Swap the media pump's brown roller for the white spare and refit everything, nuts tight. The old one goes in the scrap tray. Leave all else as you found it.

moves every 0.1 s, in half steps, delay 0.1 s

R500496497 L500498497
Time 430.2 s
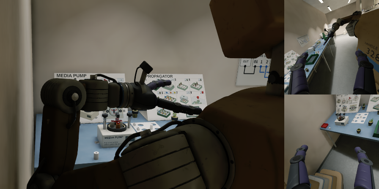C515 R593567501422550536558539572126t500426646i500574647e679530425 L522549439589507546543525413126t500575646i500426647e458589381

R500492497 L500492497e492492494
R500478497e503488503 L499478496e482474484
R499460496e503474503 L500462494e476456481
R499448496e503464503 L500450494e476444484
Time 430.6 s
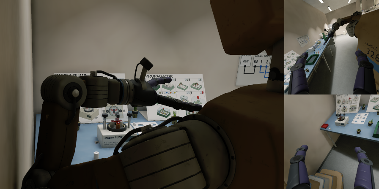C515 R593566501422550536558539571126t500426646i500574647e679529426 L522547439589507546543525413126t500575646i500426647e456586380

R499498496e500502503 L499498496
hold
hold
hold
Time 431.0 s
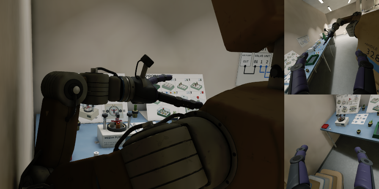C515 R593564501422550536558539572126t500426646i500574647e679528426 L522545439589507546543525413126t500575646i500426647e455584379

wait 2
B502494499
B506482497
B511467495
B516456493
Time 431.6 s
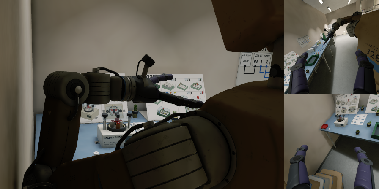C515 R594563502422550537559538571126t500426646i500574647e681528429 L523545441589507546543525413126t500575646i500426647e457584383

B519447492
B519445491
B518448492
B515457493
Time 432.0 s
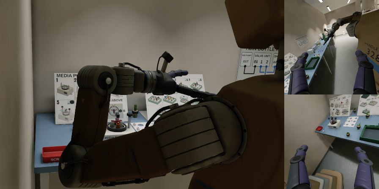C515 R611564525423550539560539570126t500426646i500574647e693528445 L538545466590507543540524412126t500575646i500426647e468584404

B511468495
B506482497
B503494499
B505496499
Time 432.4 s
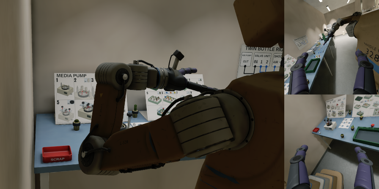C515 R619564534423550539561539569126t500426646i500574647e701528455 L546545476590507542539525411126t500575646i500426647e475584418

B511493498
B517489496
B522485494
B528481493
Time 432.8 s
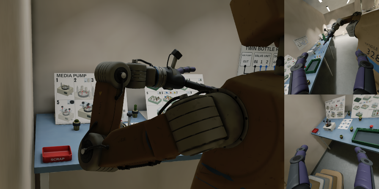C515 R619564540424550540562539569126t500426646i500574647e701528460 L545545482591507541538525411126t500575646i500426647e475584424

B532478493
B536475492
B541472490
B544470490
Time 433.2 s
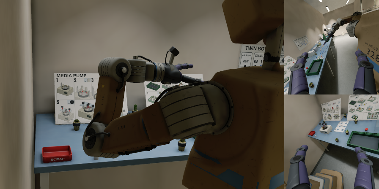C515 R620564556425550542563539567126t500426646i500574647e701528473 L546545500592507539536525410126t500575646i500426647e474584443

B547467489
B550465488
B551465488
B552464488
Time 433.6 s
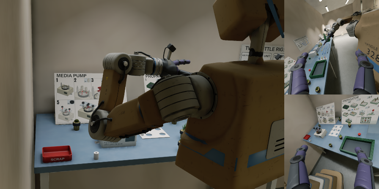C515 R623564580426550545565539565126t500426646i500574647e701528493 L547545526593507536533525409126t500575646i500426647e473584470

B552463488
B552463488
B552464488
B549466488
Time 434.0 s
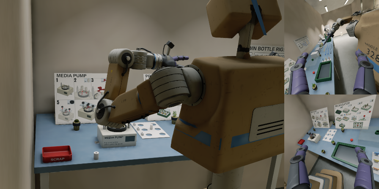C515 R627564602427550547567539563126t500426646i500574647e702528516 L549545550594507533530525408126t500575646i500426647e474584501

B548467489
B546468489
B543471490
B539473491
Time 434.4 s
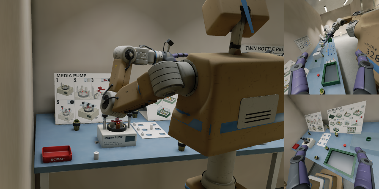C515 R632564627429550550570539560126t500426646i500574647e703528536 L552545579595507530527525407126t500575646i500426647e475584529

B535476492
B529480493
B523484494
B519487496
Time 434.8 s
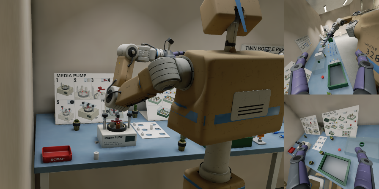C515 R636564643430550551571539559126t500426646i500574647e705528551 L554545597596507527525525406126t500575646i500426647e476584549

B514491497
B508494498
hold
hold
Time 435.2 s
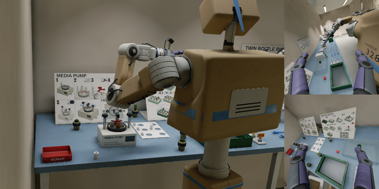C515 R637564649431550552572539558126t500426646i500574647e706528557 L555545603596507527524525406126t500575646i500426647e477584558

hold
hold
hold
hold
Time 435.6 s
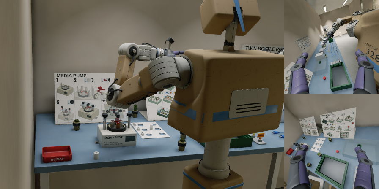C515 R637564648431550552572539558126t500426646i500574647e706528557 L555545602596507527524525406126t500575646i500426647e477584558

hold
hold
hold
hold
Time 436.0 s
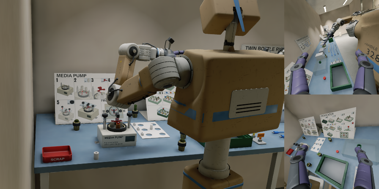C515 R637564648431550552572539558126t500426646i500574647e706528557 L556545603596507527524525406126t500575646i500426647e477584558

hold
R500490497e503496503 L500490497e490488496
R499474496e503484503 L499474496e479468490
R499458496e503470503 L499458496e475452488
R499448496e503462503 L499448496e478444491
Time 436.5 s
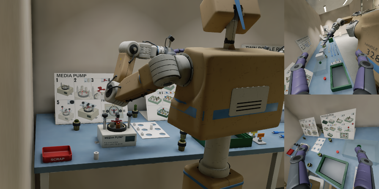C515 R637560648431550552572539558126t500426646i500574647e706527557 L556542603596507527524525406126t500575646i500426647e475581557

R500448497e504462504 L499450496e482444493
R499454499e504462504 L499456496e486450491
R499464499e504466504 L499464496e487456487
R499482496e504480504 Le489474489
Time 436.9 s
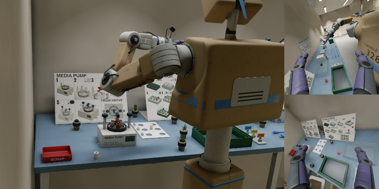C515 R637551648431550552572539558126t500426646i500574647e707519558 L556533603596507527524525406126t500575646i500426647e471569555

hold
hold
hold
hold
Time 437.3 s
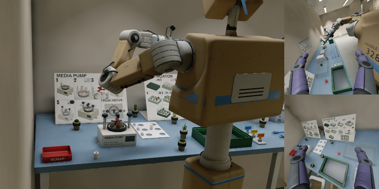C515 R637550648431550552572539558126t500426646i500574647e707516558 L556531602596507527524525406126t500575646i500426647e470566553

L509504497515504507500t500496500i500505500
L517514497532510516500t500488500i500512500
L527526496552516525500t500488500i500512500
L533536496567522532500t500490500i500511500
L534546498580528537500t500493500i500511500
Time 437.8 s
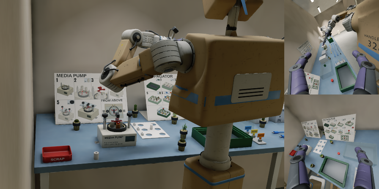C515 R637550648431550552572539558126t500426646i500574647e707516558 L558533603597511523517541410115t500566646i500435647e470564556

L533556496587534538500t500495500i500511500
L527560496590538538500t500495500i500511500
L523564498591542540500t500494500i500511500
L514566497590546538500t500493500i500511500
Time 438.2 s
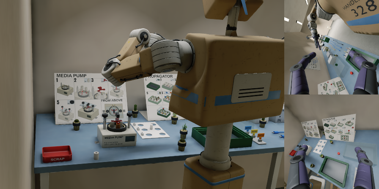C515 R637550648431550552572539558126t500426646i500574647e707516558 L566547602595529512479587456089t500556646i500450647e472558560

L507568499589550534500t500492500i500511500
L500570500587556533500t500492500i500512500
L493570501583556531500t500492500i500512500
L483570503580560531500t500492500i500511500e500446514
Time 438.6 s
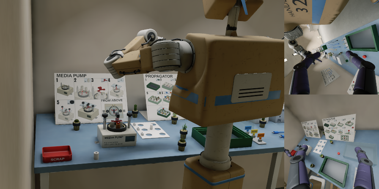C515 R637550648431550552572539558126t500426646i500574647e707516558 L568560603589546504454587518070t500547646i500461647e473551565

L473570504577562531500t500491500i500506500e497442511
L463568508573566529500t500488500i500504500
L456566509570570527500t500488500
L446564510569574528500t500491498i500515496
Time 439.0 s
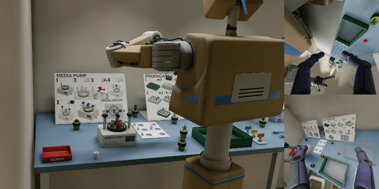C515 R637550648431550552572539558126t500426646i500574647e707516558 L563578604575567498465542584045t500534647i500473647e473541567

L436562512566576528500t500497500i500500499
L429554513560578528500i500497500
L421550516556582529500
L413544517550584529500i500497501
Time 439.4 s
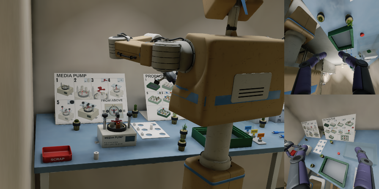C515 R637550648431550552572539558126t500426646i500574647e707516558 L551591607560580496507500600031t500527646i500479645e474533568

L406538515548586529500
L398528518542586529500
L389520518536588532500
L385512517531590532500
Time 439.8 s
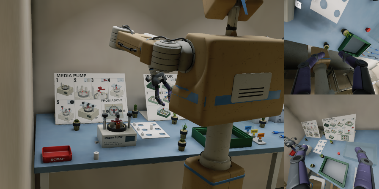C515 R637550648431550552572539558126t500426646i500574647e707516558 L529601611536593496571475566037t500527647i500474647e476524568

L381502515525590532500
L385492514519584529500
L397486511514574526500
L415486507508560523500
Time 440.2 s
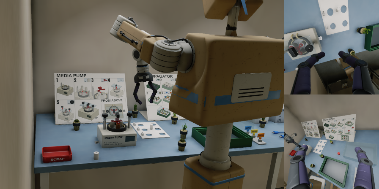C515 R637550648431550552572539558126t500426646i500574647e707516558 L507603615515599498598485513037t500527647i500474647e477514567

L439486503505542517500
L467490501501522510500
L489494497501508504500
hold
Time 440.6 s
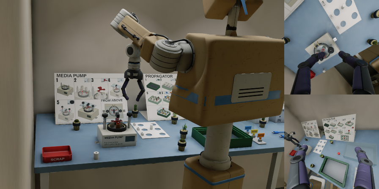C515 R637550648431550552572539558126t500426646i500574647e707516558 L490601617501600500597499474037t500527647i500474647e479510567

L501498496
hold
hold
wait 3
L497504491
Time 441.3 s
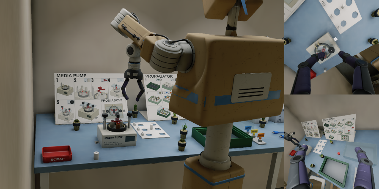C515 R637550648431550552572539558126t500426646i500574647e707516558 L490600617500600500596500472037t500527647i500474647e478510566

L495514486500498500500
L492540477
L491566473500498500500
L492568477500496500500
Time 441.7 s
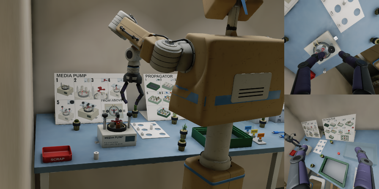C515 R637550648431550552572539558126t500426646i500574647e707516558 L489607614500600500596500473037t500527647i500474647e476512566

L496556484500496500500
L500538492
L500524497500498500500
L500512497
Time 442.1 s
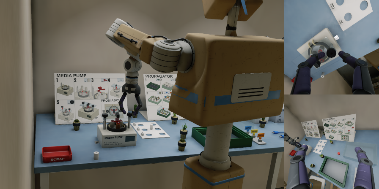C515 R637550648431550552572539558126t500426646i500574647e707516558 L488618611500600499597500475037t500527647i500474647e474519566

L500506497501498499500
hold
hold
L500500497500498500500t500494499i500505500
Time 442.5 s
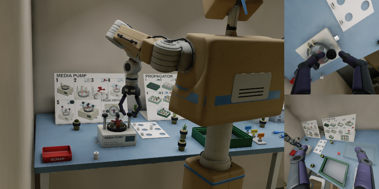C515 R637549648431550552572539558126t500426646i500574647e707516558 L488619612500600500597500477036t500527647i500474646e474521567

L499500499500496500500
L500500497500496500500t500494500
Lt500496500i500504500
L499500496500496500500t500499500i500502500
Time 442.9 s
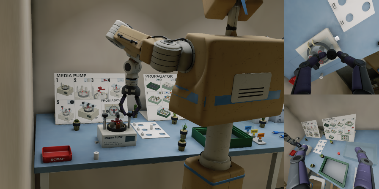C515 R637550648431550552572539558126t500426646i500574647e707516558 L488619612500600500598500479028t500522646i500478646e474521567

L499500496500492500500t500495498i500509498
L499500496500474500500t500489495i500517494
L500500497499452499500t500485494i500520492
L499498496499422499500
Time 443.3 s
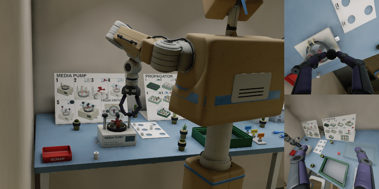C515 R637550648431550552572539558126t500426646i500574647e707516558 L488620612500600500600500492022t500520645i500481646e474522567

L499498496500400500500t500486495i500520493
L499498496501388501500
L500498497500388500500
L500498497500386500500t500485495
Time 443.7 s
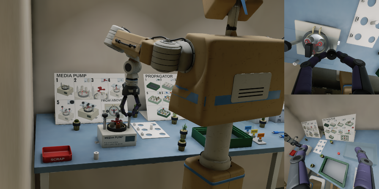C515 R637550648431550552572539558126t500426646i500574647e707516558 L488620612500600500580500560022t500520645i500481646e472526566

L499498496500386500500e500506500
L499498496500384500500
L499498496500386500500e500502500
L499498496500388500500e504498501
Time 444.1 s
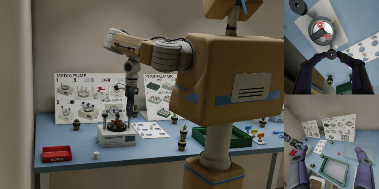C515 R637550648431550552572539558126t500426646i500574647e707516558 L488620612500600500510500600022t500519646i500481646e471528565

L499498496499386501500e504496504
L499498496499384501500e504498504
L499498496500384500500e501496501
L499498496500386500500
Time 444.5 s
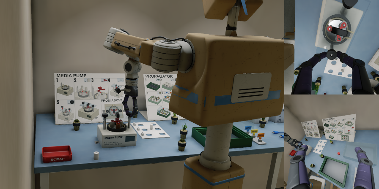C515 R637550648431550552572539558126t500426646i500574647e707516558 L488619612500600500441500581022t500519646i500481646e471528566

L499498496500386500500e501504501
L499498496500386500500e506498503
L500498494499384499500e506494503
L500498494499386499500e501498501
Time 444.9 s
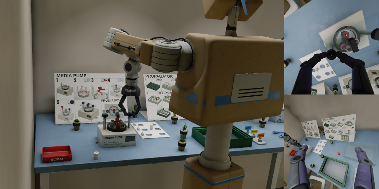C515 R637549648431550552572539558126t500426646i500574647e707516557 L488619612500600500400500500022t500519646i500481646e471528565

L499498496500388500500e501504501
L500498494500384500500e504498501
L501498496500384500500
L501498496500388500500e501504501
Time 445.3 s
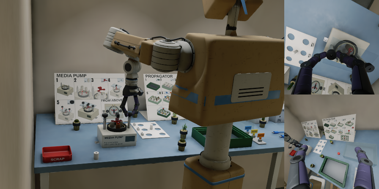C515 R637550648431550552572539558126t500426646i500574647e707516557 L488619612500600500433500426022t500519646i500481646e471527565

L500498497500388500500t500488495i500519492e503500503
L500498497500386500500e503498503
L500498497500386500500
L500498497500384500500t500486495i500520492
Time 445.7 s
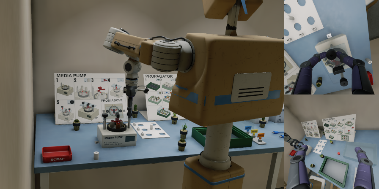C515 R637549648431550552572539558126t500426646i500574647e707516558 L488619612500600500508500400022t500519646i500481646e471528566

L500498497500394500500
L500498497500430500500
hold
hold
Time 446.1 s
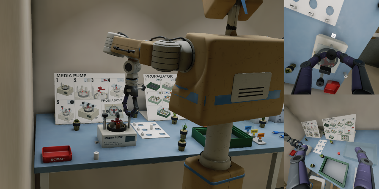C515 R637549648431550552572539558126t500426646i500574647e707516558 L488619612500600500564500423022t500519646i500481646e471532565

hold
hold
hold
L500496494
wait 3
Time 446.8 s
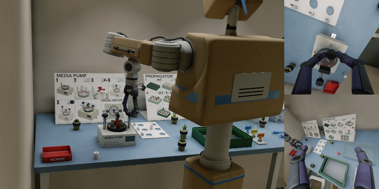C515 R637550648431550552572539558126t500426646i500574647e707516558 L488619612500600500564500423022t500519646i500480646e470532565

L500498494500502500500t500493497i500511496e504490501
L499498496500508500500t500501500i500501500e501484504
L499496496500520500500t500503500i500498500e503482503
L499498496501536499500t500504500i500497500
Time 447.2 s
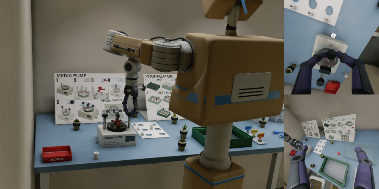C515 R637549648431550552572539558126t500426646i500574647e707516557 L488619611500600500561500420025t500520646i500479646e471530565

L499498496501564499500
L500498497500590500500i500499500
L500498497500604500500i500499500
L501496499500610500500
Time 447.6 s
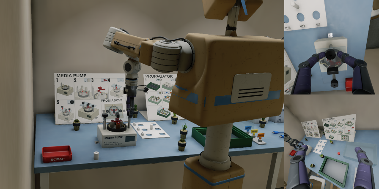C515 R637549648431550552572539558126t500426646i500574647e707516558 L488619611500600500513500401031t500523646i500476646e471527565

L500496497501608499500
L497498497501608499500t500501500
L497498497500608500500t500502500e510478504
L500498497501608501500
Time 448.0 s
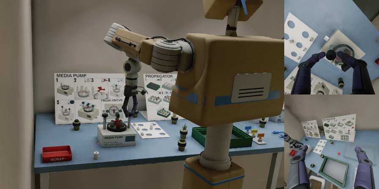C515 R637550648431550552572539558126t500426646i500574647e707516558 L488619611501600500439500421032t500524646i500476646e472524566

L500496497500606500500
L499498496500606500500e504494501
L499498499501608499500
L499498496501608499500e500500500
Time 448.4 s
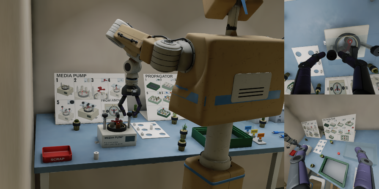C515 R637550648431550552571539558126t500426646i500574647e707516558 L488619611500600500401500486033t500525646i500476646e474520566

L500496497500606500500e500502500
L500498497501606501500
L500498497501608501500e501502501
L500496497500608500500
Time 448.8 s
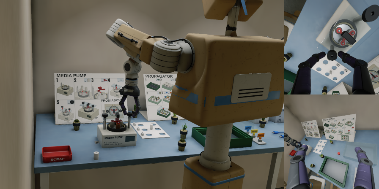C515 R637550648431550552572539558126t500426646i500574647e707516558 L488619611500600500414500552033t500525646i500476646e474520566

L499498496500606500500e501502501
L499498499501608499500e501502501
L499498496501608499500e500500500
L500496497500606500500e501502501
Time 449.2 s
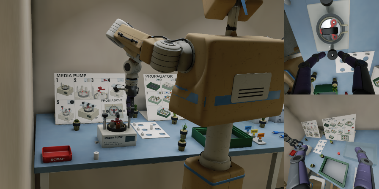C515 R637549648431550552572539558126t500426646i500574647e707516558 L488619611501600500485500599033t500525646i500476646e474520566

L500498497501606501500
L500498497500606500500e501502501
L499498496500608500500e497508500
L499498496501608499500
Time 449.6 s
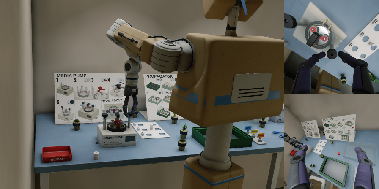C515 R637550648431550552572539558126t500426646i500574647e707516558 L488619611500600500551500586033t500525646i500476646e474520567

L497498497501608499500e500500500
L499498499500606500500e501502501
L500498497501606501500
L500498497501600501500
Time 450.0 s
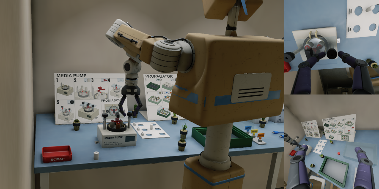C515 R637549648431550552572539558126t500426646i500574647e707516558 L488619611500600500599500516033t500525646i500476646e474520566

L500496497500566500500
hold
hold
hold
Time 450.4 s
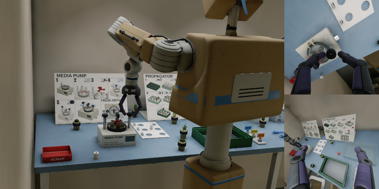C515 R637550648431550552572539558126t500426646i500574647e707516558 L488619611500600500597500478033t500525646i500476646e475518567

L499498496501496499500t500496500i500505500
L497498497500494500500
L499498499500496500500t500496500
L499498499500498500500t500499500
L500498497500496500500t500494498i500510497
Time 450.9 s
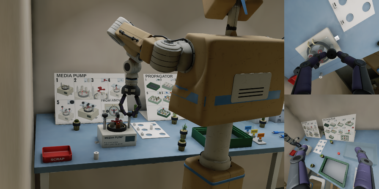C515 R637549648431550552572539558126t500426646i500574647e707516558 L488619611500600500598500480026t500522646i500479646e475518567

L500498497500492500500t500489496i500518493
L500498497500474500500t500486495i500521491
L500498497501452499500
L500496497500424500500t500486495i500521491
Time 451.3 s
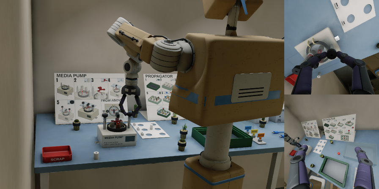C515 R637550648431550552572539558126t500426646i500574647e707516558 L488619611500600500599500485022t500520645i500481646e475519567

L500496497500402500500i500521492
L499498499500390500500
L499496499500388500500
L497498497500386500500
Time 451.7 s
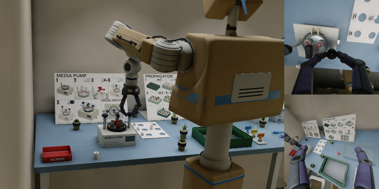C515 R637550648431550552572539558126t500426646i500574647e707516558 L488619611501600500586499552021t500520645i500482646e473523566

L497498497500386500500
L497496497499388501500
L497498497499388501500e503510503
L497498497500388500500e504502501
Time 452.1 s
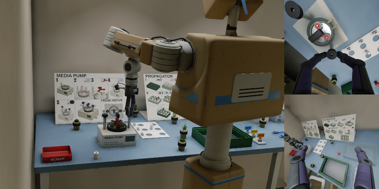C515 R637550648431550552572539558126t500426646i500574647e707516558 L488619612501600500520500598021t500520645i500482646e471527565

L496496496500386500500e500496500
L496496496500386500500e504498501
L496498496499388501500
L497498494499390501500e503498503
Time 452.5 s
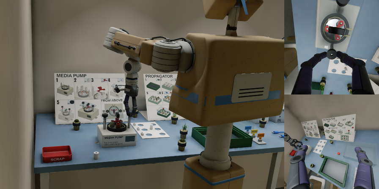C515 R637549648431550552572539558126t500426646i500574647e707516558 L488619612501600500451500587022t500520645i500482646e471527565

L497498494500390500500
L497498494500386500500e501498501
L499498493499386499500e506496503
L499498493499388499500
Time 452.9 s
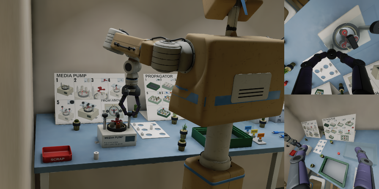C515 R637550648431550552572539558126t500426646i500574647e707516558 L488619612500600501403500523021t500519645i500482646e471528565

L499498493499388499500e504498501
L499498493499388499500
L500498492499388501500e503498503
L502498493499388501500e504498504
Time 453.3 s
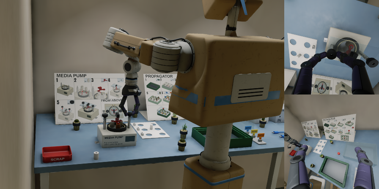C515 R637550648431550552572539558126t500426646i500574647e707517557 L488619612501600500416501445021t500519645i500481646e471528565

L502498493499386499500e506496503
L500498494499386499500e499498501
L500498494500388500500e501502501
L501498496500388500500
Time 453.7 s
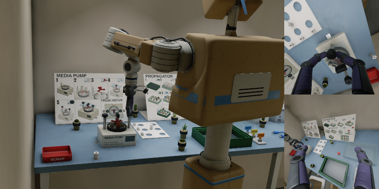C515 R637550648431550552572539558126t500426646i500574647e707516557 L488619612500600500494500400021t500519645i500481646e471527565

L501498496500394500500
L501498496499432499500
hold
L501498496500496500500
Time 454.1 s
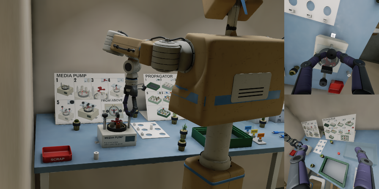C515 R637549648431550552572539558126t500426646i500574647e707516558 L488619612500600500558500419021t500519645i500481646e470530565

hold
hold
L500498497500504500500t500490497i500517494
L500498497500510500500t500497499i500506498
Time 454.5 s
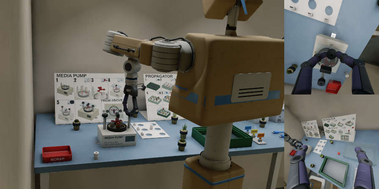C515 R637550648431550552572539558126t500426646i500574647e707516558 L488619612500600500560500420021t500519645i500481646e470530565

L501498496501522499500t500501500i500499500
L501498496501536499500t500503500i500497500
L500498497500564500500t500504500i500497500e507484504
L500498497500592500500
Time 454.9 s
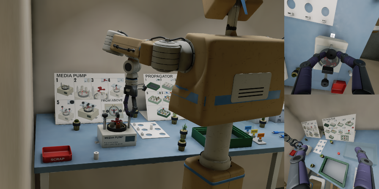C515 R637549648431550552572539558126t500426646i500574647e707516558 L488619611500600500547500412026t500521646i500478647e470530565

L500496497500604500500t500501500i500499500
L499498496500608500500i500498500
L497498497500608500500t500501500e510476504
L497498497501606499500
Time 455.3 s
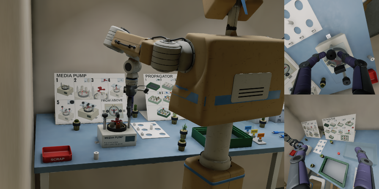C515 R637550648431550552572539558126t500426646i500574647e707516558 L488619611500600500479500402031t500524646i500476647e471526566

L499496499501606499500
L500496497501608501500
L500498497501606501500t500501500
L500496497500606500500
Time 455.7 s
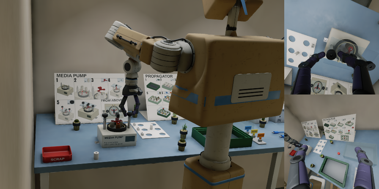C515 R637550648431550552572539558126t500426646i500574647e707516558 L488619612500600500416500446033t500525646i500475647e473521566

L499498496500606500500e501500501
L500498497500606500500
L500498497501604499500e501502501
L499496499501608499500e501502501
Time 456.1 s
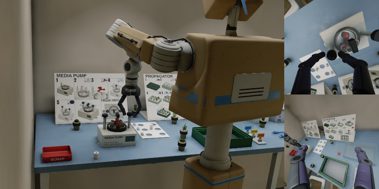C515 R637550648431550552572539558126t500426646i500574647e707516558 L488619611500600500400500510034t500525646i500475647e474520567

L499498496500606500500
L499498496501606501500e501502501
L500498497501606501500
L499498496500608500500e501502501
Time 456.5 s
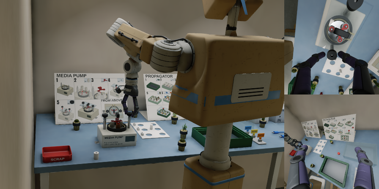C515 R637550648431550552572539558126t500426646i500574647e707516558 L488619612500600500443500582034t500525646i500475647e474519567

L500496497500606500500e501502501
L499498496500604500500
L499498499501606499500e500500500
L500498497501606499500e496506499
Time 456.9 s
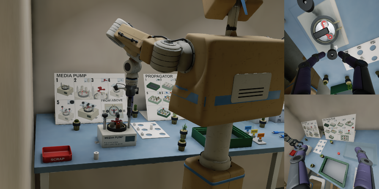C515 R637550648431550552572539558126t500426646i500574647e707516558 L488619611500600500518500598034t500525646i500475647e475519567

L499498496500606500500e497508500
L499498496501608501500e501502501
L499498499501608501500e501502501
L499496499500606500500
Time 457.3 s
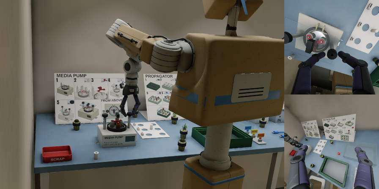C515 R637550648431550552572539558126t500426646i500574647e707516558 L488619611500600500582500558034t500525646i500475647e474520566

L500496497500604500500e504494501
L500498497501600499500
L499498496501562499500
L500498497500524500500
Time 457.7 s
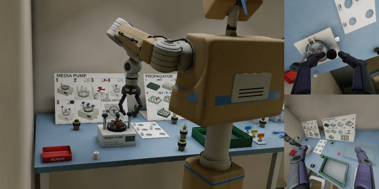C515 R637550648431550552572539558126t500426646i500574647e707516558 L488619612500600500600500495034t500525646i500475647e475519567

L499498496500504500500
hold
hold
L499498499500496500500t500496500i500505500
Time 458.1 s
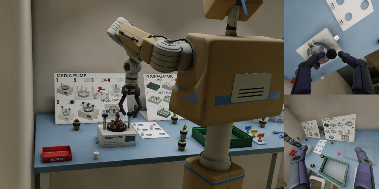C515 R637550648431550552572539558126t500426646i500574647e707516558 L488619611500600500597500475034t500525646i500475647e475518567

L500498500500494500500
Lt500496500i500505500
L500496497500498500500t500501500i500501499
L500496497500496500500t500495499i500509497
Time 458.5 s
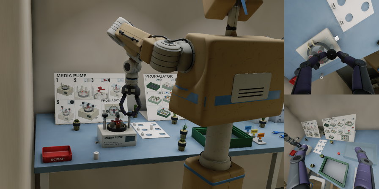C515 R637550648431550552572539558126t500426646i500574647e707516558 L488619612500600500598500478026t500522646i500479647e475518567

L500498497500492500500t500489496i500518493
L500498497500474500500t500485495i500523491
L500498497500452500500t500487495
L500496497500422500500t500486495
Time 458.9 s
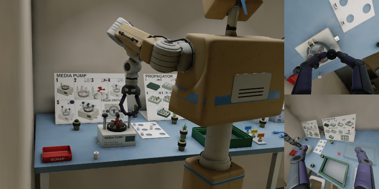C515 R637550648431550552572539558126t500426646i500574647e707516558 L488619612500600500598500483023t500520645i500481646e475519567

L500496497500402500500
L500498497500390500500
L500496497500388500500t500487495
L500496497500388500500
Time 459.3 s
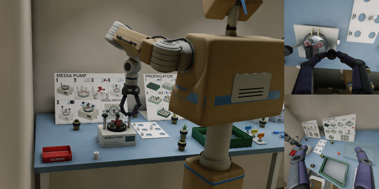C515 R637549648431550552572539558126t500426646i500574647e707516558 L488619612500600500586500551022t500520645i500481646e473523566

L500498497500388500500
L500498497500388500500
L500496497500388500500e501502501
L500496497500388500500
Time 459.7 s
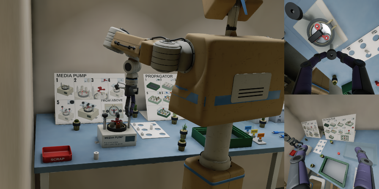C515 R637549648431550552572539558126t500426646i500574647e707516558 L488619612500600500521500598022t500520645i500481646e471528565

L500496497500386500500e504498501
L500498497500386500500
L500496497500386500500e501498501
L500496497500386500500e506496503
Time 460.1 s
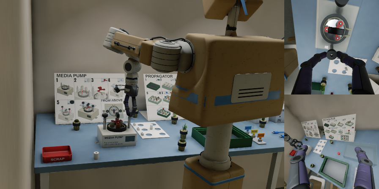C515 R637550648431550552572539558126t500426646i500574647e707517558 L488619612500600500452500588022t500520645i500481646e471528565

L500498497500386500500e503496503
L500496497500386500500e501496501
L499496499499386499500
L500496497499386499500e501500501
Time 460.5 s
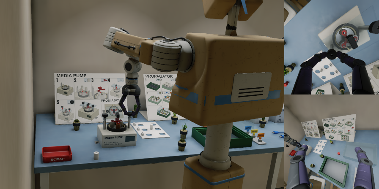C515 R637549648431550552572539558126t500426646i500574647e707516558 L488619612500600500401500515022t500520645i500482646e471527566

L499496496500386500500e500494500
L499498496500386500500e500500500
L500498497500386500500e497502500
L500496497500384500500e499502501
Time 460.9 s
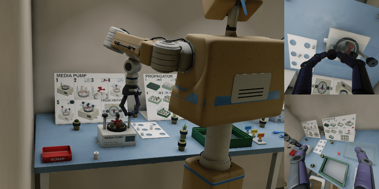C515 R637550648431550552572539558126t500426646i500574647e707517558 L488619612500600500416500446022t500520645i500482646e471527566

L500496497500386500500e501496501
L499498496500386500500
L500496497500386500500e501500501
L500496497500386500500
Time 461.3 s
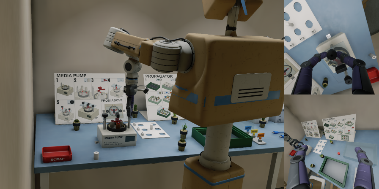C515 R637550648431550552572539558126t500426646i500574647e707517558 L488619612500600500484500401022t500520645i500482646e471528566

L500498497500392500500
L499498496501432499500
L500496497501476499500
hold
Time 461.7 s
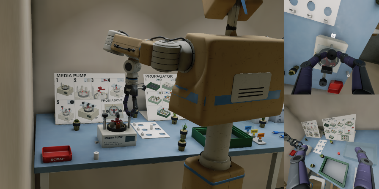C515 R637550648431550552572539558126t500426646i500574647e707516558 L488619612500600500559500419022t500520645i500482646e470530565

L500498497500500500500
Lt500490496i500516494
L500496497500504500500t500496499i500506498
L500496497500508500500t500501500i500499500
L500498497500520500500t500503500i500497500
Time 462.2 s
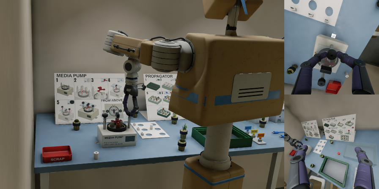C515 R637550648431550552572539558126t500426646i500574647e707516558 L488619612500600500560500420023t500520645i500481646e471530565

L500498497501536501500t500503500i500497500e506486503
L499498496501564501500
L499496496500590500500i500498500
L499498496500604500500t500501500i500498500
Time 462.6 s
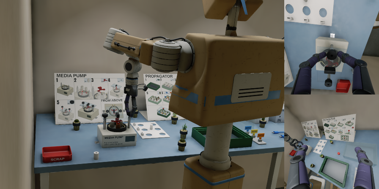C515 R637550648431550552572539558126t500426646i500574647e707516558 L488619612500600500543500410029t500523646i500478646e471528565

L499498499500608500500
L500498497500606500500e510478504
L500496497500606500500t500501500
L499496496500608500500
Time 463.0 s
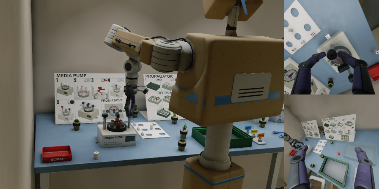C515 R637550648431550552572539558126t500426646i500574647e707516558 L488619612500600500462500407032t500524646i500476646e472524566

L499498496500606500500
L499498496500606500500
L500498497500608500500e507494504
L499498499500606500500
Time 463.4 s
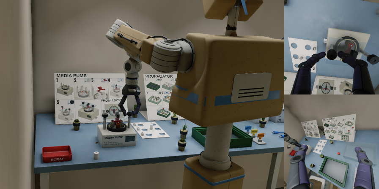C515 R637550648431550552572539558126t500426646i500574647e707516558 L488619612500600500407500462033t500525646i500476646e474520567

L499498499500608500500e501502501
L500496497500608500500
L499496496500606500500e500502500
L500496497500608500500
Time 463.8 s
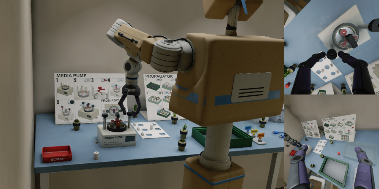C515 R637550648431550552571539558126t500426646i500574647e707516558 L488619612500600500407500537033t500525646i500476646e475519567

L499500496500606500500e500502500
L500498497500606500500e497508500
L499498496500606500500
L499496499501606499500e501500501
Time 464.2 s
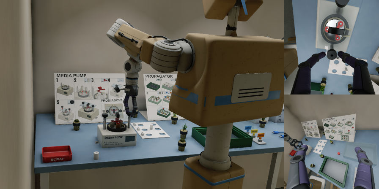C515 R637550648431550552572539558126t500426646i500574647e707516558 L488619612500600500460500592033t500525646i500476646e474520567

L500498497500608500500e500502500
L500498497500606500500
L500498497500606500500e501502501
L500496497501608499500
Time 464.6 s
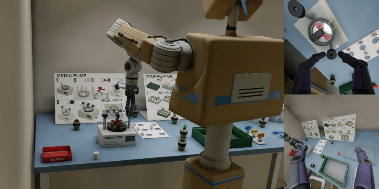C515 R637550648431550552572539558126t500426646i500574647e707517558 L488619612500600500526500597033t500525646i500476646e475519567

L499498496500608500500e500500500
L499498496500608500500e501502501
L499498496500606500500
L499498499501606499500
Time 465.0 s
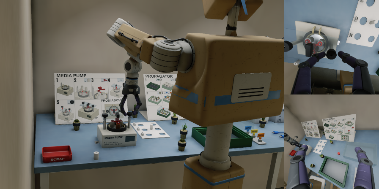C515 R637550648431550552572539558126t500426646i500574647e707516558 L488619612500600500591501542033t500525646i500476646e475519567

L500498497500598500500
L499498496500564500500
L499496496500524500500
L497498497
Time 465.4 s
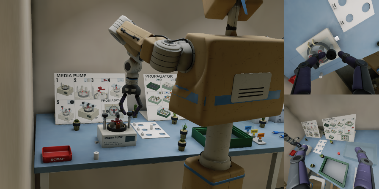C515 R637550648431550552572539558126t500426646i500574647e707516558 L488619612500600500597500477033t500525646i500476646e477516567

hold
Lt500496500i500504500
L500498497500496500500
L500498497500494500500t500496500i500504500
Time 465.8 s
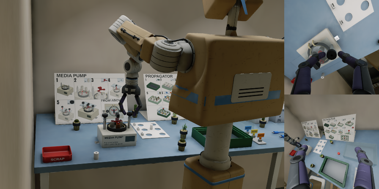C515 R637550648431550552572539558126t500426646i500574647e707516558 L488619612500600500597500476031t500524646i500476646e477516567

Lt500500501i500501500
L499498496500496500500t500496499i500507498
L499498496500496500500t500490497i500516495
L500498497501492499500t500486494i500522491
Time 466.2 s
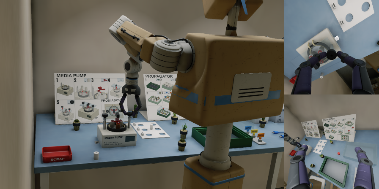C515 R637550648431550552572539558126t500426646i500574647e707516558 L488619612500600500598500478026t500522646i500479646e477517568

L500498497501474499500
L500498497500452500500t500485495i500521492
L500496497500424500500t500486495
L500496497500402500500
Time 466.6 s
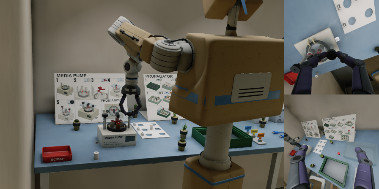C515 R637549648431550552572539558126t500426646i500574647e707516558 L488619612500600500600500498021t500519645i500481646e476518567

L500498497500390500500i500522491
L500496497500386500500
L500496497500386500500
L500498497500388500500
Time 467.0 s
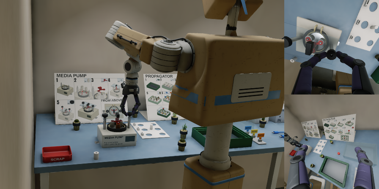C515 R637549648431550552572539558126t500426646i500574647e707516558 L488619612500600500581500559021t500519645i500481646e473522566

L500498497501388501500
L500498497501388501500
L500496497500386500500e501508501
L500496497500388500500e501496501
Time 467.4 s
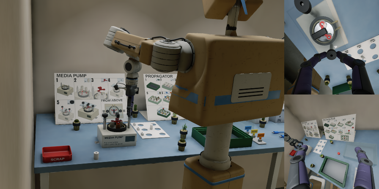C515 R637549648431550552572539558126t500426646i500574647e707516558 L488619612499600500512500599021t500519645i500481646e471527566

L500498497500386500500
L500498497500386500500e501498501
L500496497500388500500
L500496497500388500500e501496501
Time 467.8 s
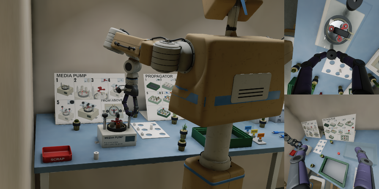C515 R637550648431550552572539558126t500426646i500574647e707517558 L488619612500600500428500569021t500519645i500481646e471527566

L500498497501386499500
L500496497500388500500e497500500
L499496496500388500500e501496501
L500498497500388500500e501498501
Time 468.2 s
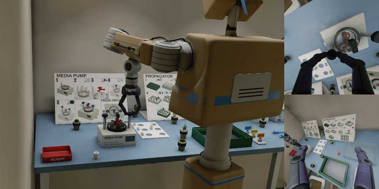C515 R637549648431550552572539558126t500426646i500574647e707517558 L488619612500600500400500495021t500520645i500482646e471528566

L500498497500386500500e501498501
L499496496500388500500e500498500
L500496497500388500500e501498501
L500498497500390500500e503500503
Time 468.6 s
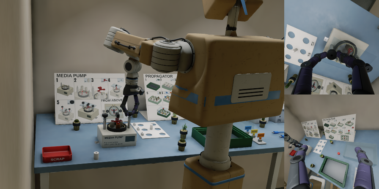C515 R637550648431550552572539558126t500426646i500574647e707517558 L488619612500600500436500423021t500520645i500482646e471527566

L499498496500388500500e501502501
L499498496500388500500e497502500
L499496496500386500500e500504500
L500496497500396500500
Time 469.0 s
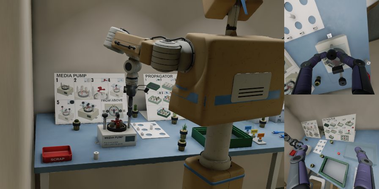C515 R637550648431550552572539558126t500426646i500574647e707516558 L488619612500600500501500400021t500519645i500482646e471527566

L500498497501434501500
hold
L499496496500496500500
hold
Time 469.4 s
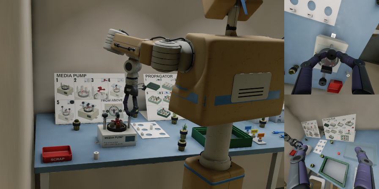C515 R637549648431550552572539558126t500426646i500574647e707516558 L488619612499600500558500418021t500519645i500482646e471529566

L500498497
Lt500489496i500516494
L500498497501504499500t500496499i500506498
L500496497501510499500t500501500i500499500
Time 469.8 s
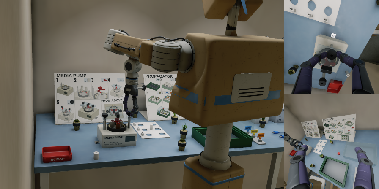C515 R637550648431550552572539558126t500426646i500574647e707516558 L488619612500600500558500419022t500520645i500481646e471529566

L499498496500520500500t500503500i500497500
L499498496500536500500t500504500i500497500
L500498497500566500500e501484501
L500498497501594499500t500501500i500498500
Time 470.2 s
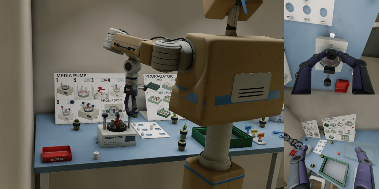C515 R637550648431550552572539558126t500426646i500574647e707516558 L488619612500600500545500411028t500523646i500478646e471528565

L499498496500608500500t500501500i500498500
L499498496500612500500e510476504
L500496497501612501500
L500496497501612501500
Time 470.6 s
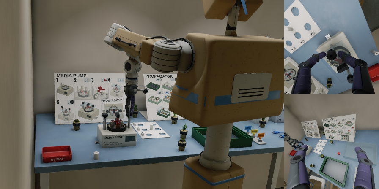C515 R637549648431550552572539558126t500426646i500574647e707516558 L488619612500600500474500403032t500525646i500476646e472524566

L500498497500610500500
L497498497500612500500i500499500
L497498497500610500500e504494501
L499498496500612500500
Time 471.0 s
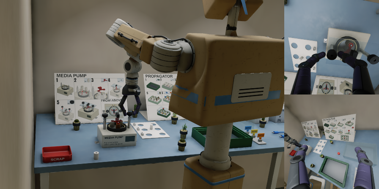C515 R637550648431550552572539558126t500426646i500574647e707516558 L488619612500600500412500453033t500525646i500476646e474520567

L500498497500610500500e501502501
L500496497500614500500
L499498496500610500500e501502501
L500496497500610500500e500502500
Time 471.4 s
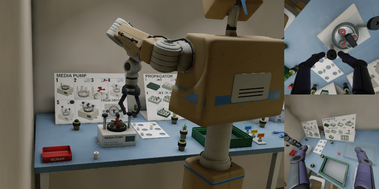C515 R637550648431550552572539558126t500426646i500574647e707516558 L488618612500600500409500542033t500525646i500475646e474519567

L499498496500610500500e497508500
L499498499503612500500
L499498499503614500500e501502501
L500498497500614500500
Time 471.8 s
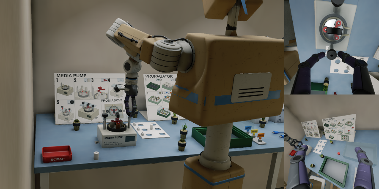C515 R637549648431550552572539558126t500426646i500574647e707516558 L488619612500600501467499594033t500525646i500475646e474519566

L500498497500612500500e503502503
L500496497501602501500e497506500
L499498496501568501500
L499498496500526500500
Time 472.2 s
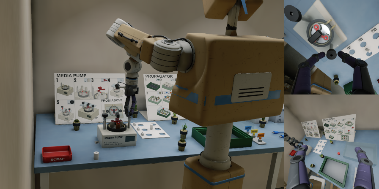C515 R637549648431550552572539558126t500426646i500574647e707516558 L488619612500600500535500594033t500525646i500475646e474520566

hold
hold
L499498499500496500500t500496500i500504500
L499496499500494500500
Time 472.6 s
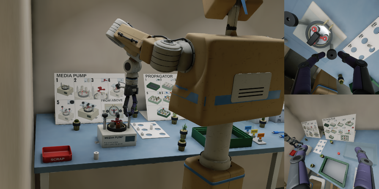C515 R637550648431550552572539558126t500426646i500574647e707516558 L488619612500600500546500589033t500525646i500475646e474520566

Lt500496500i500504500
Lt500496500i500504500
L500498497500496500500t500496500i500504500
L500498497500490500500t500498499i500503499
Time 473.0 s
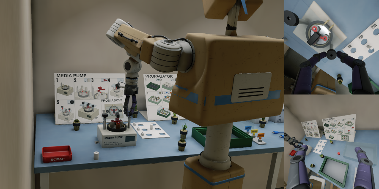C515 R637550648431550552572539558126t500426646i500574647e707516558 L488618612500600500544500590025t500521646i500479646e474520567

L500498497500474500500t500493497i500512496
L500498497500454500500t500487495i500520492
L500498497501426499500t500485494i500522491
L500498497501404499500i500522491
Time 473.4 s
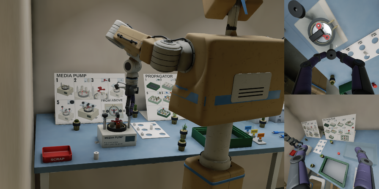C515 R637550648431550552572539558126t500426646i500574647e707516558 L488618612500600500526500597022t500519645i500480646e474521567

L500496497500394500500
L500496497500392500500
L500498497500390500500
L500496497500392500500e497512500
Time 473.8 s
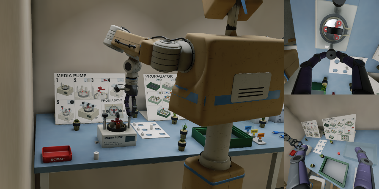C515 R637550648431550552572539558126t500426646i500574647e707516558 L488618612500600500455500589021t500519645i500481646e471526566

L500496497500392500500e501502501
L500498497500394500500e501496501
L500496497500392500500
L500496497499394499500e501498501
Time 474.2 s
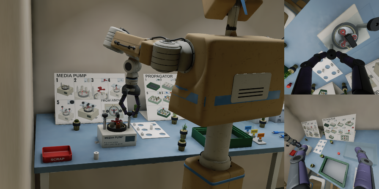C515 R637550648431550552572539558126t500426646i500574647e707517558 L488618612500600500402500521021t500519645i500481646e471527565

L500498497500392497500
L500496497500390500500e501498501
L500496497500392500500e506498503
L501498499500392500500e507494504
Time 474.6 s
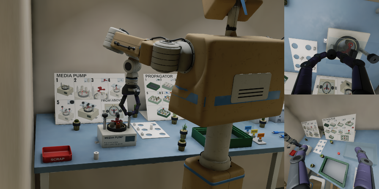C515 R637549648431550552572539558126t500426646i500574647e707517558 L488618612500600500411500454021t500519645i500481646e471527565

L500496497500390500500
L499496499501392499500e500500500
L499498499501390499500e500498500
L500498497500392500500e501500501
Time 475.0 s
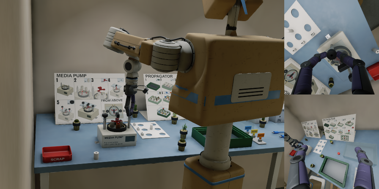C515 R637549648431550552572539558126t500426646i500574647e707516558 L488618612500600500479500402021t500519645i500481646e471527566

L500498497500392500500
L499496499500400500500
L499496499500434500500
L500494497
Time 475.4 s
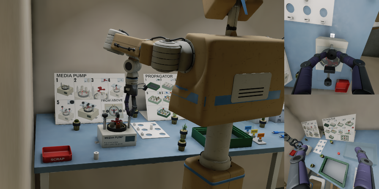C515 R637549648431550552572539558126t500426646i500574647e707517558 L488618612500600500544500410021t500519645i500481646e471529565

L500492497
L500492497501500499500
hold
hold
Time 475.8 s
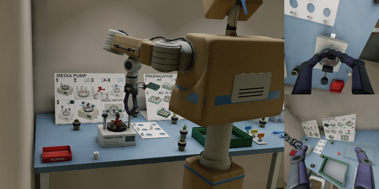C515 R637550648431550552572539558126t500426646i500574647e707516558 L488617612500600500554500416021t500519645i500481646e471529565

hold
hold
L500488497500520500500e510474504
L500478494500542500500e506458500
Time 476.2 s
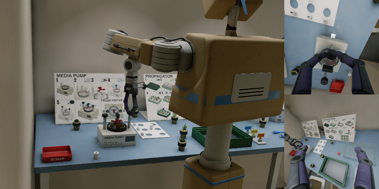C515 R637550648431550552572539558126t500426646i500574647e707517558 L488617612501600500553500415021t500519645i500481646e470529565

L506470489500568500500
L513470479500588500500
L526486461500594500500
L539506445500594500500
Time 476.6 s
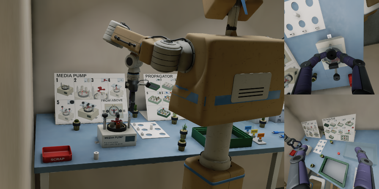C515 R637550648431550552572539558126t500426646i500574647e707517558 L490612610500600500503500400021t500519645i500481646e471521564

L549528433500598500500
L555544427500602500500
L551560432500604500500
L546576439500606500500
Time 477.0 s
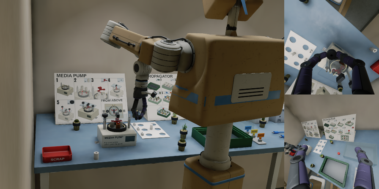C515 R637549648431550552571539558126t500426646i500574647e707517558 L501619596500600501436500423021t500519645i500481646e469521562

L541586444499604499500e521548522
L536588448499604499500e526550524
L530580457500604500500e522556517
L523568466500602500500e514560509
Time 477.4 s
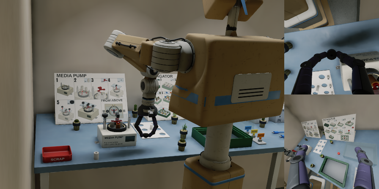C515 R637550648431550552572539558126t500426646i500574647e707517558 L509636586500600500402500480021t500519645i500481646e472531567

L516558476500604500500e510562502
L509546486500602500500e506552497
L502534493501588499500e507532499
L499524496501570499500e500526494
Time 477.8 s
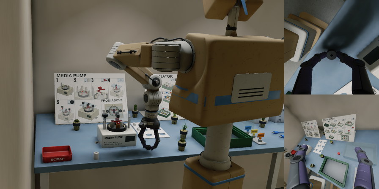C515 R637550648431550552572539558126t500426646i500574647e707517558 L513650582500600499420500559021t500519645i500481646e475543567

L500512497501546501500e497520494
L500508497501528501500
L499502499500516500500
L499500499500508500500
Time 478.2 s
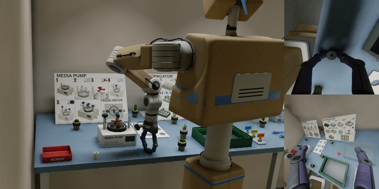C515 R637549648431550552572539558126t500426646i500574647e707517558 L513653581499600500441500581021t500519645i500481646e475547567

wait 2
Lt500492498i500511497
L499498496t500499500i500501500
Lt500502500i500498500
L499494499500502500500t500504500i500496500
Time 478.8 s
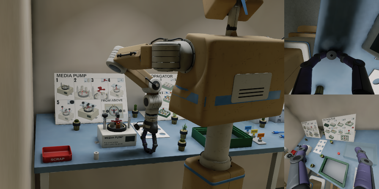C515 R637550648431550552572539558126t500426646i500574647e707517558 L513652581499600500443500582024t500520646i500480646e475547567

L497476497500512500500t500504500i500496500
L494456500500526500500
L480434505500542500500t500502500i500498500
L464416512500556500500t500502500i500498500
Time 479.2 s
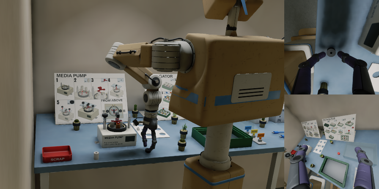C515 R637550648431550552572539558126t500426646i500574647e707517558 L512646582499600500455500589032t500524646i500476646e474543567

L447412518499560499500t500502500
L436414523499560499500e467414468
L430416526500558500500e469418463
L426418527500558500500e477428461
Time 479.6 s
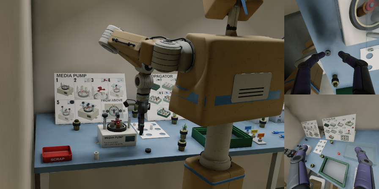C515 R637549648431550552571539558126t500426646i500574647e707517558 L500628586500600500496500600035t500526646i500474646e467526562

L419430528500560500500
L412440533500562500500e479464464
L405454537500562500500e478492471
L402466537500560500500e483506483
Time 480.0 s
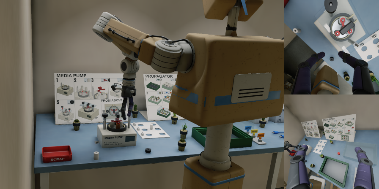C515 R637549648431550552571539558126t500426646i500574647e707517558 L485616592500600500534500594036t500526646i500474646e462514554

L403480535500560500500e492512494
L410490534501562501500e501514507
L427508526501570501500e504522513
L450524518501580501500e504532516
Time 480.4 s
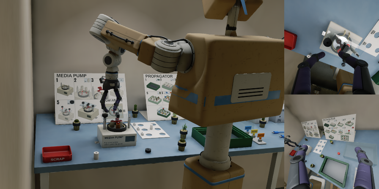C515 R637549648431550552572539558126t500426646i500574647e707517558 L463611601501600500575499567036t500526646i500474646e460516551

L473534509501578501500e504534516
L490534501501564501500
L497526497501546501500
L500514497501528501500
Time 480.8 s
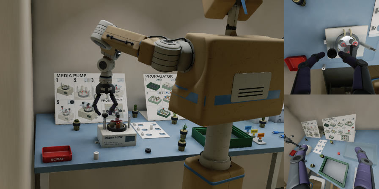C515 R637549648431550552572539558126t500426646i500574647e707516558 L458617603501600500597499526036t500526646i500474646e461522554

L500506497501514501500
L500502497501508501500
hold
hold
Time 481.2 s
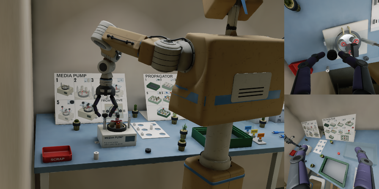C515 R637549648431550552572539558126t500426646i500574647e707516558 L458620603500600500599500511035t500526646i500474646e461522555

L499500496500496500500t500496500i500504500
L500500494500494500500
L501500496500494500500i500504500
L501500496t500496500i500504500
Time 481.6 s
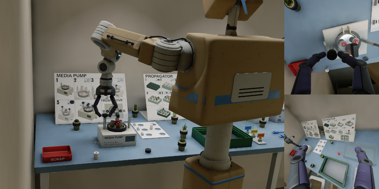C515 R637550648431550552572539558126t500426646i500574647e707516558 L458620603500600500599500513031t500524646i500477646e461522554

L501498496500496500500t500496500i500504500
L499498496500492500500t500499500i500502499
L499500496500474500500t500495498i500509497
L500500497500452500500t500490496i500517493
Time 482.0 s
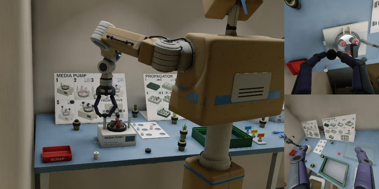C515 R637550648431550552572539558126t500426646i500574647e707516558 L458620603500600500598500518025t500521646i500480646e460523554

L500498497500422500500t500487495i500521492
L500498497500400500500
L500498497500390500500t500487495i500521492
L500498497500386500500
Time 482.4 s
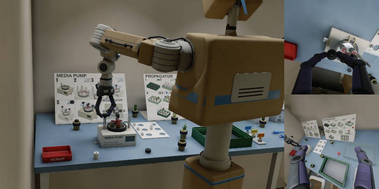C515 R637549648431550552572539558126t500426646i500574647e707516558 L458620602500600500577499563022t500520645i500481646e459525553

L501498496500384500500
L500498497500386500500
L500498497500386500500e501504501
L500498497500388500500e503496503
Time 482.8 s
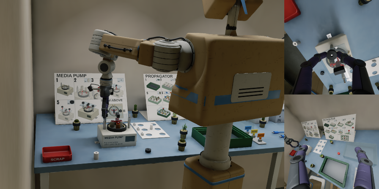C515 R637549648431550552572539558126t500426646i500574647e707516558 L458620602500600500495500600022t500520645i500482646e458530552

L500498497500386500500e503498503
L500498497499386499500e501498504
L500498497500386500500
L500498497500388500500e499500501
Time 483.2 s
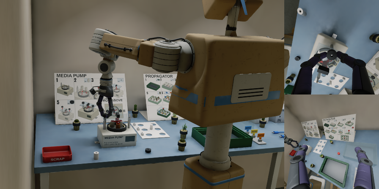C515 R637549648431550552572539558126t500426646i500574647e707517558 L458620602500600500430500571022t500520645i500482646e459529553

L500498497501386499500e503496500
L500498497500386500500
L500498497500386500500e499500501
L500498497500386500500e503496503
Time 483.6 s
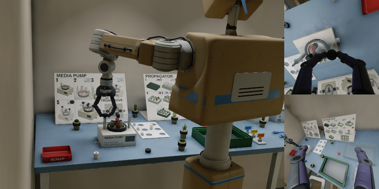C515 R637549648431550552572539558126t500426646i500574647e707516558 L459620602500600500401500487022t500520645i500482646e458529553

L500498497500384500500e503500503
L499498496500384497500e500498500
L499498496501388499500
L499498496500388500500e501500501
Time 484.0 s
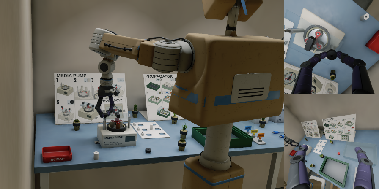C515 R637549648431550552572539558126t500426646i500574647e707517558 L458620603500600500443501418022t500520645i500481646e458529553

L499498496500386500500
L500498497500386500500e503502503
L500498497499386499500e503498506
L500498497499388499500e503498506
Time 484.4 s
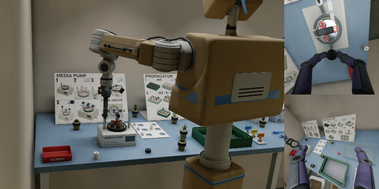C515 R637550648431550552572539558126t500426646i500574647e707516558 L458620603500600500522500403022t500520645i500481646e458529553

L500498497500388500500
L499498496500394500500
L500498494501430499500
L501498496500472500500
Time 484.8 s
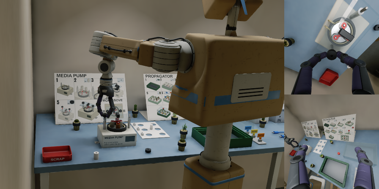C515 R637549648431550552572539558126t500426646i500574647e707517558 L458620603500600500584500445022t500520645i500481646e458531553

hold
hold
L500498497500504500500t500490497i500515495
L500498497501510499500t500497499i500505498
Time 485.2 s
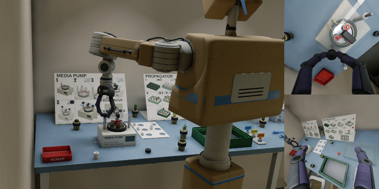C515 R637550648431550552572539558126t500426646i500574647e707517558 L458620603500600500587500450022t500520645i500481646e458532553

L501498496501522499500t500501500i500499500
L501498496501538501500t500503500i500497500e501486501
L500498497501566501500t500503500
L500498497500592500500
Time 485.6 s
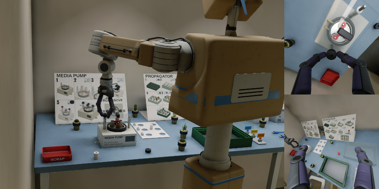C515 R637549648431550552572539558126t500426646i500574647e707517558 L458619602500600500578500437026t500521645i500479646e458530552

L499498499500604500500t500500499
L500498497500608500500t500499500
L500498497500606500500e506482506
L500498497500606500500
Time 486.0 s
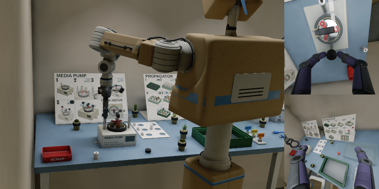C515 R637549648431550552572539558126t500426646i500574647e707517558 L458620602500600500508500400028t500522645i500478646e459527553

L500496497500608500500
L500498497501608501500t500501500i500498500
L500498497501606501500e501496501
L500498497500608500500t500501500
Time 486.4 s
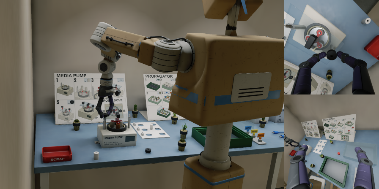C515 R637550648431550552572539558126t500426646i500574647e707517558 L459619603500600501435500424029t500523645i500477646e460524554

L499498496500606500500t500502501e501502501
L499498496500608500500i500499501
L500498497500606500500e500502500
L500498497500608500500e499504499
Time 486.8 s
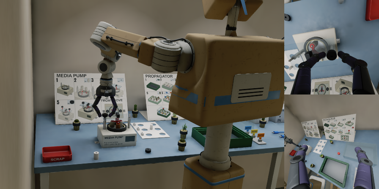C515 R637550648431550552572539558126t500426646i500574647e707517558 L458620602500600500402500482032t500524646i500476646e460523554

L500498497501608501500
L499498496501606501500i500499500e500500500
L499498499500606500500
L499500499500608500500e501506504
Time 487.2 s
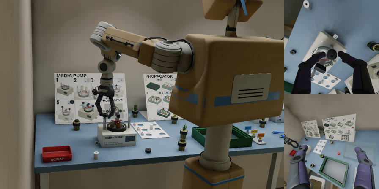C515 R637549648431550552572539558126t500426646i500574647e707517558 L459619602500600501423500564033t500525646i500476647e460523554

L500498497501610501500e497508500
L500498497501608501500
L499498496500608500500e501502501
L500498497500608500500
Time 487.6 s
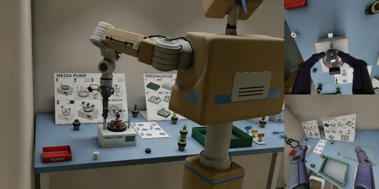C515 R637549648431550552571539558126t500426646i500574647e707516558 L458619602500600500492500600033t500525646i500475646e460523554

L500498497500606500500e501502501
L500498497501606501500t500501500e499504499
L500498497501606501500
L499498496500606500500e500498500
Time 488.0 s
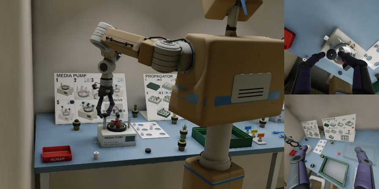C515 R637550648431550552572539558126t500426646i500574647e707517558 L459619602500600501564500577033t500525646i500475646e460524554

L500498497500608500500
L499498499500600500500
L500498497500564500500
L500498497
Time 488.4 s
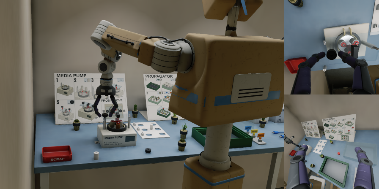C515 R637549648431550552572539558126t500426646i500574647e707517558 L458619602500600500599500515034t500525646i500475646e461522554

hold
hold
L500498497500496500500t500496500i500505500
L499496499500494500500
Lt500495500i500505500
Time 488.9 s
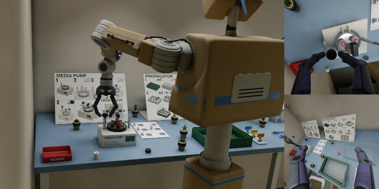C515 R637549648431550552572539558126t500426646i500574647e707517558 L459619602500600500599500511032t500525646i500476646e461521555

Lt500499500i500502500
L500496497500496500500t500494498i500510497
L500496497500492500500t500488496i500518493
L500498497501474499500t500485495i500522491
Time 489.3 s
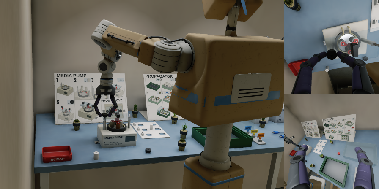C515 R637549648431550552572539558126t500426646i500574647e707517558 L458619603500600500599500514025t500521646i500480647e461521555

L500498497501452499500
L500496497500424500500t500485494i500522491
L500496497500400500500
L500496497500390500500
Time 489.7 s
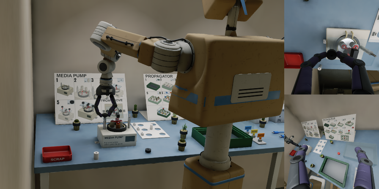C515 R637549648431550552572539558126t500426646i500574647e707517558 L458619603500600500589499546022t500519646i500481646e460523554

L500496497500386500500
L500498497500386500500
L500496497500386500500
L500496497500388500500e501508501
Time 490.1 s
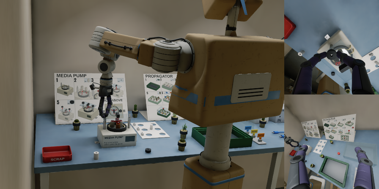C515 R637549648431550552572539558126t500426646i500574647e707517558 L458619603500600501527499596022t500519645i500481646e459528553

L500496497500386500500e503500503
L500496497500386500500e500498503
L500498497499386499500e503500506
L500498497499384499500
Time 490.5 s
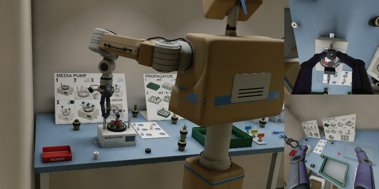C515 R637549648431550552572539558126t500426646i500574647e707517558 L458619603500600501449499586022t500519645i500481646e458529553

L500496497500386500500e499500501
L500496497500386500500e499496501
L500496497500386500500e503496503
L500496497500386500500e499498501
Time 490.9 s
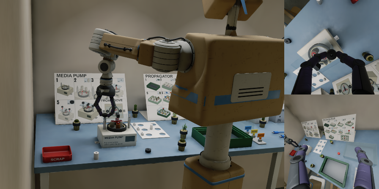C515 R637549648431550552572539558126t500426646i500574647e707517558 L458619603500600500402500520022t500519645i500481646e458529553

L500496497501386499500e499498499
L500496497501386499500e503498500
L500496497500386500500
L500496497500388500500e503498503
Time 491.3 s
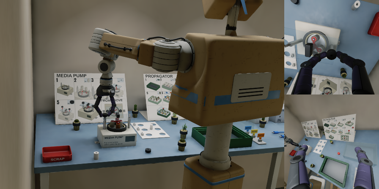C515 R637549648431550552572539558126t500426646i500574647e707517558 L458619603500600501420500440022t500519645i500481646e458528552

L500498497501384499500e503496500
Re500498503 L500496497501388499500
L500496497499388499500e501504504
L500498497499384499500e503500506
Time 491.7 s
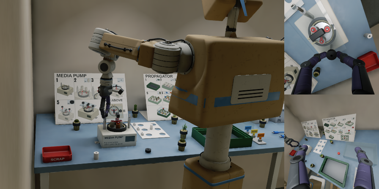C515 R637550648431550552571539558126t500426646i500574647e707517558 L458619602500600501488501401022t500519645i500481646e458529552

L500496497500384500500e501502501
L500496497500386500500e497504500
L500496497500396500500
L500496497500432500500
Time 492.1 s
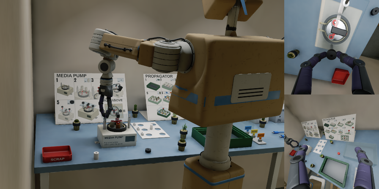C515 R637550648431550552572539558126t500426646i500574647e707517558 L458619602500600500557500418022t500519645i500481646e458529553

L500496497500474500500
hold
hold
hold
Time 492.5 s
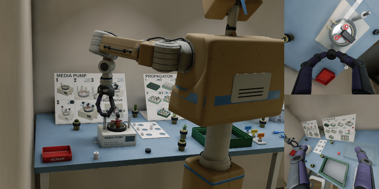C515 R637549648431550552572539558126t500426646i500574647e707516558 L458619603500600500585500447022t500519645i500481646e458530553

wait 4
L500496497501502499500t500493498i500512496
L500496497501508499500t500501500i500501500
L500496497501520501500t500502500i500498500
L500496497501536501500t500503500i500496500
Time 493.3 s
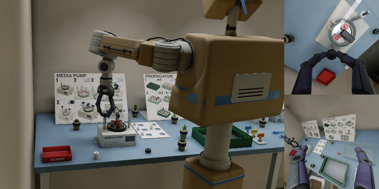C515 R637549648431550552572539558126t500426646i500574647e707516558 L458619603501600500583500445024t500520646i500480646e458530552

L500496497500566500500
L500498497500592500500e506480506
L500498497500604500500t500501500
L499498496500606500500t500502500i500499500
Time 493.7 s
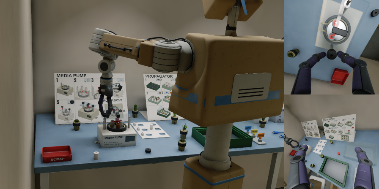C515 R637549648431550552572539558126t500426646i500574647e707516558 L459619603500600501551500414030t500523646i500477647e458528553

L499498496500608500500i500499500
L500496497501606501500
L500498497501608501500
L500498497500608500500
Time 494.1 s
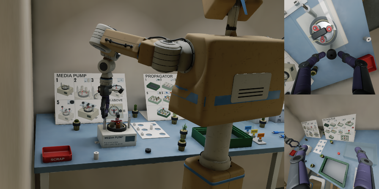C515 R637550648431550552572539558126t500426646i500574647e707516558 L458619602500600500487500401033t500525646i500476647e459525553

L500498497500608500500e503498503
L499496499501606501500
L499498496500606500500e500500500
L500498497500608500500e500502500
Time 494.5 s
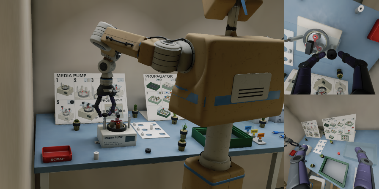C515 R637550648431550552572539558126t500426646i500574647e707517558 L458619603500600501415500447033t500525646i500476647e460523554

L500498497500604500500
L500496497501604501500e500500500
L500496497501608501500
L500500497500608500500e500508503
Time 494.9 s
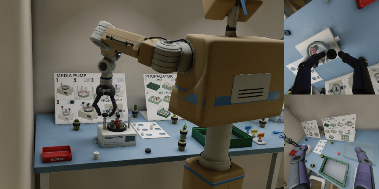C515 R637549648431550552572539558126t500426646i500574647e707517558 L458619603500600500401500513033t500525646i500476647e460523554

L500498497500608500500
L499498496501606501500e501498501
L500498497501606501500e499502499
L500498497501608501500
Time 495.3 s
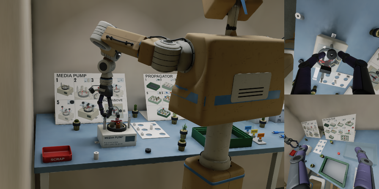C515 R637550648431550552572539558126t500426646i500574647e707516558 L458619602500600500446500584033t500525646i500476647e460523554

L500498497500608500500e500500500
L499496499500606500500e500504500
L500498497500604500500
L500498497501608501500e500500500
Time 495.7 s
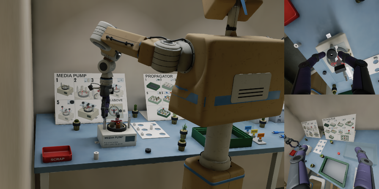C515 R637550648431550552572539558126t500426646i500574647e707517558 L459619603500600501521499598033t500525646i500476647e460523554

L500496497501608501500e497504500
L499498496500606500500
L497498497500608500500
L500500497501598501500
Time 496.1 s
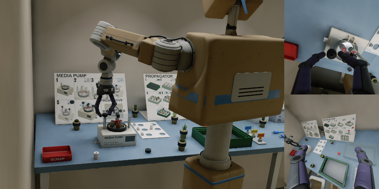C515 R637549648431550552572539558126t500426646i500574647e707516558 L458618602500600501584500554033t500525646i500476647e460522554

L500496497501564501500
L500498497500524500500
L500498497
hold
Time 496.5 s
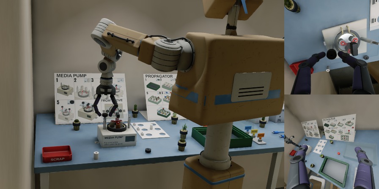C515 R637550648431550552572539558126t500426646i500574647e707516558 L458619603500600501600500510033t500525646i500476647e461520554

hold
hold
L500498497500496500500t500495500i500505500
L500498497500494500500
Lt500495500i500505500
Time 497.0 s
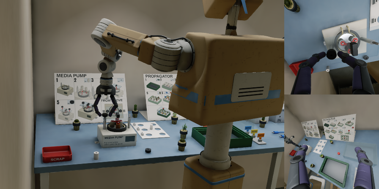C515 R637549648431550552572539558126t500426646i500574647e707516558 L459619602500600500599500511028t500523646i500478647e461520555

L499498496500498500500i500504499
L499498496500496500500t500493498i500512496
L500498497500492500500t500487495i500520492
L500498497500474500500t500486494i500521491
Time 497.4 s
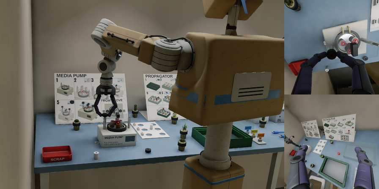C515 R637550648431550552572539558126t500426646i500574647e707516558 L458619602500600500599500514023t500520646i500481646e461520554

L500498497500452500500t500485494i500522491
L500498497500424500500
L500496497500402500500
L500496497501388499500
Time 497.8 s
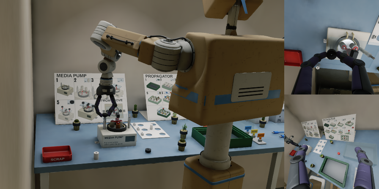C515 R637549648431550552572539558126t500426646i500574647e707516558 L458619602500600500585500553021t500519645i500481646e460522554

L500498497501386499500
L500498497500384500500
L500496497500386500500
L500498497500386500500e500514500
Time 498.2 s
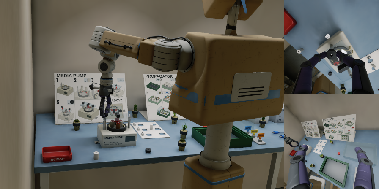C515 R637549648431550552572539558126t500426646i500574647e707516558 L458619602500600501529499596021t500519645i500481646e459527553

L499498496500386500500
L499496496499384499500e500500503
L499498496499386499500e501494504
L500498497500386500500
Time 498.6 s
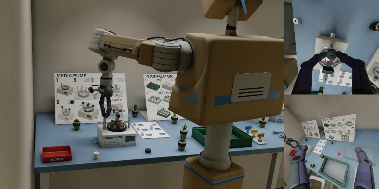C515 R637549648431550552572539558126t500426646i500574647e707516558 L458619603500600500440500580021t500519645i500481646e458529552

L500496497500386500500e503500503
L499496496501386499500e503496500
L499498496500386500500e499496501
L499496496499386499500
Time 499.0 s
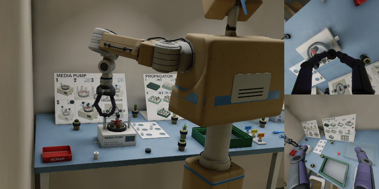C515 R637550648431550552572539558126t500426646i500574647e707517558 L458619603500600501401500510021t500519645i500481646e458528552

L500498497499386499500e503500506
L500498497501388499500e500494500
L501496496500388500500
L500496497500384500500e499500501
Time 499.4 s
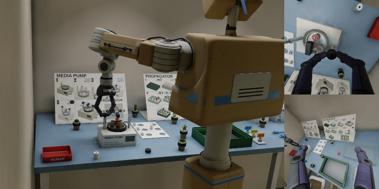C515 R637550648431550552572539558126t500426646i500574647e707516558 L458619603500600501425500434021t500519645i500481646e458528552

L500498497500386500500e500498503
L501496496501386499500e503494500
L500498497501388499500e500500500
L500498497500386497500e501502501
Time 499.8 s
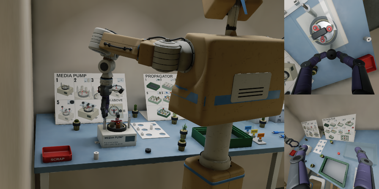C515 R637549648431550552572539558126t500426646i500574647e707516558 L458619602500600501497501400021t500519645i500481646e458528552

L500496497499384499500
L500496497500384500500e499504501
L500498497500394500500
L500498497500434500500
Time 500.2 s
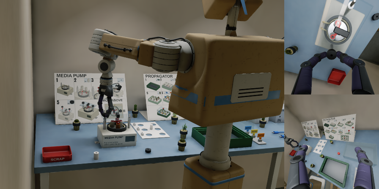C515 R637549648431550552572539558126t500426646i500574647e707516558 L458619602500600500572500431021t500519645i500481646e458529552

L500496497500474500500
hold
hold
L500498497500504500500t500489496i500516494
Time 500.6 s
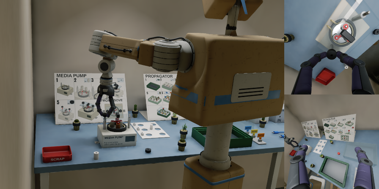C515 R637549648431550552572539558126t500426646i500574647e707516558 L458619602500600500585500447021t500519645i500481646e458530552

L500498497500510500500t500496499i500506499
L500496497500522500500t500501500i500499500
L500498497500536500500t500503500i500497500
L500498497500564500500t500504500i500496500e504488504
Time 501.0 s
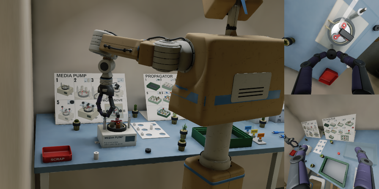C515 R637549648431550552572539558126t500426646i500574647e707516558 L458619602500600500578500437025t500521646i500479647e458530553

L500498497503592500500
L500498497501604501500
L500496497500606500500t500501500e506480506
L500498497500606500500i500499500
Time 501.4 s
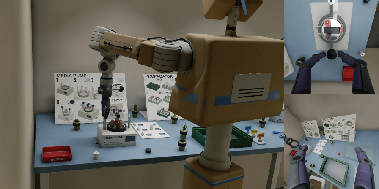C515 R637549648431550552572539558126t500426646i500574647e707517558 L458619603500600501524501403031t500524646i500476647e458527553

L500496497500608500500t500501500
L500498497500608500500
L500498497500608500500
L499498496500606500500e501500501
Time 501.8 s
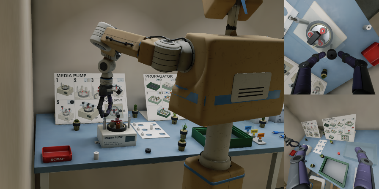C515 R637550648431550552572539558126t500426646i500574647e707516558 L458619603500600500457500410033t500525646i500476647e460523554

L499498496501608501500
L499498496501606501500e500502500
L500496497500606500500e500502500
L500498497500606500500
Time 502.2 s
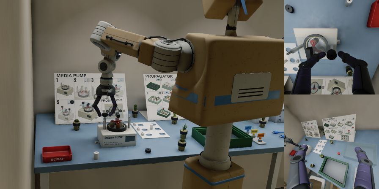C515 R637549648431550552572539558126t500426646i500574647e707516558 L458619602500600501406500466033t500525646i500476647e460523553

L499498499500608500500e501500501
L500498497501610501500e501502501
L500498497501608501500e501502501
L500496497500606500500e500506503
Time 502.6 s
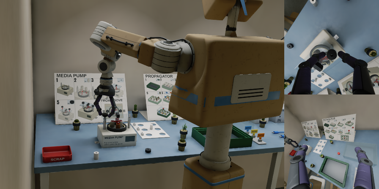C515 R637550648431550552572539558126t500426646i500574647e707517558 L458619602500600501409500542033t500525646i500476647e460523553

L500498497500604500500
L499500496501608501500e500498500
L500498497501608501500e501502501
L500496497500606500500
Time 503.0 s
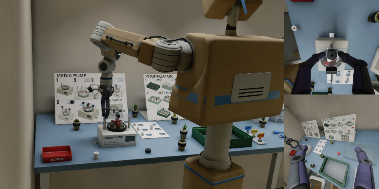C515 R637550648431550552571539558126t500426646i500574647e707516558 L458619602500600501474499597033t500525646i500476647e460523554

L500498497500606500500e501500501
L500498497501606501500e499502499
L500498497501606501500e499502499
L497496497500604500500e500500500
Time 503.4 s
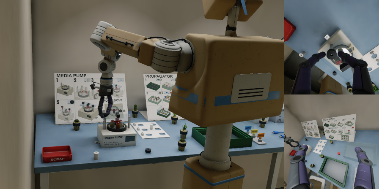C515 R637549648431550552572539558126t500426646i500574647e707517558 L459619602500600501549499587033t500525646i500476647e460523554

L499498496500608500500
L500498497500608500500
L501498499500600500500
L500498497501564501500
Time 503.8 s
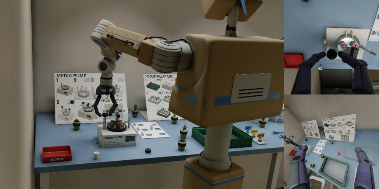C515 R637549648431550552572539558126t500426646i500574647e707517558 L458619602500600500596500528033t500525646i500476647e461521554

L500498497
hold
hold
hold
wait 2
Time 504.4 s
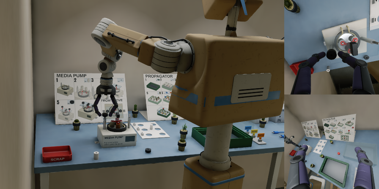C515 R637549648431550552572539558126t500426646i500574647e707517558 L458619603500600501600500509033t500525646i500476647e461520554

L499500496
hold
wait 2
L500496497500498500500t500495500i500505500
L500496497500496500500
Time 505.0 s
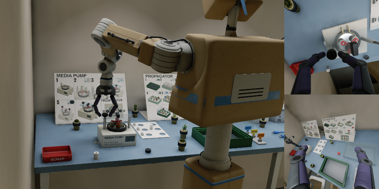C515 R637549648431550552572539558126t500426646i500574647e707517558 L458619602500600501600500509033t500525646i500476647e461520554

L501496499500496500500t500495500i500505500
Lt500497499i500506498
L500496497500496500500t500492497i500514495
L500496497500492500500t500487495i500522491
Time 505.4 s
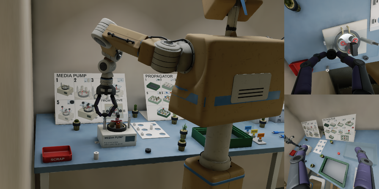C515 R637549648431550552572539558126t500426646i500574647e707517558 L458619602500600500599500512025t500521646i500479647e461520554

L500496497500474500500t500486495i500522491
L500496500501452499500t500485495i500522491
L500496500501424499500t500487496i500519493
L499496499500400500500t500489496i500517494
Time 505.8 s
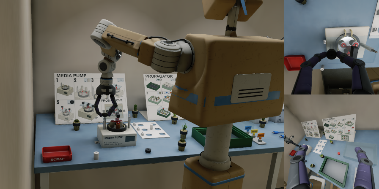C515 R637549648431550552572539558126t500426646i500574647e707517558 L458619602500600501593500537022t500520646i500481646e461521554

L499496499500390500500t500488496i500519493
L499496499500388500500t500487495i500521492
L500498497500386500500t500486495
L500496497500384500500t500487495i500520492
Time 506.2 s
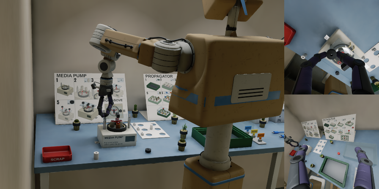C515 R637549648431550552572539558126t500426646i500574647e707517558 L459619602500600500549500587022t500520646i500481646e459525553

L500496497500388500500
L499498496500386500500t500488495i500519492e501506501
L499496496500390500500i500518493e503494503
L500496497501386499500
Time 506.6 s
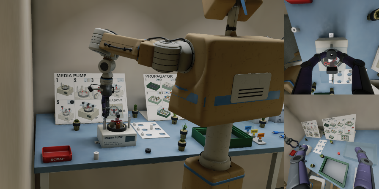C515 R637549648431550552572539558126t500426646i500574647e707517558 L459619603500600500459500591022t500520646i500481646e458528553

L500496497501386499500t500486495i500520492e503502500
L499496496499386499500i500521491e500496503
L499496496499386499500t500485494i500522491
L500498497500386500500i500521491e504498504
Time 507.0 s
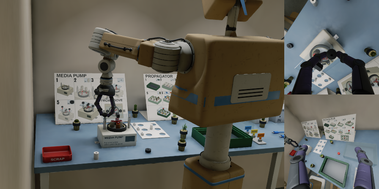C515 R637549648431550552572539558126t500426646i500574647e707517558 L458618603500600500405500532022t500520646i500481646e458528552

L500498497500386500500
L501496496500386500500e503498503
L501496496501386499500
L501496496501386499500e501498499
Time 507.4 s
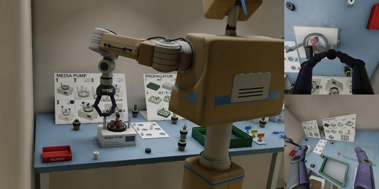C515 R637550648431550552572539558126t500426646i500574647e707517558 L458619603499600500412500453022t500520646i500481646e458528553

Re501496504 L500496497500386497500e503494503
L500496497499388499500
L500498497500388500500e504496504
L501496496500386500500
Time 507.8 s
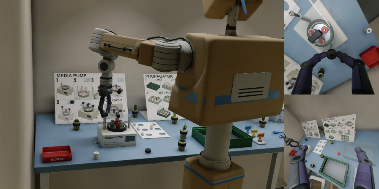C515 R637549648431550552572539558126t500426646i500574647e707516558 L458619603500600500465500406022t500519646i500481646e458529553

L501496496500388500500e501498501
L500496497501386499500
L500496497501386499500
L500496497500392500500
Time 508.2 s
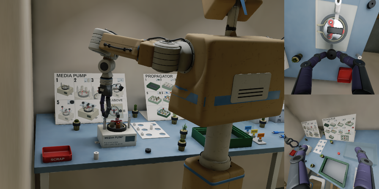C515 R637550648431550552572539558126t500426646i500574647e707517558 L458618602500600501554501416022t500519645i500481646e458529552

L501496499500432500500
L501498499500474500500
L500496497
hold
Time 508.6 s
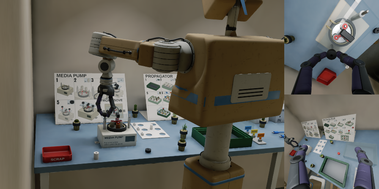C515 R637549648431550552572539558126t500426646i500574647e707517558 L458619602500600500583500445022t500519645i500481646e458532552

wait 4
L501494499
hold
hold
L501496499500502500500t500489496i500517494
L500496497500508500500t500496499i500506498
L500496497500520500500t500501500i500499500
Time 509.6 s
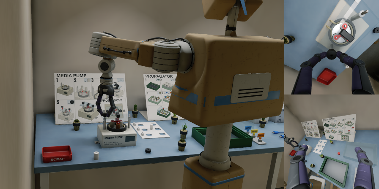C515 R637549648431550552572539558126t500426646i500574647e707517558 L458618602500600500583500444022t500519646i500481646e458531552

L501496499500536500500t500503500i500497500e501488504
L501496499500566500500t500504500i500497500
L500498497500592500500
L499498496500606500500i500498500
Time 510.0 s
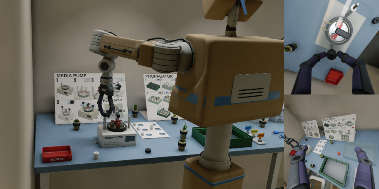C515 R637550648431550552572539558126t500426646i500574647e707517558 L459618603500600500564500423029t500523646i500478647e458529553

L499498496500610500500i500498500e503478503
L500498497500612500500
L500498497500612500500t500501500
L500498497500608500500
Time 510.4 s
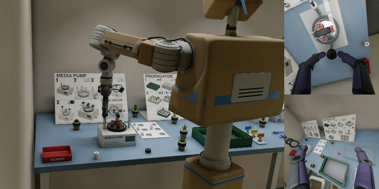C515 R637549648431550552572539558126t500426646i500574647e707516558 L458618603500600500490500400032t500525646i500476647e459525553

L500496497501610499500
L500498497501608499500
L499498496501610501500e501498501
L499498496501608501500
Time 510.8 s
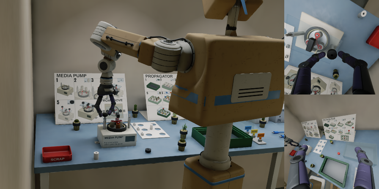C515 R637550648431550552572539558126t500426646i500574647e707516558 L459618603500600500428500430034t500525646i500475647e460523554

L499498496500610500500e501500501
L500496497500608500500e501502501
L501498499500612500500e500504500
L500498497501610501500e501502501
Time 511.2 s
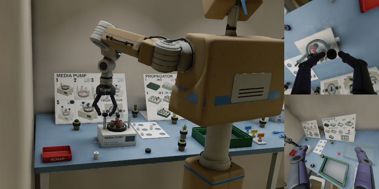C515 R637550648431550552572539558126t500426646i500574647e707517558 L458618603500600500400500502034t500525646i500475647e460522554

L499498496501610501500e500502500
L499496496500610500500
L500498497500610500500e503506506
L500498500501608501500
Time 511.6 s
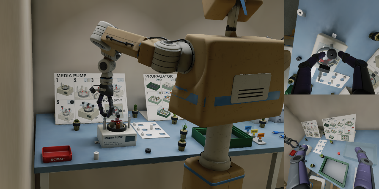C515 R637550648431550552572539558126t500426646i500574647e707517558 L459618602500600500440500580034t500525646i500475647e460522554

L500500497501602501500e499502499
L500498497500568500500
hold
L499496496500504500500
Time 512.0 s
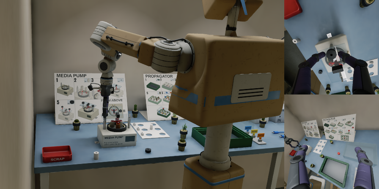C515 R637550648431550552572539558126t500426646i500574647e707517558 L459618603500600500502500600034t500525646i500475647e460523554

hold
L500498497
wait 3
L500500497
hold
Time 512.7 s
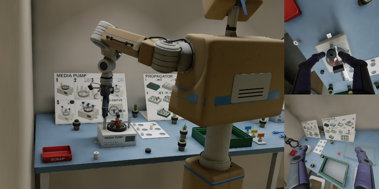C515 R637550648431550552572539558126t500426646i500574647e707517558 L459618603500600500504500600034t500525646i500475647e460522554

hold
hold
L499496496500498500500t500495500i500505500
L499496496500496500500
L499498499500496500500t500495500i500505500
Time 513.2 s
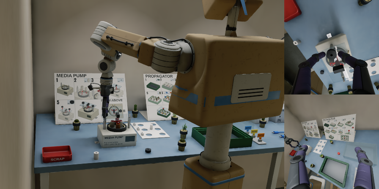C515 R637549648431550552572539558126t500426646i500574647e707517558 L459618603500600500504500600032t500524646i500476647e460523554

L499498499500496500500t500495500i500505500
L499498496500496500500t500497499i500505498
L499498496501492501500t500492497i500513495
L499498496500474500500t500487494i500521491
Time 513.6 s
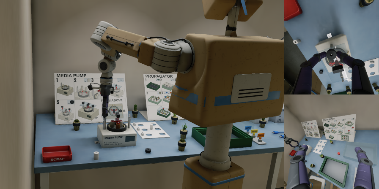C515 R637550648431550552572539558126t500426646i500574647e707517558 L458618603500600500501500600024t500520646i500480647e460523554

L500498497501454499500t500485494i500522491
L500498497501428499500t500485494
L500496497500406500500i500522491
L500496497500396500500
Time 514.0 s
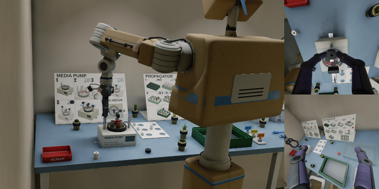C515 R637550648431550552572539558126t500426646i500574647e707517558 L458618603500600501468500595022t500519646i500481646e459525553

L500498497500394500500
L500496497500392500500e501512501
L500496497500394500500e503506503
L500496497500396500500e504496504
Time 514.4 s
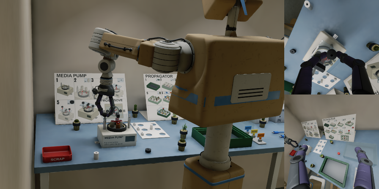C515 R637549648431550552572539558126t500426646i500574647e707517558 L458618603500600500411500546021t500519646i500481646e458528552

L500498497501394499500
L500498497501394499500e504498501
L499496496499392499500
L500496497499394499500e501498504
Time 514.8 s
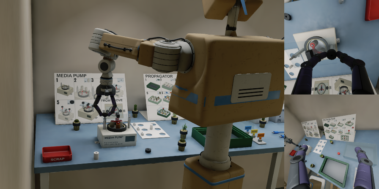C515 R637549648431550552572539558126t500426646i500574647e707517558 L458618603500600501402500481021t500519646i500481646e458528552

L500498497500394500500
L500498497500394500500e499498501
L500496497500394500500e499496501
L500496497500392500500e503498503
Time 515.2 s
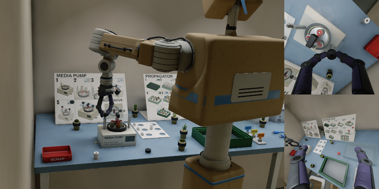C515 R637550648431550552572539558126t500426646i500574647e707516558 L458618603500600500451500413021t500519645i500481646e458528553

L500496497500394500500e503498503
L500496497501394499500
L500498497501394499500e499502499
L499500496500394500500
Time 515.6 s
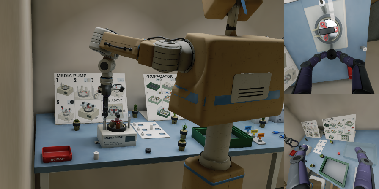C515 R637549648431550552572539558126t500426646i500574647e707516558 L458618603500600500526500403021t500519646i500481646e458528553

L500498497500400500500e501506501
L500496497500436500500
L500492497
L500492497
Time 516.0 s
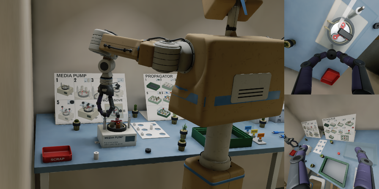C515 R637550648431550552572539558126t500426646i500574647e707517558 L458618603500600500577500437021t500519646i500481646e458529552

L500494497
hold
L500496497
hold
hold
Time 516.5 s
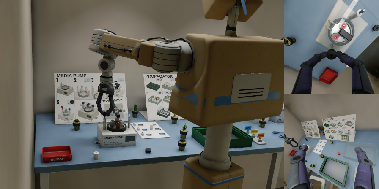C515 R637549648431550552572539558126t500426646i500574647e707517558 L458617603500600500580500440021t500519646i500481646e458529552

L500486497500520500500
L502474493500542500500
L510470482500570500500
L519474468500588500500e486466474
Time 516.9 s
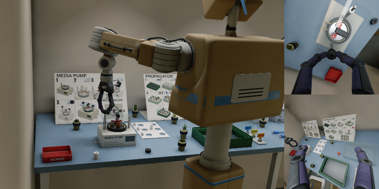C515 R637550648431550552572539558126t500426646i500574647e707517558 L458615602500600500571500430021t500519646i500481646e458527552

L531494448500590500500
L542516431499588499500
L549540422499590499500
L549560419499596499500
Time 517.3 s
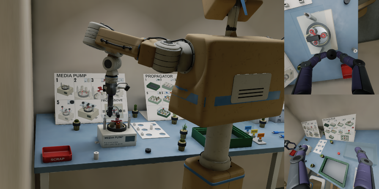C515 R637549648431550552571539558126t500426646i500574647e707517558 L465614593499600500515500401021t500519646i500481646e454523545

L545578429500596500500e488532484
L541588438501594499500
L536590445500594497500
L532588450499596499500e497564494
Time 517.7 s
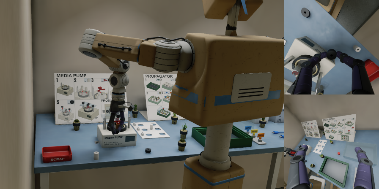C515 R637549648431550552572539558126t500426646i500574647e707516558 L476632577500600500441500419021t500519646i500481646e451530541

L523578461500602500500
L515566475501604501500
L507548487501592499500e506538500
L503534492500578500500
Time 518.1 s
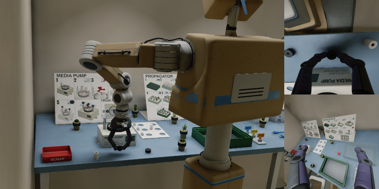C515 R637549648431550552572539558126t500426646i500574647e707516558 L480648570500600500402500479021t500519646i500481646e452541541

L500520497500554500500
L500510497500532500500
L500504497501516499500
L500500497503508500500e497508491
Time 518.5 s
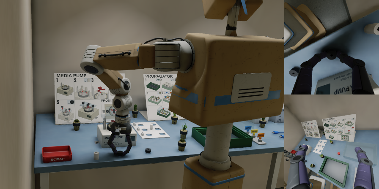C515 R637549648431550552572539558126t500426646i500574647e707516558 L480652570500600499401500512021t500519646i500481646e453545542

hold
L499500499
L499500499500500500500
hold
Lt500489496i500516494
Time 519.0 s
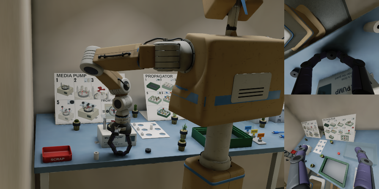C515 R637549648431550552572539558126t500426646i500574647e707516558 L480653570500600500401500516021t500519645i500481646e452546540

L500498497t500496499i500506499
Lt500501500i500499500
L500496497t500503500i500497500
L500494497500504500500t500504500i500496500
L500484497501518501500
L499472499504536501500t500502500i500497500
L499452504507564504500t500502500
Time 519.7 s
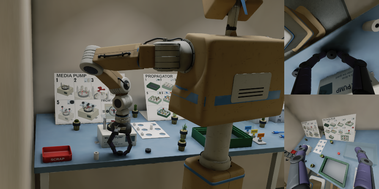C515 R637549648431550552572539558126t500426646i500574647e707516558 L480651570500600501402500521030t500524646i500477646e452545540

L498438510510586507500i500498500e486464483
L498430521511596509500
L494428531510600513500
L492426538510602516500
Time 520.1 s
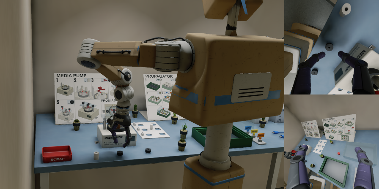C515 R637549648431550552572539558126t500426646i500574647e707516558 L480640573498600508428493569034t500526646i500475646e450538537

L494428540508600517500
L492430541508600520500
L491432545507600521500e507446504
L491438551507598524500
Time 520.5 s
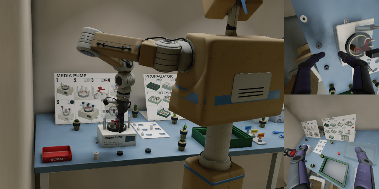C515 R637549648431550552572539558126t500426646i500574647e707516558 L478625582494598517495482598035t500526646i500475646e450527537

L489446558507598527500
L488456565505598528500
L488468568504594530500
L489484561504584530500
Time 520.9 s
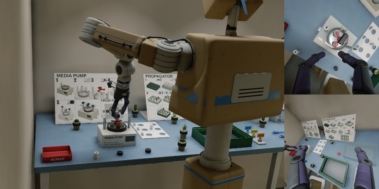C515 R637549648431550552572539558126t500426646i500574647e707516558 L476613594492596526564485576035t500526646i500475646e452519540

L491500551504568524500e515494524
L492522532503546517500
L494534517503528511500
L499532504
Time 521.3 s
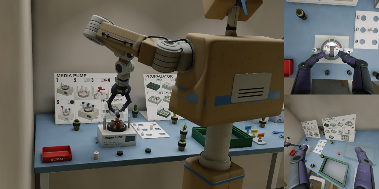C515 R637550648431550552572539558126t500426646i500574647e707516558 L473614606490594532594498535035t500526646i500475646e455518545

L499522499
L500512497
L500506497
L500502497
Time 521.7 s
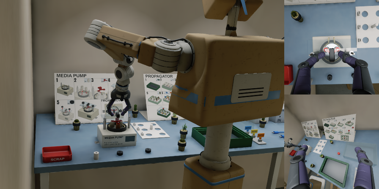C515 R637549648431550552572539558126t500426646i500574647e707517558 L473619607489594533595500530035t500526646i500475646e455522547

hold
hold
Lt500489500i500511500
L501500496
Lt500488500i500512500
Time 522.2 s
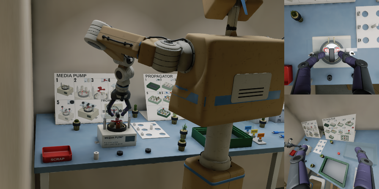C515 R637549648431550552572539558126t500426646i500574647e707516558 L473619607489594534595500530031t500523646i500476646e455522547

Lt500497499i500505499
Lt500491497i500513495
L499500496t500486494i500521490
Lt500487495i500518492
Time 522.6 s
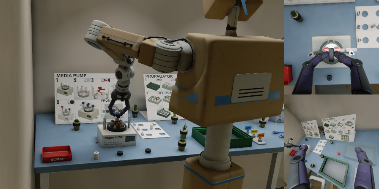C515 R637550648431550552572539558126t500426646i500574647e707516558 L474619607489594534595500530011t500513645i500486646e455522547

Lt500490496i500516494
Lt500496498i500509497
hold
Lt500495498
L500498497
hold
L500496497
L500480497
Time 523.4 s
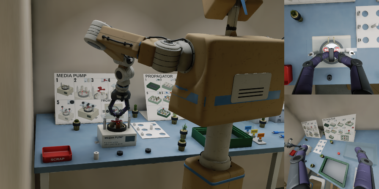C515 R637549648431550552572539558126t500426646i500574647e707517558 L474619607489594533595500531010t500513645i500487646e455522547

L496462496
L483450494500496500500
L465446492499490499500t500493497
L432462488497482500500t500491496i500511495
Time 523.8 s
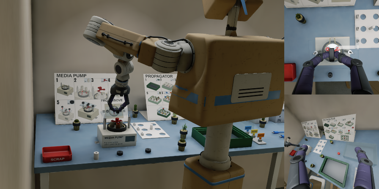C515 R637550648431550552572539558126t500426646i500574647e707517558 L472612606489594533595500532010t500514646i500488646e455518545

L403482483497474500500t500487495i500512495e479508464
L380500474496468501500i500512494e477520461
L366520462493466501500t500482495i500501500
L364542454489466503500t500482496i500493503
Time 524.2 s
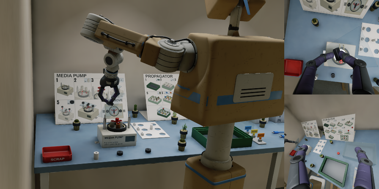C515 R639550649431550552571539558126t500426646i500574647e707516558 L459604607487593534589496545011t500526648i500499641e451516537

L395554452486474503500i500492504
L456510489t500495499i500498502
Lt500503502i500494504
Lt500499500i500501500
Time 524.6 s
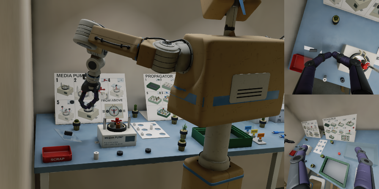C515 R636549648431550552572538558126t500426646i500574647e707517558 L437610600481595526579499561000t500509644i500493644e449520533

L503496500500498503500t500502501i500497502
Lt500501501
hold
hold
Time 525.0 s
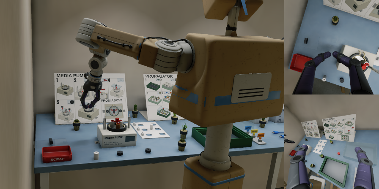C515 R637550648431550552571539558126t500426646i500574647e707517558 L438610601480595526579500561003t500510646i500491646e449520534

hold
L507484499500506500500t500502500i500497500
L514472500499510499500t500511500i500488500
L534476503499516499500t500511500
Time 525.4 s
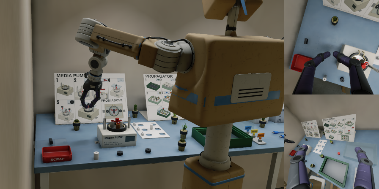C515 R637549648431550552572539558126t500426646i500574647e707517558 L439609601480595526580500560006t500512646i500489647e449520534

L556492507499520499500
L576508510499522499500
L590522513499522499500
L596528513499522499500
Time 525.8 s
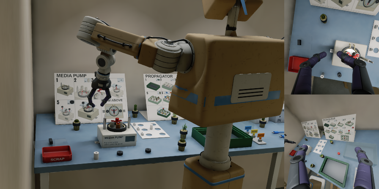C515 R637549648431550552572539558126t500426646i500574647e707517558 L452608603485595527588500547028t500522646i500478647e450518536

L596530513499522499500
L579536510499518499500
L559544507499514499500
L534546503
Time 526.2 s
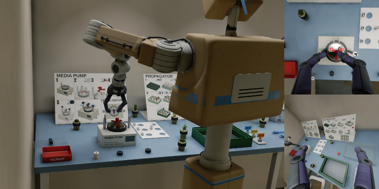C515 R637550648431550552572539558126t500426646i500574647e707517558 L470616606489595528594501534028t500522646i500478647e454521545

L516540499501504499500
L506528497
L500520497
L497510497
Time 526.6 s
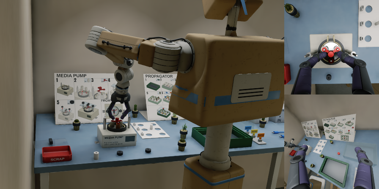C515 R637549648431550552572539558126t500426646i500574647e707517558 L474624607491596528595500531028t500522646i500478647e456527548

hold
L500500497
hold
L500498497
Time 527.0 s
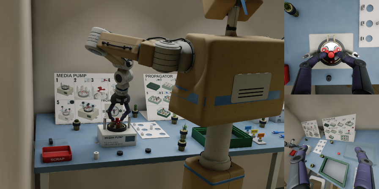C515 R637549648431550552572539558126t500426646i500574647e707517558 L474625607491595528595500531028t500522646i500478647e456528549

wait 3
L497498497t500495500i500505500
L496498496
Lt500495500i500505500
Lt500495500i500505500
Lt500495500i500505500
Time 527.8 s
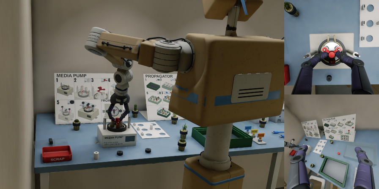C515 R637549648431550552572539558126t500426646i500574647e707517558 L473625607491595528595500531019t500518646i500482647e455528548

Lt500496498i500506498
Lt500492496i500513494
L500496497t500488494i500519491
L500482497e504484504
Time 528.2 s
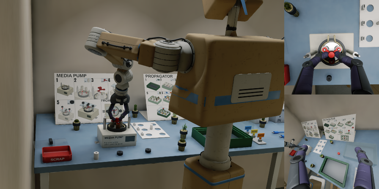C515 R637549648431550552572539558126t500426646i500574647e707517558 L473625607491595528595500531014t500515646i500485647e455528548

L500464497t500487495
L503450497
L513444496500502500500
L534448495500504500500
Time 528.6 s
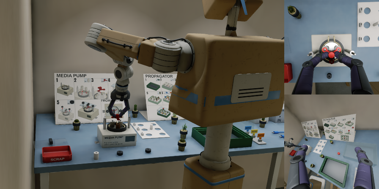C515 R637550648431550552572539558126t500426646i500574647e707517558 L473620607491595528595500531012t500515645i500486646e455523547

L558456494500506500500
L581472491499508501500
L596490490497510500500
L595520492499512499500
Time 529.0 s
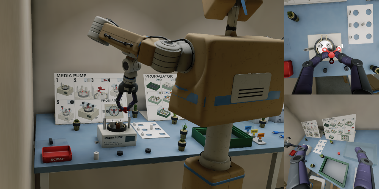C515 R637549648431550552572539558126t500426646i500574647e707517558 L485610606492595529596500527012t500514646i500486646e459517551

L586546492500512500500
L571566493500510500500
L562582493501512499500
L557588492501512499500e538566539
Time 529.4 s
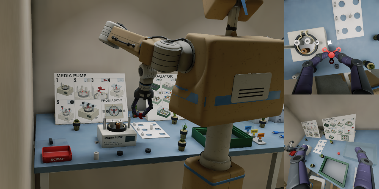C515 R637550648431550552572539558126t500426646i500574647e707517558 L503619605494596529598501520012t500514646i500486646e468523562

L554586492501510499500
L548584492501510499500
L540578492501508499500
L527568493
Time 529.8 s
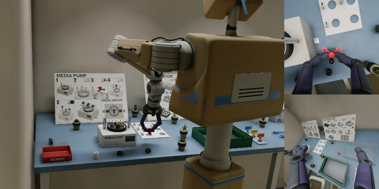C515 R637550648431550552572539558126t500426646i500574647e707516558 L514635605496596529599500513012t500514646i500486646e476538569

L513552496500502500500
L506534497500502500500
L501520496
L500510497
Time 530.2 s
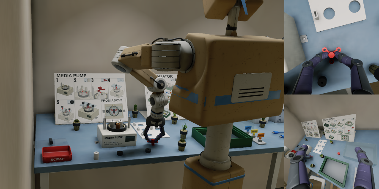C515 R637550648431550552572539558126t500426646i500574647e707516558 L519650604497596529600500509012t500514646i500486646e480547570

L499504499
hold
hold
hold
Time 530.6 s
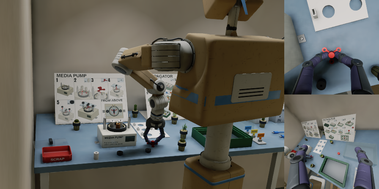C515 R637550648431550552572539558126t500426646i500574647e707516558 L519652604497596529600500509012t500514646i500486646e480549570

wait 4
L497496497t500494498i500509497
L497494497t500499500i500501500
L500494497t500502500i500498500
L500492497t500504500i500496500
L497478497t500509500i500491500
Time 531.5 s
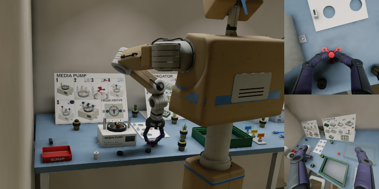C515 R637550648431550552572539558126t500426646i500574647e707516558 L519651604497596529600500509015t500516646i500484647e480548570

L492458497500498500500t500509500
L479438495500494500500t500506500
L458424494501490501500t500502500i500498500
L436424492503488500500
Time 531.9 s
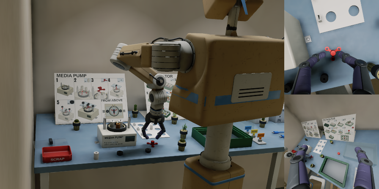C515 R637550648431550552571539558126t500426646i500574647e707516558 L517643604497595530599500511033t500525646i500476647e478543569

L420432492503484500500
L410442493501482501500
L407448493501482501500
L405452491501482501500e451458444
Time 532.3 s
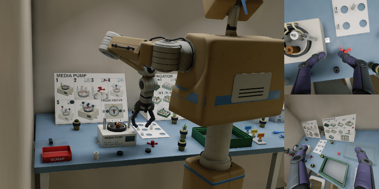C515 R637549648431550552571539558126t500426646i500574647e707516558 L501629603493595531598500522034t500526646i500475647e466531561

L407456490503482500500e457464444
L417468492503484500500
L432486493501488499500
L453512495500492500500
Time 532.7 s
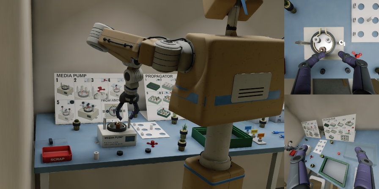C515 R637549648431550552571539558126t500426646i500574647e707516558 L482620601489594532594500534034t500526646i500475647e456524549

L473530495
L489538497501498501500
L497534497
L500524497
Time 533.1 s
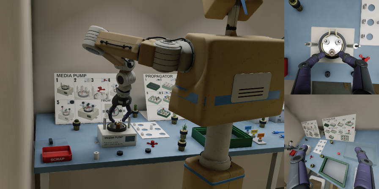C515 R637549648431550552572539558126t500426646i500574647e707516558 L475626601488594531593499538034t500526646i500475647e454528546

L500518497
L501510499
L500506497
hold
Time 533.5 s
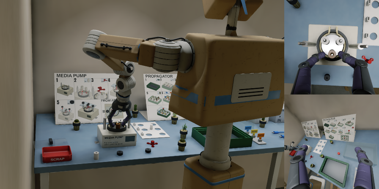C515 R637549648431550552572539558126t500426646i500574647e707516558 L475630601488594531593500538034t500526646i500475647e454531546

hold
hold
L501498499t500489500i500510500
L501498501t500496499i500506499
Lt500496500i500504500
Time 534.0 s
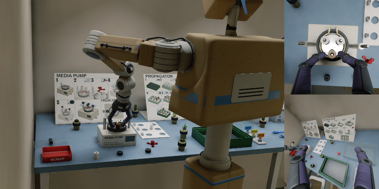C515 R637549648431550552572539558126t500426646i500574647e707516558 L475631601488594531593500538030t500523646i500477647e454531546

Lt500498500i500502500
Lt500493498i500509497
Lt500496500i500504500
Lt500497499i500506498
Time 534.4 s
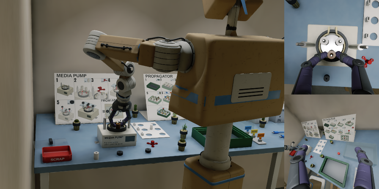C515 R637550648431550552572539558126t500426646i500574647e707516558 L475631601488594531593500538020t500519646i500482647e454531547

L500494497t500492497i500513495
L500480497t500488495i500519492
L500464497
L499450496t500488495
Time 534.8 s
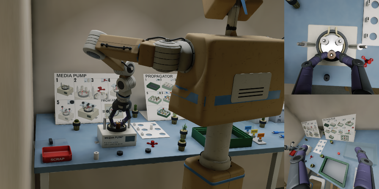C515 R637550648431550552572539558126t500426646i500574647e707516558 L475629601488594531593500538016t500517645i500484646e454530546

L496446496500498500500
L485450487499494499500
L469460474497488500500
L446480458497480500500
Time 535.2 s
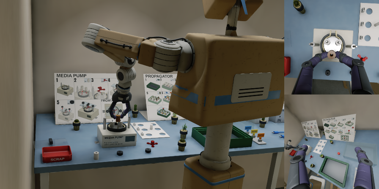C515 R637549648431550552572539558126t500426646i500574647e707516558 L475620601488594531592499539016t500516645i500484646e453524543

L429504444499474499500e474498442
L419518436499472499500e471516433
L416520434499470499500e472530425
L413522434497468500500
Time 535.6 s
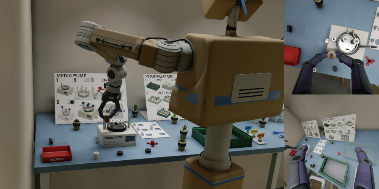C515 R637550648431550552571539558126t500426646i500574647e707517558 L460618590483595527584499554016t500516645i500484646e448523531

L415522435499470501500
L415520435499470501500
L416520436501470501500e490528432
L418522435500468503500
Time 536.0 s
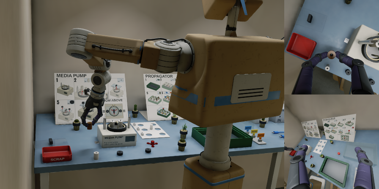C515 R637549648431550552572539558126t500426646i500574647e707517558 L442623576478595522570500572016t500516645i500484646e444529516

L415522432500468503500
L416520436503470503500
L422524439503472503500
L439530451501478504500
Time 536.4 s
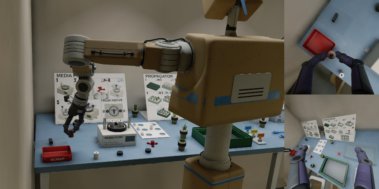C515 R637549648431550552572539558126t500426646i500574647e707517558 L424629562473595517552500586016t500516645i500484646e444533504

L461532468500486503500
L480526483500492503500
L493518493501496501500
L500510497
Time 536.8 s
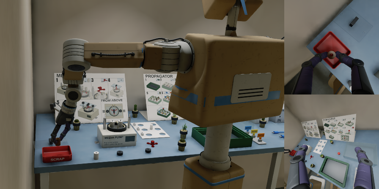C515 R637549648431550552572539558126t500426646i500574647e707517558 L414635554470594514541500591016t500516645i500484646e444536502

L503504497
hold
L503498500
hold
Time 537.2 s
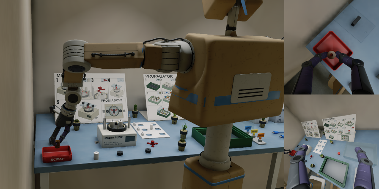C515 R637549648431550552572539558126t500426646i500574647e707517558 L414637554469594514541500591016t500516645i500484646e444537502

hold
hold
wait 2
L504496499
hold
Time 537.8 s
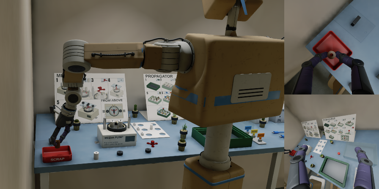C515 R637549648431550552572539558126t500426646i500574647e707517558 L414637554469594514541500591016t500516645i500484646e444537502

hold
hold
L497514503
L494532506500502500500
L496542504
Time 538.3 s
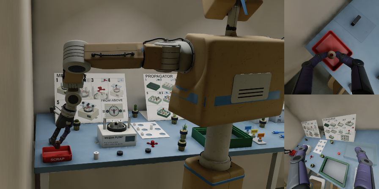C515 R637549648431550552572539558126t500426646i500574647e707517558 L414638554469594514541500591016t500516645i500484646e444538503

L500538503
L500528500500500500500
L501520499
L501510499
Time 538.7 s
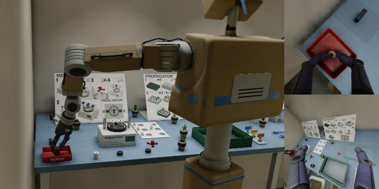C515 R637549648431550552572539558126t500426646i500574647e707517558 L413647555470594514541500591016t500516645i500484646e444542507

L503504500
L501500499
hold
hold
hold
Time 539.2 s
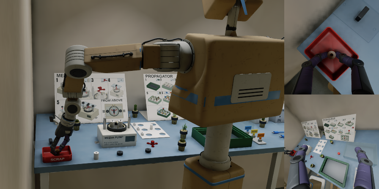C515 R637549648431550552572539558126t500426646i500574647e707517558 L413649555470594514541500591016t500516645i500484646e444543508

L501496499t500491497i500514495
Lt500497499i500505499
L501494499t500501500i500499500
L501492499t500503500i500497500
L503478500t500505500i500495500
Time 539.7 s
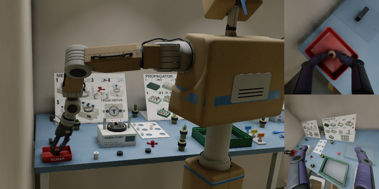C515 R637549648431550552572539558126t500426646i500574647e707517558 L413648555470594514541500591019t500518646i500482647e444542508

L508462500t500507500i500493500
L524452499500504500500
L547450499499508499500
L574460498499512499500
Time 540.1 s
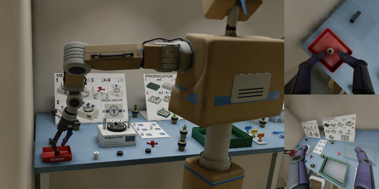C515 R637549648431550552572539558126t500426646i500574647e707517558 L417641555470594515543500590033t500525646i500476647e444539504

L592474500499514499500
L602482502499516499500
L605486502497516497500
L600488500499516496500
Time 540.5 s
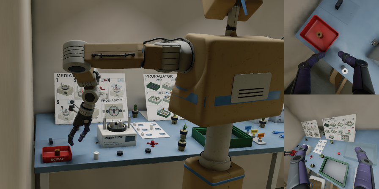C515 R637549648431550552572539558126t500426646i500574647e707517558 L436635556472595517552500585034t500525646i500475647e444537501

L596492502499514496500
L574506501499510499500
L550518499499508499500
L525520498
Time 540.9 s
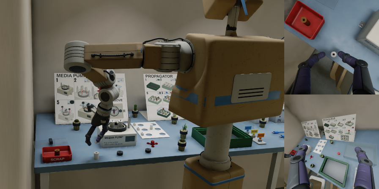C515 R637549648431550552572539558126t500426646i500574647e707516558 L454636557475595518560500580034t500525646i500475647e444538506

L510516499
L503510497
L501504499
hold
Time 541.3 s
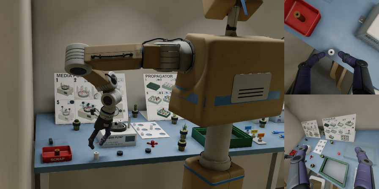C515 R637549648431550552572539558126t500426646i500574647e707517558 L456639557476595518561500579034t500525646i500475647e444541509

hold
L500498497
hold
L500500497
L500514497
L500528497501502501500
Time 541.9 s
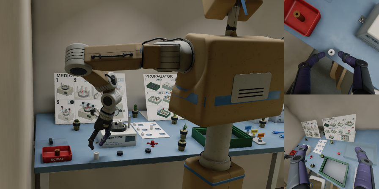C515 R637549648431550552572539558126t500426646i500574647e707517558 L456640557476595519561500579034t500525646i500475647e444541509

L499534496
L500532497
L500524497
L501516499
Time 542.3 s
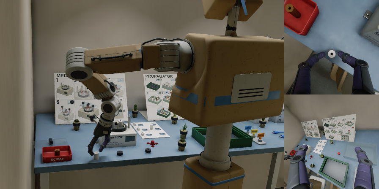C515 R637549648431550552572539558126t500426646i500574647e707517558 L455647557476595519561500579034t500525646i500475647e444545510

L501508499
L501504499
hold
hold
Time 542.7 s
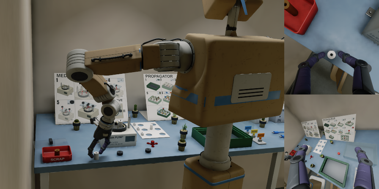C515 R637549648431550552572539558126t500426646i500574647e707517558 L456649557476595519562500579034t500525646i500475647e445546510

hold
Lt500490500i500511500
Lt500498500i500505499
Lt500498500i500503500
Lt500496500i500505500
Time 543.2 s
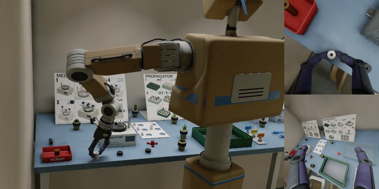C515 R637549648431550552572539558126t500426646i500574647e707517558 L456649557476595519562500579023t500521646i500481646e445546510

Lt500496500i500504500
Lt500496500i500504500
Lt500498499i500505498
Lt500493497i500512495
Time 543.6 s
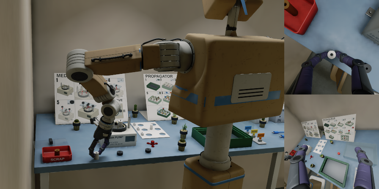C515 R637549648431550552572539558126t500426646i500574647e707517558 L456649557476595519562500579019t500518646i500483647e445546510

Lt500488495i500518492
Lt500488495
L500488500i500518493
L503470503500502500500e497482503
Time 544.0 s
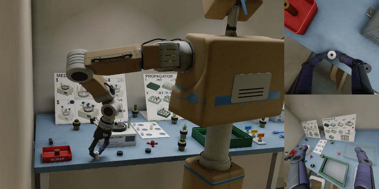C515 R637549648431550552572539558126t500426646i500574647e707517558 L456649557476595519562500579016t500517645i500485646e445546510

L510452516499506499500e494470514
L518440536499512499500
L526436556499520499500
L533440571500524500500
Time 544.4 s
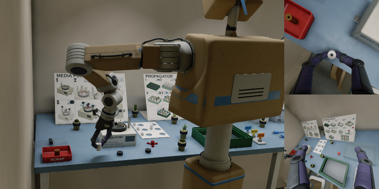C515 R637549648431550552572539558126t500426646i500574647e707517558 L458639562478595520566500575016t500517645i500485646e444541513

L535440580500528500500
L537442581500528500500
L535444580500528500500
L537444581500528500500
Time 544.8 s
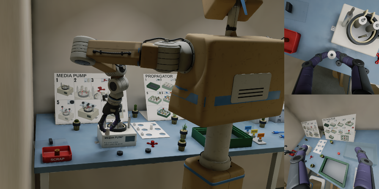C515 R637549648431550552572539558126t500426646i500574647e707517558 L464629577482595524578499562016t500517645i500485646e445535526

L537446578500526500500
L534452573500526500500
L527466563501522501500
L520492544503516500500
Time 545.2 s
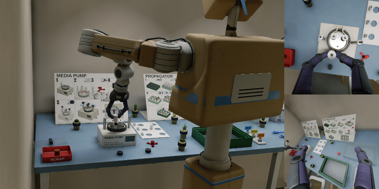C515 R637549648431550552572539558126t500426646i500574647e707517558 L472618594487595527589500545016t500517645i500485646e450529538

L512510524503510500500
L504516510
L500512500e503504506
L500508497e501502504
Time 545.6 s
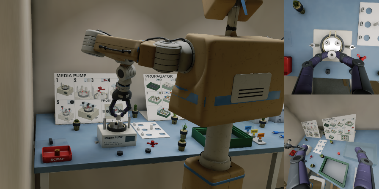C515 R637550648431550552572539558126t500426646i500574647e707517558 L475618601488595529593500538016t500517645i500485646e452530543

L500502497e501500504
hold
hold
hold
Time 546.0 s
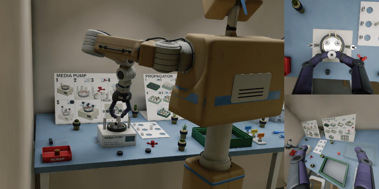C515 R637549648431550552572539558126t500426646i500574647e707517558 L475620602488595529592500538016t500517645i500485646e453530544

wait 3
L497500497
hold
L499498496
hold
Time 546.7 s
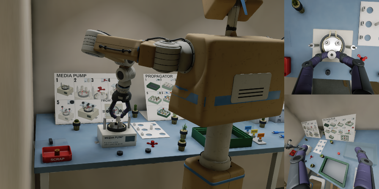C515 R637549648431550552572539558126t500426646i500574647e707517558 L475620601488595529593500538016t500517645i500485646e452530544

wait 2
L500498497
L500500497
L500504497
L500508497
L500510497
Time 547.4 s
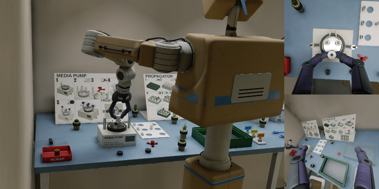C515 R637549648431550552572539558126t500426646i500574647e707517558 L475621601488595529593500538016t500517645i500485646e452530544

L500510497
L500508497
L500508497
L500510497
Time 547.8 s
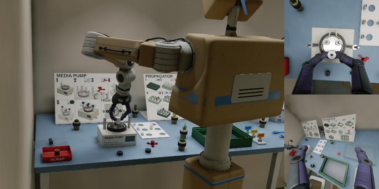C515 R637549648431550552572539558126t500426646i500574647e707517558 L475623601488595529593500538016t500517645i500485646e453532544

L500510497
L499508499
L499508499
L500510497500500500500
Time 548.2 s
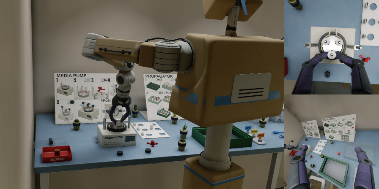C515 R637549648431550552572539558126t500426646i500574647e707517558 L475626601488595529593500538016t500517645i500485646e453533544

L500510497
L499510499
L499510499
L500508497
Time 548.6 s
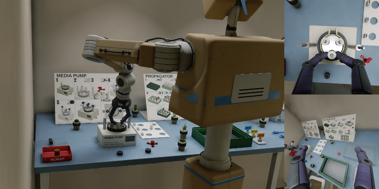C515 R637549648431550552572539558126t500426646i500574647e707517558 L475628601488595529592500538016t500517645i500485646e453535544

L500510497
L499510499
L499508499500500500500
L499504499
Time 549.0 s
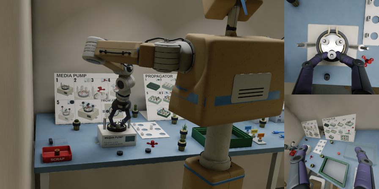C515 R637550648431550552572539558126t500426646i500574647e707517558 L475631601488595529593500538016t500517645i500485646e453537545

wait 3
L500498497t500494498i500509497
Lt500500501i500501500
L499496499t500502500i500498500
L499492499t500504500i500496500
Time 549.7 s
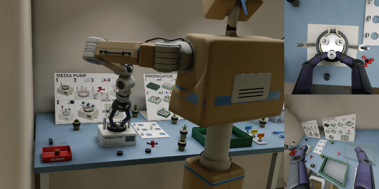C515 R637550648431550552572539558126t500426646i500574647e707517558 L475631601488595529593500538017t500518646i500484646e453537545

L499478499
L501462496i500497500
L510450496500502500500i500497500
L524450499499506499500t500501500
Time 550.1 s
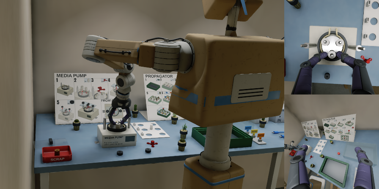C515 R637549648431550552572539558126t500426646i500574647e707517558 L475627601488595529592500538025t500521646i500480646e453534544

L545472501497510500500
L565502501497514500500
L583522503500518500500
L592532503500520500500t500501500
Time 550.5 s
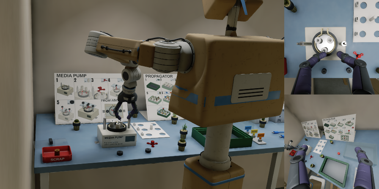C515 R637549648431550552572539558126t500426646i500574647e707517558 L482621602490595528594500533027t500522646i500478646e456531549

L596536502500522500500
L596538502499522499500e557528556
L590538501499520499500
L588540501500518500500
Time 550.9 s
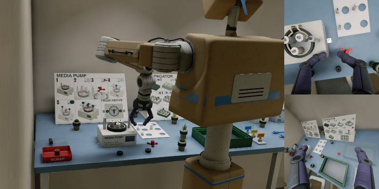C515 R637550648431550552572539558126t500426646i500574647e707517558 L501628603494596529598500519028t500523646i500478646e465537561

L564540500501514499500
L538538499501508499500
L517530497501504499500
L506518497
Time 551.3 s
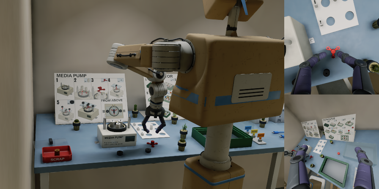C515 R637550648431550552572539558126t500426646i500574647e707517558 L518638604498596529600500507028t500523646i500478646e475545568

L500510497
hold
L499500499
hold
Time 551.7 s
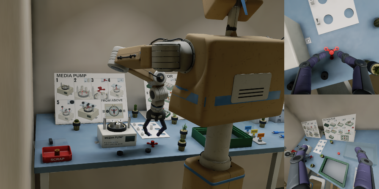C515 R637550648431550552572539558126t500426646i500574647e707517558 L519641604498596529600500506028t500523646i500478646e476547568

hold
hold
L499512496500502500500
L499528496
L499536496
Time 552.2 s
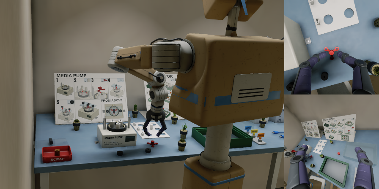C515 R637550648431550552572539558126t500426646i500574647e707517558 L519642604499596529600500506028t500523646i500478646e476548567

L499532496
L499524496
L500516497
L500508497
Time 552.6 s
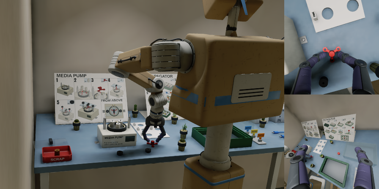C515 R637550648431550552572539558126t500426646i500574647e707517558 L519649604499596529600500505028t500523646i500478646e477552567

L500502497
L499500499
hold
hold
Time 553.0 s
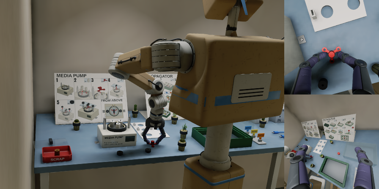C515 R637550648431550552572539558126t500426646i500574647e707517558 L519651604499596529600500505028t500523646i500478646e477554566

hold
Lt500490500i500509500
Lt500498499i500504499
L500498497t500498500i500503500
Lt500496501i500504501
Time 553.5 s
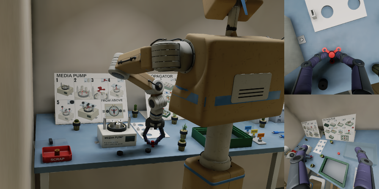C515 R637550648431550552572539558126t500426646i500574647e707517558 L519651604499596529600500505020t500518646i500482646e477554566

Lt500497501i500503501
Lt500496500i500504500
Lt500497498i500506497
Lt500492496i500513494
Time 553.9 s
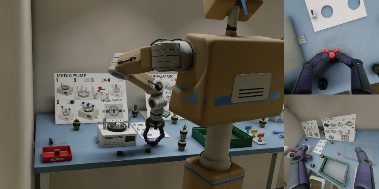C515 R637550648431550552572539558126t500426646i500574647e707517558 L519651604499596529600500505015t500516646i500484647e477554566

Lt500487494i500519491
hold
L499486499
L497466497i500517493
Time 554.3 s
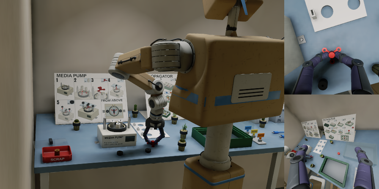C515 R637550648431550552572539558126t500426646i500574647e707517558 L519651604499596529600500505013t500515645i500486646e477554566

L487444498500498500500
L473424498500494500500
L459408501500492500500
L449406502499490501500
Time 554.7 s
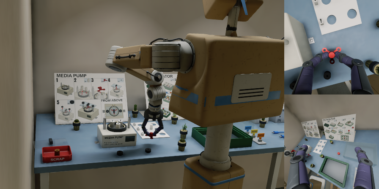C515 R637550648431550552571539558126t500426646i500574647e707517558 L515638604498596530600500508013t500515645i500486646e473546566

L442404503499488501500
L441402502500488500500
L435410502500488500500
L424424502500486500500
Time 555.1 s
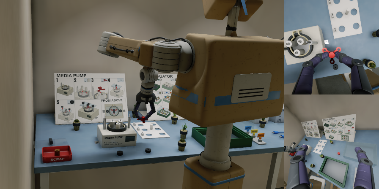C515 R637550648431550552571539558126t500426646i500574647e707517558 L503618605496595530599500516013t500515645i500486646e465532561

L414450503499486501500
L399476505500486500500
L399506505500488500500e467502454
L418528501500492500500
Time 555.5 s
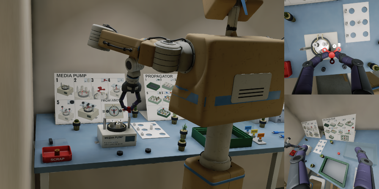C515 R637549648431550552571539558126t500426646i500574647e707517558 L487610606493596529597500525013t500515645i500486646e457524550

L445536501501494501500
L469542499
L489536497
L497526497500500500500
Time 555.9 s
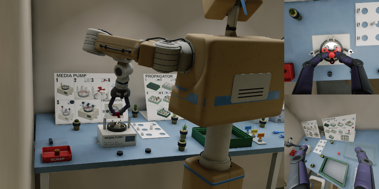C515 R637549648431550552572539558126t500426646i500574647e707517558 L474617606492596528596500529013t500515645i500486646e453529545

L500516497
L501508499
L500504497
hold
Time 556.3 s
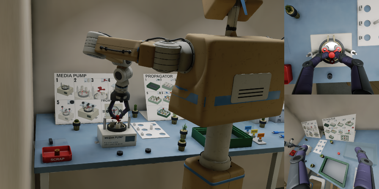C515 R637549648431550552572539558126t500426646i500574647e707517558 L473622607492596528596500529013t500515645i500486646e454531546

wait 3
L499498499
L497502500
L499506499
L500508497
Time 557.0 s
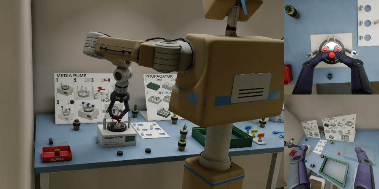C515 R637549648431550552572539558126t500426646i500574647e707517558 L473623607492596528596500529013t500515645i500486646e454532546

L501508499
L501508499
L500508497
hold
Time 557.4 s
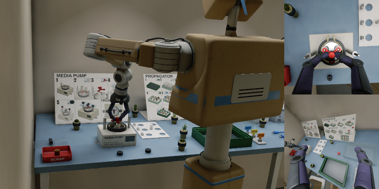C515 R637549648431550552572539558126t500426646i500574647e707517558 L473625607492596528596500529013t500515645i500486646e454533546

hold
L499500499
hold
L500500497
Lt500494498i500509497
L500498497t500501500i500501500
Lt500502500i500498500
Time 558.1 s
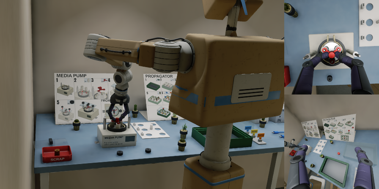C515 R637550648431550552572539558126t500426646i500574647e707517558 L473625607492596528596500529013t500516645i500486646e454534546

L500496497t500504500i500496500
L499484496
L499464496
L494448497503488497500i500498500
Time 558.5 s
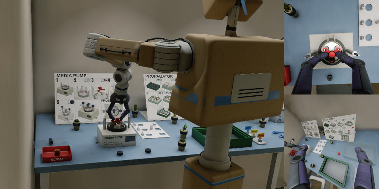C515 R637550648431550552572539558126t500426646i500574647e707517558 L473623607492596528596500529021t500520645i500482646e454533546

L486440494503470492500t500501500i500498500
L475450491506446483500
L463466488509420478500i500498501
L456484487513406473500
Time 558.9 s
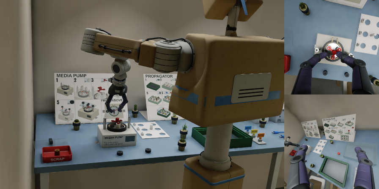C515 R637550648431550552571539558126t500426646i500574647e707517558 L469613606491595529583491555024t500521645i500480646e452528542

L454492487513400471500
L454496487515398469500t500501501e486508469
L454496487515398469500
L454498487516398468500
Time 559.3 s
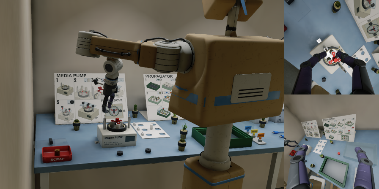C515 R637549648431550552572539558126t500426646i500574647e707517558 L461612604490594531531473591026t500521646i500479647e448530535

L454502487515396466500
L454508487516398465500
L455510485516398465500
L456512487516400465500
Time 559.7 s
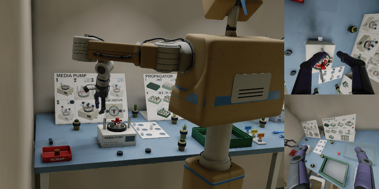C515 R637549648431550552572539558126t500426646i500574647e707517558 L450613601488593534447465577026t500522646i500479647e446534528

L456516487518398464500
L456518487518398464500e495514474
L456516487518400464500
L456514487519402462500
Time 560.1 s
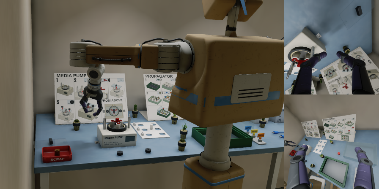C515 R637549648431550552572539558126t500426646i500574647e707517558 L441617598486592536403480515026t500522646i500479647e445538522

L456516487520400461500
L456516487519402462500
L458518488520400461500
L458516488520402461500
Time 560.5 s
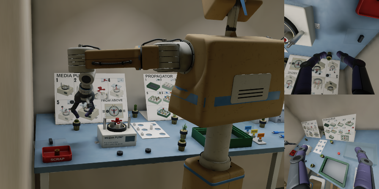C515 R637549648431550552572539558126t500426646i500574647e707517558 L431621596485591539417510445026t500522646i500479647e444542517

L456516487520402458500
L458516488520404458500
L456516487523402458500
L459516487522404459500e503516492
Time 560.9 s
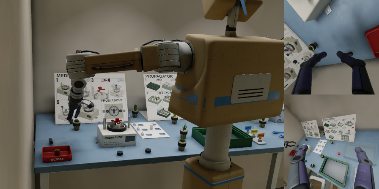C515 R637549648431550552572539558126t500426646i500574647e707517558 L422625594484590541480538410026t500522646i500479647e445547514

L456516487522404457500e503512497
L458516488523406455500
L458516488523406455500
L456516487523402455500
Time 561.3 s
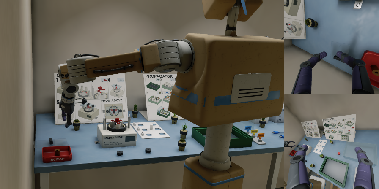C515 R637549648431550552572539558126t500426646i500574647e707517558 L412629591482588544554546429026t500522646i500479647e445550513

L458514488525404454500
L458516488525406454500
L456518487525406454500
L462522489522414457500
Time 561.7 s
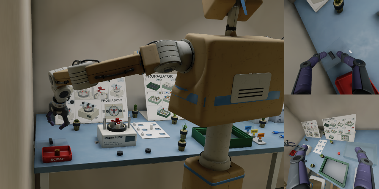C515 R637549648431550552572539558126t500426646i500574647e707517558 L403633589481586547596526491026t500522646i500479647e447555514

L468530490520428464500
L479532493515450475500
L489526494507472487500
L497516497501490496500
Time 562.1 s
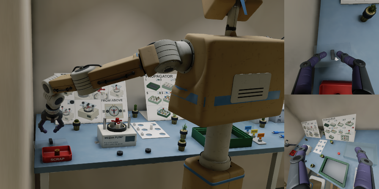C515 R637549648431550552572539558126t500426646i500574647e707517558 L397639587480585548592501538026t500522646i500479647e449560519

L501508499
hold
L501498499
hold
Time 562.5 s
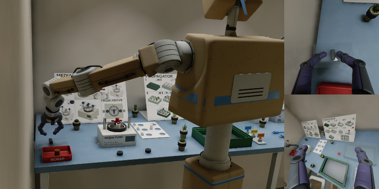C515 R637549648431550552572539558126t500426646i500574647e707517558 L396642587479585548592500540026t500522646i500479647e450561521

L501498499
hold
L503506500
L506518500
L507528502
L506534500
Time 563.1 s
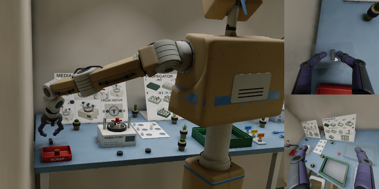C515 R637549648431550552572539558126t500426646i500574647e707517558 L396643587479585548592500540026t500522646i500479647e451562522

L503528500
L501518499
L501510499
L501504499
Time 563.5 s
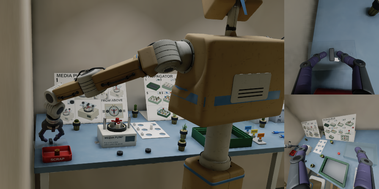C515 R637549648431550552572539558126t500426646i500574647e707517558 L397650588479585548592500540026t500522646i500479647e454564529

L501500499
hold
L503498497
hold
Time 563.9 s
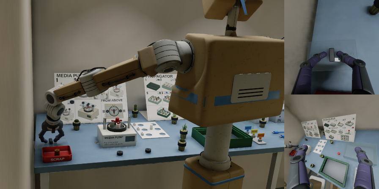C515 R637549648431550552572539558126t500426646i500574647e707517558 L397651588479585548592500540026t500522646i500479647e455564531

Li500500499
Lt500494500i500506500
L504498496i500507500
Lt500494500i500505500
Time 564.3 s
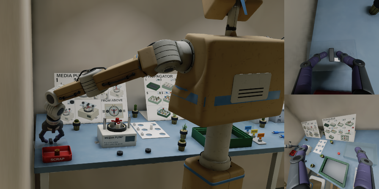C515 R637549648431550552572539558126t500426646i500574647e707517558 L397651588479585548592500540021t500519646i500481647e454565531

Lt500494500i500506500
Lt500495498i500506498
Lt500488495i500517493
Lt500482491i500527486
Lt500487494i500521490
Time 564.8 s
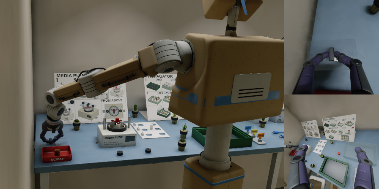C515 R637549648431550552572539558126t500426646i500574647e707517558 L398651587479585548592500540010t500513646i500487646e454565529

L503492500t500493497i500512495
L504486499
L510474499501500499500
L518462502
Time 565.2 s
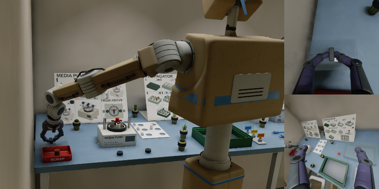C515 R637549648431550552572539558126t500426646i500574647e707517558 L398650588479585548592500540009t500513646i500487646e453565527

L530448505499508504500e480484439
L542436509496522513500t500490496i500515493e478474440
L554428509493540521500t500488495i500518492
L558422514487560529500t500486494i500521490
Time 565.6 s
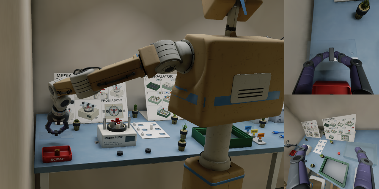C515 R637549648431550552572539558126t500426646i500574647e707517558 L405639589479585548595506530009t500513645i500488646e450562514

L562420515480576536500t500484492i500523488
L563420517475586541500t500482491i500526486
L566422517474592542500i500527485
L566424517472596541500
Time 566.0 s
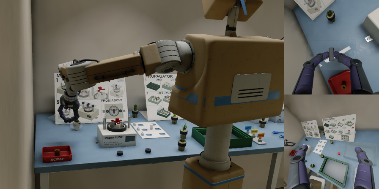C515 R637549648431550552572539558126t500426646i500574647e707517558 L417623592481587545591533474008t500512645i500488646e446554509

L569428517472598541500t500482491
L570430518473598538500e495454544
L568438518473600535500e496440551
L565450518473600532500e499428557
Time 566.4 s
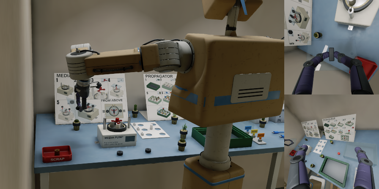C515 R637549648431550552572539558126t500426646i500574647e707517558 L431609596485591539540542418008t500512645i500488646e445546514

L562464515473600532500e502424551
L558476514477600531500e509434547
L555482514478600529500e511450543
L554484512481600527500e515458544
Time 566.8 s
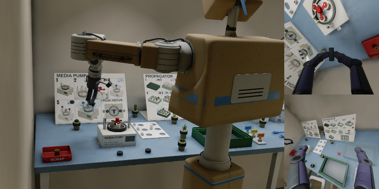C515 R637549648431550552572539558126t500426646i500574647e707517558 L444603599489594531464526410008t500512645i500488646e445531524

L552488511483602528500e515462538
L549490511487602527500e514472531
L548492509490602527500e514478529
L544494508491600528500
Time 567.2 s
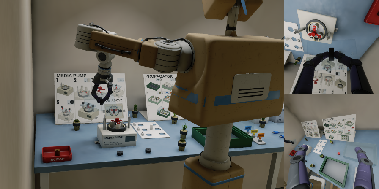C515 R637550648431550552572539558126t500426646i500574647e707517558 L455601602491596527409504458008t500512645i500488646e448524532

L540494506494602531500
L535496505497600531500
L532496505498600532500
L532498505499602534500e504488504
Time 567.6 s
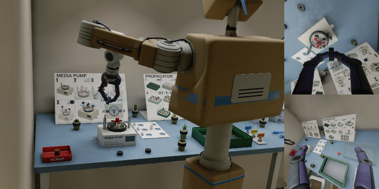C515 R637549648431550552572539558126t500426646i500574647e707517558 L463601604490595529406481530008t500512645i500488646e450521536

L531500503502600537500e503494503
L528500503502600540500e499502499
L524500502502598542500e500500500
L520502500501598544500
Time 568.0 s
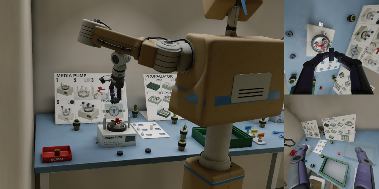C515 R637549648431550552572539558126t500426646i500574647e707517558 L469601606488592537459461582008t500512645i500488646e450520536

L517504500501594547500
L513506499499594548500
L510512499498596552500
L509516497495594552500
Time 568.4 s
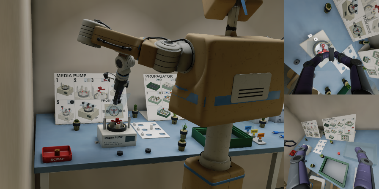C515 R637549648431550552572539558126t500426646i500574647e707517558 L472603606486588546535461585008t500512645i500488646e450520536

L507520499494588551500
L504524499492580547500e501510507
L503528497492568541500e503506509
L500528497494550531500e501512507
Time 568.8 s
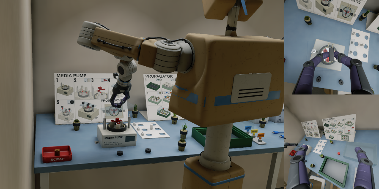C515 R637549648431550552572539558126t500426646i500574647e707517558 L474607607485586549584484553008t500512645i500488646e450522537

L500526497495534518500
L500520497498516507500
L500510497
hold
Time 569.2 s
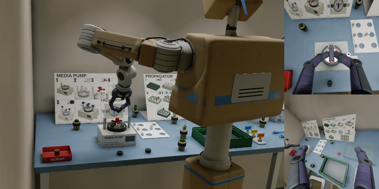C515 R637549648431550552572539558126t500426646i500574647e707517558 L474613607485585550596500529008t500512645i500488646e450525538

L500498497
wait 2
L500496497506500503500
L501496496510500504500
L501500496514500503500
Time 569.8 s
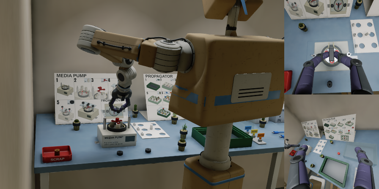C515 R637549648431550552572539558126t500426646i500574647e707517558 L474613607484584552596500529008t500512645i500488646e450526537

L500502494514498503500
L499502493511498503500
L499502496508500503500
hold
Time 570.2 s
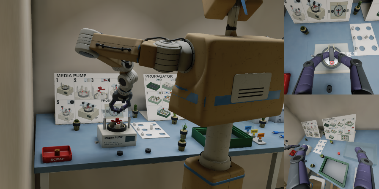C515 R637549648431550552572539558126t500426646i500574647e707517558 L474614606482579558595500530008t500512645i500488646e448529535

L500498497503500500500
hold
hold
hold
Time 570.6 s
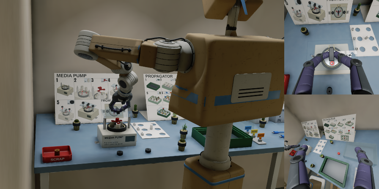C515 R637549648431550552572539558126t500426646i500574647e707517558 L474614606481577561595500530008t500512645i500488646e448531533

L501498499
hold
L499502499
L499504499
L500508497
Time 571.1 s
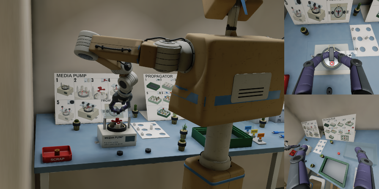C515 R637549648431550552572539558126t500426646i500574647e707517558 L474615606481577561595500530008t500512645i500488646e448531533

L500510497
L500498497
hold
hold
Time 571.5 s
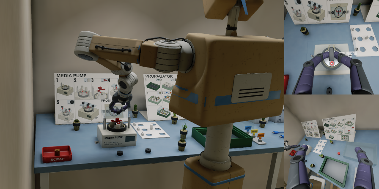C515 R637550648431550552572539558126t500426646i500574647e707516558 L474615606481577561595500530008t500512645i500488646e448531533

hold
hold
hold
L500498497
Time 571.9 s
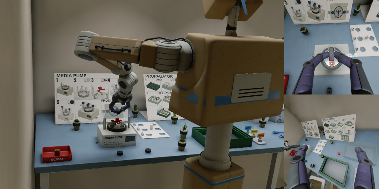C515 R637549648431550552572539558126t500426646i500574647e707517558 L474615607481577561595500530008t500512645i500488646e448531533

L501500496
hold
L500502497
hold
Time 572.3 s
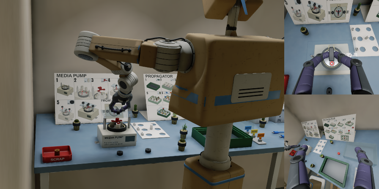C515 R637549648431550552572539558126t500426646i500574647e707516558 L474615607481577561595500530008t500512645i500488646e448531533

hold
L501500496
L501498496
hold
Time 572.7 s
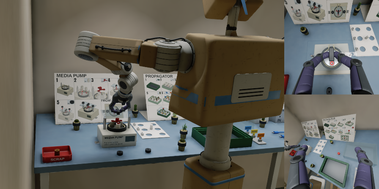C515 R637550648431550552572539558126t500426646i500574647e707516558 L474615606481577560595500530008t500512645i500488646e448532533

L497492500
L499494499
L499498499
L500502497
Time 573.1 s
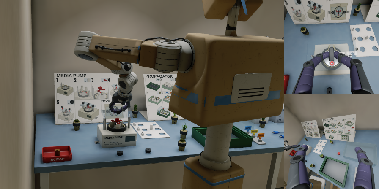C515 R637549648431550552572539558126t500426646i500574647e707517558 L474615606481577561595500530008t500512645i500488646e448531533

L500504497
L500504497
hold
L500500497
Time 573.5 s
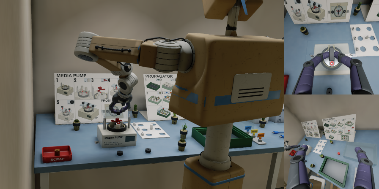C515 R637549648431550552572539558126t500426646i500574647e707517558 L474616606481577561595500530008t500513645i500488645e448532533

L500502497500502503500
hold
L500502497500500503500
L500502497500500503500
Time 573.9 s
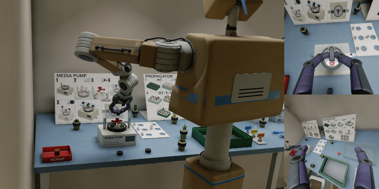C515 R637549648431550552572539558126t500426646i500574647e707517558 L474616606481577561596501529008t500513645i500488645e448532534

L500500497500500503500
L500500497499502501500
L500502497499502501500
L499502499499500504500
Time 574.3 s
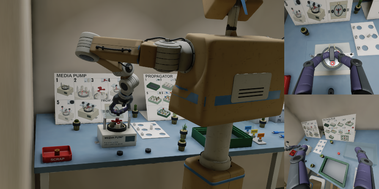C515 R637550648431550552572539558126t500426646i500574647e707517558 L474617606479577560596504528008t500513645i500488645e449532535

L499502499499500504500
L500502497500500503500
L499502496500500503500
L497504497
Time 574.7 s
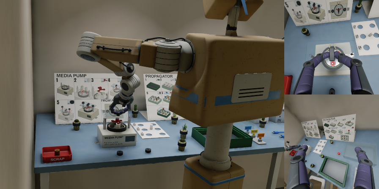C515 R637550648431550552572539558126t500426646i500574647e707516558 L474617606477577560596507528008t500513645i500489645e449532537

L497504497499502501500
L499502496
hold
L499498499
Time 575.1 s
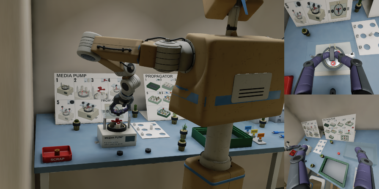C515 R637550648431550552572539558126t500426646i500574647e707516558 L474617606477577560596508527008t500513645i500489645e449532538

hold
hold
hold
Li500525487
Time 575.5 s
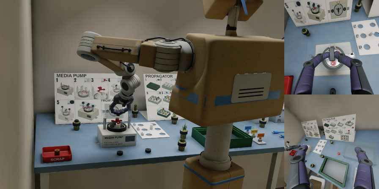C515 R637550648431550552572539558126t500426646i500574647e707516558 L474617607477577559596508527008t500513645i500489645e450532538

L499498496501500499500
L497492497503500494500
L496486496504500490500
L497484497504500490500
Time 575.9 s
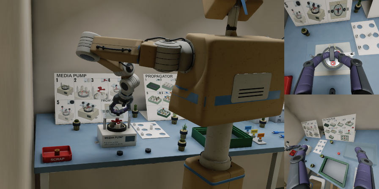C515 R637550648431550552572539558126t500426646i500574647e707517558 L474617606479577560596506527008t500513645i500489645e449532536

L497486497503500492500
L499490499
L500492497501500496500
hold
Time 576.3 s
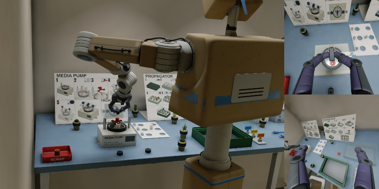C515 R637549648431550552572539558126t500426646i500574647e707517558 L473615606482577561596500527008t500513645i500488645e447532532

L500496497
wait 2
L500498497
L500500497500496500500
L500502497
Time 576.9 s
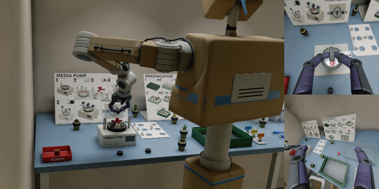C515 R637549648431550552572539558126t500426646i500574647e707517558 L473615606483577562596499527008t500513645i500488645e447532531

L501504499
L501506499
L500508497
L500508497500498500500
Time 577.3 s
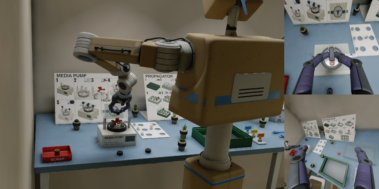C515 R637549648431550552572539558126t500426646i500574647e707517558 L473616606482577561596499529008t500513645i500488645e447532532

L500510497
L500510497500500500500
L499510496
L499498496
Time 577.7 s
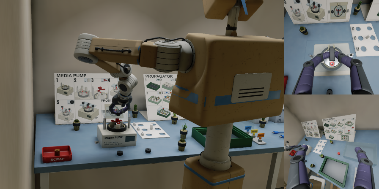C515 R637549648431550552572539558126t500426646i500574647e707516558 L474617607481577561596500529008t500513646i500489645e447534533

Lt500480490i500524489
hold
hold
hold
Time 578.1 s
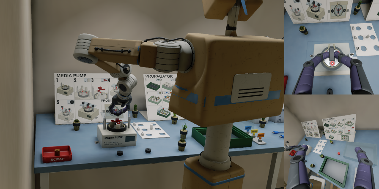C515 R637550648431550552572539558126t500426646i500574647e707516558 L473618606482577561596500529008t500513645i500488646e447534532

Li500526486
hold
L499500499
L499502499
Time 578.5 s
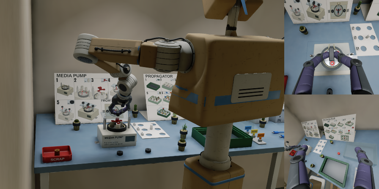C515 R637549648431550552572539558126t500426646i500574647e707517558 L473617606482577561596499529008t500512645i500488646e447534532

L500504497
L501504499
L501504499
L500502497
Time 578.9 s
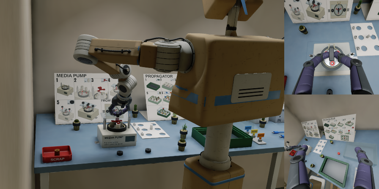C515 R637549648431550552572539558126t500426646i500574647e707516558 L473619606482577561596499529008t500512645i500488646e447535532

L500502497
L499502499
L501504499
L500504497
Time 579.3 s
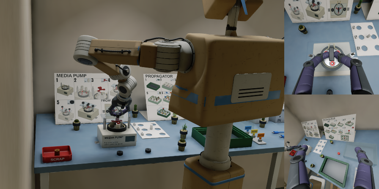C515 R637549648431550552572539558126t500426646i500574647e707516558 L473620606482577561596499529008t500512645i500488646e447535532

hold
hold
L500502497
L501500496
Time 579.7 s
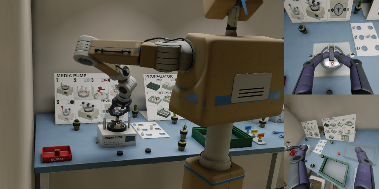C515 R637550648431550552572539558126t500426646i500574647e707516558 L473620606482577561596499529008t500512645i500488646e447536532

hold
L501498496
L499496496
hold
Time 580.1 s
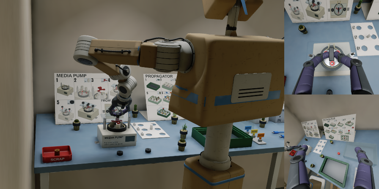C515 R637549648431550552572539558126t500426646i500574647e707516558 L473620606482577561596499529008t500512645i500488646e447535532

L499496499
L499496501
hold
L500500500
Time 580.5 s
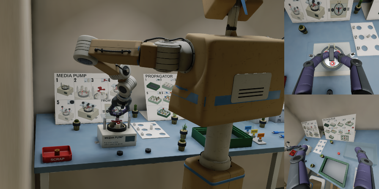C515 R637549648431550552572539558126t500426646i500574647e707517558 L473619606482577561596499529008t500512645i500488646e447535532

L500502500
L500504500
L499504499
L500504500
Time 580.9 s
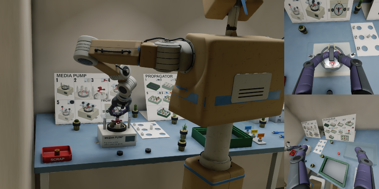C515 R637549648431550552572539558126t500426646i500574647e707516558 L473620607482577561596499529008t500512645i500488646e447536532

L501504499
L500504497
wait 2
L501504496
L500502497
L503500500
hold
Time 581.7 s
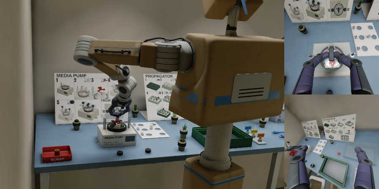C515 R637549648431550552572539558126t500426646i500574647e707516558 L473620607482577561596499529008t500512645i500488646e447536532

L504498496
L503496497
L500498500
L500502500
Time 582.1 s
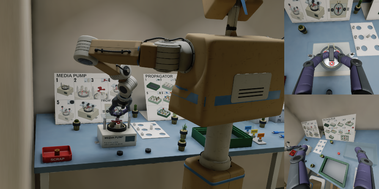C515 R637549648431550552572539558126t500426646i500574647e707516558 L474620606482577561596499529008t500512645i500488646e448535533

hold
L499502496
L500504497
L500502494
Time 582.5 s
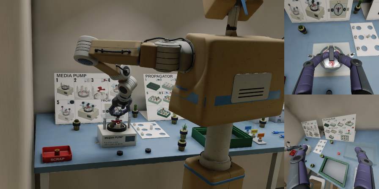C515 R637549648431550552572539558126t500426646i500574647e707516558 L474620607482577561596499529008t500512645i500488646e448536533

L499500493
L499500493
L497498491
L496498490
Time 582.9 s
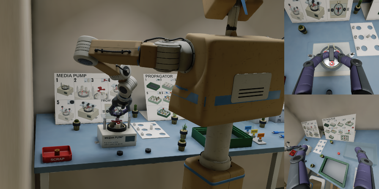C515 R637550648431550552572539558126t500426646i500574647e707516558 L474620606482577561596499529008t500512645i500488646e447536532

hold
L497496497
hold
L497500497
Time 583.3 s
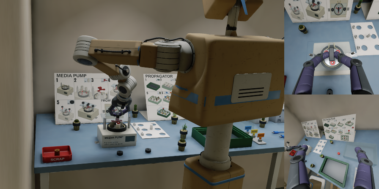C515 R637550648431550552572539558126t500426646i500574647e707517558 L473619606482577561596499529008t500512645i500488646e447536531

L497502497
L497504497
hold
L496504499
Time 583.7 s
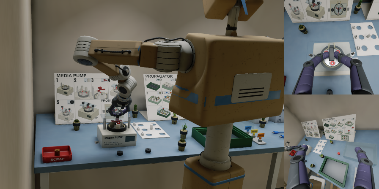C515 R637549648431550552572539558126t500426646i500574647e707516558 L473620606482577561596499529008t500512645i500488646e447536531

L494502497
L493500498
L497500497
L499502496
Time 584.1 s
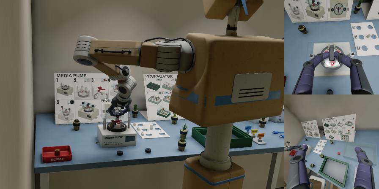C515 R637550648431550552571539558126t500426646i500574647e707516558 L473620606482577561596499529008t500512645i500488645e447536531

hold
L499504496
hold
hold
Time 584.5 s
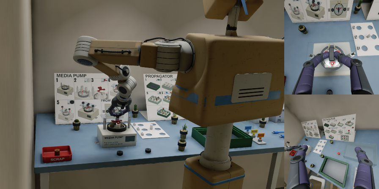C515 R637550648431550552572539558126t500426646i500574647e707516558 L473620606482577561596499529008t500512645i500488645e447536531

L497502500
L494502500
L494500500
L497498500
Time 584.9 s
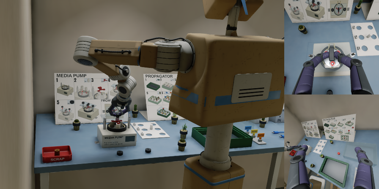C515 R637550648431550552572539558126t500426646i500574647e707516558 L473620606482577561596499529008t500512645i500488645e447536531

L500498500
L499500499
L499502499
L500504497
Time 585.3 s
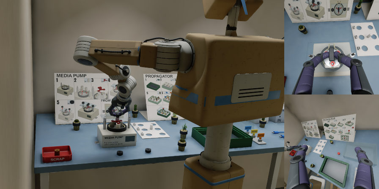C515 R637549648431550552572539558126t500426646i500574647e707516558 L473620607482577561596499529008t500512645i500488645e447536532

hold
L499504499
L501500501
hold
L503500503
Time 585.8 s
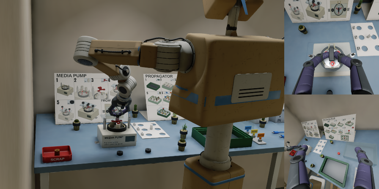C515 R637549648431550552572539558126t500426646i500574647e707516558 L473620607482577561596499529008t500512645i500488645e447536532

L501498501
L501498499
L501500499
hold
L500502497
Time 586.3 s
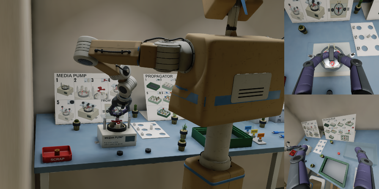C515 R637549648431550552572539558126t500426646i500574647e707516558 L473620607482577561596500529008t500512645i500488645e447536532

L501502499
L504500499
L506500497
L504498499
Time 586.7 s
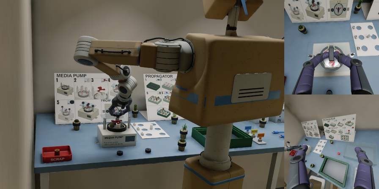C515 R637549648431550552572539558126t500426646i500574647e707516558 L474620607482577561596500529008t500512645i500488645e448536532

L506496497
L504496496
L504498496
L504496493
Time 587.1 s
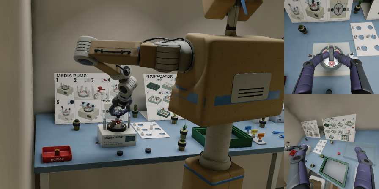C515 R637549648431550552572539558126t500426646i500574647e707517558 L474620607482577561596500529008t500512645i500487646e448536533

hold
L504500496
L503502497
L503504497
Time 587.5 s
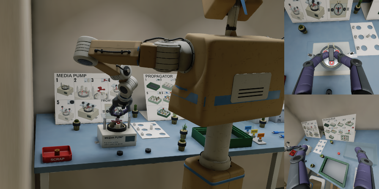C515 R637549648431550552572539558126t500426646i500574647e707517558 L474620606481577561596500529008t500512645i500487646e447536532

hold
L503506497
hold
L501504496
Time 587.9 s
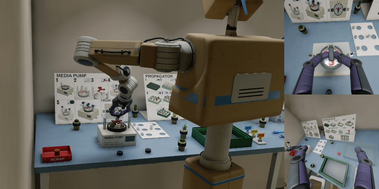C515 R637549648431550552572539558126t500426646i500574647e707516558 L474620606481577562596500529008t500512645i500487646e447536532

hold
L501502496
L500500494
L500498492
hold
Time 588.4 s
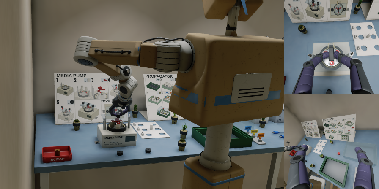C515 R637550648431550552572539558126t500426646i500574647e707516558 L474620606482577561596500529008t500512645i500488646e447536532

L497498494
L494498494
L496500493
hold
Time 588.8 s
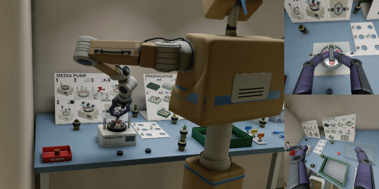C515 R637550648431550552572539558126t500426646i500574647e707517558 L474620606482577561596499529008t500512645i500488646e447536531

L500502494
L499504496
hold
L499504496
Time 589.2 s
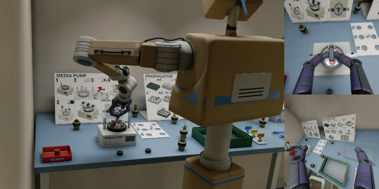C515 R637549648431550552572539558126t500426646i500574647e707517558 L473620606482577561596499529008t500512645i500488646e447536531

hold
hold
hold
L496500496
hold
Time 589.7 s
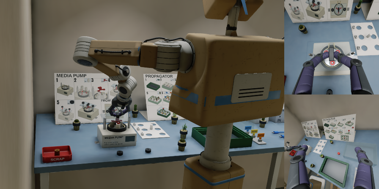C515 R637550648431550552572539558126t500426646i500574647e707516558 L473620606482577561596499529008t500512645i500488646e447536531

L494500494
L493498496
L497498497
L497500497
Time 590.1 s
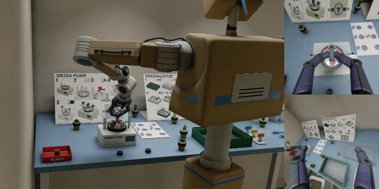C515 R637550648431550552572539558126t500426646i500574647e707516558 L473620606482577561596499529008t500512645i500488645e447536531

L497502497
L499504499
hold
L496502496
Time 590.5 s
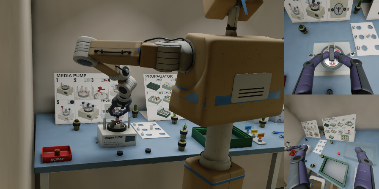C515 R637549648431550552572539558126t500426646i500574647e707516558 L473620606482577561596499529008t500512645i500488645e447536531

L493500498
L493500498
L492498497
L492496500
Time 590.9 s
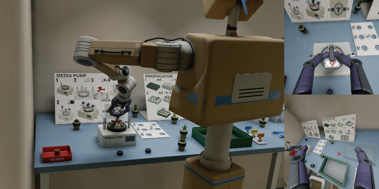C515 R637550648431550552571539558126t500426646i500574647e707516558 L473620606482577561596499529008t500512645i500488645e447536531

L494498500
L497500500
L499502499
hold
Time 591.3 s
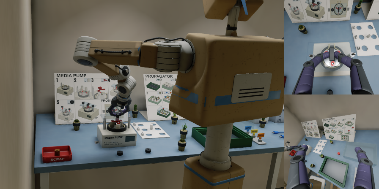C515 R637550648431550552572539558126t500426646i500574647e707516558 L473620606482577561596499529008t500513645i500489645e447536531

L499504499
L497502497
L494500500
hold
L494498503
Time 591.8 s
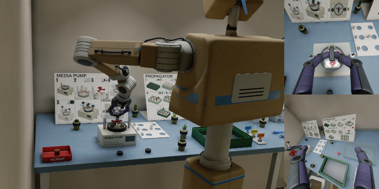C515 R637550648431550552572539558126t500426646i500574647e707516558 L473620607482577561596499529008t500513645i500488645e447536531

L496496501
L497498500
L499500499
L499502499
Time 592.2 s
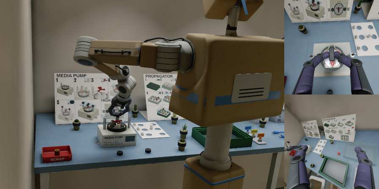C515 R637549648431550552572539558126t500426646i500574647e707516558 L473620607482577561596499529008t500513645i500488645e447536531

hold
L499504499
L499502501
L499500504
hold
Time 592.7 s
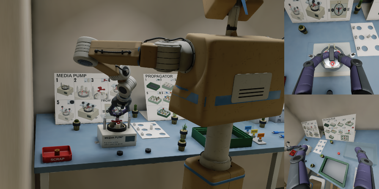C515 R637549648431550552572539558126t500426646i500574647e707516558 L473620607482577561596499529008t500512645i500488645e447536531

L500496506
hold
L500498503
L500500500
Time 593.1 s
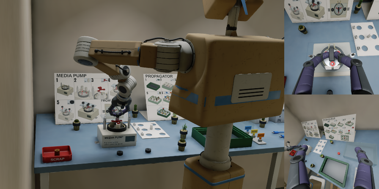C515 R637549648431550552572539558126t500426646i500574647e707516558 L473620607482577561596500529008t500512645i500488645e447536532

hold
L500502500
hold
L503500503
L503498500
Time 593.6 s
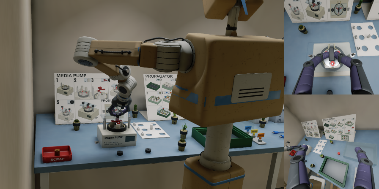C515 R637549648431550552572539558126t500426646i500574647e707516558 L473620607482577561596499529008t500512645i500488645e447536532

hold
L500500500
hold
L500502497
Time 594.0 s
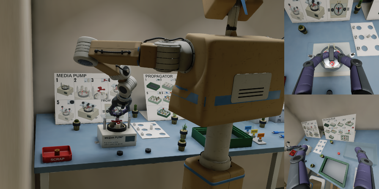C515 R637549648431550552572539558126t500426646i500574647e707516558 L473620607482577561596500529008t500512645i500488645e447536532

L501502499
L503500500
L504500501
L506498503
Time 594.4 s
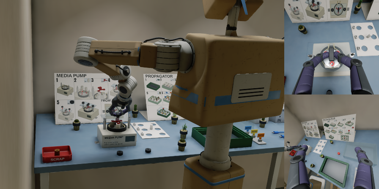C515 R637549648431550552572539558126t500426646i500574647e707516558 L474620607482577561596499529008t500512645i500488645e447536532

L504496499
L501496496t500483492i500527486
L500498497
L500500497
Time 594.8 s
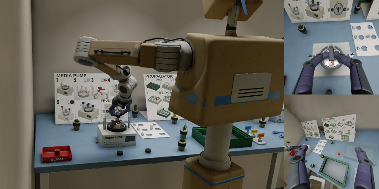C515 R637549648431550552572539558126t500426646i500574647e707516558 L474620607482577561596499529008t500512645i500488646e448536532

L501502499
hold
L503502497
L504502499
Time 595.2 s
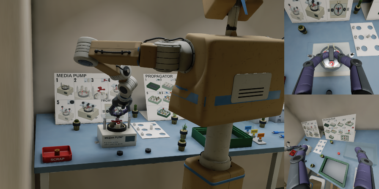C515 R637549648431550552572539558126t500426646i500574647e707516558 L474620607482577561596500529008t500512645i500487646e447537532

L506498497
L507498496
hold
hold
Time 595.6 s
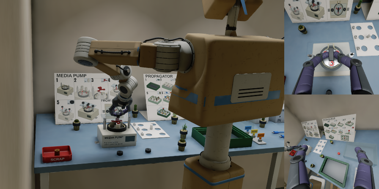C515 R637549648431550552572539558126t500426646i500574647e707516558 L474620607481577561596500530008t500511645i500487646e448536533

L503496497t500490495i500518492
L506496497t500498499i500503499
L506496497t500502500i500498500
L506492497t500504500i500497500
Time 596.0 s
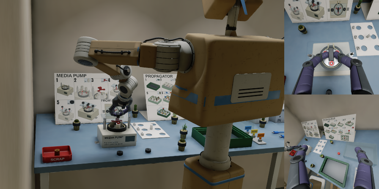C515 R637549648431550552572539558126t500426646i500574647e707517558 L474619606481577561596500529009t500512645i500486646e448536532

L504476496500498497500t500509501i500494500
L503458492499492493500t500512501i500490500
L503458477496476482500i500489500
L505470459493458467500t500505500i500494500
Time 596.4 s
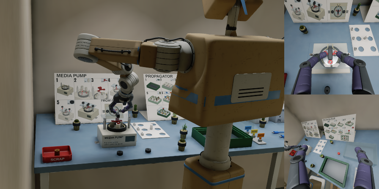C515 R637549648431550552572539558126t500426646i500574647e707517558 L475615606482578561595497531026t500521646i500479646e447533533

L508490442491438453500t500502500i500499500
L510510432488422445500e499486499
L511528428487412443500t500501500e500494500
L510540429485406445500
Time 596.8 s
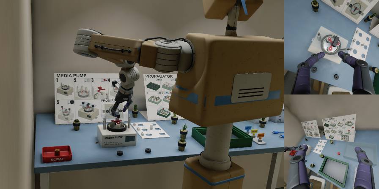C515 R637549648431550552572539558126t500426646i500574647e707517558 L477614593486587547563471572036t500526646i500473647e447529531

L508550436482404450500
L508554442482402456500
L509558444482400462500
L508558448479400467500e504528513
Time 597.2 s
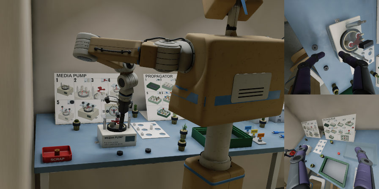C515 R637549648431550552572539558126t500426646i500574647e707517558 L479625580491595529490471595037t500527646i500474647e447532531

L508558453478400471500e505526517
L506552463478402477500
L503544475480412483500
L502534487483428488500
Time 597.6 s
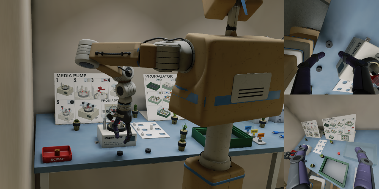C515 R637549648431550552572539558126t500426646i500574647e707517558 L481637571497600509425492566037t500527646i500474647e448539534

L500522494487452493500
L500512497492472497500
L499506499496484499500
L500502497
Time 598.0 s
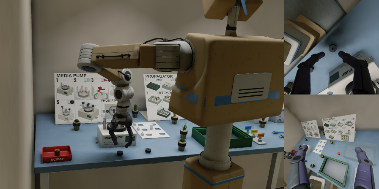C515 R637549648431550552572539558126t500426646i500574647e707517558 L481642570500600500408500539037t500527646i500474647e450543537

L500500497500498500500
hold
hold
hold
L497512500501500501500
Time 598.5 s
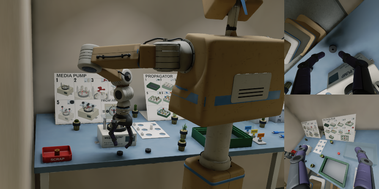C515 R637549648431550552572539558126t500426646i500574647e707517558 L481642570501600500407501537037t500527646i500474647e450543537

L494528500
L494534500
L496534499
L499526499
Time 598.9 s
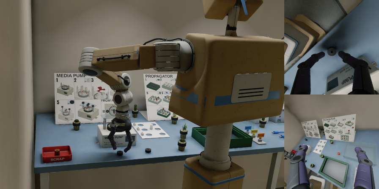C515 R637549648431550552572539558126t500426646i500574647e707517558 L480647570500600500407500537037t500527646i500474647e451546537

L500514497
L500508497
hold
L499500499
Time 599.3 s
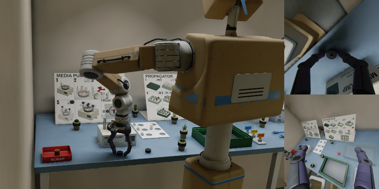C515 R637549648431550552572539558126t500426646i500574647e707517558 L480652570500600500407500537037t500527646i500474647e452549538

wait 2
L501498499
Lt500496500i500505500
hold
Lt500496500i500505500
Lt500496500i500505500
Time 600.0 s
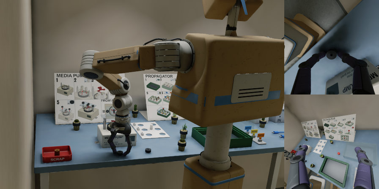C515 R637549648431550552572539558126t500426646i500574647e707517558 L480652570500600500407500537030t500524646i500477647e452549538

Lt500496500i500505500
Lt500499500i500501500
Lt500495498i500509497
Lt500489496i500517493
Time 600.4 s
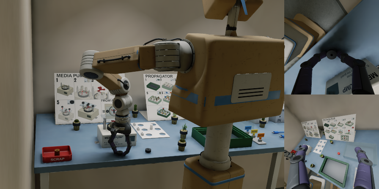C515 R637549648431550552572539558126t500426646i500574647e707517558 L480652570500600500407500537025t500521646i500479647e452549538

L499496499500498500500t500485494i500523490
L499482499500480500500i500521491
L499464501501458501500t500485495i500521492e496478501
L493440510500430500500
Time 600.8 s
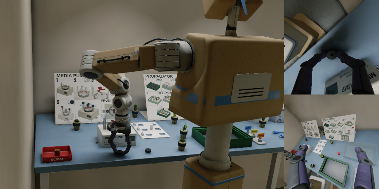C515 R637549648431550552572539558126t500426646i500574647e707517558 L480652570500600500406500535022t500520645i500482646e451549537

L486420520500412500500
L477406534500404500500
L470398543500398500500e498440510
L465398550499396499500e504418518
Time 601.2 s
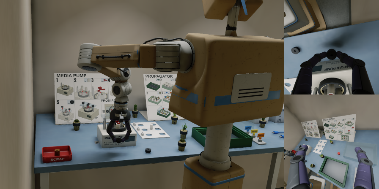C515 R637549648431550552572539558126t500426646i500574647e707517558 L478638573499600501401499483022t500519646i500481646e450541537

L464406555499400499500e512408524
L456420567500400500500e522430534
L449438574500400500500e529452541
L451456573500404500500e532474547
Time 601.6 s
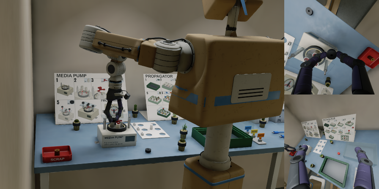C515 R637550648431550552572539558126t500426646i500574647e707517558 L469616587500600500446500416022t500519646i500481646e452524541

L457472562500410500500e530494546
L468490545501406501500e525502537
L478508529501398501500e517510526
L490518513501408501500
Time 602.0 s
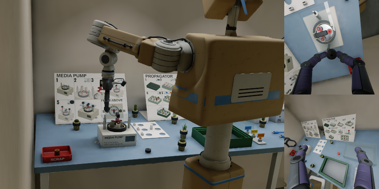C515 R637550648431550552572539558126t500426646i500574647e707517558 L460610600500600500514500401022t500519646i500481646e458521550

L494518503501424501500
L497514497501448501500
L499508496501468501500
L500504497503482500500
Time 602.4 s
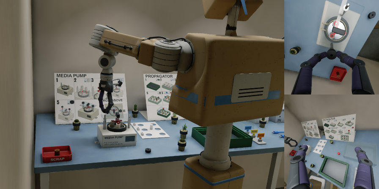C515 R637549648431550552572539558126t500426646i500574647e707517558 L458614603500600500564500423022t500519646i500481646e459525552

L500502497501492499500
L500500497500498500500
hold
hold
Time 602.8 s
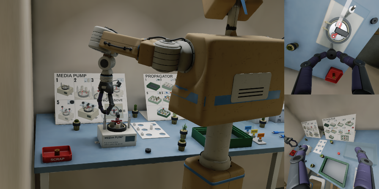C515 R637549648431550552572539558126t500426646i500574647e707517558 L458615602500600500570500429022t500519646i500481646e458527552

hold
L500498497
L500502497
L500506497
L500508497
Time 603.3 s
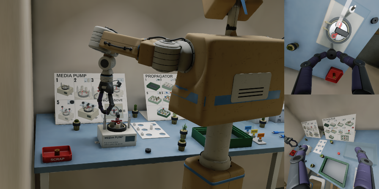C515 R637549648431550552572539558126t500426646i500574647e707517558 L458615603499600500570501429022t500519646i500481646e458527552

L500508497
L500508497
L500508497
L500506497
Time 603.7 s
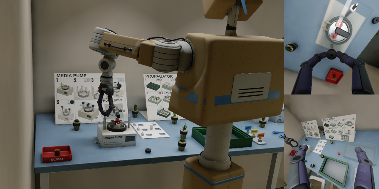C515 R637549648431550552572539558126t500426646i500574647e707517558 L458617603499600500570501428022t500519646i500481646e458528553

hold
hold
L500498497499522499500
L500498497499548499500
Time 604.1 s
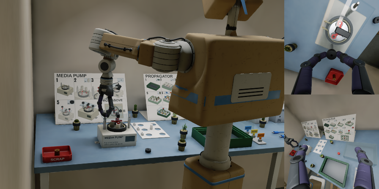C515 R637549648431550552572539558126t500426646i500574647e707517558 L458618602499600500570501429022t500519646i500481646e458529553

L500498497500578500500e503486503
L500498497501600501500
L500498497500610500500
L500498497500614500500e508476506
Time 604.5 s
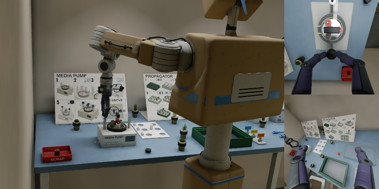C515 R637549648431550552572539558126t500426646i500574647e707517558 L458618602499600500526500403022t500519646i500481646e459526553

L501500496500612500500e506484503
L501498496500614500500
L500498497500612500500e501500501
L501500496500614500500e501508504
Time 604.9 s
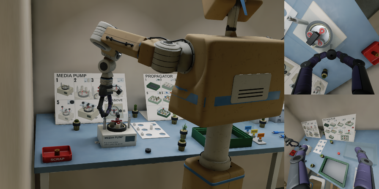C515 R637550648431550552572539558126t500426646i500574647e707517558 L458618603499600500446500416022t500519646i500481646e460523554

L501498496500612500500
L501498496500614500500e503500503
L501500496500614500500e500504500
L501498496500612500500
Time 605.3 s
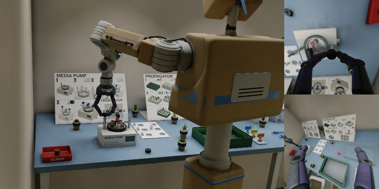C515 R637550648431550552572539558126t500426646i500574647e707517558 L458618603500600500401500483022t500520646i500481646e460523554

L500498494500616500500e501506504
L500500494500612500500
L499500496500614500500e501502501
L499498496500614500500e503506503
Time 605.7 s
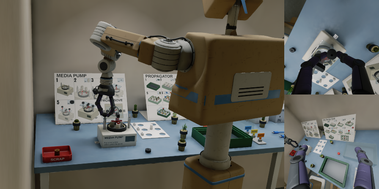C515 R637549648431550552572539558126t500426646i500574647e707516558 L459618603500600500414500552022t500520646i500482646e460523554

L499498496500612500500
L499500496500614500500e501500501
L499498496501616501500e500502500
L499498496501612501500e501502501
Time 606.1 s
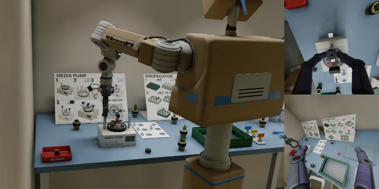C515 R637550648431550552572539558126t500426646i500574647e707517558 L459619602500600500491500600022t500520646i500482646e460523554

L500500497500614500500e501504504
L500500497500612500500e501508504
L500500497500612500500
L500498497500614500500
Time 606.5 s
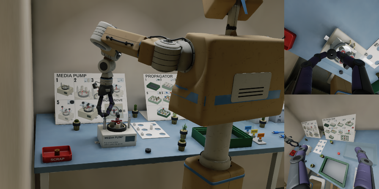C515 R637549648431550552572539558126t500426646i500574647e707516558 L458619602500600500566500575022t500520646i500481646e460523554

L500498497500614500500
L500500497500608500500
L500498497500570500500
L500498497501526499500
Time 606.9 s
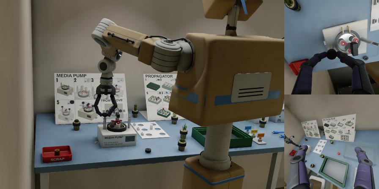C515 R637549648431550552572539558126t500426646i500574647e707517558 L458619602500600500600500503022t500519646i500481646e462520555

hold
hold
L500498497500496500500t500489496i500516494
L500500497500490500500t500496499i500506499
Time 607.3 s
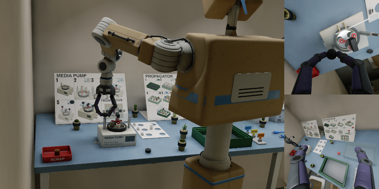C515 R637549648431550552572539558126t500426646i500574647e707517558 L458619602500600500600500491022t500519646i500481646e462519555

L500500497500478500500t500501500i500499500
L500498497500464500500t500503500i500497500
L500500497500432500500t500504500i500497500
L500500497500402500500
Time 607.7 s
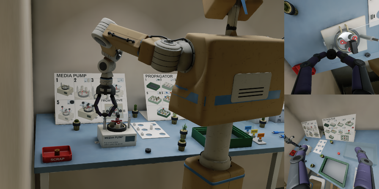C515 R637549648431550552572539558126t500426646i500574647e707517558 L459619602500600500600500506026t500521646i500478647e461520555

L497498497500388500500i500498500
L499498496500386500500t500501500
L500498497499386501500t500501500
L500498497499384501500i500499500
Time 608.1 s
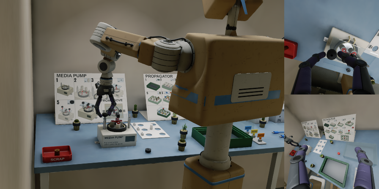C515 R637549648431550552572539558126t500426646i500574647e707517558 L458619602500600500568500573032t500524646i500476647e459524553

L500498497500386500500
L500496497501386501500
L500498497500386500500e501508501
L500498497500384500500e504496504
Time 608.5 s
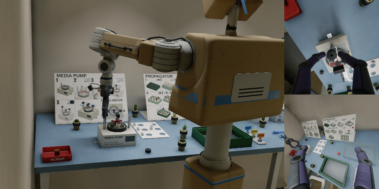C515 R637549648431550552572539558126t500426646i500574647e707517558 L458619602500600500492500600033t500525646i500475647e459529553

L500498497500386500500
L500498497500386500500e503498503
L500498497500386500500
L500496497500386500500e503496503
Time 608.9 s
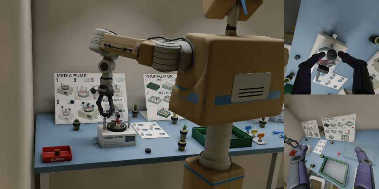C515 R637549648431550552572539558126t500426646i500574647e707517558 L458619602500600500421500561033t500525646i500475647e459529553

L500498497500384500500
L500498497501386501500e500500500
L499498496500386500500e501496501
L500496497501386499500
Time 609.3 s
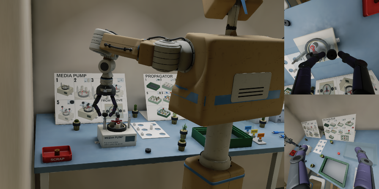C515 R637550648431550552572539558126t500426646i500574647e707517558 L458619602499600500402499482033t500525646i500475647e459529553

L499496499500388500500e500500503
L500500497500384500500e504496504
L500498497500384500500
L500498497500384500500e503498503
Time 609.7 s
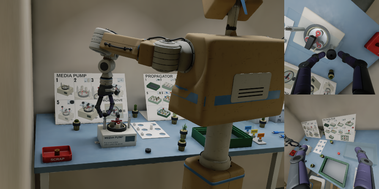C515 R637549648431550552572539558126t500426646i500574647e707517558 L458619602500600500438500421033t500525646i500475647e459528553

L500498497500386500500
L500498497501386501500e500502500
L499498496501384501500
L500496497501392499500e497510497
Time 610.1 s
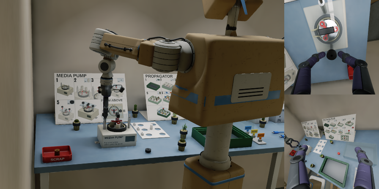C515 R637550648431550552572539558126t500426646i500574647e707517558 L458619602500600500526500404033t500525646i500475647e459529553

L500498497501434499500
L500498497500474500500
hold
hold
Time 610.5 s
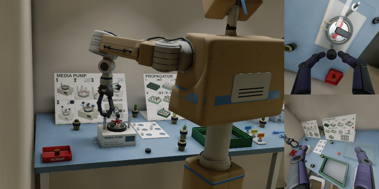C515 R637549648431550552572539558126t500426646i500574647e707517558 L458619602500600500571500429033t500525646i500475647e458530553

L500498497500504500500t500495500i500505500
L500496497500506500500
Lt500495500i500505500
L499496496t500496499i500506498
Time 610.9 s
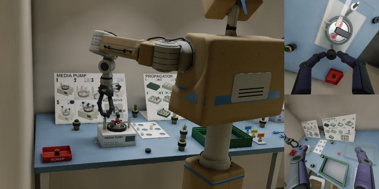C515 R637549648431550552572539558126t500426646i500574647e707517558 L459619602500600500570500428028t500522646i500477647e458530553

L499498496500504500500t500491497i500514495
L499498496500508500500t500486494i500522491
L500498497500526500500t500486494i500522491
L500496497500548500500t500486495i500523491
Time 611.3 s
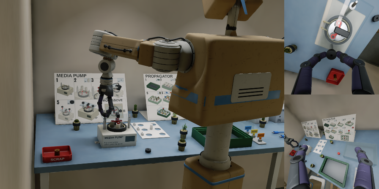C515 R637550648431550552572539558126t500426646i500574647e707517558 L458619602500600500567500426022t500519646i500481646e458530553

L500496497500576500500t500486495
L500496497501600499500e503478503
L500496497501608499500i500522491
L500496497500614500500
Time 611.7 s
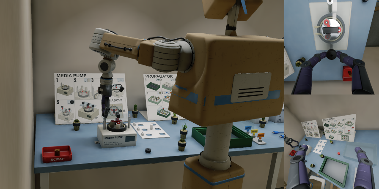C515 R637549648431550552572539558126t500426646i500574647e707516558 L458619602500600500522500402022t500519646i500481646e459528553

L500498497500614500500
L500496497500612500500t500487495i500521492
L500496497500614500500
L500496497500614500500e501494499
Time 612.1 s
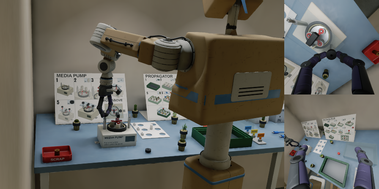C515 R637550648431550552572539558126t500426646i500574647e707516558 L458619602500600500444500417022t500519646i500481646e460524554

L500496497500612500500i500520492
L499496496500614500500t500488495i500519492e500502500
L500496497500614500500i500519493
L501498496500614500500e499502499
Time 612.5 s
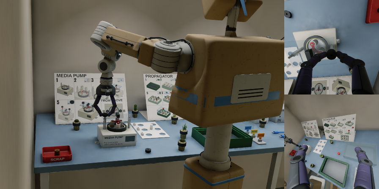C515 R637549648431550552572539558126t500426646i500574647e707517558 L458619603500600500401500486022t500519646i500481646e460523554

L500496494500614500500e499504499
L499496496500614500500e499504499
L499498496500612500500
L499498496500614500500e501498501
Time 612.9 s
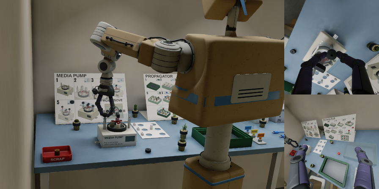C515 R637549648431550552572539558126t500426646i500574647e707517558 L458619602500600500416500555022t500520646i500481646e460523554

L499496496500614500500
L499498496500612500500e500504503
L500498497500614500500e499508501
L500496497500614500500
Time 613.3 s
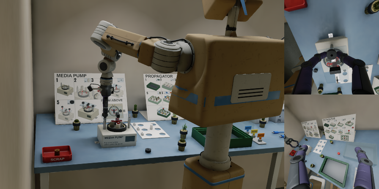C515 R637549648431550552572539558126t500426646i500574647e707517558 L458619602500600500494500600022t500520646i500481646e460523554

L499496496500616500500e501502501
L499496496500614500500
L499498496501610499500e501500501
L500496497501614499500
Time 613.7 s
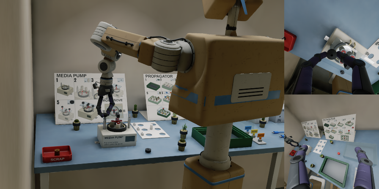C515 R637550648431550552572539558126t500426646i500574647e707517558 L458619602500600499561501579022t500520646i500482646e460523554

L500496497500614500500
L500498497500606500500
L500496497500566500500
hold
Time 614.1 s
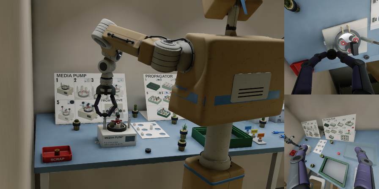C515 R637549648431550552572539558126t500426646i500574647e707517558 L458619602500600500600500509022t500520645i500481646e462520555

hold
hold
hold
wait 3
L500496497500498500500t500493498i500510497
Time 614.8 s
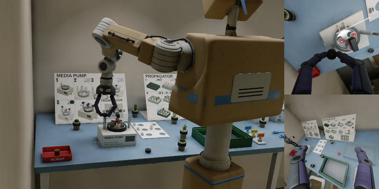C515 R637549648431550552572539558126t500426646i500574647e707517558 L458619602500600500599500490022t500520645i500481646e462520555

L500496497501492499500t500501500i500501500
L500496497501480499500t500502500i500498500
L501496496501464499500t500504500i500496500
L499498496500436500500
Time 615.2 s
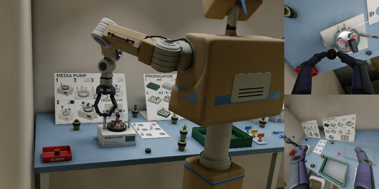C515 R637549648431550552572539558126t500426646i500574647e707517558 L458619603500600500600500500026t500522646i500479647e461520555

L499498496500410500500
L500498497500396500500i500498500
L500498497500394500500
L500498497500394500500t500501500
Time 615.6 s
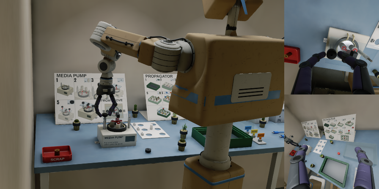C515 R637549648431550552572539558126t500426646i500574647e707517558 L459619602500600500585500553031t500524646i500477647e460523554

L500498497500392500500
L500498497500394500500
L499498496500394500500
L499498496500394500500e500510500
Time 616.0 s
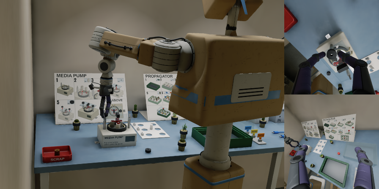C515 R637549648431550552572539558126t500426646i500574647e707517558 L459619602500600500515500599033t500525646i500476647e459527553

L500498497500392500500e503504503
L501498499499392499500e503498506
L500496497500392500500
L500498497500392500500e503498503
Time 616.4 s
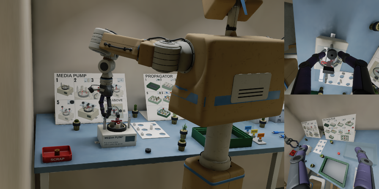C515 R637549648431550552572539558126t500426646i500574647e707517558 L458619602500600500441500581033t500525646i500476647e458528553

L500498497501396499500
L500496497501396499500e503498500
L499498496500394500500
L500498497500394500500e503500503
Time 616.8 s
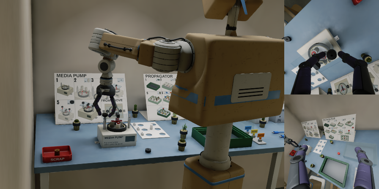C515 R637549648431550552572539558126t500426646i500574647e707517558 L458618602500600501401500516033t500525646i500476647e458528552

L500498497499396499500e501498504
L500498497499392499500e501496504
L500498497500394500500e503498503
L500498497500392500500
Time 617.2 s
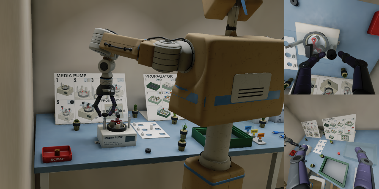C515 R637550648431550552572539558126t500426646i500574647e707517558 L458619602500600500418500443033t500525646i500476647e458528553

L499496499501392499500e499502499
L499498499501394499500e500500500
L500498497500392500500e504492504
L500498497500396500500
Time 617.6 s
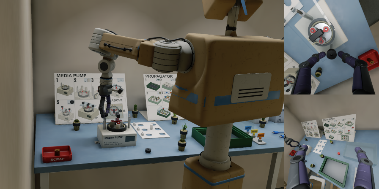C515 R637549648431550552572539558126t500426646i500574647e707517558 L458619602500600500482501402033t500525646i500476647e458529552

L500498497500394500500e501502501
L499498496500392500500
L500498497500402500500
L500498497500438500500
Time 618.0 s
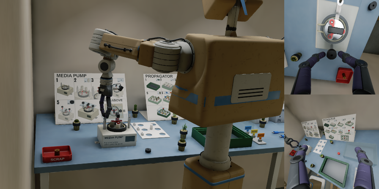C515 R637550648431550552572539558126t500426646i500574647e707517558 L458618603500600500556500417033t500525646i500476647e458529553

L500498497500476500500
hold
hold
L500498497501504499500t500495500i500506499
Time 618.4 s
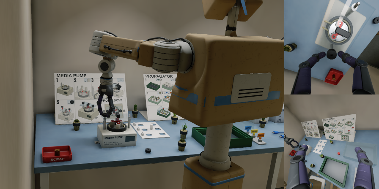C515 R637549648431550552572539558126t500426646i500574647e707517558 L458619602500600500570500429033t500525646i500476647e458530552

L500498497501506499500
L501498496t500495500i500505500
L501498496500502500500t500498499i500505499e503492503
L500498497500504500500t500493497i500513495
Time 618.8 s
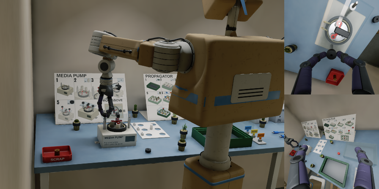C515 R637549648431550552572539558126t500426646i500574647e707517558 L458619602500600501568500427026t500521646i500479647e458530552

L500498497500508500500t500487495i500522491
L500498497500526500500t500487495i500522491
L501498496500548500500t500486495i500522491
L501498496500576500500
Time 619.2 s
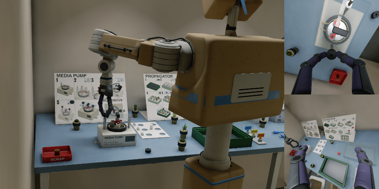C515 R637549648431550552572539558126t500426646i500574647e707517558 L458619603500600500558500419022t500520645i500481646e458529552

L501498496500600500500
L500498497501610501500
L500498497501612501500e507476504
L501498496500614500500
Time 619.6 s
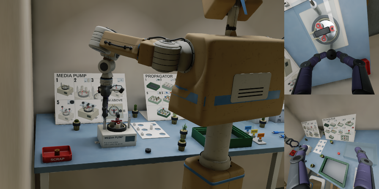C515 R637549648431550552572539558126t500426646i500574647e707517558 L458619602500600501491501400022t500519645i500481646e459527553

L501496496500614500500
L500498497500614500500e503492503
L500498497500614500500e500504503
L501498496500614500500
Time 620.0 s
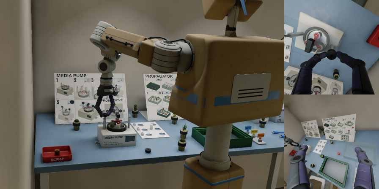C515 R637549648431550552572539558126t500426646i500574647e707517558 L458619602500600500421500439022t500519645i500481646e460523553

L501498496500614500500e501500501
L501498496500614500500e500504500
L500498494500614500500
L499498496501612501500e500498500
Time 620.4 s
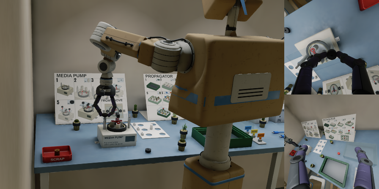C515 R637550648431550552572539558126t500426646i500574647e707517558 L458619602500600500401500517022t500520645i500481646e460523554

L501498496501612501500e499502499
L501498496500612500500
L499498496500612500500e501502501
L500498497500612500500e499510501
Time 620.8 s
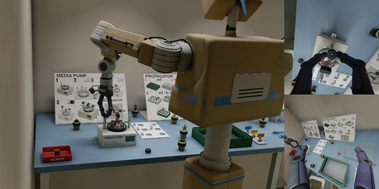C515 R637550648431550552572539558126t500426646i500574647e707517558 L459619602500600500437500578022t500520645i500482646e460522554

L500498497500612500500
L500498497501612501500e500498500
L500498497501614501500
L500498497500612500500e500500500
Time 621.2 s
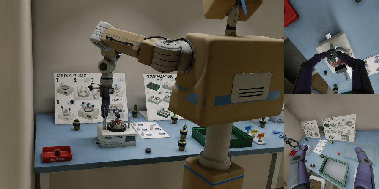C515 R637549648431550552572539558126t500426646i500574647e707517558 L458619602500600500514500599022t500520645i500482646e460523554

L500498497500612500500e499510501
L500498497500614500500
L500498497500614500500e503498503
L501498496500616500500
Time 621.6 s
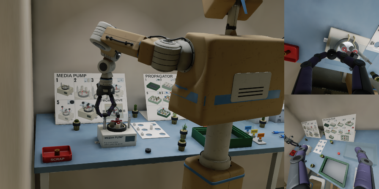C515 R637549648431550552572539558126t500426646i500574647e707516558 L458619602500600500587500549022t500520645i500482646e460523554

L501496496500606500500
L501498496500566500500
L501498496500526500500
hold
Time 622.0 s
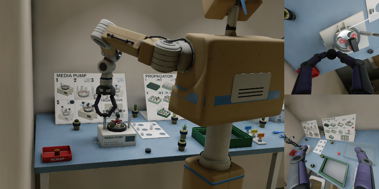C515 R637549648431550552572539558126t500426646i500574647e707517558 L458619602500600500599500490022t500520645i500481646e461521554

hold
L501498496500494500500t500490496i500516494
L501498496500490500500t500497499i500506499
L501498496500478500500t500501500i500499500
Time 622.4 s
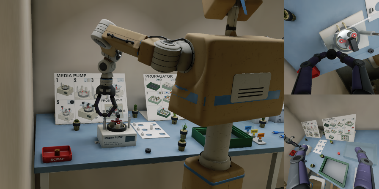C515 R637549648431550552572539558126t500426646i500574647e707517558 L458619602500600500599500490022t500520645i500481646e461521554

L500498497501462499500t500503500i500498500
L500498497501434499500t500504500i500498499
L500498497500408500500
L499498496500394500500t500501500
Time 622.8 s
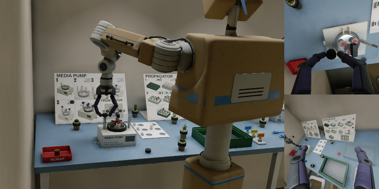C515 R637549648431550552572539558126t500426646i500574647e707517558 L459619602500600500596499527029t500523645i500478646e460522554

L497498497500396500500
L500498497500394500500t500501500i500499500
L500498497500394500500i500498501
L500498497500392500500
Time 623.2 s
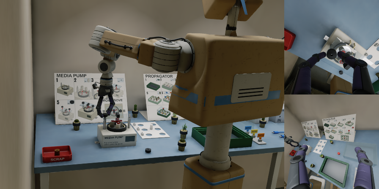C515 R637549648431550552572539558126t500426646i500574647e707517558 L459619602500600501550500586031t500524645i500477646e459526553

L500498497499392499500t500501501e500508503
L500498497499394499500
L500496497500394500500e501500501
L500498497500394500500e503494503
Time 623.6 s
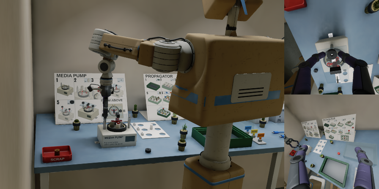C515 R637549648431550552572539558126t500426646i500574647e707517558 L459619602500600500484500599033t500525646i500476647e458529552

L500498497500394500500
L500498497500392500500e503498503
L499498496500392500500
L499496499500394500500e504496504
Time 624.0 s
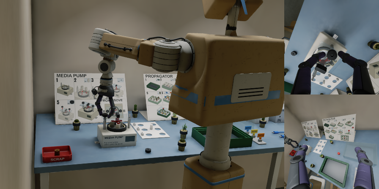C515 R637550648431550552572539558126t500426646i500574647e707517558 L459619602500600500419500559034t500526646i500476647e458529552

L500498497500392500500
L501498499501394499500e500502500
L500498497501392499500e503502500
L500498497500394500500e504496504
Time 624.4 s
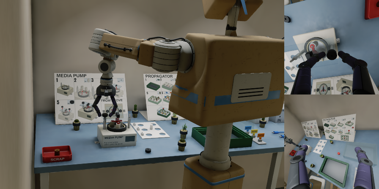C515 R637549648431550552572539558126t500426646i500574647e707517558 L459619602500600501403500476034t500526646i500476647e458529552

L500498497499392499500
L499498496499394499500e503504503
L499498496500392500500e497496500
L500498497500394500500
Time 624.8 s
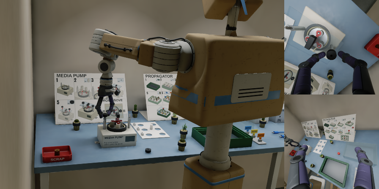C515 R637550648431550552572539558126t500426646i500574647e707517558 L458619602500600500449500414034t500526646i500476647e458529553

L500496497501394499500e499496499
L500498497501392499500
L500496497500392500500e501498501
L500498497500394500500
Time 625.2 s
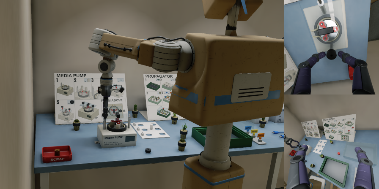C515 R637549648431550552572539558126t500426646i500574647e707517558 L459619602500600501515501401034t500526646i500476647e458529552

L500498497500398500500e504506501
L499498496500436500500
L500498497
hold
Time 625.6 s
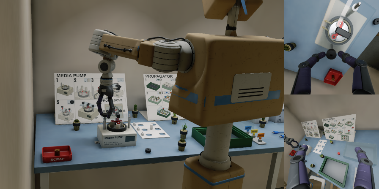C515 R637549648431550552572539558126t500426646i500574647e707517558 L458619602500600500572500430034t500526646i500476647e458530552

hold
L500498497500502500500t500494500i500505500
L500496497500506500500
Lt500495500i500505500
Lt500497498i500506498
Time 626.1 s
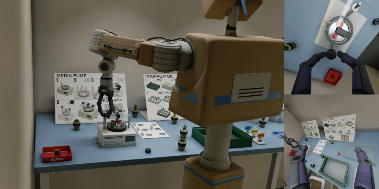C515 R637549648431550552572539558126t500426646i500574647e707517558 L459619602500600500571500430026t500521646i500478647e458530553

L499498499501504499500t500491496i500514495
L500498497501508499500t500486494i500521491
L500496497500526500500t500486495i500521492
L500496497500548500500t500486495i500521492
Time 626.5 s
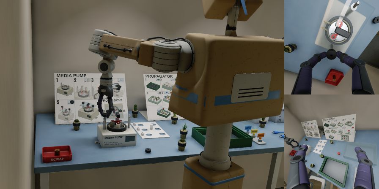C515 R637549648431550552572539558126t500426646i500574647e707517558 L458619602500600501569500428022t500519645i500481646e458530552

L500496497500576500500
L500496497501600501500
L500496497501612501500e508476506
Re500496503 L500496497500614500500
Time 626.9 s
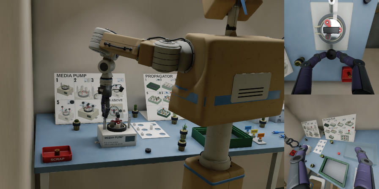C515 R637549648431550552572539558126t500426646i500574647e707517558 L458619602500600500534500406021t500519645i500481646e458528553

L500496497500614500500
L501498499500614500500e504490504
L500498497500614500500
L500496497500616500500e500500500
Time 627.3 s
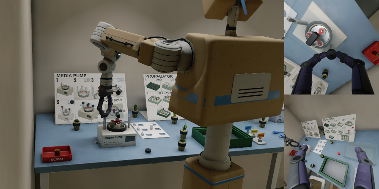C515 R637550648431550552572539558126t500426646i500574647e707516558 L458619602500600500445500416021t500519645i500481646e460523554

L501496496500614500500e499504499
L501498496500616500500
L501496496501616501500e501498501
L501496496501616501500e499508501
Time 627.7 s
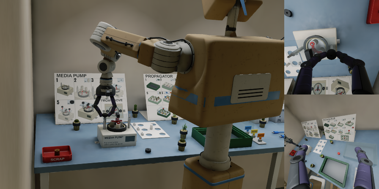C515 R637550648431550552572539558126t500426646i500574647e707517558 L458619602500600500401500484021t500519645i500481646e460523554

L501498496500612500500
L500498497500616500500t500487495i500519492e501500501
L501496496500612500500
L501496496500614500500i500518493e501502501
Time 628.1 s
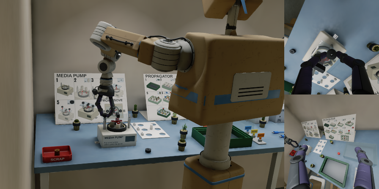C515 R637549648431550552572539558126t500426646i500574647e707516558 L458619603500600500416500554021t500519646i500481646e460523554

L500498497500616500500e500508503
L500498497500614500500
L500498497501612501500e501498501
L500496497501614501500e500502500
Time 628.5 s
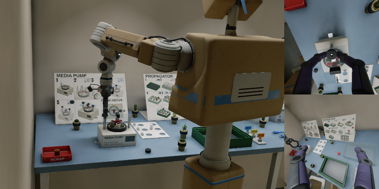C515 R637549648431550552572539558126t500426646i500574647e707516558 L458619603500600500494500600022t500519646i500481646e460523554

L500496497500616500500t500486494i500519492e499502499
L500498497500614500500e500500500
L500498497500614500500e500500500
L500496497500616500500t500486495i500520492
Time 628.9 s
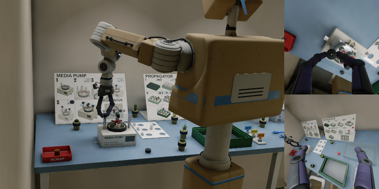C515 R637549648431550552572539558126t500426646i500574647e707517558 L458619602500600500561500579021t500519645i500481646e460523554

L500496497500614500500
L500496497500606500500
L500496497501570499500
hold
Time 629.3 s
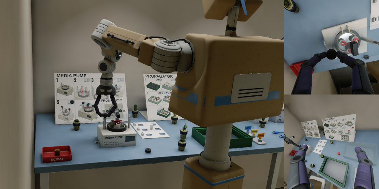C515 R637549648431550552572539558126t500426646i500574647e707517558 L458619602500600500600500500021t500519645i500481646e461521555

hold
hold
L500498497500496500500t500493497i500511496
L500498497500492500500t500499500i500501500
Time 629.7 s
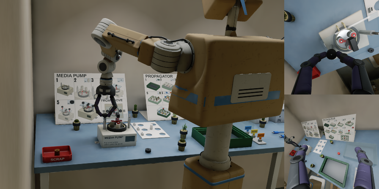C515 R637549648431550552572539558126t500426646i500574647e707517558 L458619602501600500599499488022t500519646i500481646e461520555

L500496497501480501500t500502500i500498500
L500496497500464503500t500504500i500496500
L500498497499434501500
L500498497500410500500
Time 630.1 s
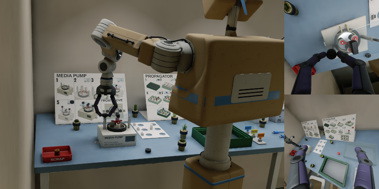C515 R637549648431550552572539558126t500426646i500574647e707517558 L459619602499600500600501509028t500522646i500478646e461521554

L497498497501396499500t500502500
L499498496501392499500i500499500
L500498497500392500500
L500498497500394500500
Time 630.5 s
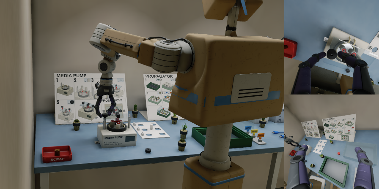C515 R637549648431550552572539558126t500426646i500574647e707517558 L458619602500600500567500574032t500525646i500476646e459525553

L500498497500394500500
L500498497500394500500
L500498497500394500500e499508501
L500498497500394500500e504496504
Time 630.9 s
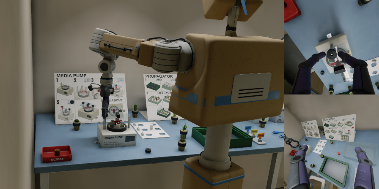C515 R637549648431550552572539558126t500426646i500574647e707517558 L459619602500600500505500600033t500525646i500476647e458529553

L500498497500394500500
L500498497500394500500e503502503
L500498497500392500500e500500503
L500498497500392500500t500501500e504496504
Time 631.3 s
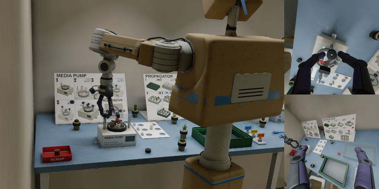C515 R637550648431550552572539558126t500426646i500574647e707517558 L458619602500600500427500569033t500525646i500476647e459529553

L500498497500390500500e500498503
L500498497500394500500
L500496497501394499500e499498499
L500498497501394499500
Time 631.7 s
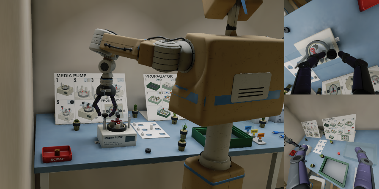C515 R637549648431550552572539558126t500426646i500574647e707516558 L458619603500600500400500506034t500526646i500476647e459529553

L500496497500394500500e503498503
L499498496500392500500
L500498497500392500500e503498503
L500498497500394500500
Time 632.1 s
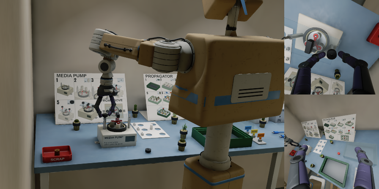C515 R637550648431550552572539558126t500426646i500574647e707517558 L458619603500600500425500434034t500526646i500476647e458529553

L500498497500392500500e504494504
L500498497500394500500
L500496497501394499500e499498499
L500498497501394499500e499500499
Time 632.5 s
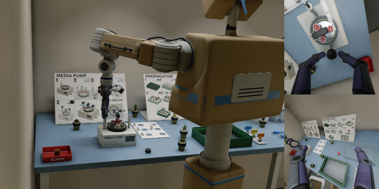C515 R637549648431550552572539558126t500426646i500574647e707516558 L459619603500600500501500400034t500526646i500476647e459529553

L500498497500392500500e503502503
L500498497500402500500
L500498497501436501500
hold
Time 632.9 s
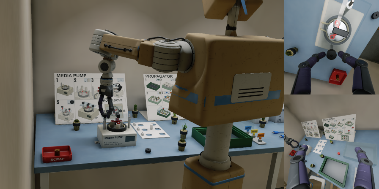C515 R637549648431550552572539558126t500426646i500574647e707516558 L459619603500600500563500422034t500526646i500476647e459529553

L500498497500496500500
hold
hold
hold
hold
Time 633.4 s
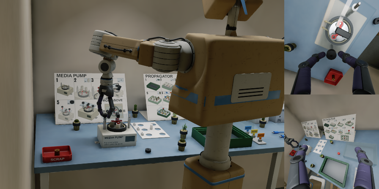C515 R637549648431550552572539558126t500426646i500574647e707516558 L459619602500600500571500430034t500526646i500476647e458530553

L499496496500504500500t500496500i500505500
L499496496500506500500
Lt500496500i500505500
Lt500501500i500501500
L500498497500504500500t500497499i500507498
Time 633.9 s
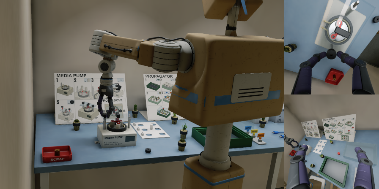C515 R637549648431550552572539558126t500426646i500574647e707516558 L458619602500600500569500428027t500522646i500479647e458530553

L500498497500508500500t500492497i500513495
L500498497500526500500t500489496i500518493
L500498497501548499500e501486501
L500498497501578499500t500489497i500518494
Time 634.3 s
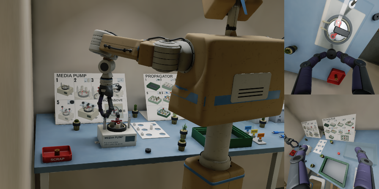C515 R637549648431550552572539558126t500426646i500574647e707516558 L458619602500600500563500422023t500520645i500481646e458530553

L500496497500600500500
L500496497500610500500t500489496i500520492
L501498496500614500500t500487495i500522491
L501498496500614500500
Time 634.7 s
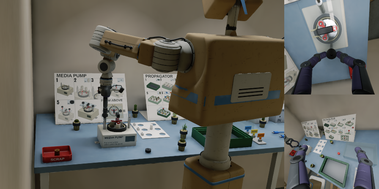C515 R637549648431550552572539558126t500426646i500574647e707516558 L458619602500600500502500400022t500520645i500481646e459526553

L501498496500612500500
L501498496500616500500e504496504
L501498496500612500500
L500498494500614500500e501500501
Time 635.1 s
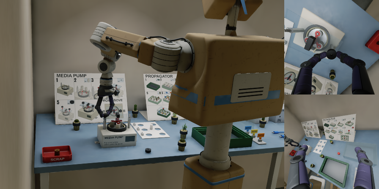C515 R637550648431550552572539558126t500426646i500574647e707516558 L458619603500600500428500431022t500519645i500481646e460524554

L500498494500612500500
L500498494500612500500e500500500
L499498496500614500500e497508500
L499498496500616500500
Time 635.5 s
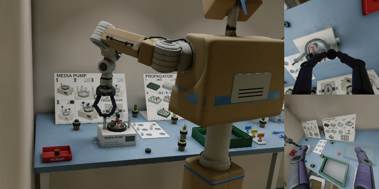C515 R637550648431550552572539558126t500426646i500574647e707517557 L458619603500600500400500495022t500520645i500481646e460523554

L499498496500614500500e503500503
L499498496501614501500e501504501
L497498494501614501500
L499498496500612500500t500489496i500517493e501500501
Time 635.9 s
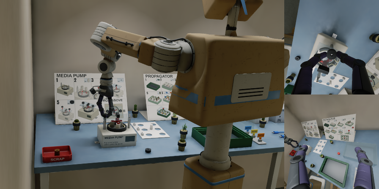C515 R637550648431550552572539558126t500426646i500574647e707517558 L458619602500600500437500578022t500520645i500482646e460523554

L500498497499608501500t500487495i500519492
L500498497500486500500e500498500
hold
hold
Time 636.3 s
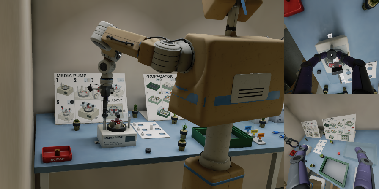C515 R637550648431550552572539558126t500426646i500574647e707517558 L458619602500600500481500598022t500520645i500482646e460523554

hold
hold
L500498497500504500500
L500498497500508500500t500479491i500530485e499510501
L500498497500520500500t500475488i500535481e496512499
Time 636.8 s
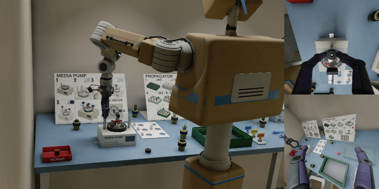C515 R637549648431550552572539558126t500426646i500574647e707516558 L458619602500600500469500595022t500520645i500482646e460523554

L499498496500532500500t500482492i500527488
L499498496500540500500t500488495i500518493
L500498497500540500500
L500498497500540500500
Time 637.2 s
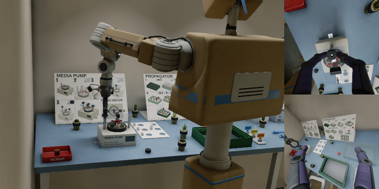C515 R637550648431550552572539558126t500426646i500574647e707516558 L458619602500600500485500599021t500520645i500482646e460524554

L500498497501540501500t500486495i500520492e500504500
L500498497501540501500t500482493i500524489
L500498497500538500500t500480491i500528486
L500498497500538500500t500477489i500532483
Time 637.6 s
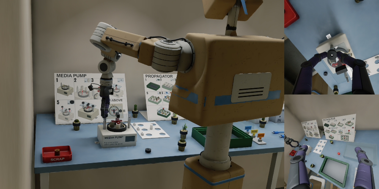C515 R637550648431550552572539558126t500426646i500574647e707516558 L458619602499600500518500598021t500520645i500482646e460524554

L500498497500540500500t500474487i500536480e499502499
L500498497500540500500t500472486i500539477
L499498496500538500500
L499498496500524500500
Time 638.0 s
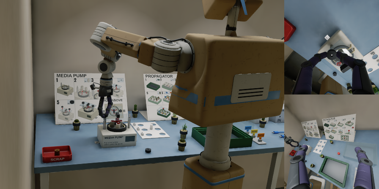C515 R637550648431550552572539558126t500426646i500574647e707517558 L458619602500600500545500590020t500519645i500482646e460523554

hold
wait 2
Lt500485494i500521491
L499496496t500499500i500501500
L499494496t500502500i500498500
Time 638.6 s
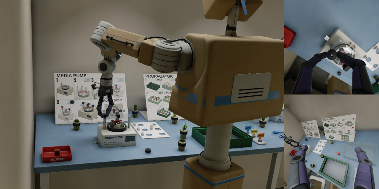C515 R637550648431550552572539558126t500426646i500574647e707517558 L458619602500600500553500585020t500519645i500482646e460523554

L501492496501500499500t500503500i500496500
L504478496501488499500t500503500i500496500
L509462494500474500500
L526458486500460500500t500501500i500497500
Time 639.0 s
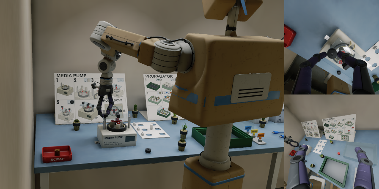C515 R637549648431550552572539558126t500426646i500574647e707517558 L458617602500600501551499586028t500524645i500479646e460522553

L547464480500450500500t500501500i500497500
L571480467499442499500t500501500
L588498462499442499500t500502501
L597516459499442499500i500499501
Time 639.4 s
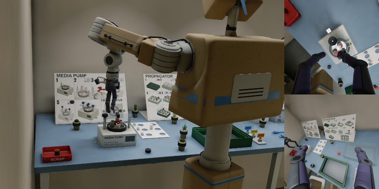C515 R637549648431550552571539558126t500426646i500574647e707517558 L465611600499600501524499597033t500525645i500476646e458519550

L595526461499442499500
L591536462500440497500i500499500
L587546463501442499500
L583556465499442499500
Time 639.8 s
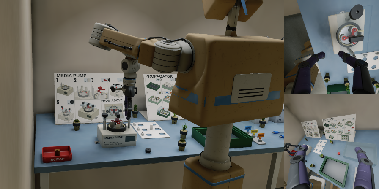C515 R637550648431550552572539558126t500426646i500574647e707517558 L488616591500600500477499597036t500527646i500474647e459524552

L580562465499442499500
L574566467500442497500
L570566469501440499500
L550560477500446500500
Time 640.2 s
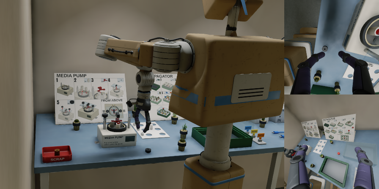C515 R637550648431550552572539558126t500426646i500574647e707517558 L505629584500600500439500579036t500527646i500474646e464536559

L531550484500456500500
L514534492501468499500
L504520496501480499500
L500510497500490500500e504504501
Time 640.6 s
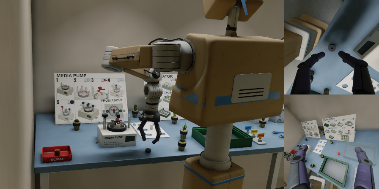C515 R637550648431550552572539558126t500426646i500574647e707517558 L513640581500600500417500555036t500527646i500474646e469547562

L499504499500494500500e503496503
hold
hold
hold
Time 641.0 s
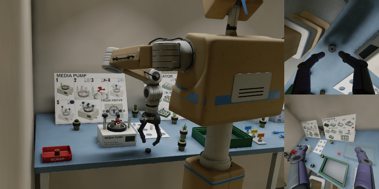C515 R637550648431550552572539558126t500426646i500574647e707516558 L513642581500600500414500550036t500527646i500474646e470547563

hold
hold
hold
L499500499
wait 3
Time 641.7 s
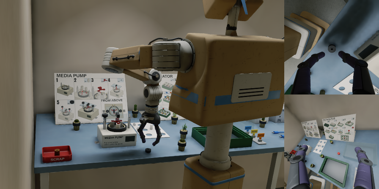C515 R637550648431550552572539558126t500426646i500574647e707516558 L513642581500600500414500551036t500527646i500474646e470547563

L497512497
L497528497
L497536497
L499536499
L499526499
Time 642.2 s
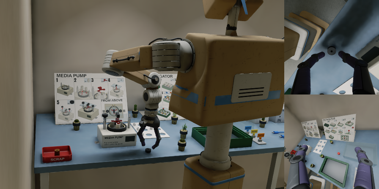C515 R637550648431550552572539558126t500426646i500574647e707516558 L513646581500600500414500551036t500527646i500474646e470551562

L499516499
L500508497
hold
L500500497
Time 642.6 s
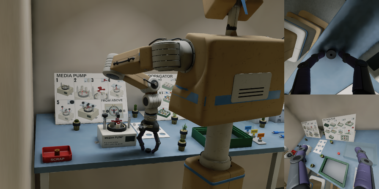C515 R637550648431550552572539558126t500426646i500574647e707516558 L512652582500600500414500551036t500527646i500474646e471554562

hold
hold
hold
Lt500494500i500504500
hold
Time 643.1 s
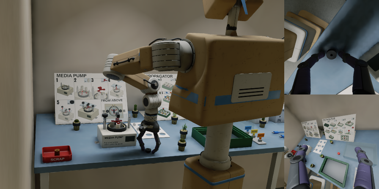C515 R637550648431550552572539558126t500426646i500574647e707516558 L513652582500600500414500551036t500527646i500474646e471554562

L499496496t500494500i500504500
Lt500494500i500504500
Lt500494500i500504500
L499498499t500497499i500503499
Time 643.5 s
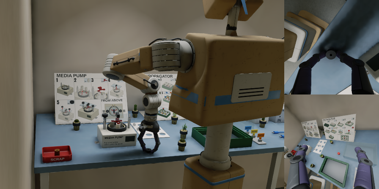C515 R637550648431550552572539558126t500426646i500574647e707516558 L513652581500600500414500551025t500519647i500478647e471554562

Lt500493497i500513496
Lt500488494i500521492
L499490499500490500500t500485494i500523491
L499476499500472500500t500485494i500523491
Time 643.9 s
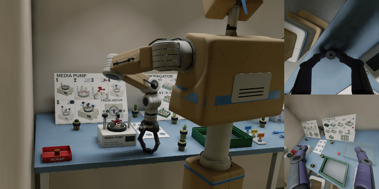C515 R637550648431550552572539558126t500426646i500574647e707516558 L512652581500600500413500550022t500517646i500479646e471554562

L493452504500448500500
L484430515500424500500e487452504
L476414526500412500500e487422510
L467404538500408500500e489408508
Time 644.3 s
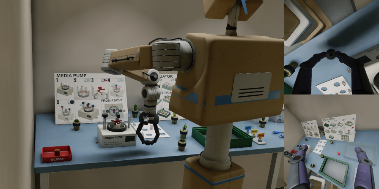C515 R637549648431550552572539558126t500426646i500574647e707516558 L511643583500600501402500518021t500517646i500479646e469549561

Re501502501 L462404545500408500500e493410504
L458406549499408499500e499410499
L454414556499408499500e504420499
L447428566500408500500e508438500
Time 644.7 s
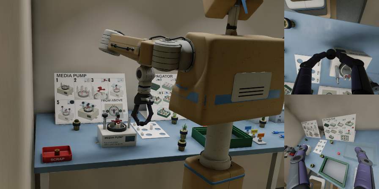C515 R637549648431550552571539558126t500426646i500574647e707516558 L503623593500600501412500452021t500517646i500479646e467530562

L444446566500410500500e517458506
L448456561500416500500
L457476547501414501500
L470498532501406501500e513508513
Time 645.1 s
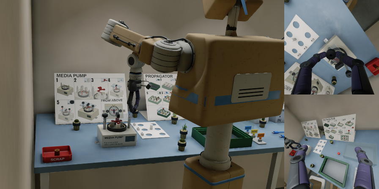C515 R637550648431550552572539558126t500426646i500574647e707517558 L491610608500600500466500406021t500517646i500479646e469520563

L483514517501408501500e511510511
L491518508501420501500
L497516500501438501500
L499510496503462500500
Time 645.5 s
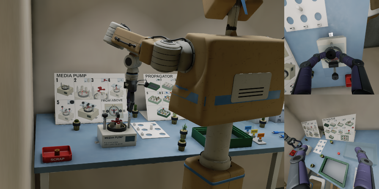C515 R637550648431550552572539558126t500426646i500574647e707517558 L488613612499600500528500404021t500517646i500479646e471522565

L499506496503480500500
L500502497500490500500
L500500497500496500500
L500498497500498500500
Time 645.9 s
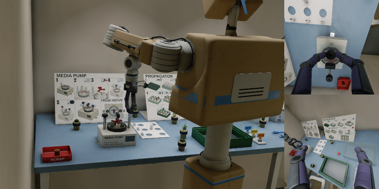C515 R637549648431550552572539558126t500426646i500574647e707517558 L488615612499600500541501409021t500517646i500479646e471525565

hold
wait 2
L501500496
L503502494
L501506496
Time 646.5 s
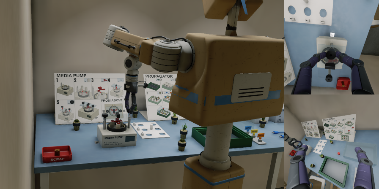C515 R637550648431550552572539558126t500426646i500574647e707517558 L488615612499600500542501409021t500517646i500479646e471525565

L499508496
L499508496500500497500
L499508496
L500508497500500500500
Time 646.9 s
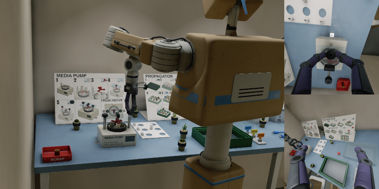C515 R637550648431550552572539558126t500426646i500574647e707517558 L488617611499600500542501409021t500517646i500479646e470526565

L500506497
hold
hold
hold
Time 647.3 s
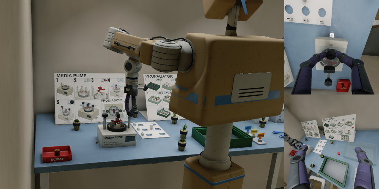C515 R637550648431550552572539558126t500426646i500574647e707517558 L488618611500600500542500409021t500517646i500479646e471527565

L499500496500522500500
L499500496500548500500
L499498496500578500500e506484503
L499498499500602500500
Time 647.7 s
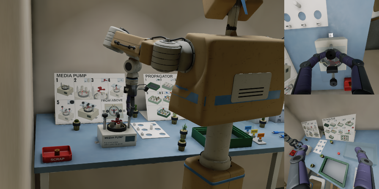C515 R637550648431550552572539558126t500426646i500574647e707517558 L488618611499600500527500404021t500517646i500479646e471527565

L497500497500612500500
L497500497500612500500e514474506
L499498499500614500500
L500498497500614500500
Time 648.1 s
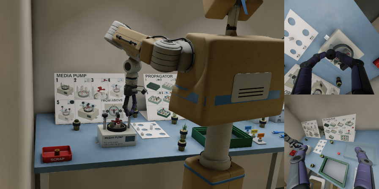C515 R637550648431550552572539558126t500426646i500574647e707517558 L488618611500600500443500418021t500517646i500480646e472522566

L500500497500612500500e507496504
L499500499500612500500e504506504
L500498497500616500500
L500498497500616500500e503502503
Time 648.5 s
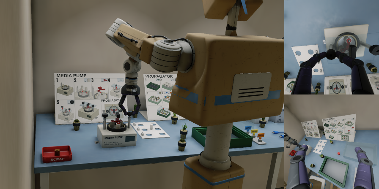C515 R637550648431550552572539558126t500426646i500574647e707517558 L488618612500600500401500485021t500517646i500480646e474520566

L500500497500616500500e499510501
L500500497500614500500
L500500497501614501500e507498504
L500498497501614501500e503504503
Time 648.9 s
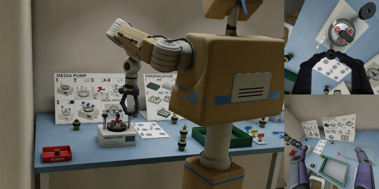C515 R637550648431550552572539558126t500426646i500574647e707517558 L488618612500600500423500564021t500518646i500480646e474520567

L500498497500612500500
L500500497500614500500e501502501
L501500496501616501500e503504503
L501500496501614501500e503504503
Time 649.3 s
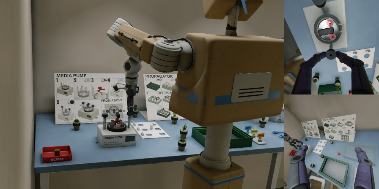C515 R637550648431550552572539558126t500426646i500574647e707517558 L488619612500600500495500600021t500518646i500480646e475519567

L501498496500612500500e501502501
L499498496500614500500e501502501
L499500496500616500500e500500500
L500500494500616500500e500500500
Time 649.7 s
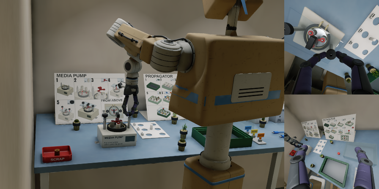C515 R637550648431550552572539558126t500426646i500574647e707517558 L488619612500600500570500571021t500518646i500480646e474519567

L500498494500612500500e501502501
L499500496500612500500
L499500496500614500500e504494501
L499498496500606500500
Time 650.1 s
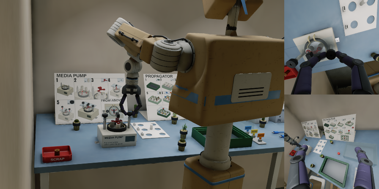C515 R637550648431550552572539558126t500426646i500574647e707517558 L488619612500600500600500507021t500518646i500480646e475519567

L499500496500566500500
L499500496500526500500
hold
hold
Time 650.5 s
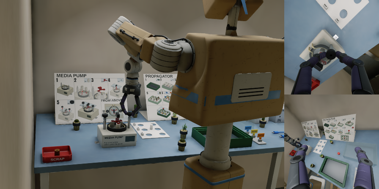C515 R637550648431550552572539558126t500426646i500574647e707517558 L488619612500600500590500457021t500517646i500480646e476517567

L500498497500496500500t500489496i500517494
L500498497500492500500t500496499i500506499
L500500497501480499500t500501500i500499500
L500500497501462499500t500503500i500497500
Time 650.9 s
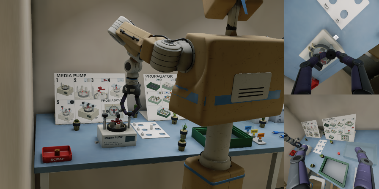C515 R637550648431550552572539558126t500426646i500574647e707517558 L488619612500600500592500461023t500518646i500479646e476517567

L499500496501430499500t500504500i500496500
L497498497500402500500
L500498497500388500500t500504500i500499500
L500498497500386500500t500503500
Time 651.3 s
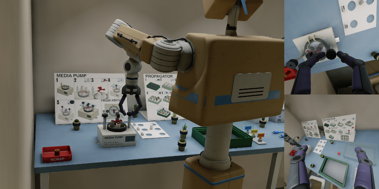C515 R637549648431550552572539558126t500426646i500574647e707517558 L488619612500600500599500515031t500522646i500475647e474520566

L499498496500386500500
L500498497500386500500t500501500
L499496499500386500500
L499496499500386500500
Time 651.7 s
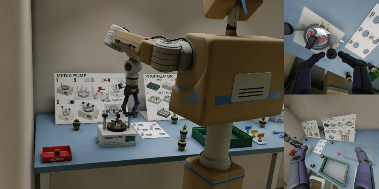C515 R637549648431550552572539558126t500426646i500574647e707517558 L488619612500600500555500584033t500525646i500475647e471525566

L500498497500386500500e501502501
L500498497500386500500
L499498496500386500500e501500501
L499498496500386500500e501504501
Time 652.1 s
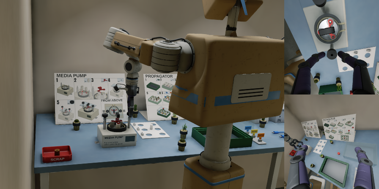C515 R637550648431550552572539558126t500426646i500574647e707517558 L488619612500600500486500599034t500525646i500475647e471527565

L499498496500384500500e501498501
L500498497501384499500e500496500
L500496497501384499500
L500498497500386500500e503500503
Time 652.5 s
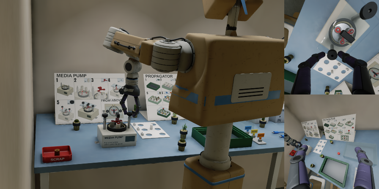C515 R637549648431550552572539558126t500426646i500574647e707517558 L488619612500600501412499547034t500525646i500475647e471527565

L499500496499386499500e503498503
L500498497499388499500e503496503
L500498497500386500500e501496501
L500496497500384500500
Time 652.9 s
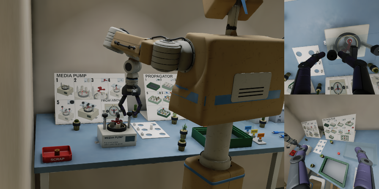C515 R637550648431550552572539558126t500426646i500574647e707516558 L488619611500600500403500477034t500525646i500475647e471527565

L500496497501384499500e503502500
L497498497501384499500
L499498496500386500500e501498501
L499498496499386499500e506500503
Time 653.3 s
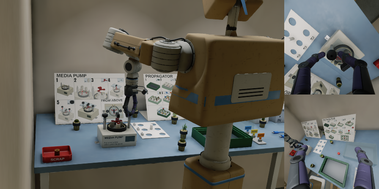C515 R637550648431550552572539558126t500426646i500574647e707517558 L488619612500600501461501408034t500525646i500475647e471528565

L500498497500384500500e503496503
L500498497500392500500
L500496497500432500500
L499498496500474500500
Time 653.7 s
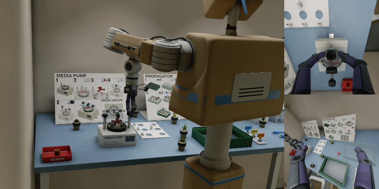C515 R637550648431550552572539558126t500426646i500574647e707516558 L488619611500600500538500407034t500525646i500475647e471528565

hold
hold
L499498499501504499500t500495500i500505500
L497498497501506499500
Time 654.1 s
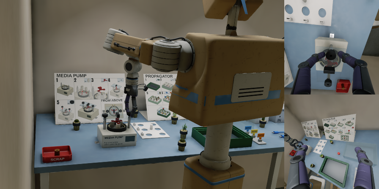C515 R637550648431550552572539558126t500426646i500574647e707517558 L488619611500600500542500409034t500525646i500475647e471529565

L497498497t500495500i500505500
L497496497500502500500t500498499i500503499
L497496497500504500500t500493497i500511496
L497498497500508500500t500488495i500518493
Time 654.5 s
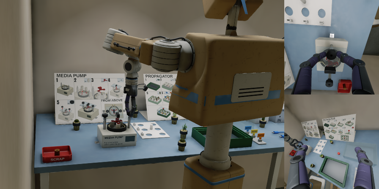C515 R637550648431550552572539558126t500426646i500574647e707517558 L488619612500600500540500408026t500521646i500478647e470528565

L500498497500526500500t500485494i500521491
L500496497500548500500i500521492
L500496497501576501500e506482503
L500496497501600501500
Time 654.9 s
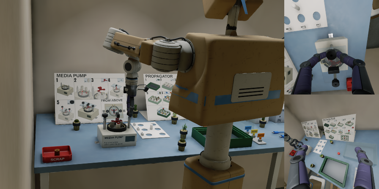C515 R637550648431550552572539558126t500426646i500574647e707517558 L488619612500600500522500402022t500519645i500480646e471528565

L500496497500612500500
L499496496500616500500e514472506
L499496496500614500500
L500496497500612500500
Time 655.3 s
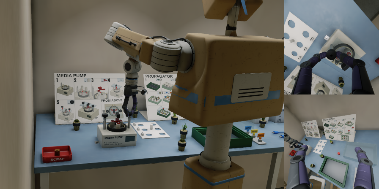C515 R637550648431550552572539558126t500426646i500574647e707517558 L488619612500600500448500415022t500519645i500481646e472523566

L500496497500614500500
L500496497500612500500e504492501
L500496497500616500500e501500501
L499496496500612500500e497506500
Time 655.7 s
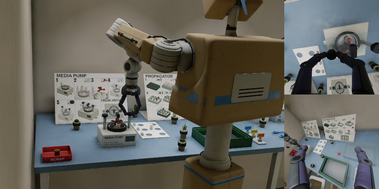C515 R637549648431550552572539558126t500426646i500574647e707517558 L488619612500600500400500491022t500519645i500481646e474519567

L499496496501612501500
L499498496501614501500e501502501
L500496497500612500500
L499496496500616500500e500502500
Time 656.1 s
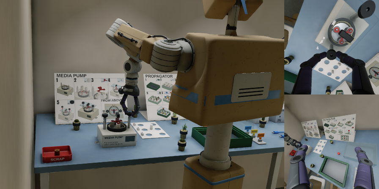C515 R637550648431550552572539558126t500426646i500574647e707517558 L488619612500600500419500558022t500519645i500481646e474520567

L499496496500616500500e501502501
L499496496500612500500e500502500
L499496496500612500500
L499496496501612501500e500500500
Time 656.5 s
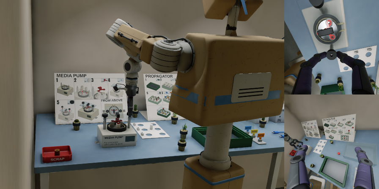C515 R637550648431550552572539558126t500426646i500574647e707517558 L488619612500600500499500600022t500519645i500481646e474520567

L499496496501614501500e497506500
L499496496500616500500
L499496496500614500500e500500500
L499496496500612500500e500502500
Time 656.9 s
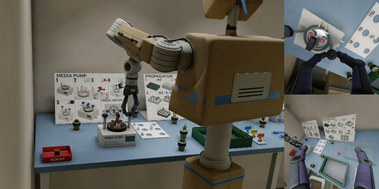C515 R637549648431550552572539558126t500426646i500574647e707517558 L488619612500600500573500568022t500519645i500481646e474519567

L499496496500612500500e501502501
L499496496500616500500
L499496496500614500500
L499496496500604500500
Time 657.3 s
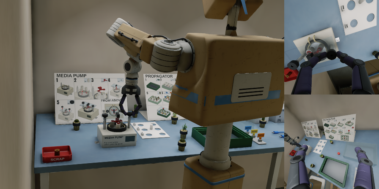C515 R637549648431550552572539558126t500426646i500574647e707517558 L488619612500600500600500503022t500519645i500481646e474519567

L499496496501568499500
L499496496501528499500
hold
hold
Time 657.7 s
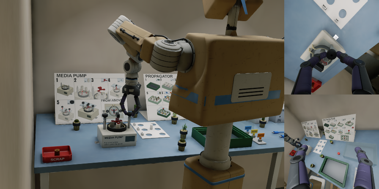C515 R637550648431550552572539558126t500426646i500574647e707517558 L488619612500600501589500454022t500519645i500481646e476516567

L500496497500496500500t500489496i500515494
L500496497500490500500t500496499i500505499
L499496496500478500500t500501500i500499500
L499496496499464501500t500503500i500497500
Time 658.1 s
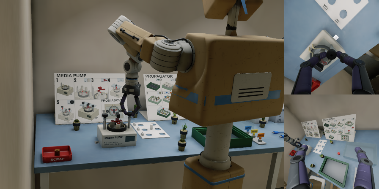C515 R637550648431550552572539558126t500426646i500574647e707517558 L488619612500600500591500458024t500520646i500480646e476517567

L500498497499436501500t500503500
L499498499500410500500
L499498499500396500500i500498500
L500498497500394500500t500502500
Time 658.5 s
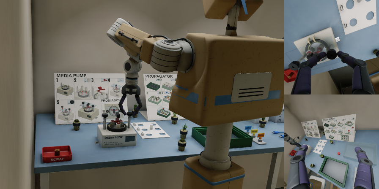C515 R637550648431550552572539558126t500426646i500574647e707517558 L488619612500600500600500499029t500523646i500478646e475519567

L500498497500394500500
L499498496500392500500i500499500
L499498496501394501500
L500498497501394501500
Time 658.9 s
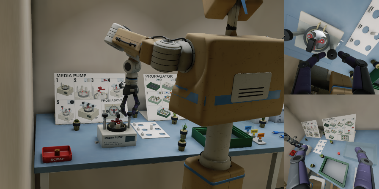C515 R637550648431550552572539558126t500426646i500574647e707517558 L488619612500600500571500570032t500525646i500476646e472524566

L500498497500394500500
L500498497500396500500e501508501
L500498497500394500500e501498501
L500498497500392500500e503496503
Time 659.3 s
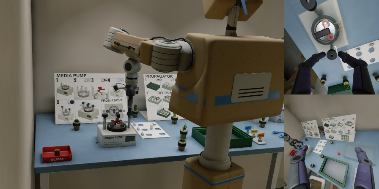C515 R637550648431550552572539558126t500426646i500574647e707517558 L488619612500600500503500600033t500525646i500476646e471527565

L500496497500392500500
L499498499500392500500e501496501
L499500496500394500500
L500496497500394500500e501500501
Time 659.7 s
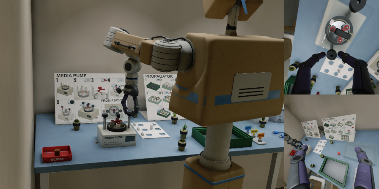C515 R637550648431550552572539558126t500426646i500574647e707517558 L488619612500600500425500566033t500525646i500476646e471527566

L500496497500394500500e503496503
L499498499500394500500e503496503
L500498497500392500500
L499498496500392500500e500506500
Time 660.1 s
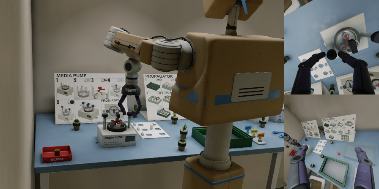C515 R637550648431550552572539558126t500426646i500574647e707516558 L488619612500600500400500495033t500525646i500476646e471527566

L499498496500392500500e500494500
L499498496500392500500
L500496497500392500500e501500501
L500498497500392500500e503498503
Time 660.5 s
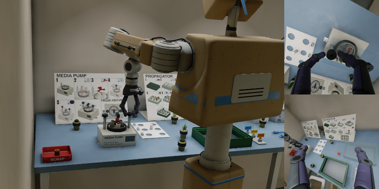C515 R637550648431550552572539558126t500426646i500574647e707517558 L488619612500600500433500426033t500525646i500476646e471527566

L499498499500394500500e503496503
L499498499500392500500
L499498496500394500500e500502500
L499498496501400501500
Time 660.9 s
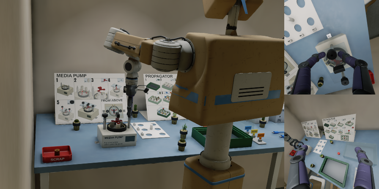C515 R637550648431550552571539558126t500426646i500574647e707517558 L488619612500600499504499400033t500525646i500476646e471528566

L499496496501436501500
L499498496500476500500
L500498497
hold
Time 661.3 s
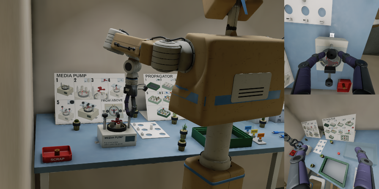C515 R637549648431550552572539558126t500426646i500574647e707517558 L488619612500600500541500409033t500525646i500476646e471528565

Lt500496500i500504500
L500498497500502500500
L500498497500504500500t500496500i500504500
L501496496500504500500t500499500i500501500
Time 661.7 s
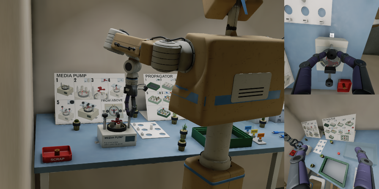C515 R637550648431550552572539558126t500426646i500574647e707517558 L488619612500600499540500408027t500522646i500479646e471528566

L500496497501504499500t500494498i500509497
L500498497501504499500t500489496i500517494
L500498497500508500500t500486495i500521492
L500496497500526500500e507488504
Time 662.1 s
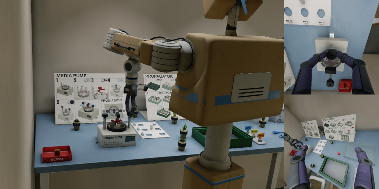C515 R637550648431550552572539558126t500426646i500574647e707517558 L488619612500600500537500407022t500519645i500481646e471528565

L500496497500548500500t500486495i500521492
L499498496500576500500
L500496497500600500500
L500496497501610499500
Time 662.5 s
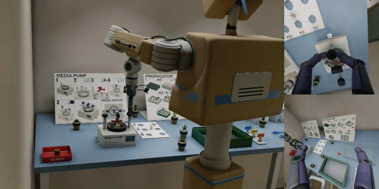C515 R637550648431550552572539558126t500426646i500574647e707516558 L488619612500600499495499400021t500519645i500481646e472526566

L500498497501612499500e513472504
L500498497500612500500
L500496497500612500500
L500496497500612500500e504494501
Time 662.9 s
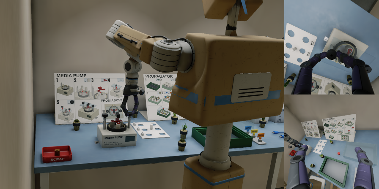C515 R637550648431550552572539558126t500426646i500574647e707517558 L488619612500600500431500428021t500519645i500481646e474521567

L499498496500612500500
L500498497500612500500e500500500
L500496497500612500500e497506500
L500498497500614500500
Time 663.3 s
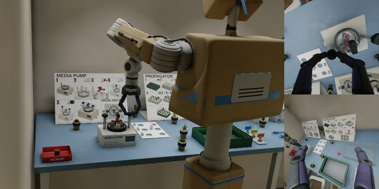C515 R637549648431550552572539558126t500426646i500574647e707517558 L488619612500600500400500501021t500519645i500482646e475519567

L500498497500614500500e506496503
L500496497500614500500e500502500
L499496496500612500500e497508500
L500498497500612500500
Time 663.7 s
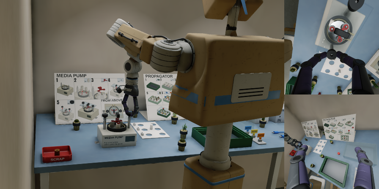C515 R637550648431550552572539558126t500426646i500574647e707517558 L488619612500600500441500581021t500519646i500482646e475520567

L500498497500612500500e500500500
L500496497500612500500e500502500
L500498497499614499500
L500498497500614500500e501502501
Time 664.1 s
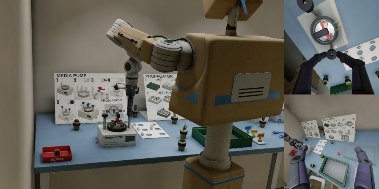C515 R637550648431550552572539558126t500426646i500574647e707517558 L488619612499600500519500598021t500519645i500481646e474520567

L500496497501614499500
L499498496501612499500e500500500
L500498497500614500500e501502501
L499498496500612500500e501502501
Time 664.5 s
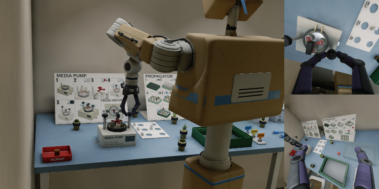C515 R637550648431550552572539558126t500426646i500574647e707517558 L488619612500600500585500553021t500519645i500481646e475519567

L500498497500612500500e501502501
L500496497500614500500
L499498496500606500500
L499498496500568500500
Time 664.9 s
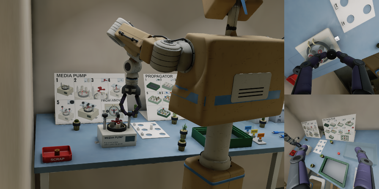C515 R637550648431550552572539558126t500426646i500574647e707517558 L488619612500600500599500484021t500519645i500481646e475519567

hold
hold
L500498497500500500500
hold
Lt500489496i500516494
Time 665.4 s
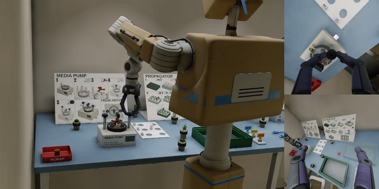C515 R637550648431550552572539558126t500426646i500574647e707517558 L488619612500600500589500455021t500519645i500481646e476517567

L499496496500496500500t500496499i500506499
L499496496500492500500t500501500i500499500
L499498496501480499500t500503500i500497500
L500498497501464499500t500504500i500497500
L500498497500436500500
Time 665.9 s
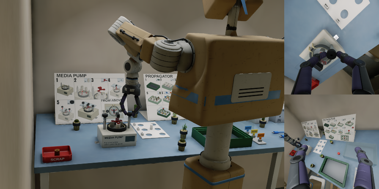C515 R637550648431550552572539558126t500426646i500574647e707517558 L488619612500600500592500462026t500521646i500479647e476518567

L500498497500408500500
L500498497500396500500i500499500
L499498499500394500500t500501500i500498500
L499498496500392500500
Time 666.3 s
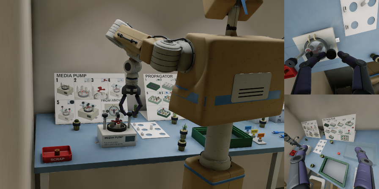C515 R637550648431550552572539558126t500426646i500574647e707517558 L488619612500600500598500519030t500524646i500477647e474521566

L499498496500392500500
L500498497500392500500
L500498497500392500500
L500498497500394500500e497510500
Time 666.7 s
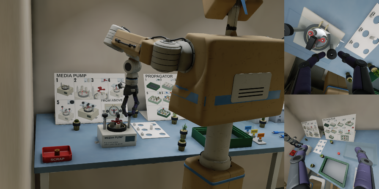C515 R637550648431550552572539558126t500426646i500574647e707517558 L488619612500600500556500583033t500525646i500475647e472526566

L499498496500394500500
L499496499500396500500e501500501
L500498497500392500500e506498503
L500498497500394500500e506498503
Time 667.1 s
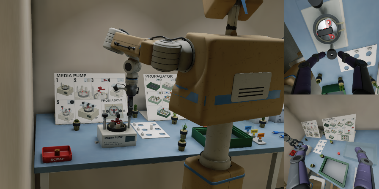C515 R637550648431550552571539558126t500426646i500574647e707517558 L488619612500600500481500598033t500525646i500475647e471528565

L500496497500394500500
L499496496500396500500e504502501
L499498496499396499500e506496503
L500498497500394500500e503496503
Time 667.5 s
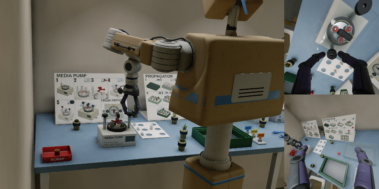C515 R637549648431550552572539558126t500426646i500574647e707517558 L488619612500600500418500557033t500525646i500475647e471528565

L500498497500394500500e501500501
L499498499500394500500e501498501
L497498497500392500500e501500501
L500498497500394500500e501502501
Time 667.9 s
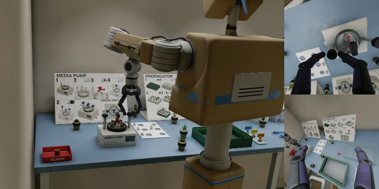C515 R637550648431550552571539558126t500426646i500574647e707517558 L488619612500600500401500483033t500525646i500475647e471527566

L500498497500396500500e499500501
L500498497500394500500e501502501
L499496499500394500500e501496501
L499498496500394500500
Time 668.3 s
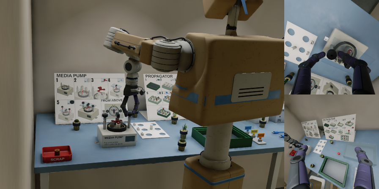C515 R637549648431550552572539558126t500426646i500574647e707517558 L488619612500600500433500426033t500525646i500475647e471527566

L499496496500394500500e497500500
L499498496500394500500
L500498497500402500500e501508501
L500500497500436500500
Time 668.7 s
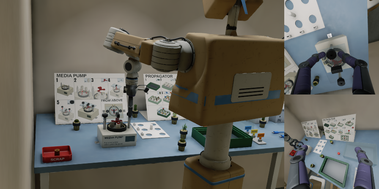C515 R637549648431550552572539558126t500426646i500574647e707517558 L488619612500600500515500401033t500525646i500475647e471528566

hold
hold
hold
L499498496500504500500t500495500i500505500
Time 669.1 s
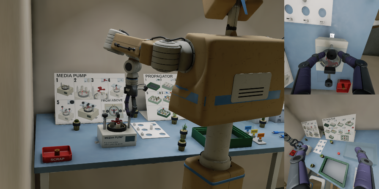C515 R637550648431550552572539558126t500426646i500574647e707517558 L488619612500600500542500409033t500525646i500475647e471529566

L497498494500506500500
Lt500495500i500505500
L499496496501502499500t500497499i500505498
L499496496501504499500t500492497i500514495
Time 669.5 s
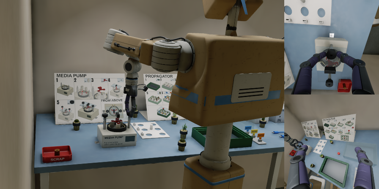C515 R637550648431550552572539558126t500426646i500574647e707517558 L488619612500600500539500408026t500521646i500478647e471529565

L499498496500508500500t500487495i500522491
L500498497500524500500t500487495i500522491
L500496497500548500500t500486495i500523491
L500496497500578500500t500488496i500519493
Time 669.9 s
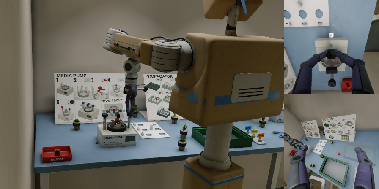C515 R637550648431550552572539558126t500426646i500574647e707517558 L488619612500600500528500404022t500519645i500480646e471529565

L500496497500600500500t500493498i500512496
L500496497500610500500t500495498i500510497e511476506
L501498496501616499500t500494498i500511497
L500498494501614499500t500492497i500514495
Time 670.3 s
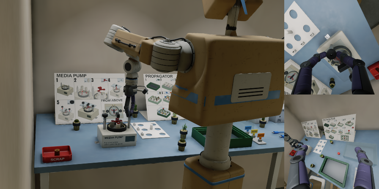C515 R637550648431550552572539558126t500426646i500574647e707517558 L488619612500600500457500410023t500520646i500480646e472525566

L499498496500614500500t500490496i500516494
L499498496500614500500t500489496i500519493
L500496494500614500500t500487495i500521492
L500496494500612500500t500486495i500523491e504492501
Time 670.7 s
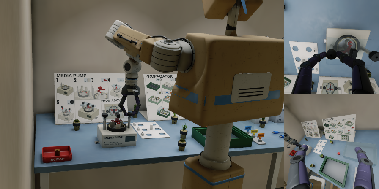C515 R637550648431550552572539558126t500426646i500574647e707517558 L488619612500600500404500471023t500519645i500480646e473521566

L499498496500612500500i500522491
L499498496500612500500e501502501
L500496494500614500500e501502501
L499498496500614500500e500502500
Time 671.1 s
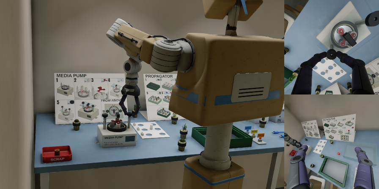C515 R637550648431550552572539558126t500426646i500574647e707517558 L488619612500600500413500550022t500520646i500481646e474520567

L499498496500614500500e500502500
L499496496500614500500e501502501
L499498496500614500500
L499498496501612499500e500500500
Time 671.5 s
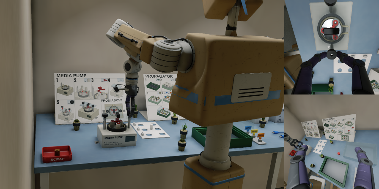C515 R637549648431550552572539558126t500426646i500574647e707517558 L488619612500600500478500597022t500520646i500481646e474520567

L499496496501614499500e496506499
L497498494500612500500
L499498496501614501500e503502503
L499496496500612500500
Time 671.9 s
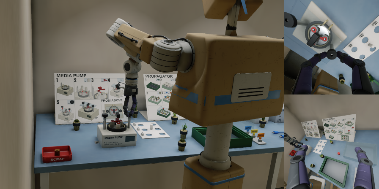C515 R637550648431550552572539558126t500426646i500574647e707517558 L488619612500600500556500583022t500520646i500481646e474519567

L499498496500614500500t500485494i500520492e501502501
L499498496500614500500e501504501
L499496496500612500500
L499496496501616499500
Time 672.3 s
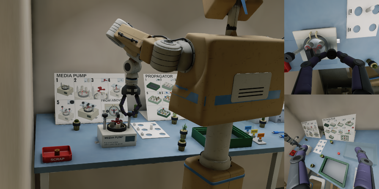C515 R637550648431550552572539558126t500426646i500574647e707517558 L488619612500600500599500515022t500520646i500481646e474520567

L499498496501606499500
L499498496500568500500
L500496497500526500500
hold
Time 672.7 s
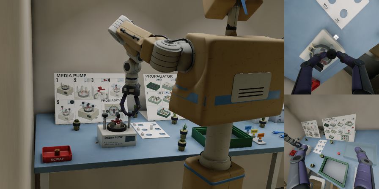C515 R637550648431550552572539558126t500426646i500574647e707517558 L488619612500600500590500457022t500519646i500481646e476516567

hold
L499498496500496500500t500489496i500516494
L499498496500492500500t500496499i500506499
L500496497500480500500t500501500i500499500
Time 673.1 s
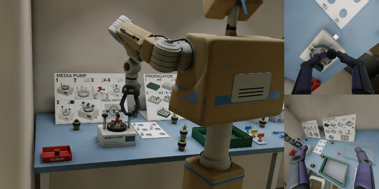C515 R637550648431550552572539558126t500426646i500574647e707517558 L488619612500600500590500457022t500520646i500481646e476516567

L499498496500464500500t500503500i500497500
L499498496500434500500t500504500i500497500
L500498497501408501500i500497500
L499498499501396501500
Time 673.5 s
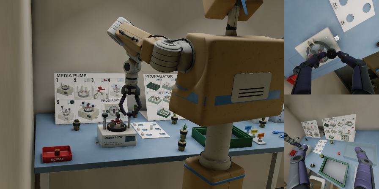C515 R637549648431550552572539558126t500426646i500574647e707517558 L488619611500600500600500491030t500524646i500478647e475518567

L500498497500394500500i500498500
L500498497500394500500t500501500
L500498497500394500500
L500498497500396500500
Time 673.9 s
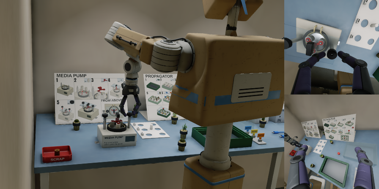C515 R637550648431550552572539558126t500426646i500574647e707517558 L488619611500600500577500563033t500525646i500475647e473523566

L500496497500394500500
L499498496500394500500
L497498497500394500500e497510500
L500498497500394500500e501502501
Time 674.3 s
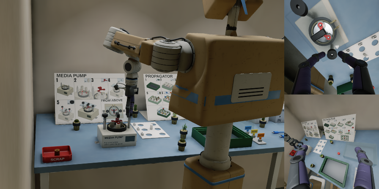C515 R637550648431550552572539558126t500426646i500574647e707517558 L488619611500600500512500599034t500525646i500475647e471527565

L500498497500392500500e501498501
L500498497500394500500
L499496499500394500500e506500503
L499498496500394500500
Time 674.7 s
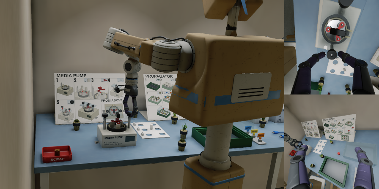C515 R637549648431550552572539558126t500426646i500574647e707517558 L488619612500600500439500579033t500525646i500475647e471528565

L500498497500394500500e506498503
L499498496500392500500e501496501
L500498497500392500500e501496501
L500498497500392500500e501498501
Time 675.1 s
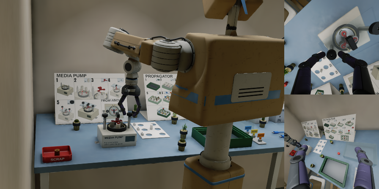C515 R637549648431550552572539558126t500426646i500574647e707517558 L488619612500600500403500524033t500525646i500475647e471527565

L500496497500392500500
L500496497500394500500e499498501
L499498496500392500500
L499498496500394500500e501498501
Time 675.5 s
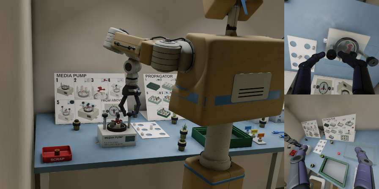C515 R637549648431550552572539558126t500426646i500574647e707517558 L488619611500600500419500441033t500525646i500475647e471528565

L499500496500392500500e501500501
L499498499500392500500e503496503
L500498497501394499500
L500496497501396499500e499498499
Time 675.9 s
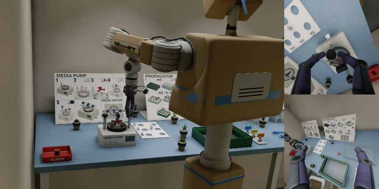C515 R637549648431550552572539558126t500426646i500574647e707517558 L488619612500600500485500401033t500525646i500475647e471528566

L499498496500402500500
L500496497500438500500
L500498497500474500500
hold
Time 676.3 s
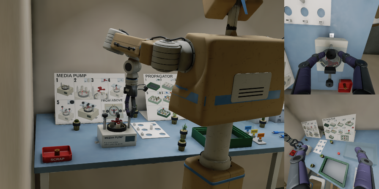C515 R637550648431550552572539558126t500426646i500574647e707517558 L488619611500600500539500408033t500525646i500475647e471528565

hold
L499498496500504500500t500495500i500505500
L497498497500506500500
Lt500495500i500505500
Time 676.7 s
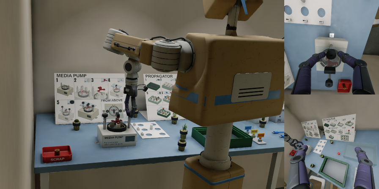C515 R637550648431550552572539558126t500426646i500574647e707517558 L488619611500600500539500408029t500523646i500477647e471529565

L500498497500504500500t500498499i500504498
L500498497500504500500t500493498i500512496
L500498497500508500500t500488495i500519492
L500496497501526499500t500486494i500521491
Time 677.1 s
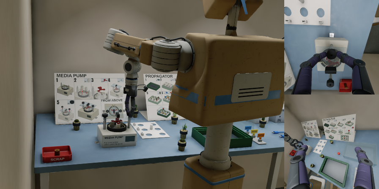C515 R637550648431550552572539558126t500426646i500574647e707517558 L488619612500600500537500407023t500520646i500480646e471529565

L500496497501548499500t500485494i500522491
L500496497500576500500t500486495
L500496497500598500500e511476506
L500496497500610500500
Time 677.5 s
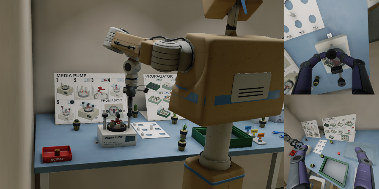C515 R637549648431550552572539558126t500426646i500574647e707517558 L488619612500600500494500400021t500519645i500481646e471527566

L500496494500612500500
L500496494500614500500
L500496494500612500500e513474504
L500496494500612500500e508484503
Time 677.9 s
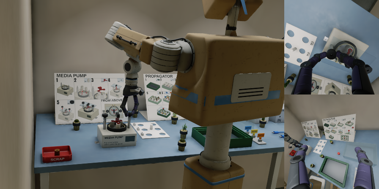C515 R637550648431550552572539558126t500426646i500574647e707517558 L488619612500600500423500436021t500519645i500481646e473522566

L500496494500612500500
L500498494500612500500e500500500
L500496494500614500500e496506499
L497496494500614500500
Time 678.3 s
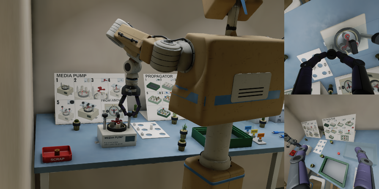C515 R637550648431550552572539558126t500426646i500574647e707517557 L488619612500600500401500512021t500519645i500481646e474520567

L497498494500612500500e501500501
L497498494500612500500
L497498494500614500500e501502501
L497496494500614500500e500504500
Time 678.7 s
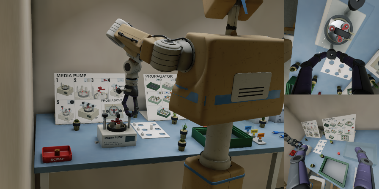C515 R637550648431550552572539558126t500426646i500574647e707517558 L488619612500600500442500582021t500519646i500481646e474520567

L497496494500610500500e500502500
L497496494501612501500e501502501
L496498496501614501500e501502501
L496498496500614500500e501502501
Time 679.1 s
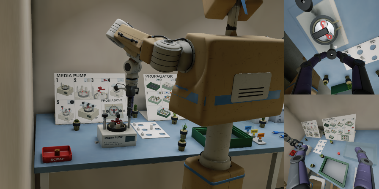C515 R637550648431550552572539558126t500426646i500574647e707517558 L488619612500600500509500600021t500519646i500482646e474520567

L496496496500612500500
L497498497500612500500e501502501
L497496497501612501500e497508500
L500498497500490500500e501502501
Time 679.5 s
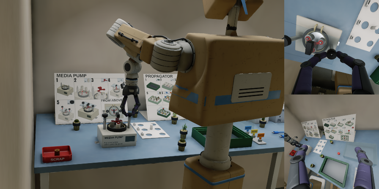C515 R637550648431550552571539558126t500426646i500574647e707517558 L488619612500600500585500553022t500520646i500481646e474520567

Le506496503
Lt500485494i500520492
L496496501
hold
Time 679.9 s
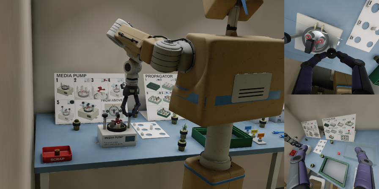C515 R637550648431550552571539558126t500426646i500574647e707517558 L489619611501600499578500563021t500519645i500482646e474520567

Lt500484493i500522490
L496498501501500501500t500475488i500535482
L496498501501504501500t500471485i500540477
L496498501503516500500t500471485i500540476e496508499
L496498501503528500500
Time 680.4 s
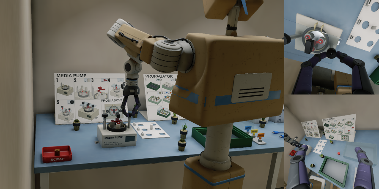C515 R637549648431550552572539558126t500426646i500574647e707517558 L489620611500600499579500561020t500518645i500482646e475520567

L496496501500534500500i500541476
L496496501500538500500
L496498501503538500500e500500500
L496498504503538500500e497508500
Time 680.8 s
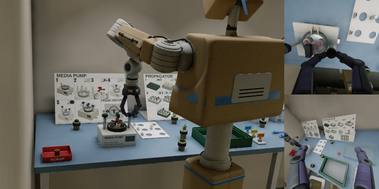C515 R637549648431550552572539558126t500426646i500574647e707517558 L489620611500600499590500544019t500518645i500482646e475520567

L496496504503540500500
L496498504503540500500
L497498506503528500500
hold
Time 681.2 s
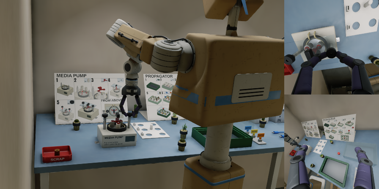C515 R637549648431550552572539558126t500426646i500574647e707517558 L488620611500600499599500514019t500518645i500482646e474520567

hold
hold
L498496507t500475488i500535481
L498494507t500489496i500516494
Lt500501500i500499500
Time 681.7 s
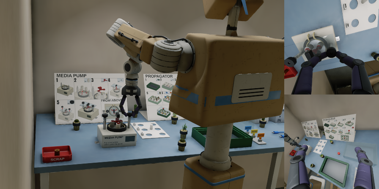C515 R637549648431550552571539558126t500426646i500574647e707517558 L488620610500600499600500509018t500518645i500483646e474520567

L498490507t500503500i500497500
L498472507t500504500i500496500
L500452497t500514500i500486500
L505434479507500502500t500526500i500473499
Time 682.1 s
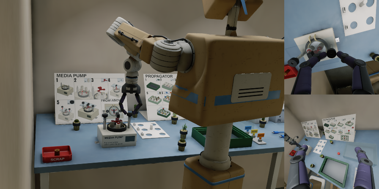C515 R637550649431550552572539558126t500426646i500574647e707517558 L488616612500600500600500508028t500523645i500478646e474518566

L508424462515500504500t500523500i500476500
L511436445525500506500
L514450434532500508500
L515464438530500508500
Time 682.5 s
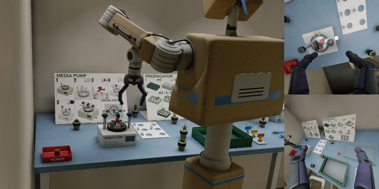C515 R637549648431550552571539558126t500426646i500574647e707517558 L490602604496599515600502508078t500548646i500453646e467507556

L514474451525500506500
L510484465517500503500
L506490477508500503500
L502494487
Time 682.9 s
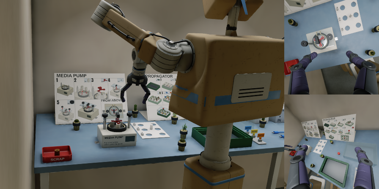C515 R637550648431550552571539558126t500426646i500574647e707517558 L492598595492595531599505509080t500548646i500452646e461503547

L500496492501502501500
hold
hold
hold
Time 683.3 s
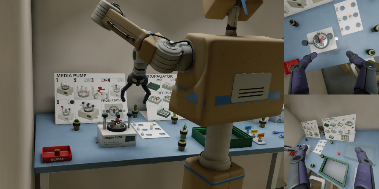C515 R637550648431550552572539558126t500426646i500574647e707517558 L493597595491594532599506509080t500548646i500452646e461503546

hold
hold
hold
hold
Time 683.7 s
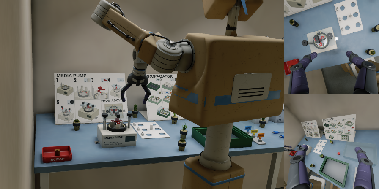C515 R637550648431550552572539558126t500426646i500574647e707517558 L493597595491594532599506509080t500548646i500452646e461503546

hold
hold
hold
hold
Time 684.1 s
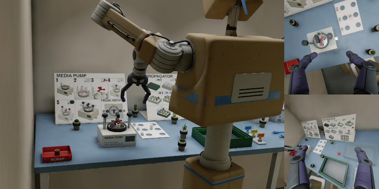C515 R637550648431550552572539558126t500426646i500574647e707517558 L493597595491594532599506509080t500548646i500452646e461503546

done
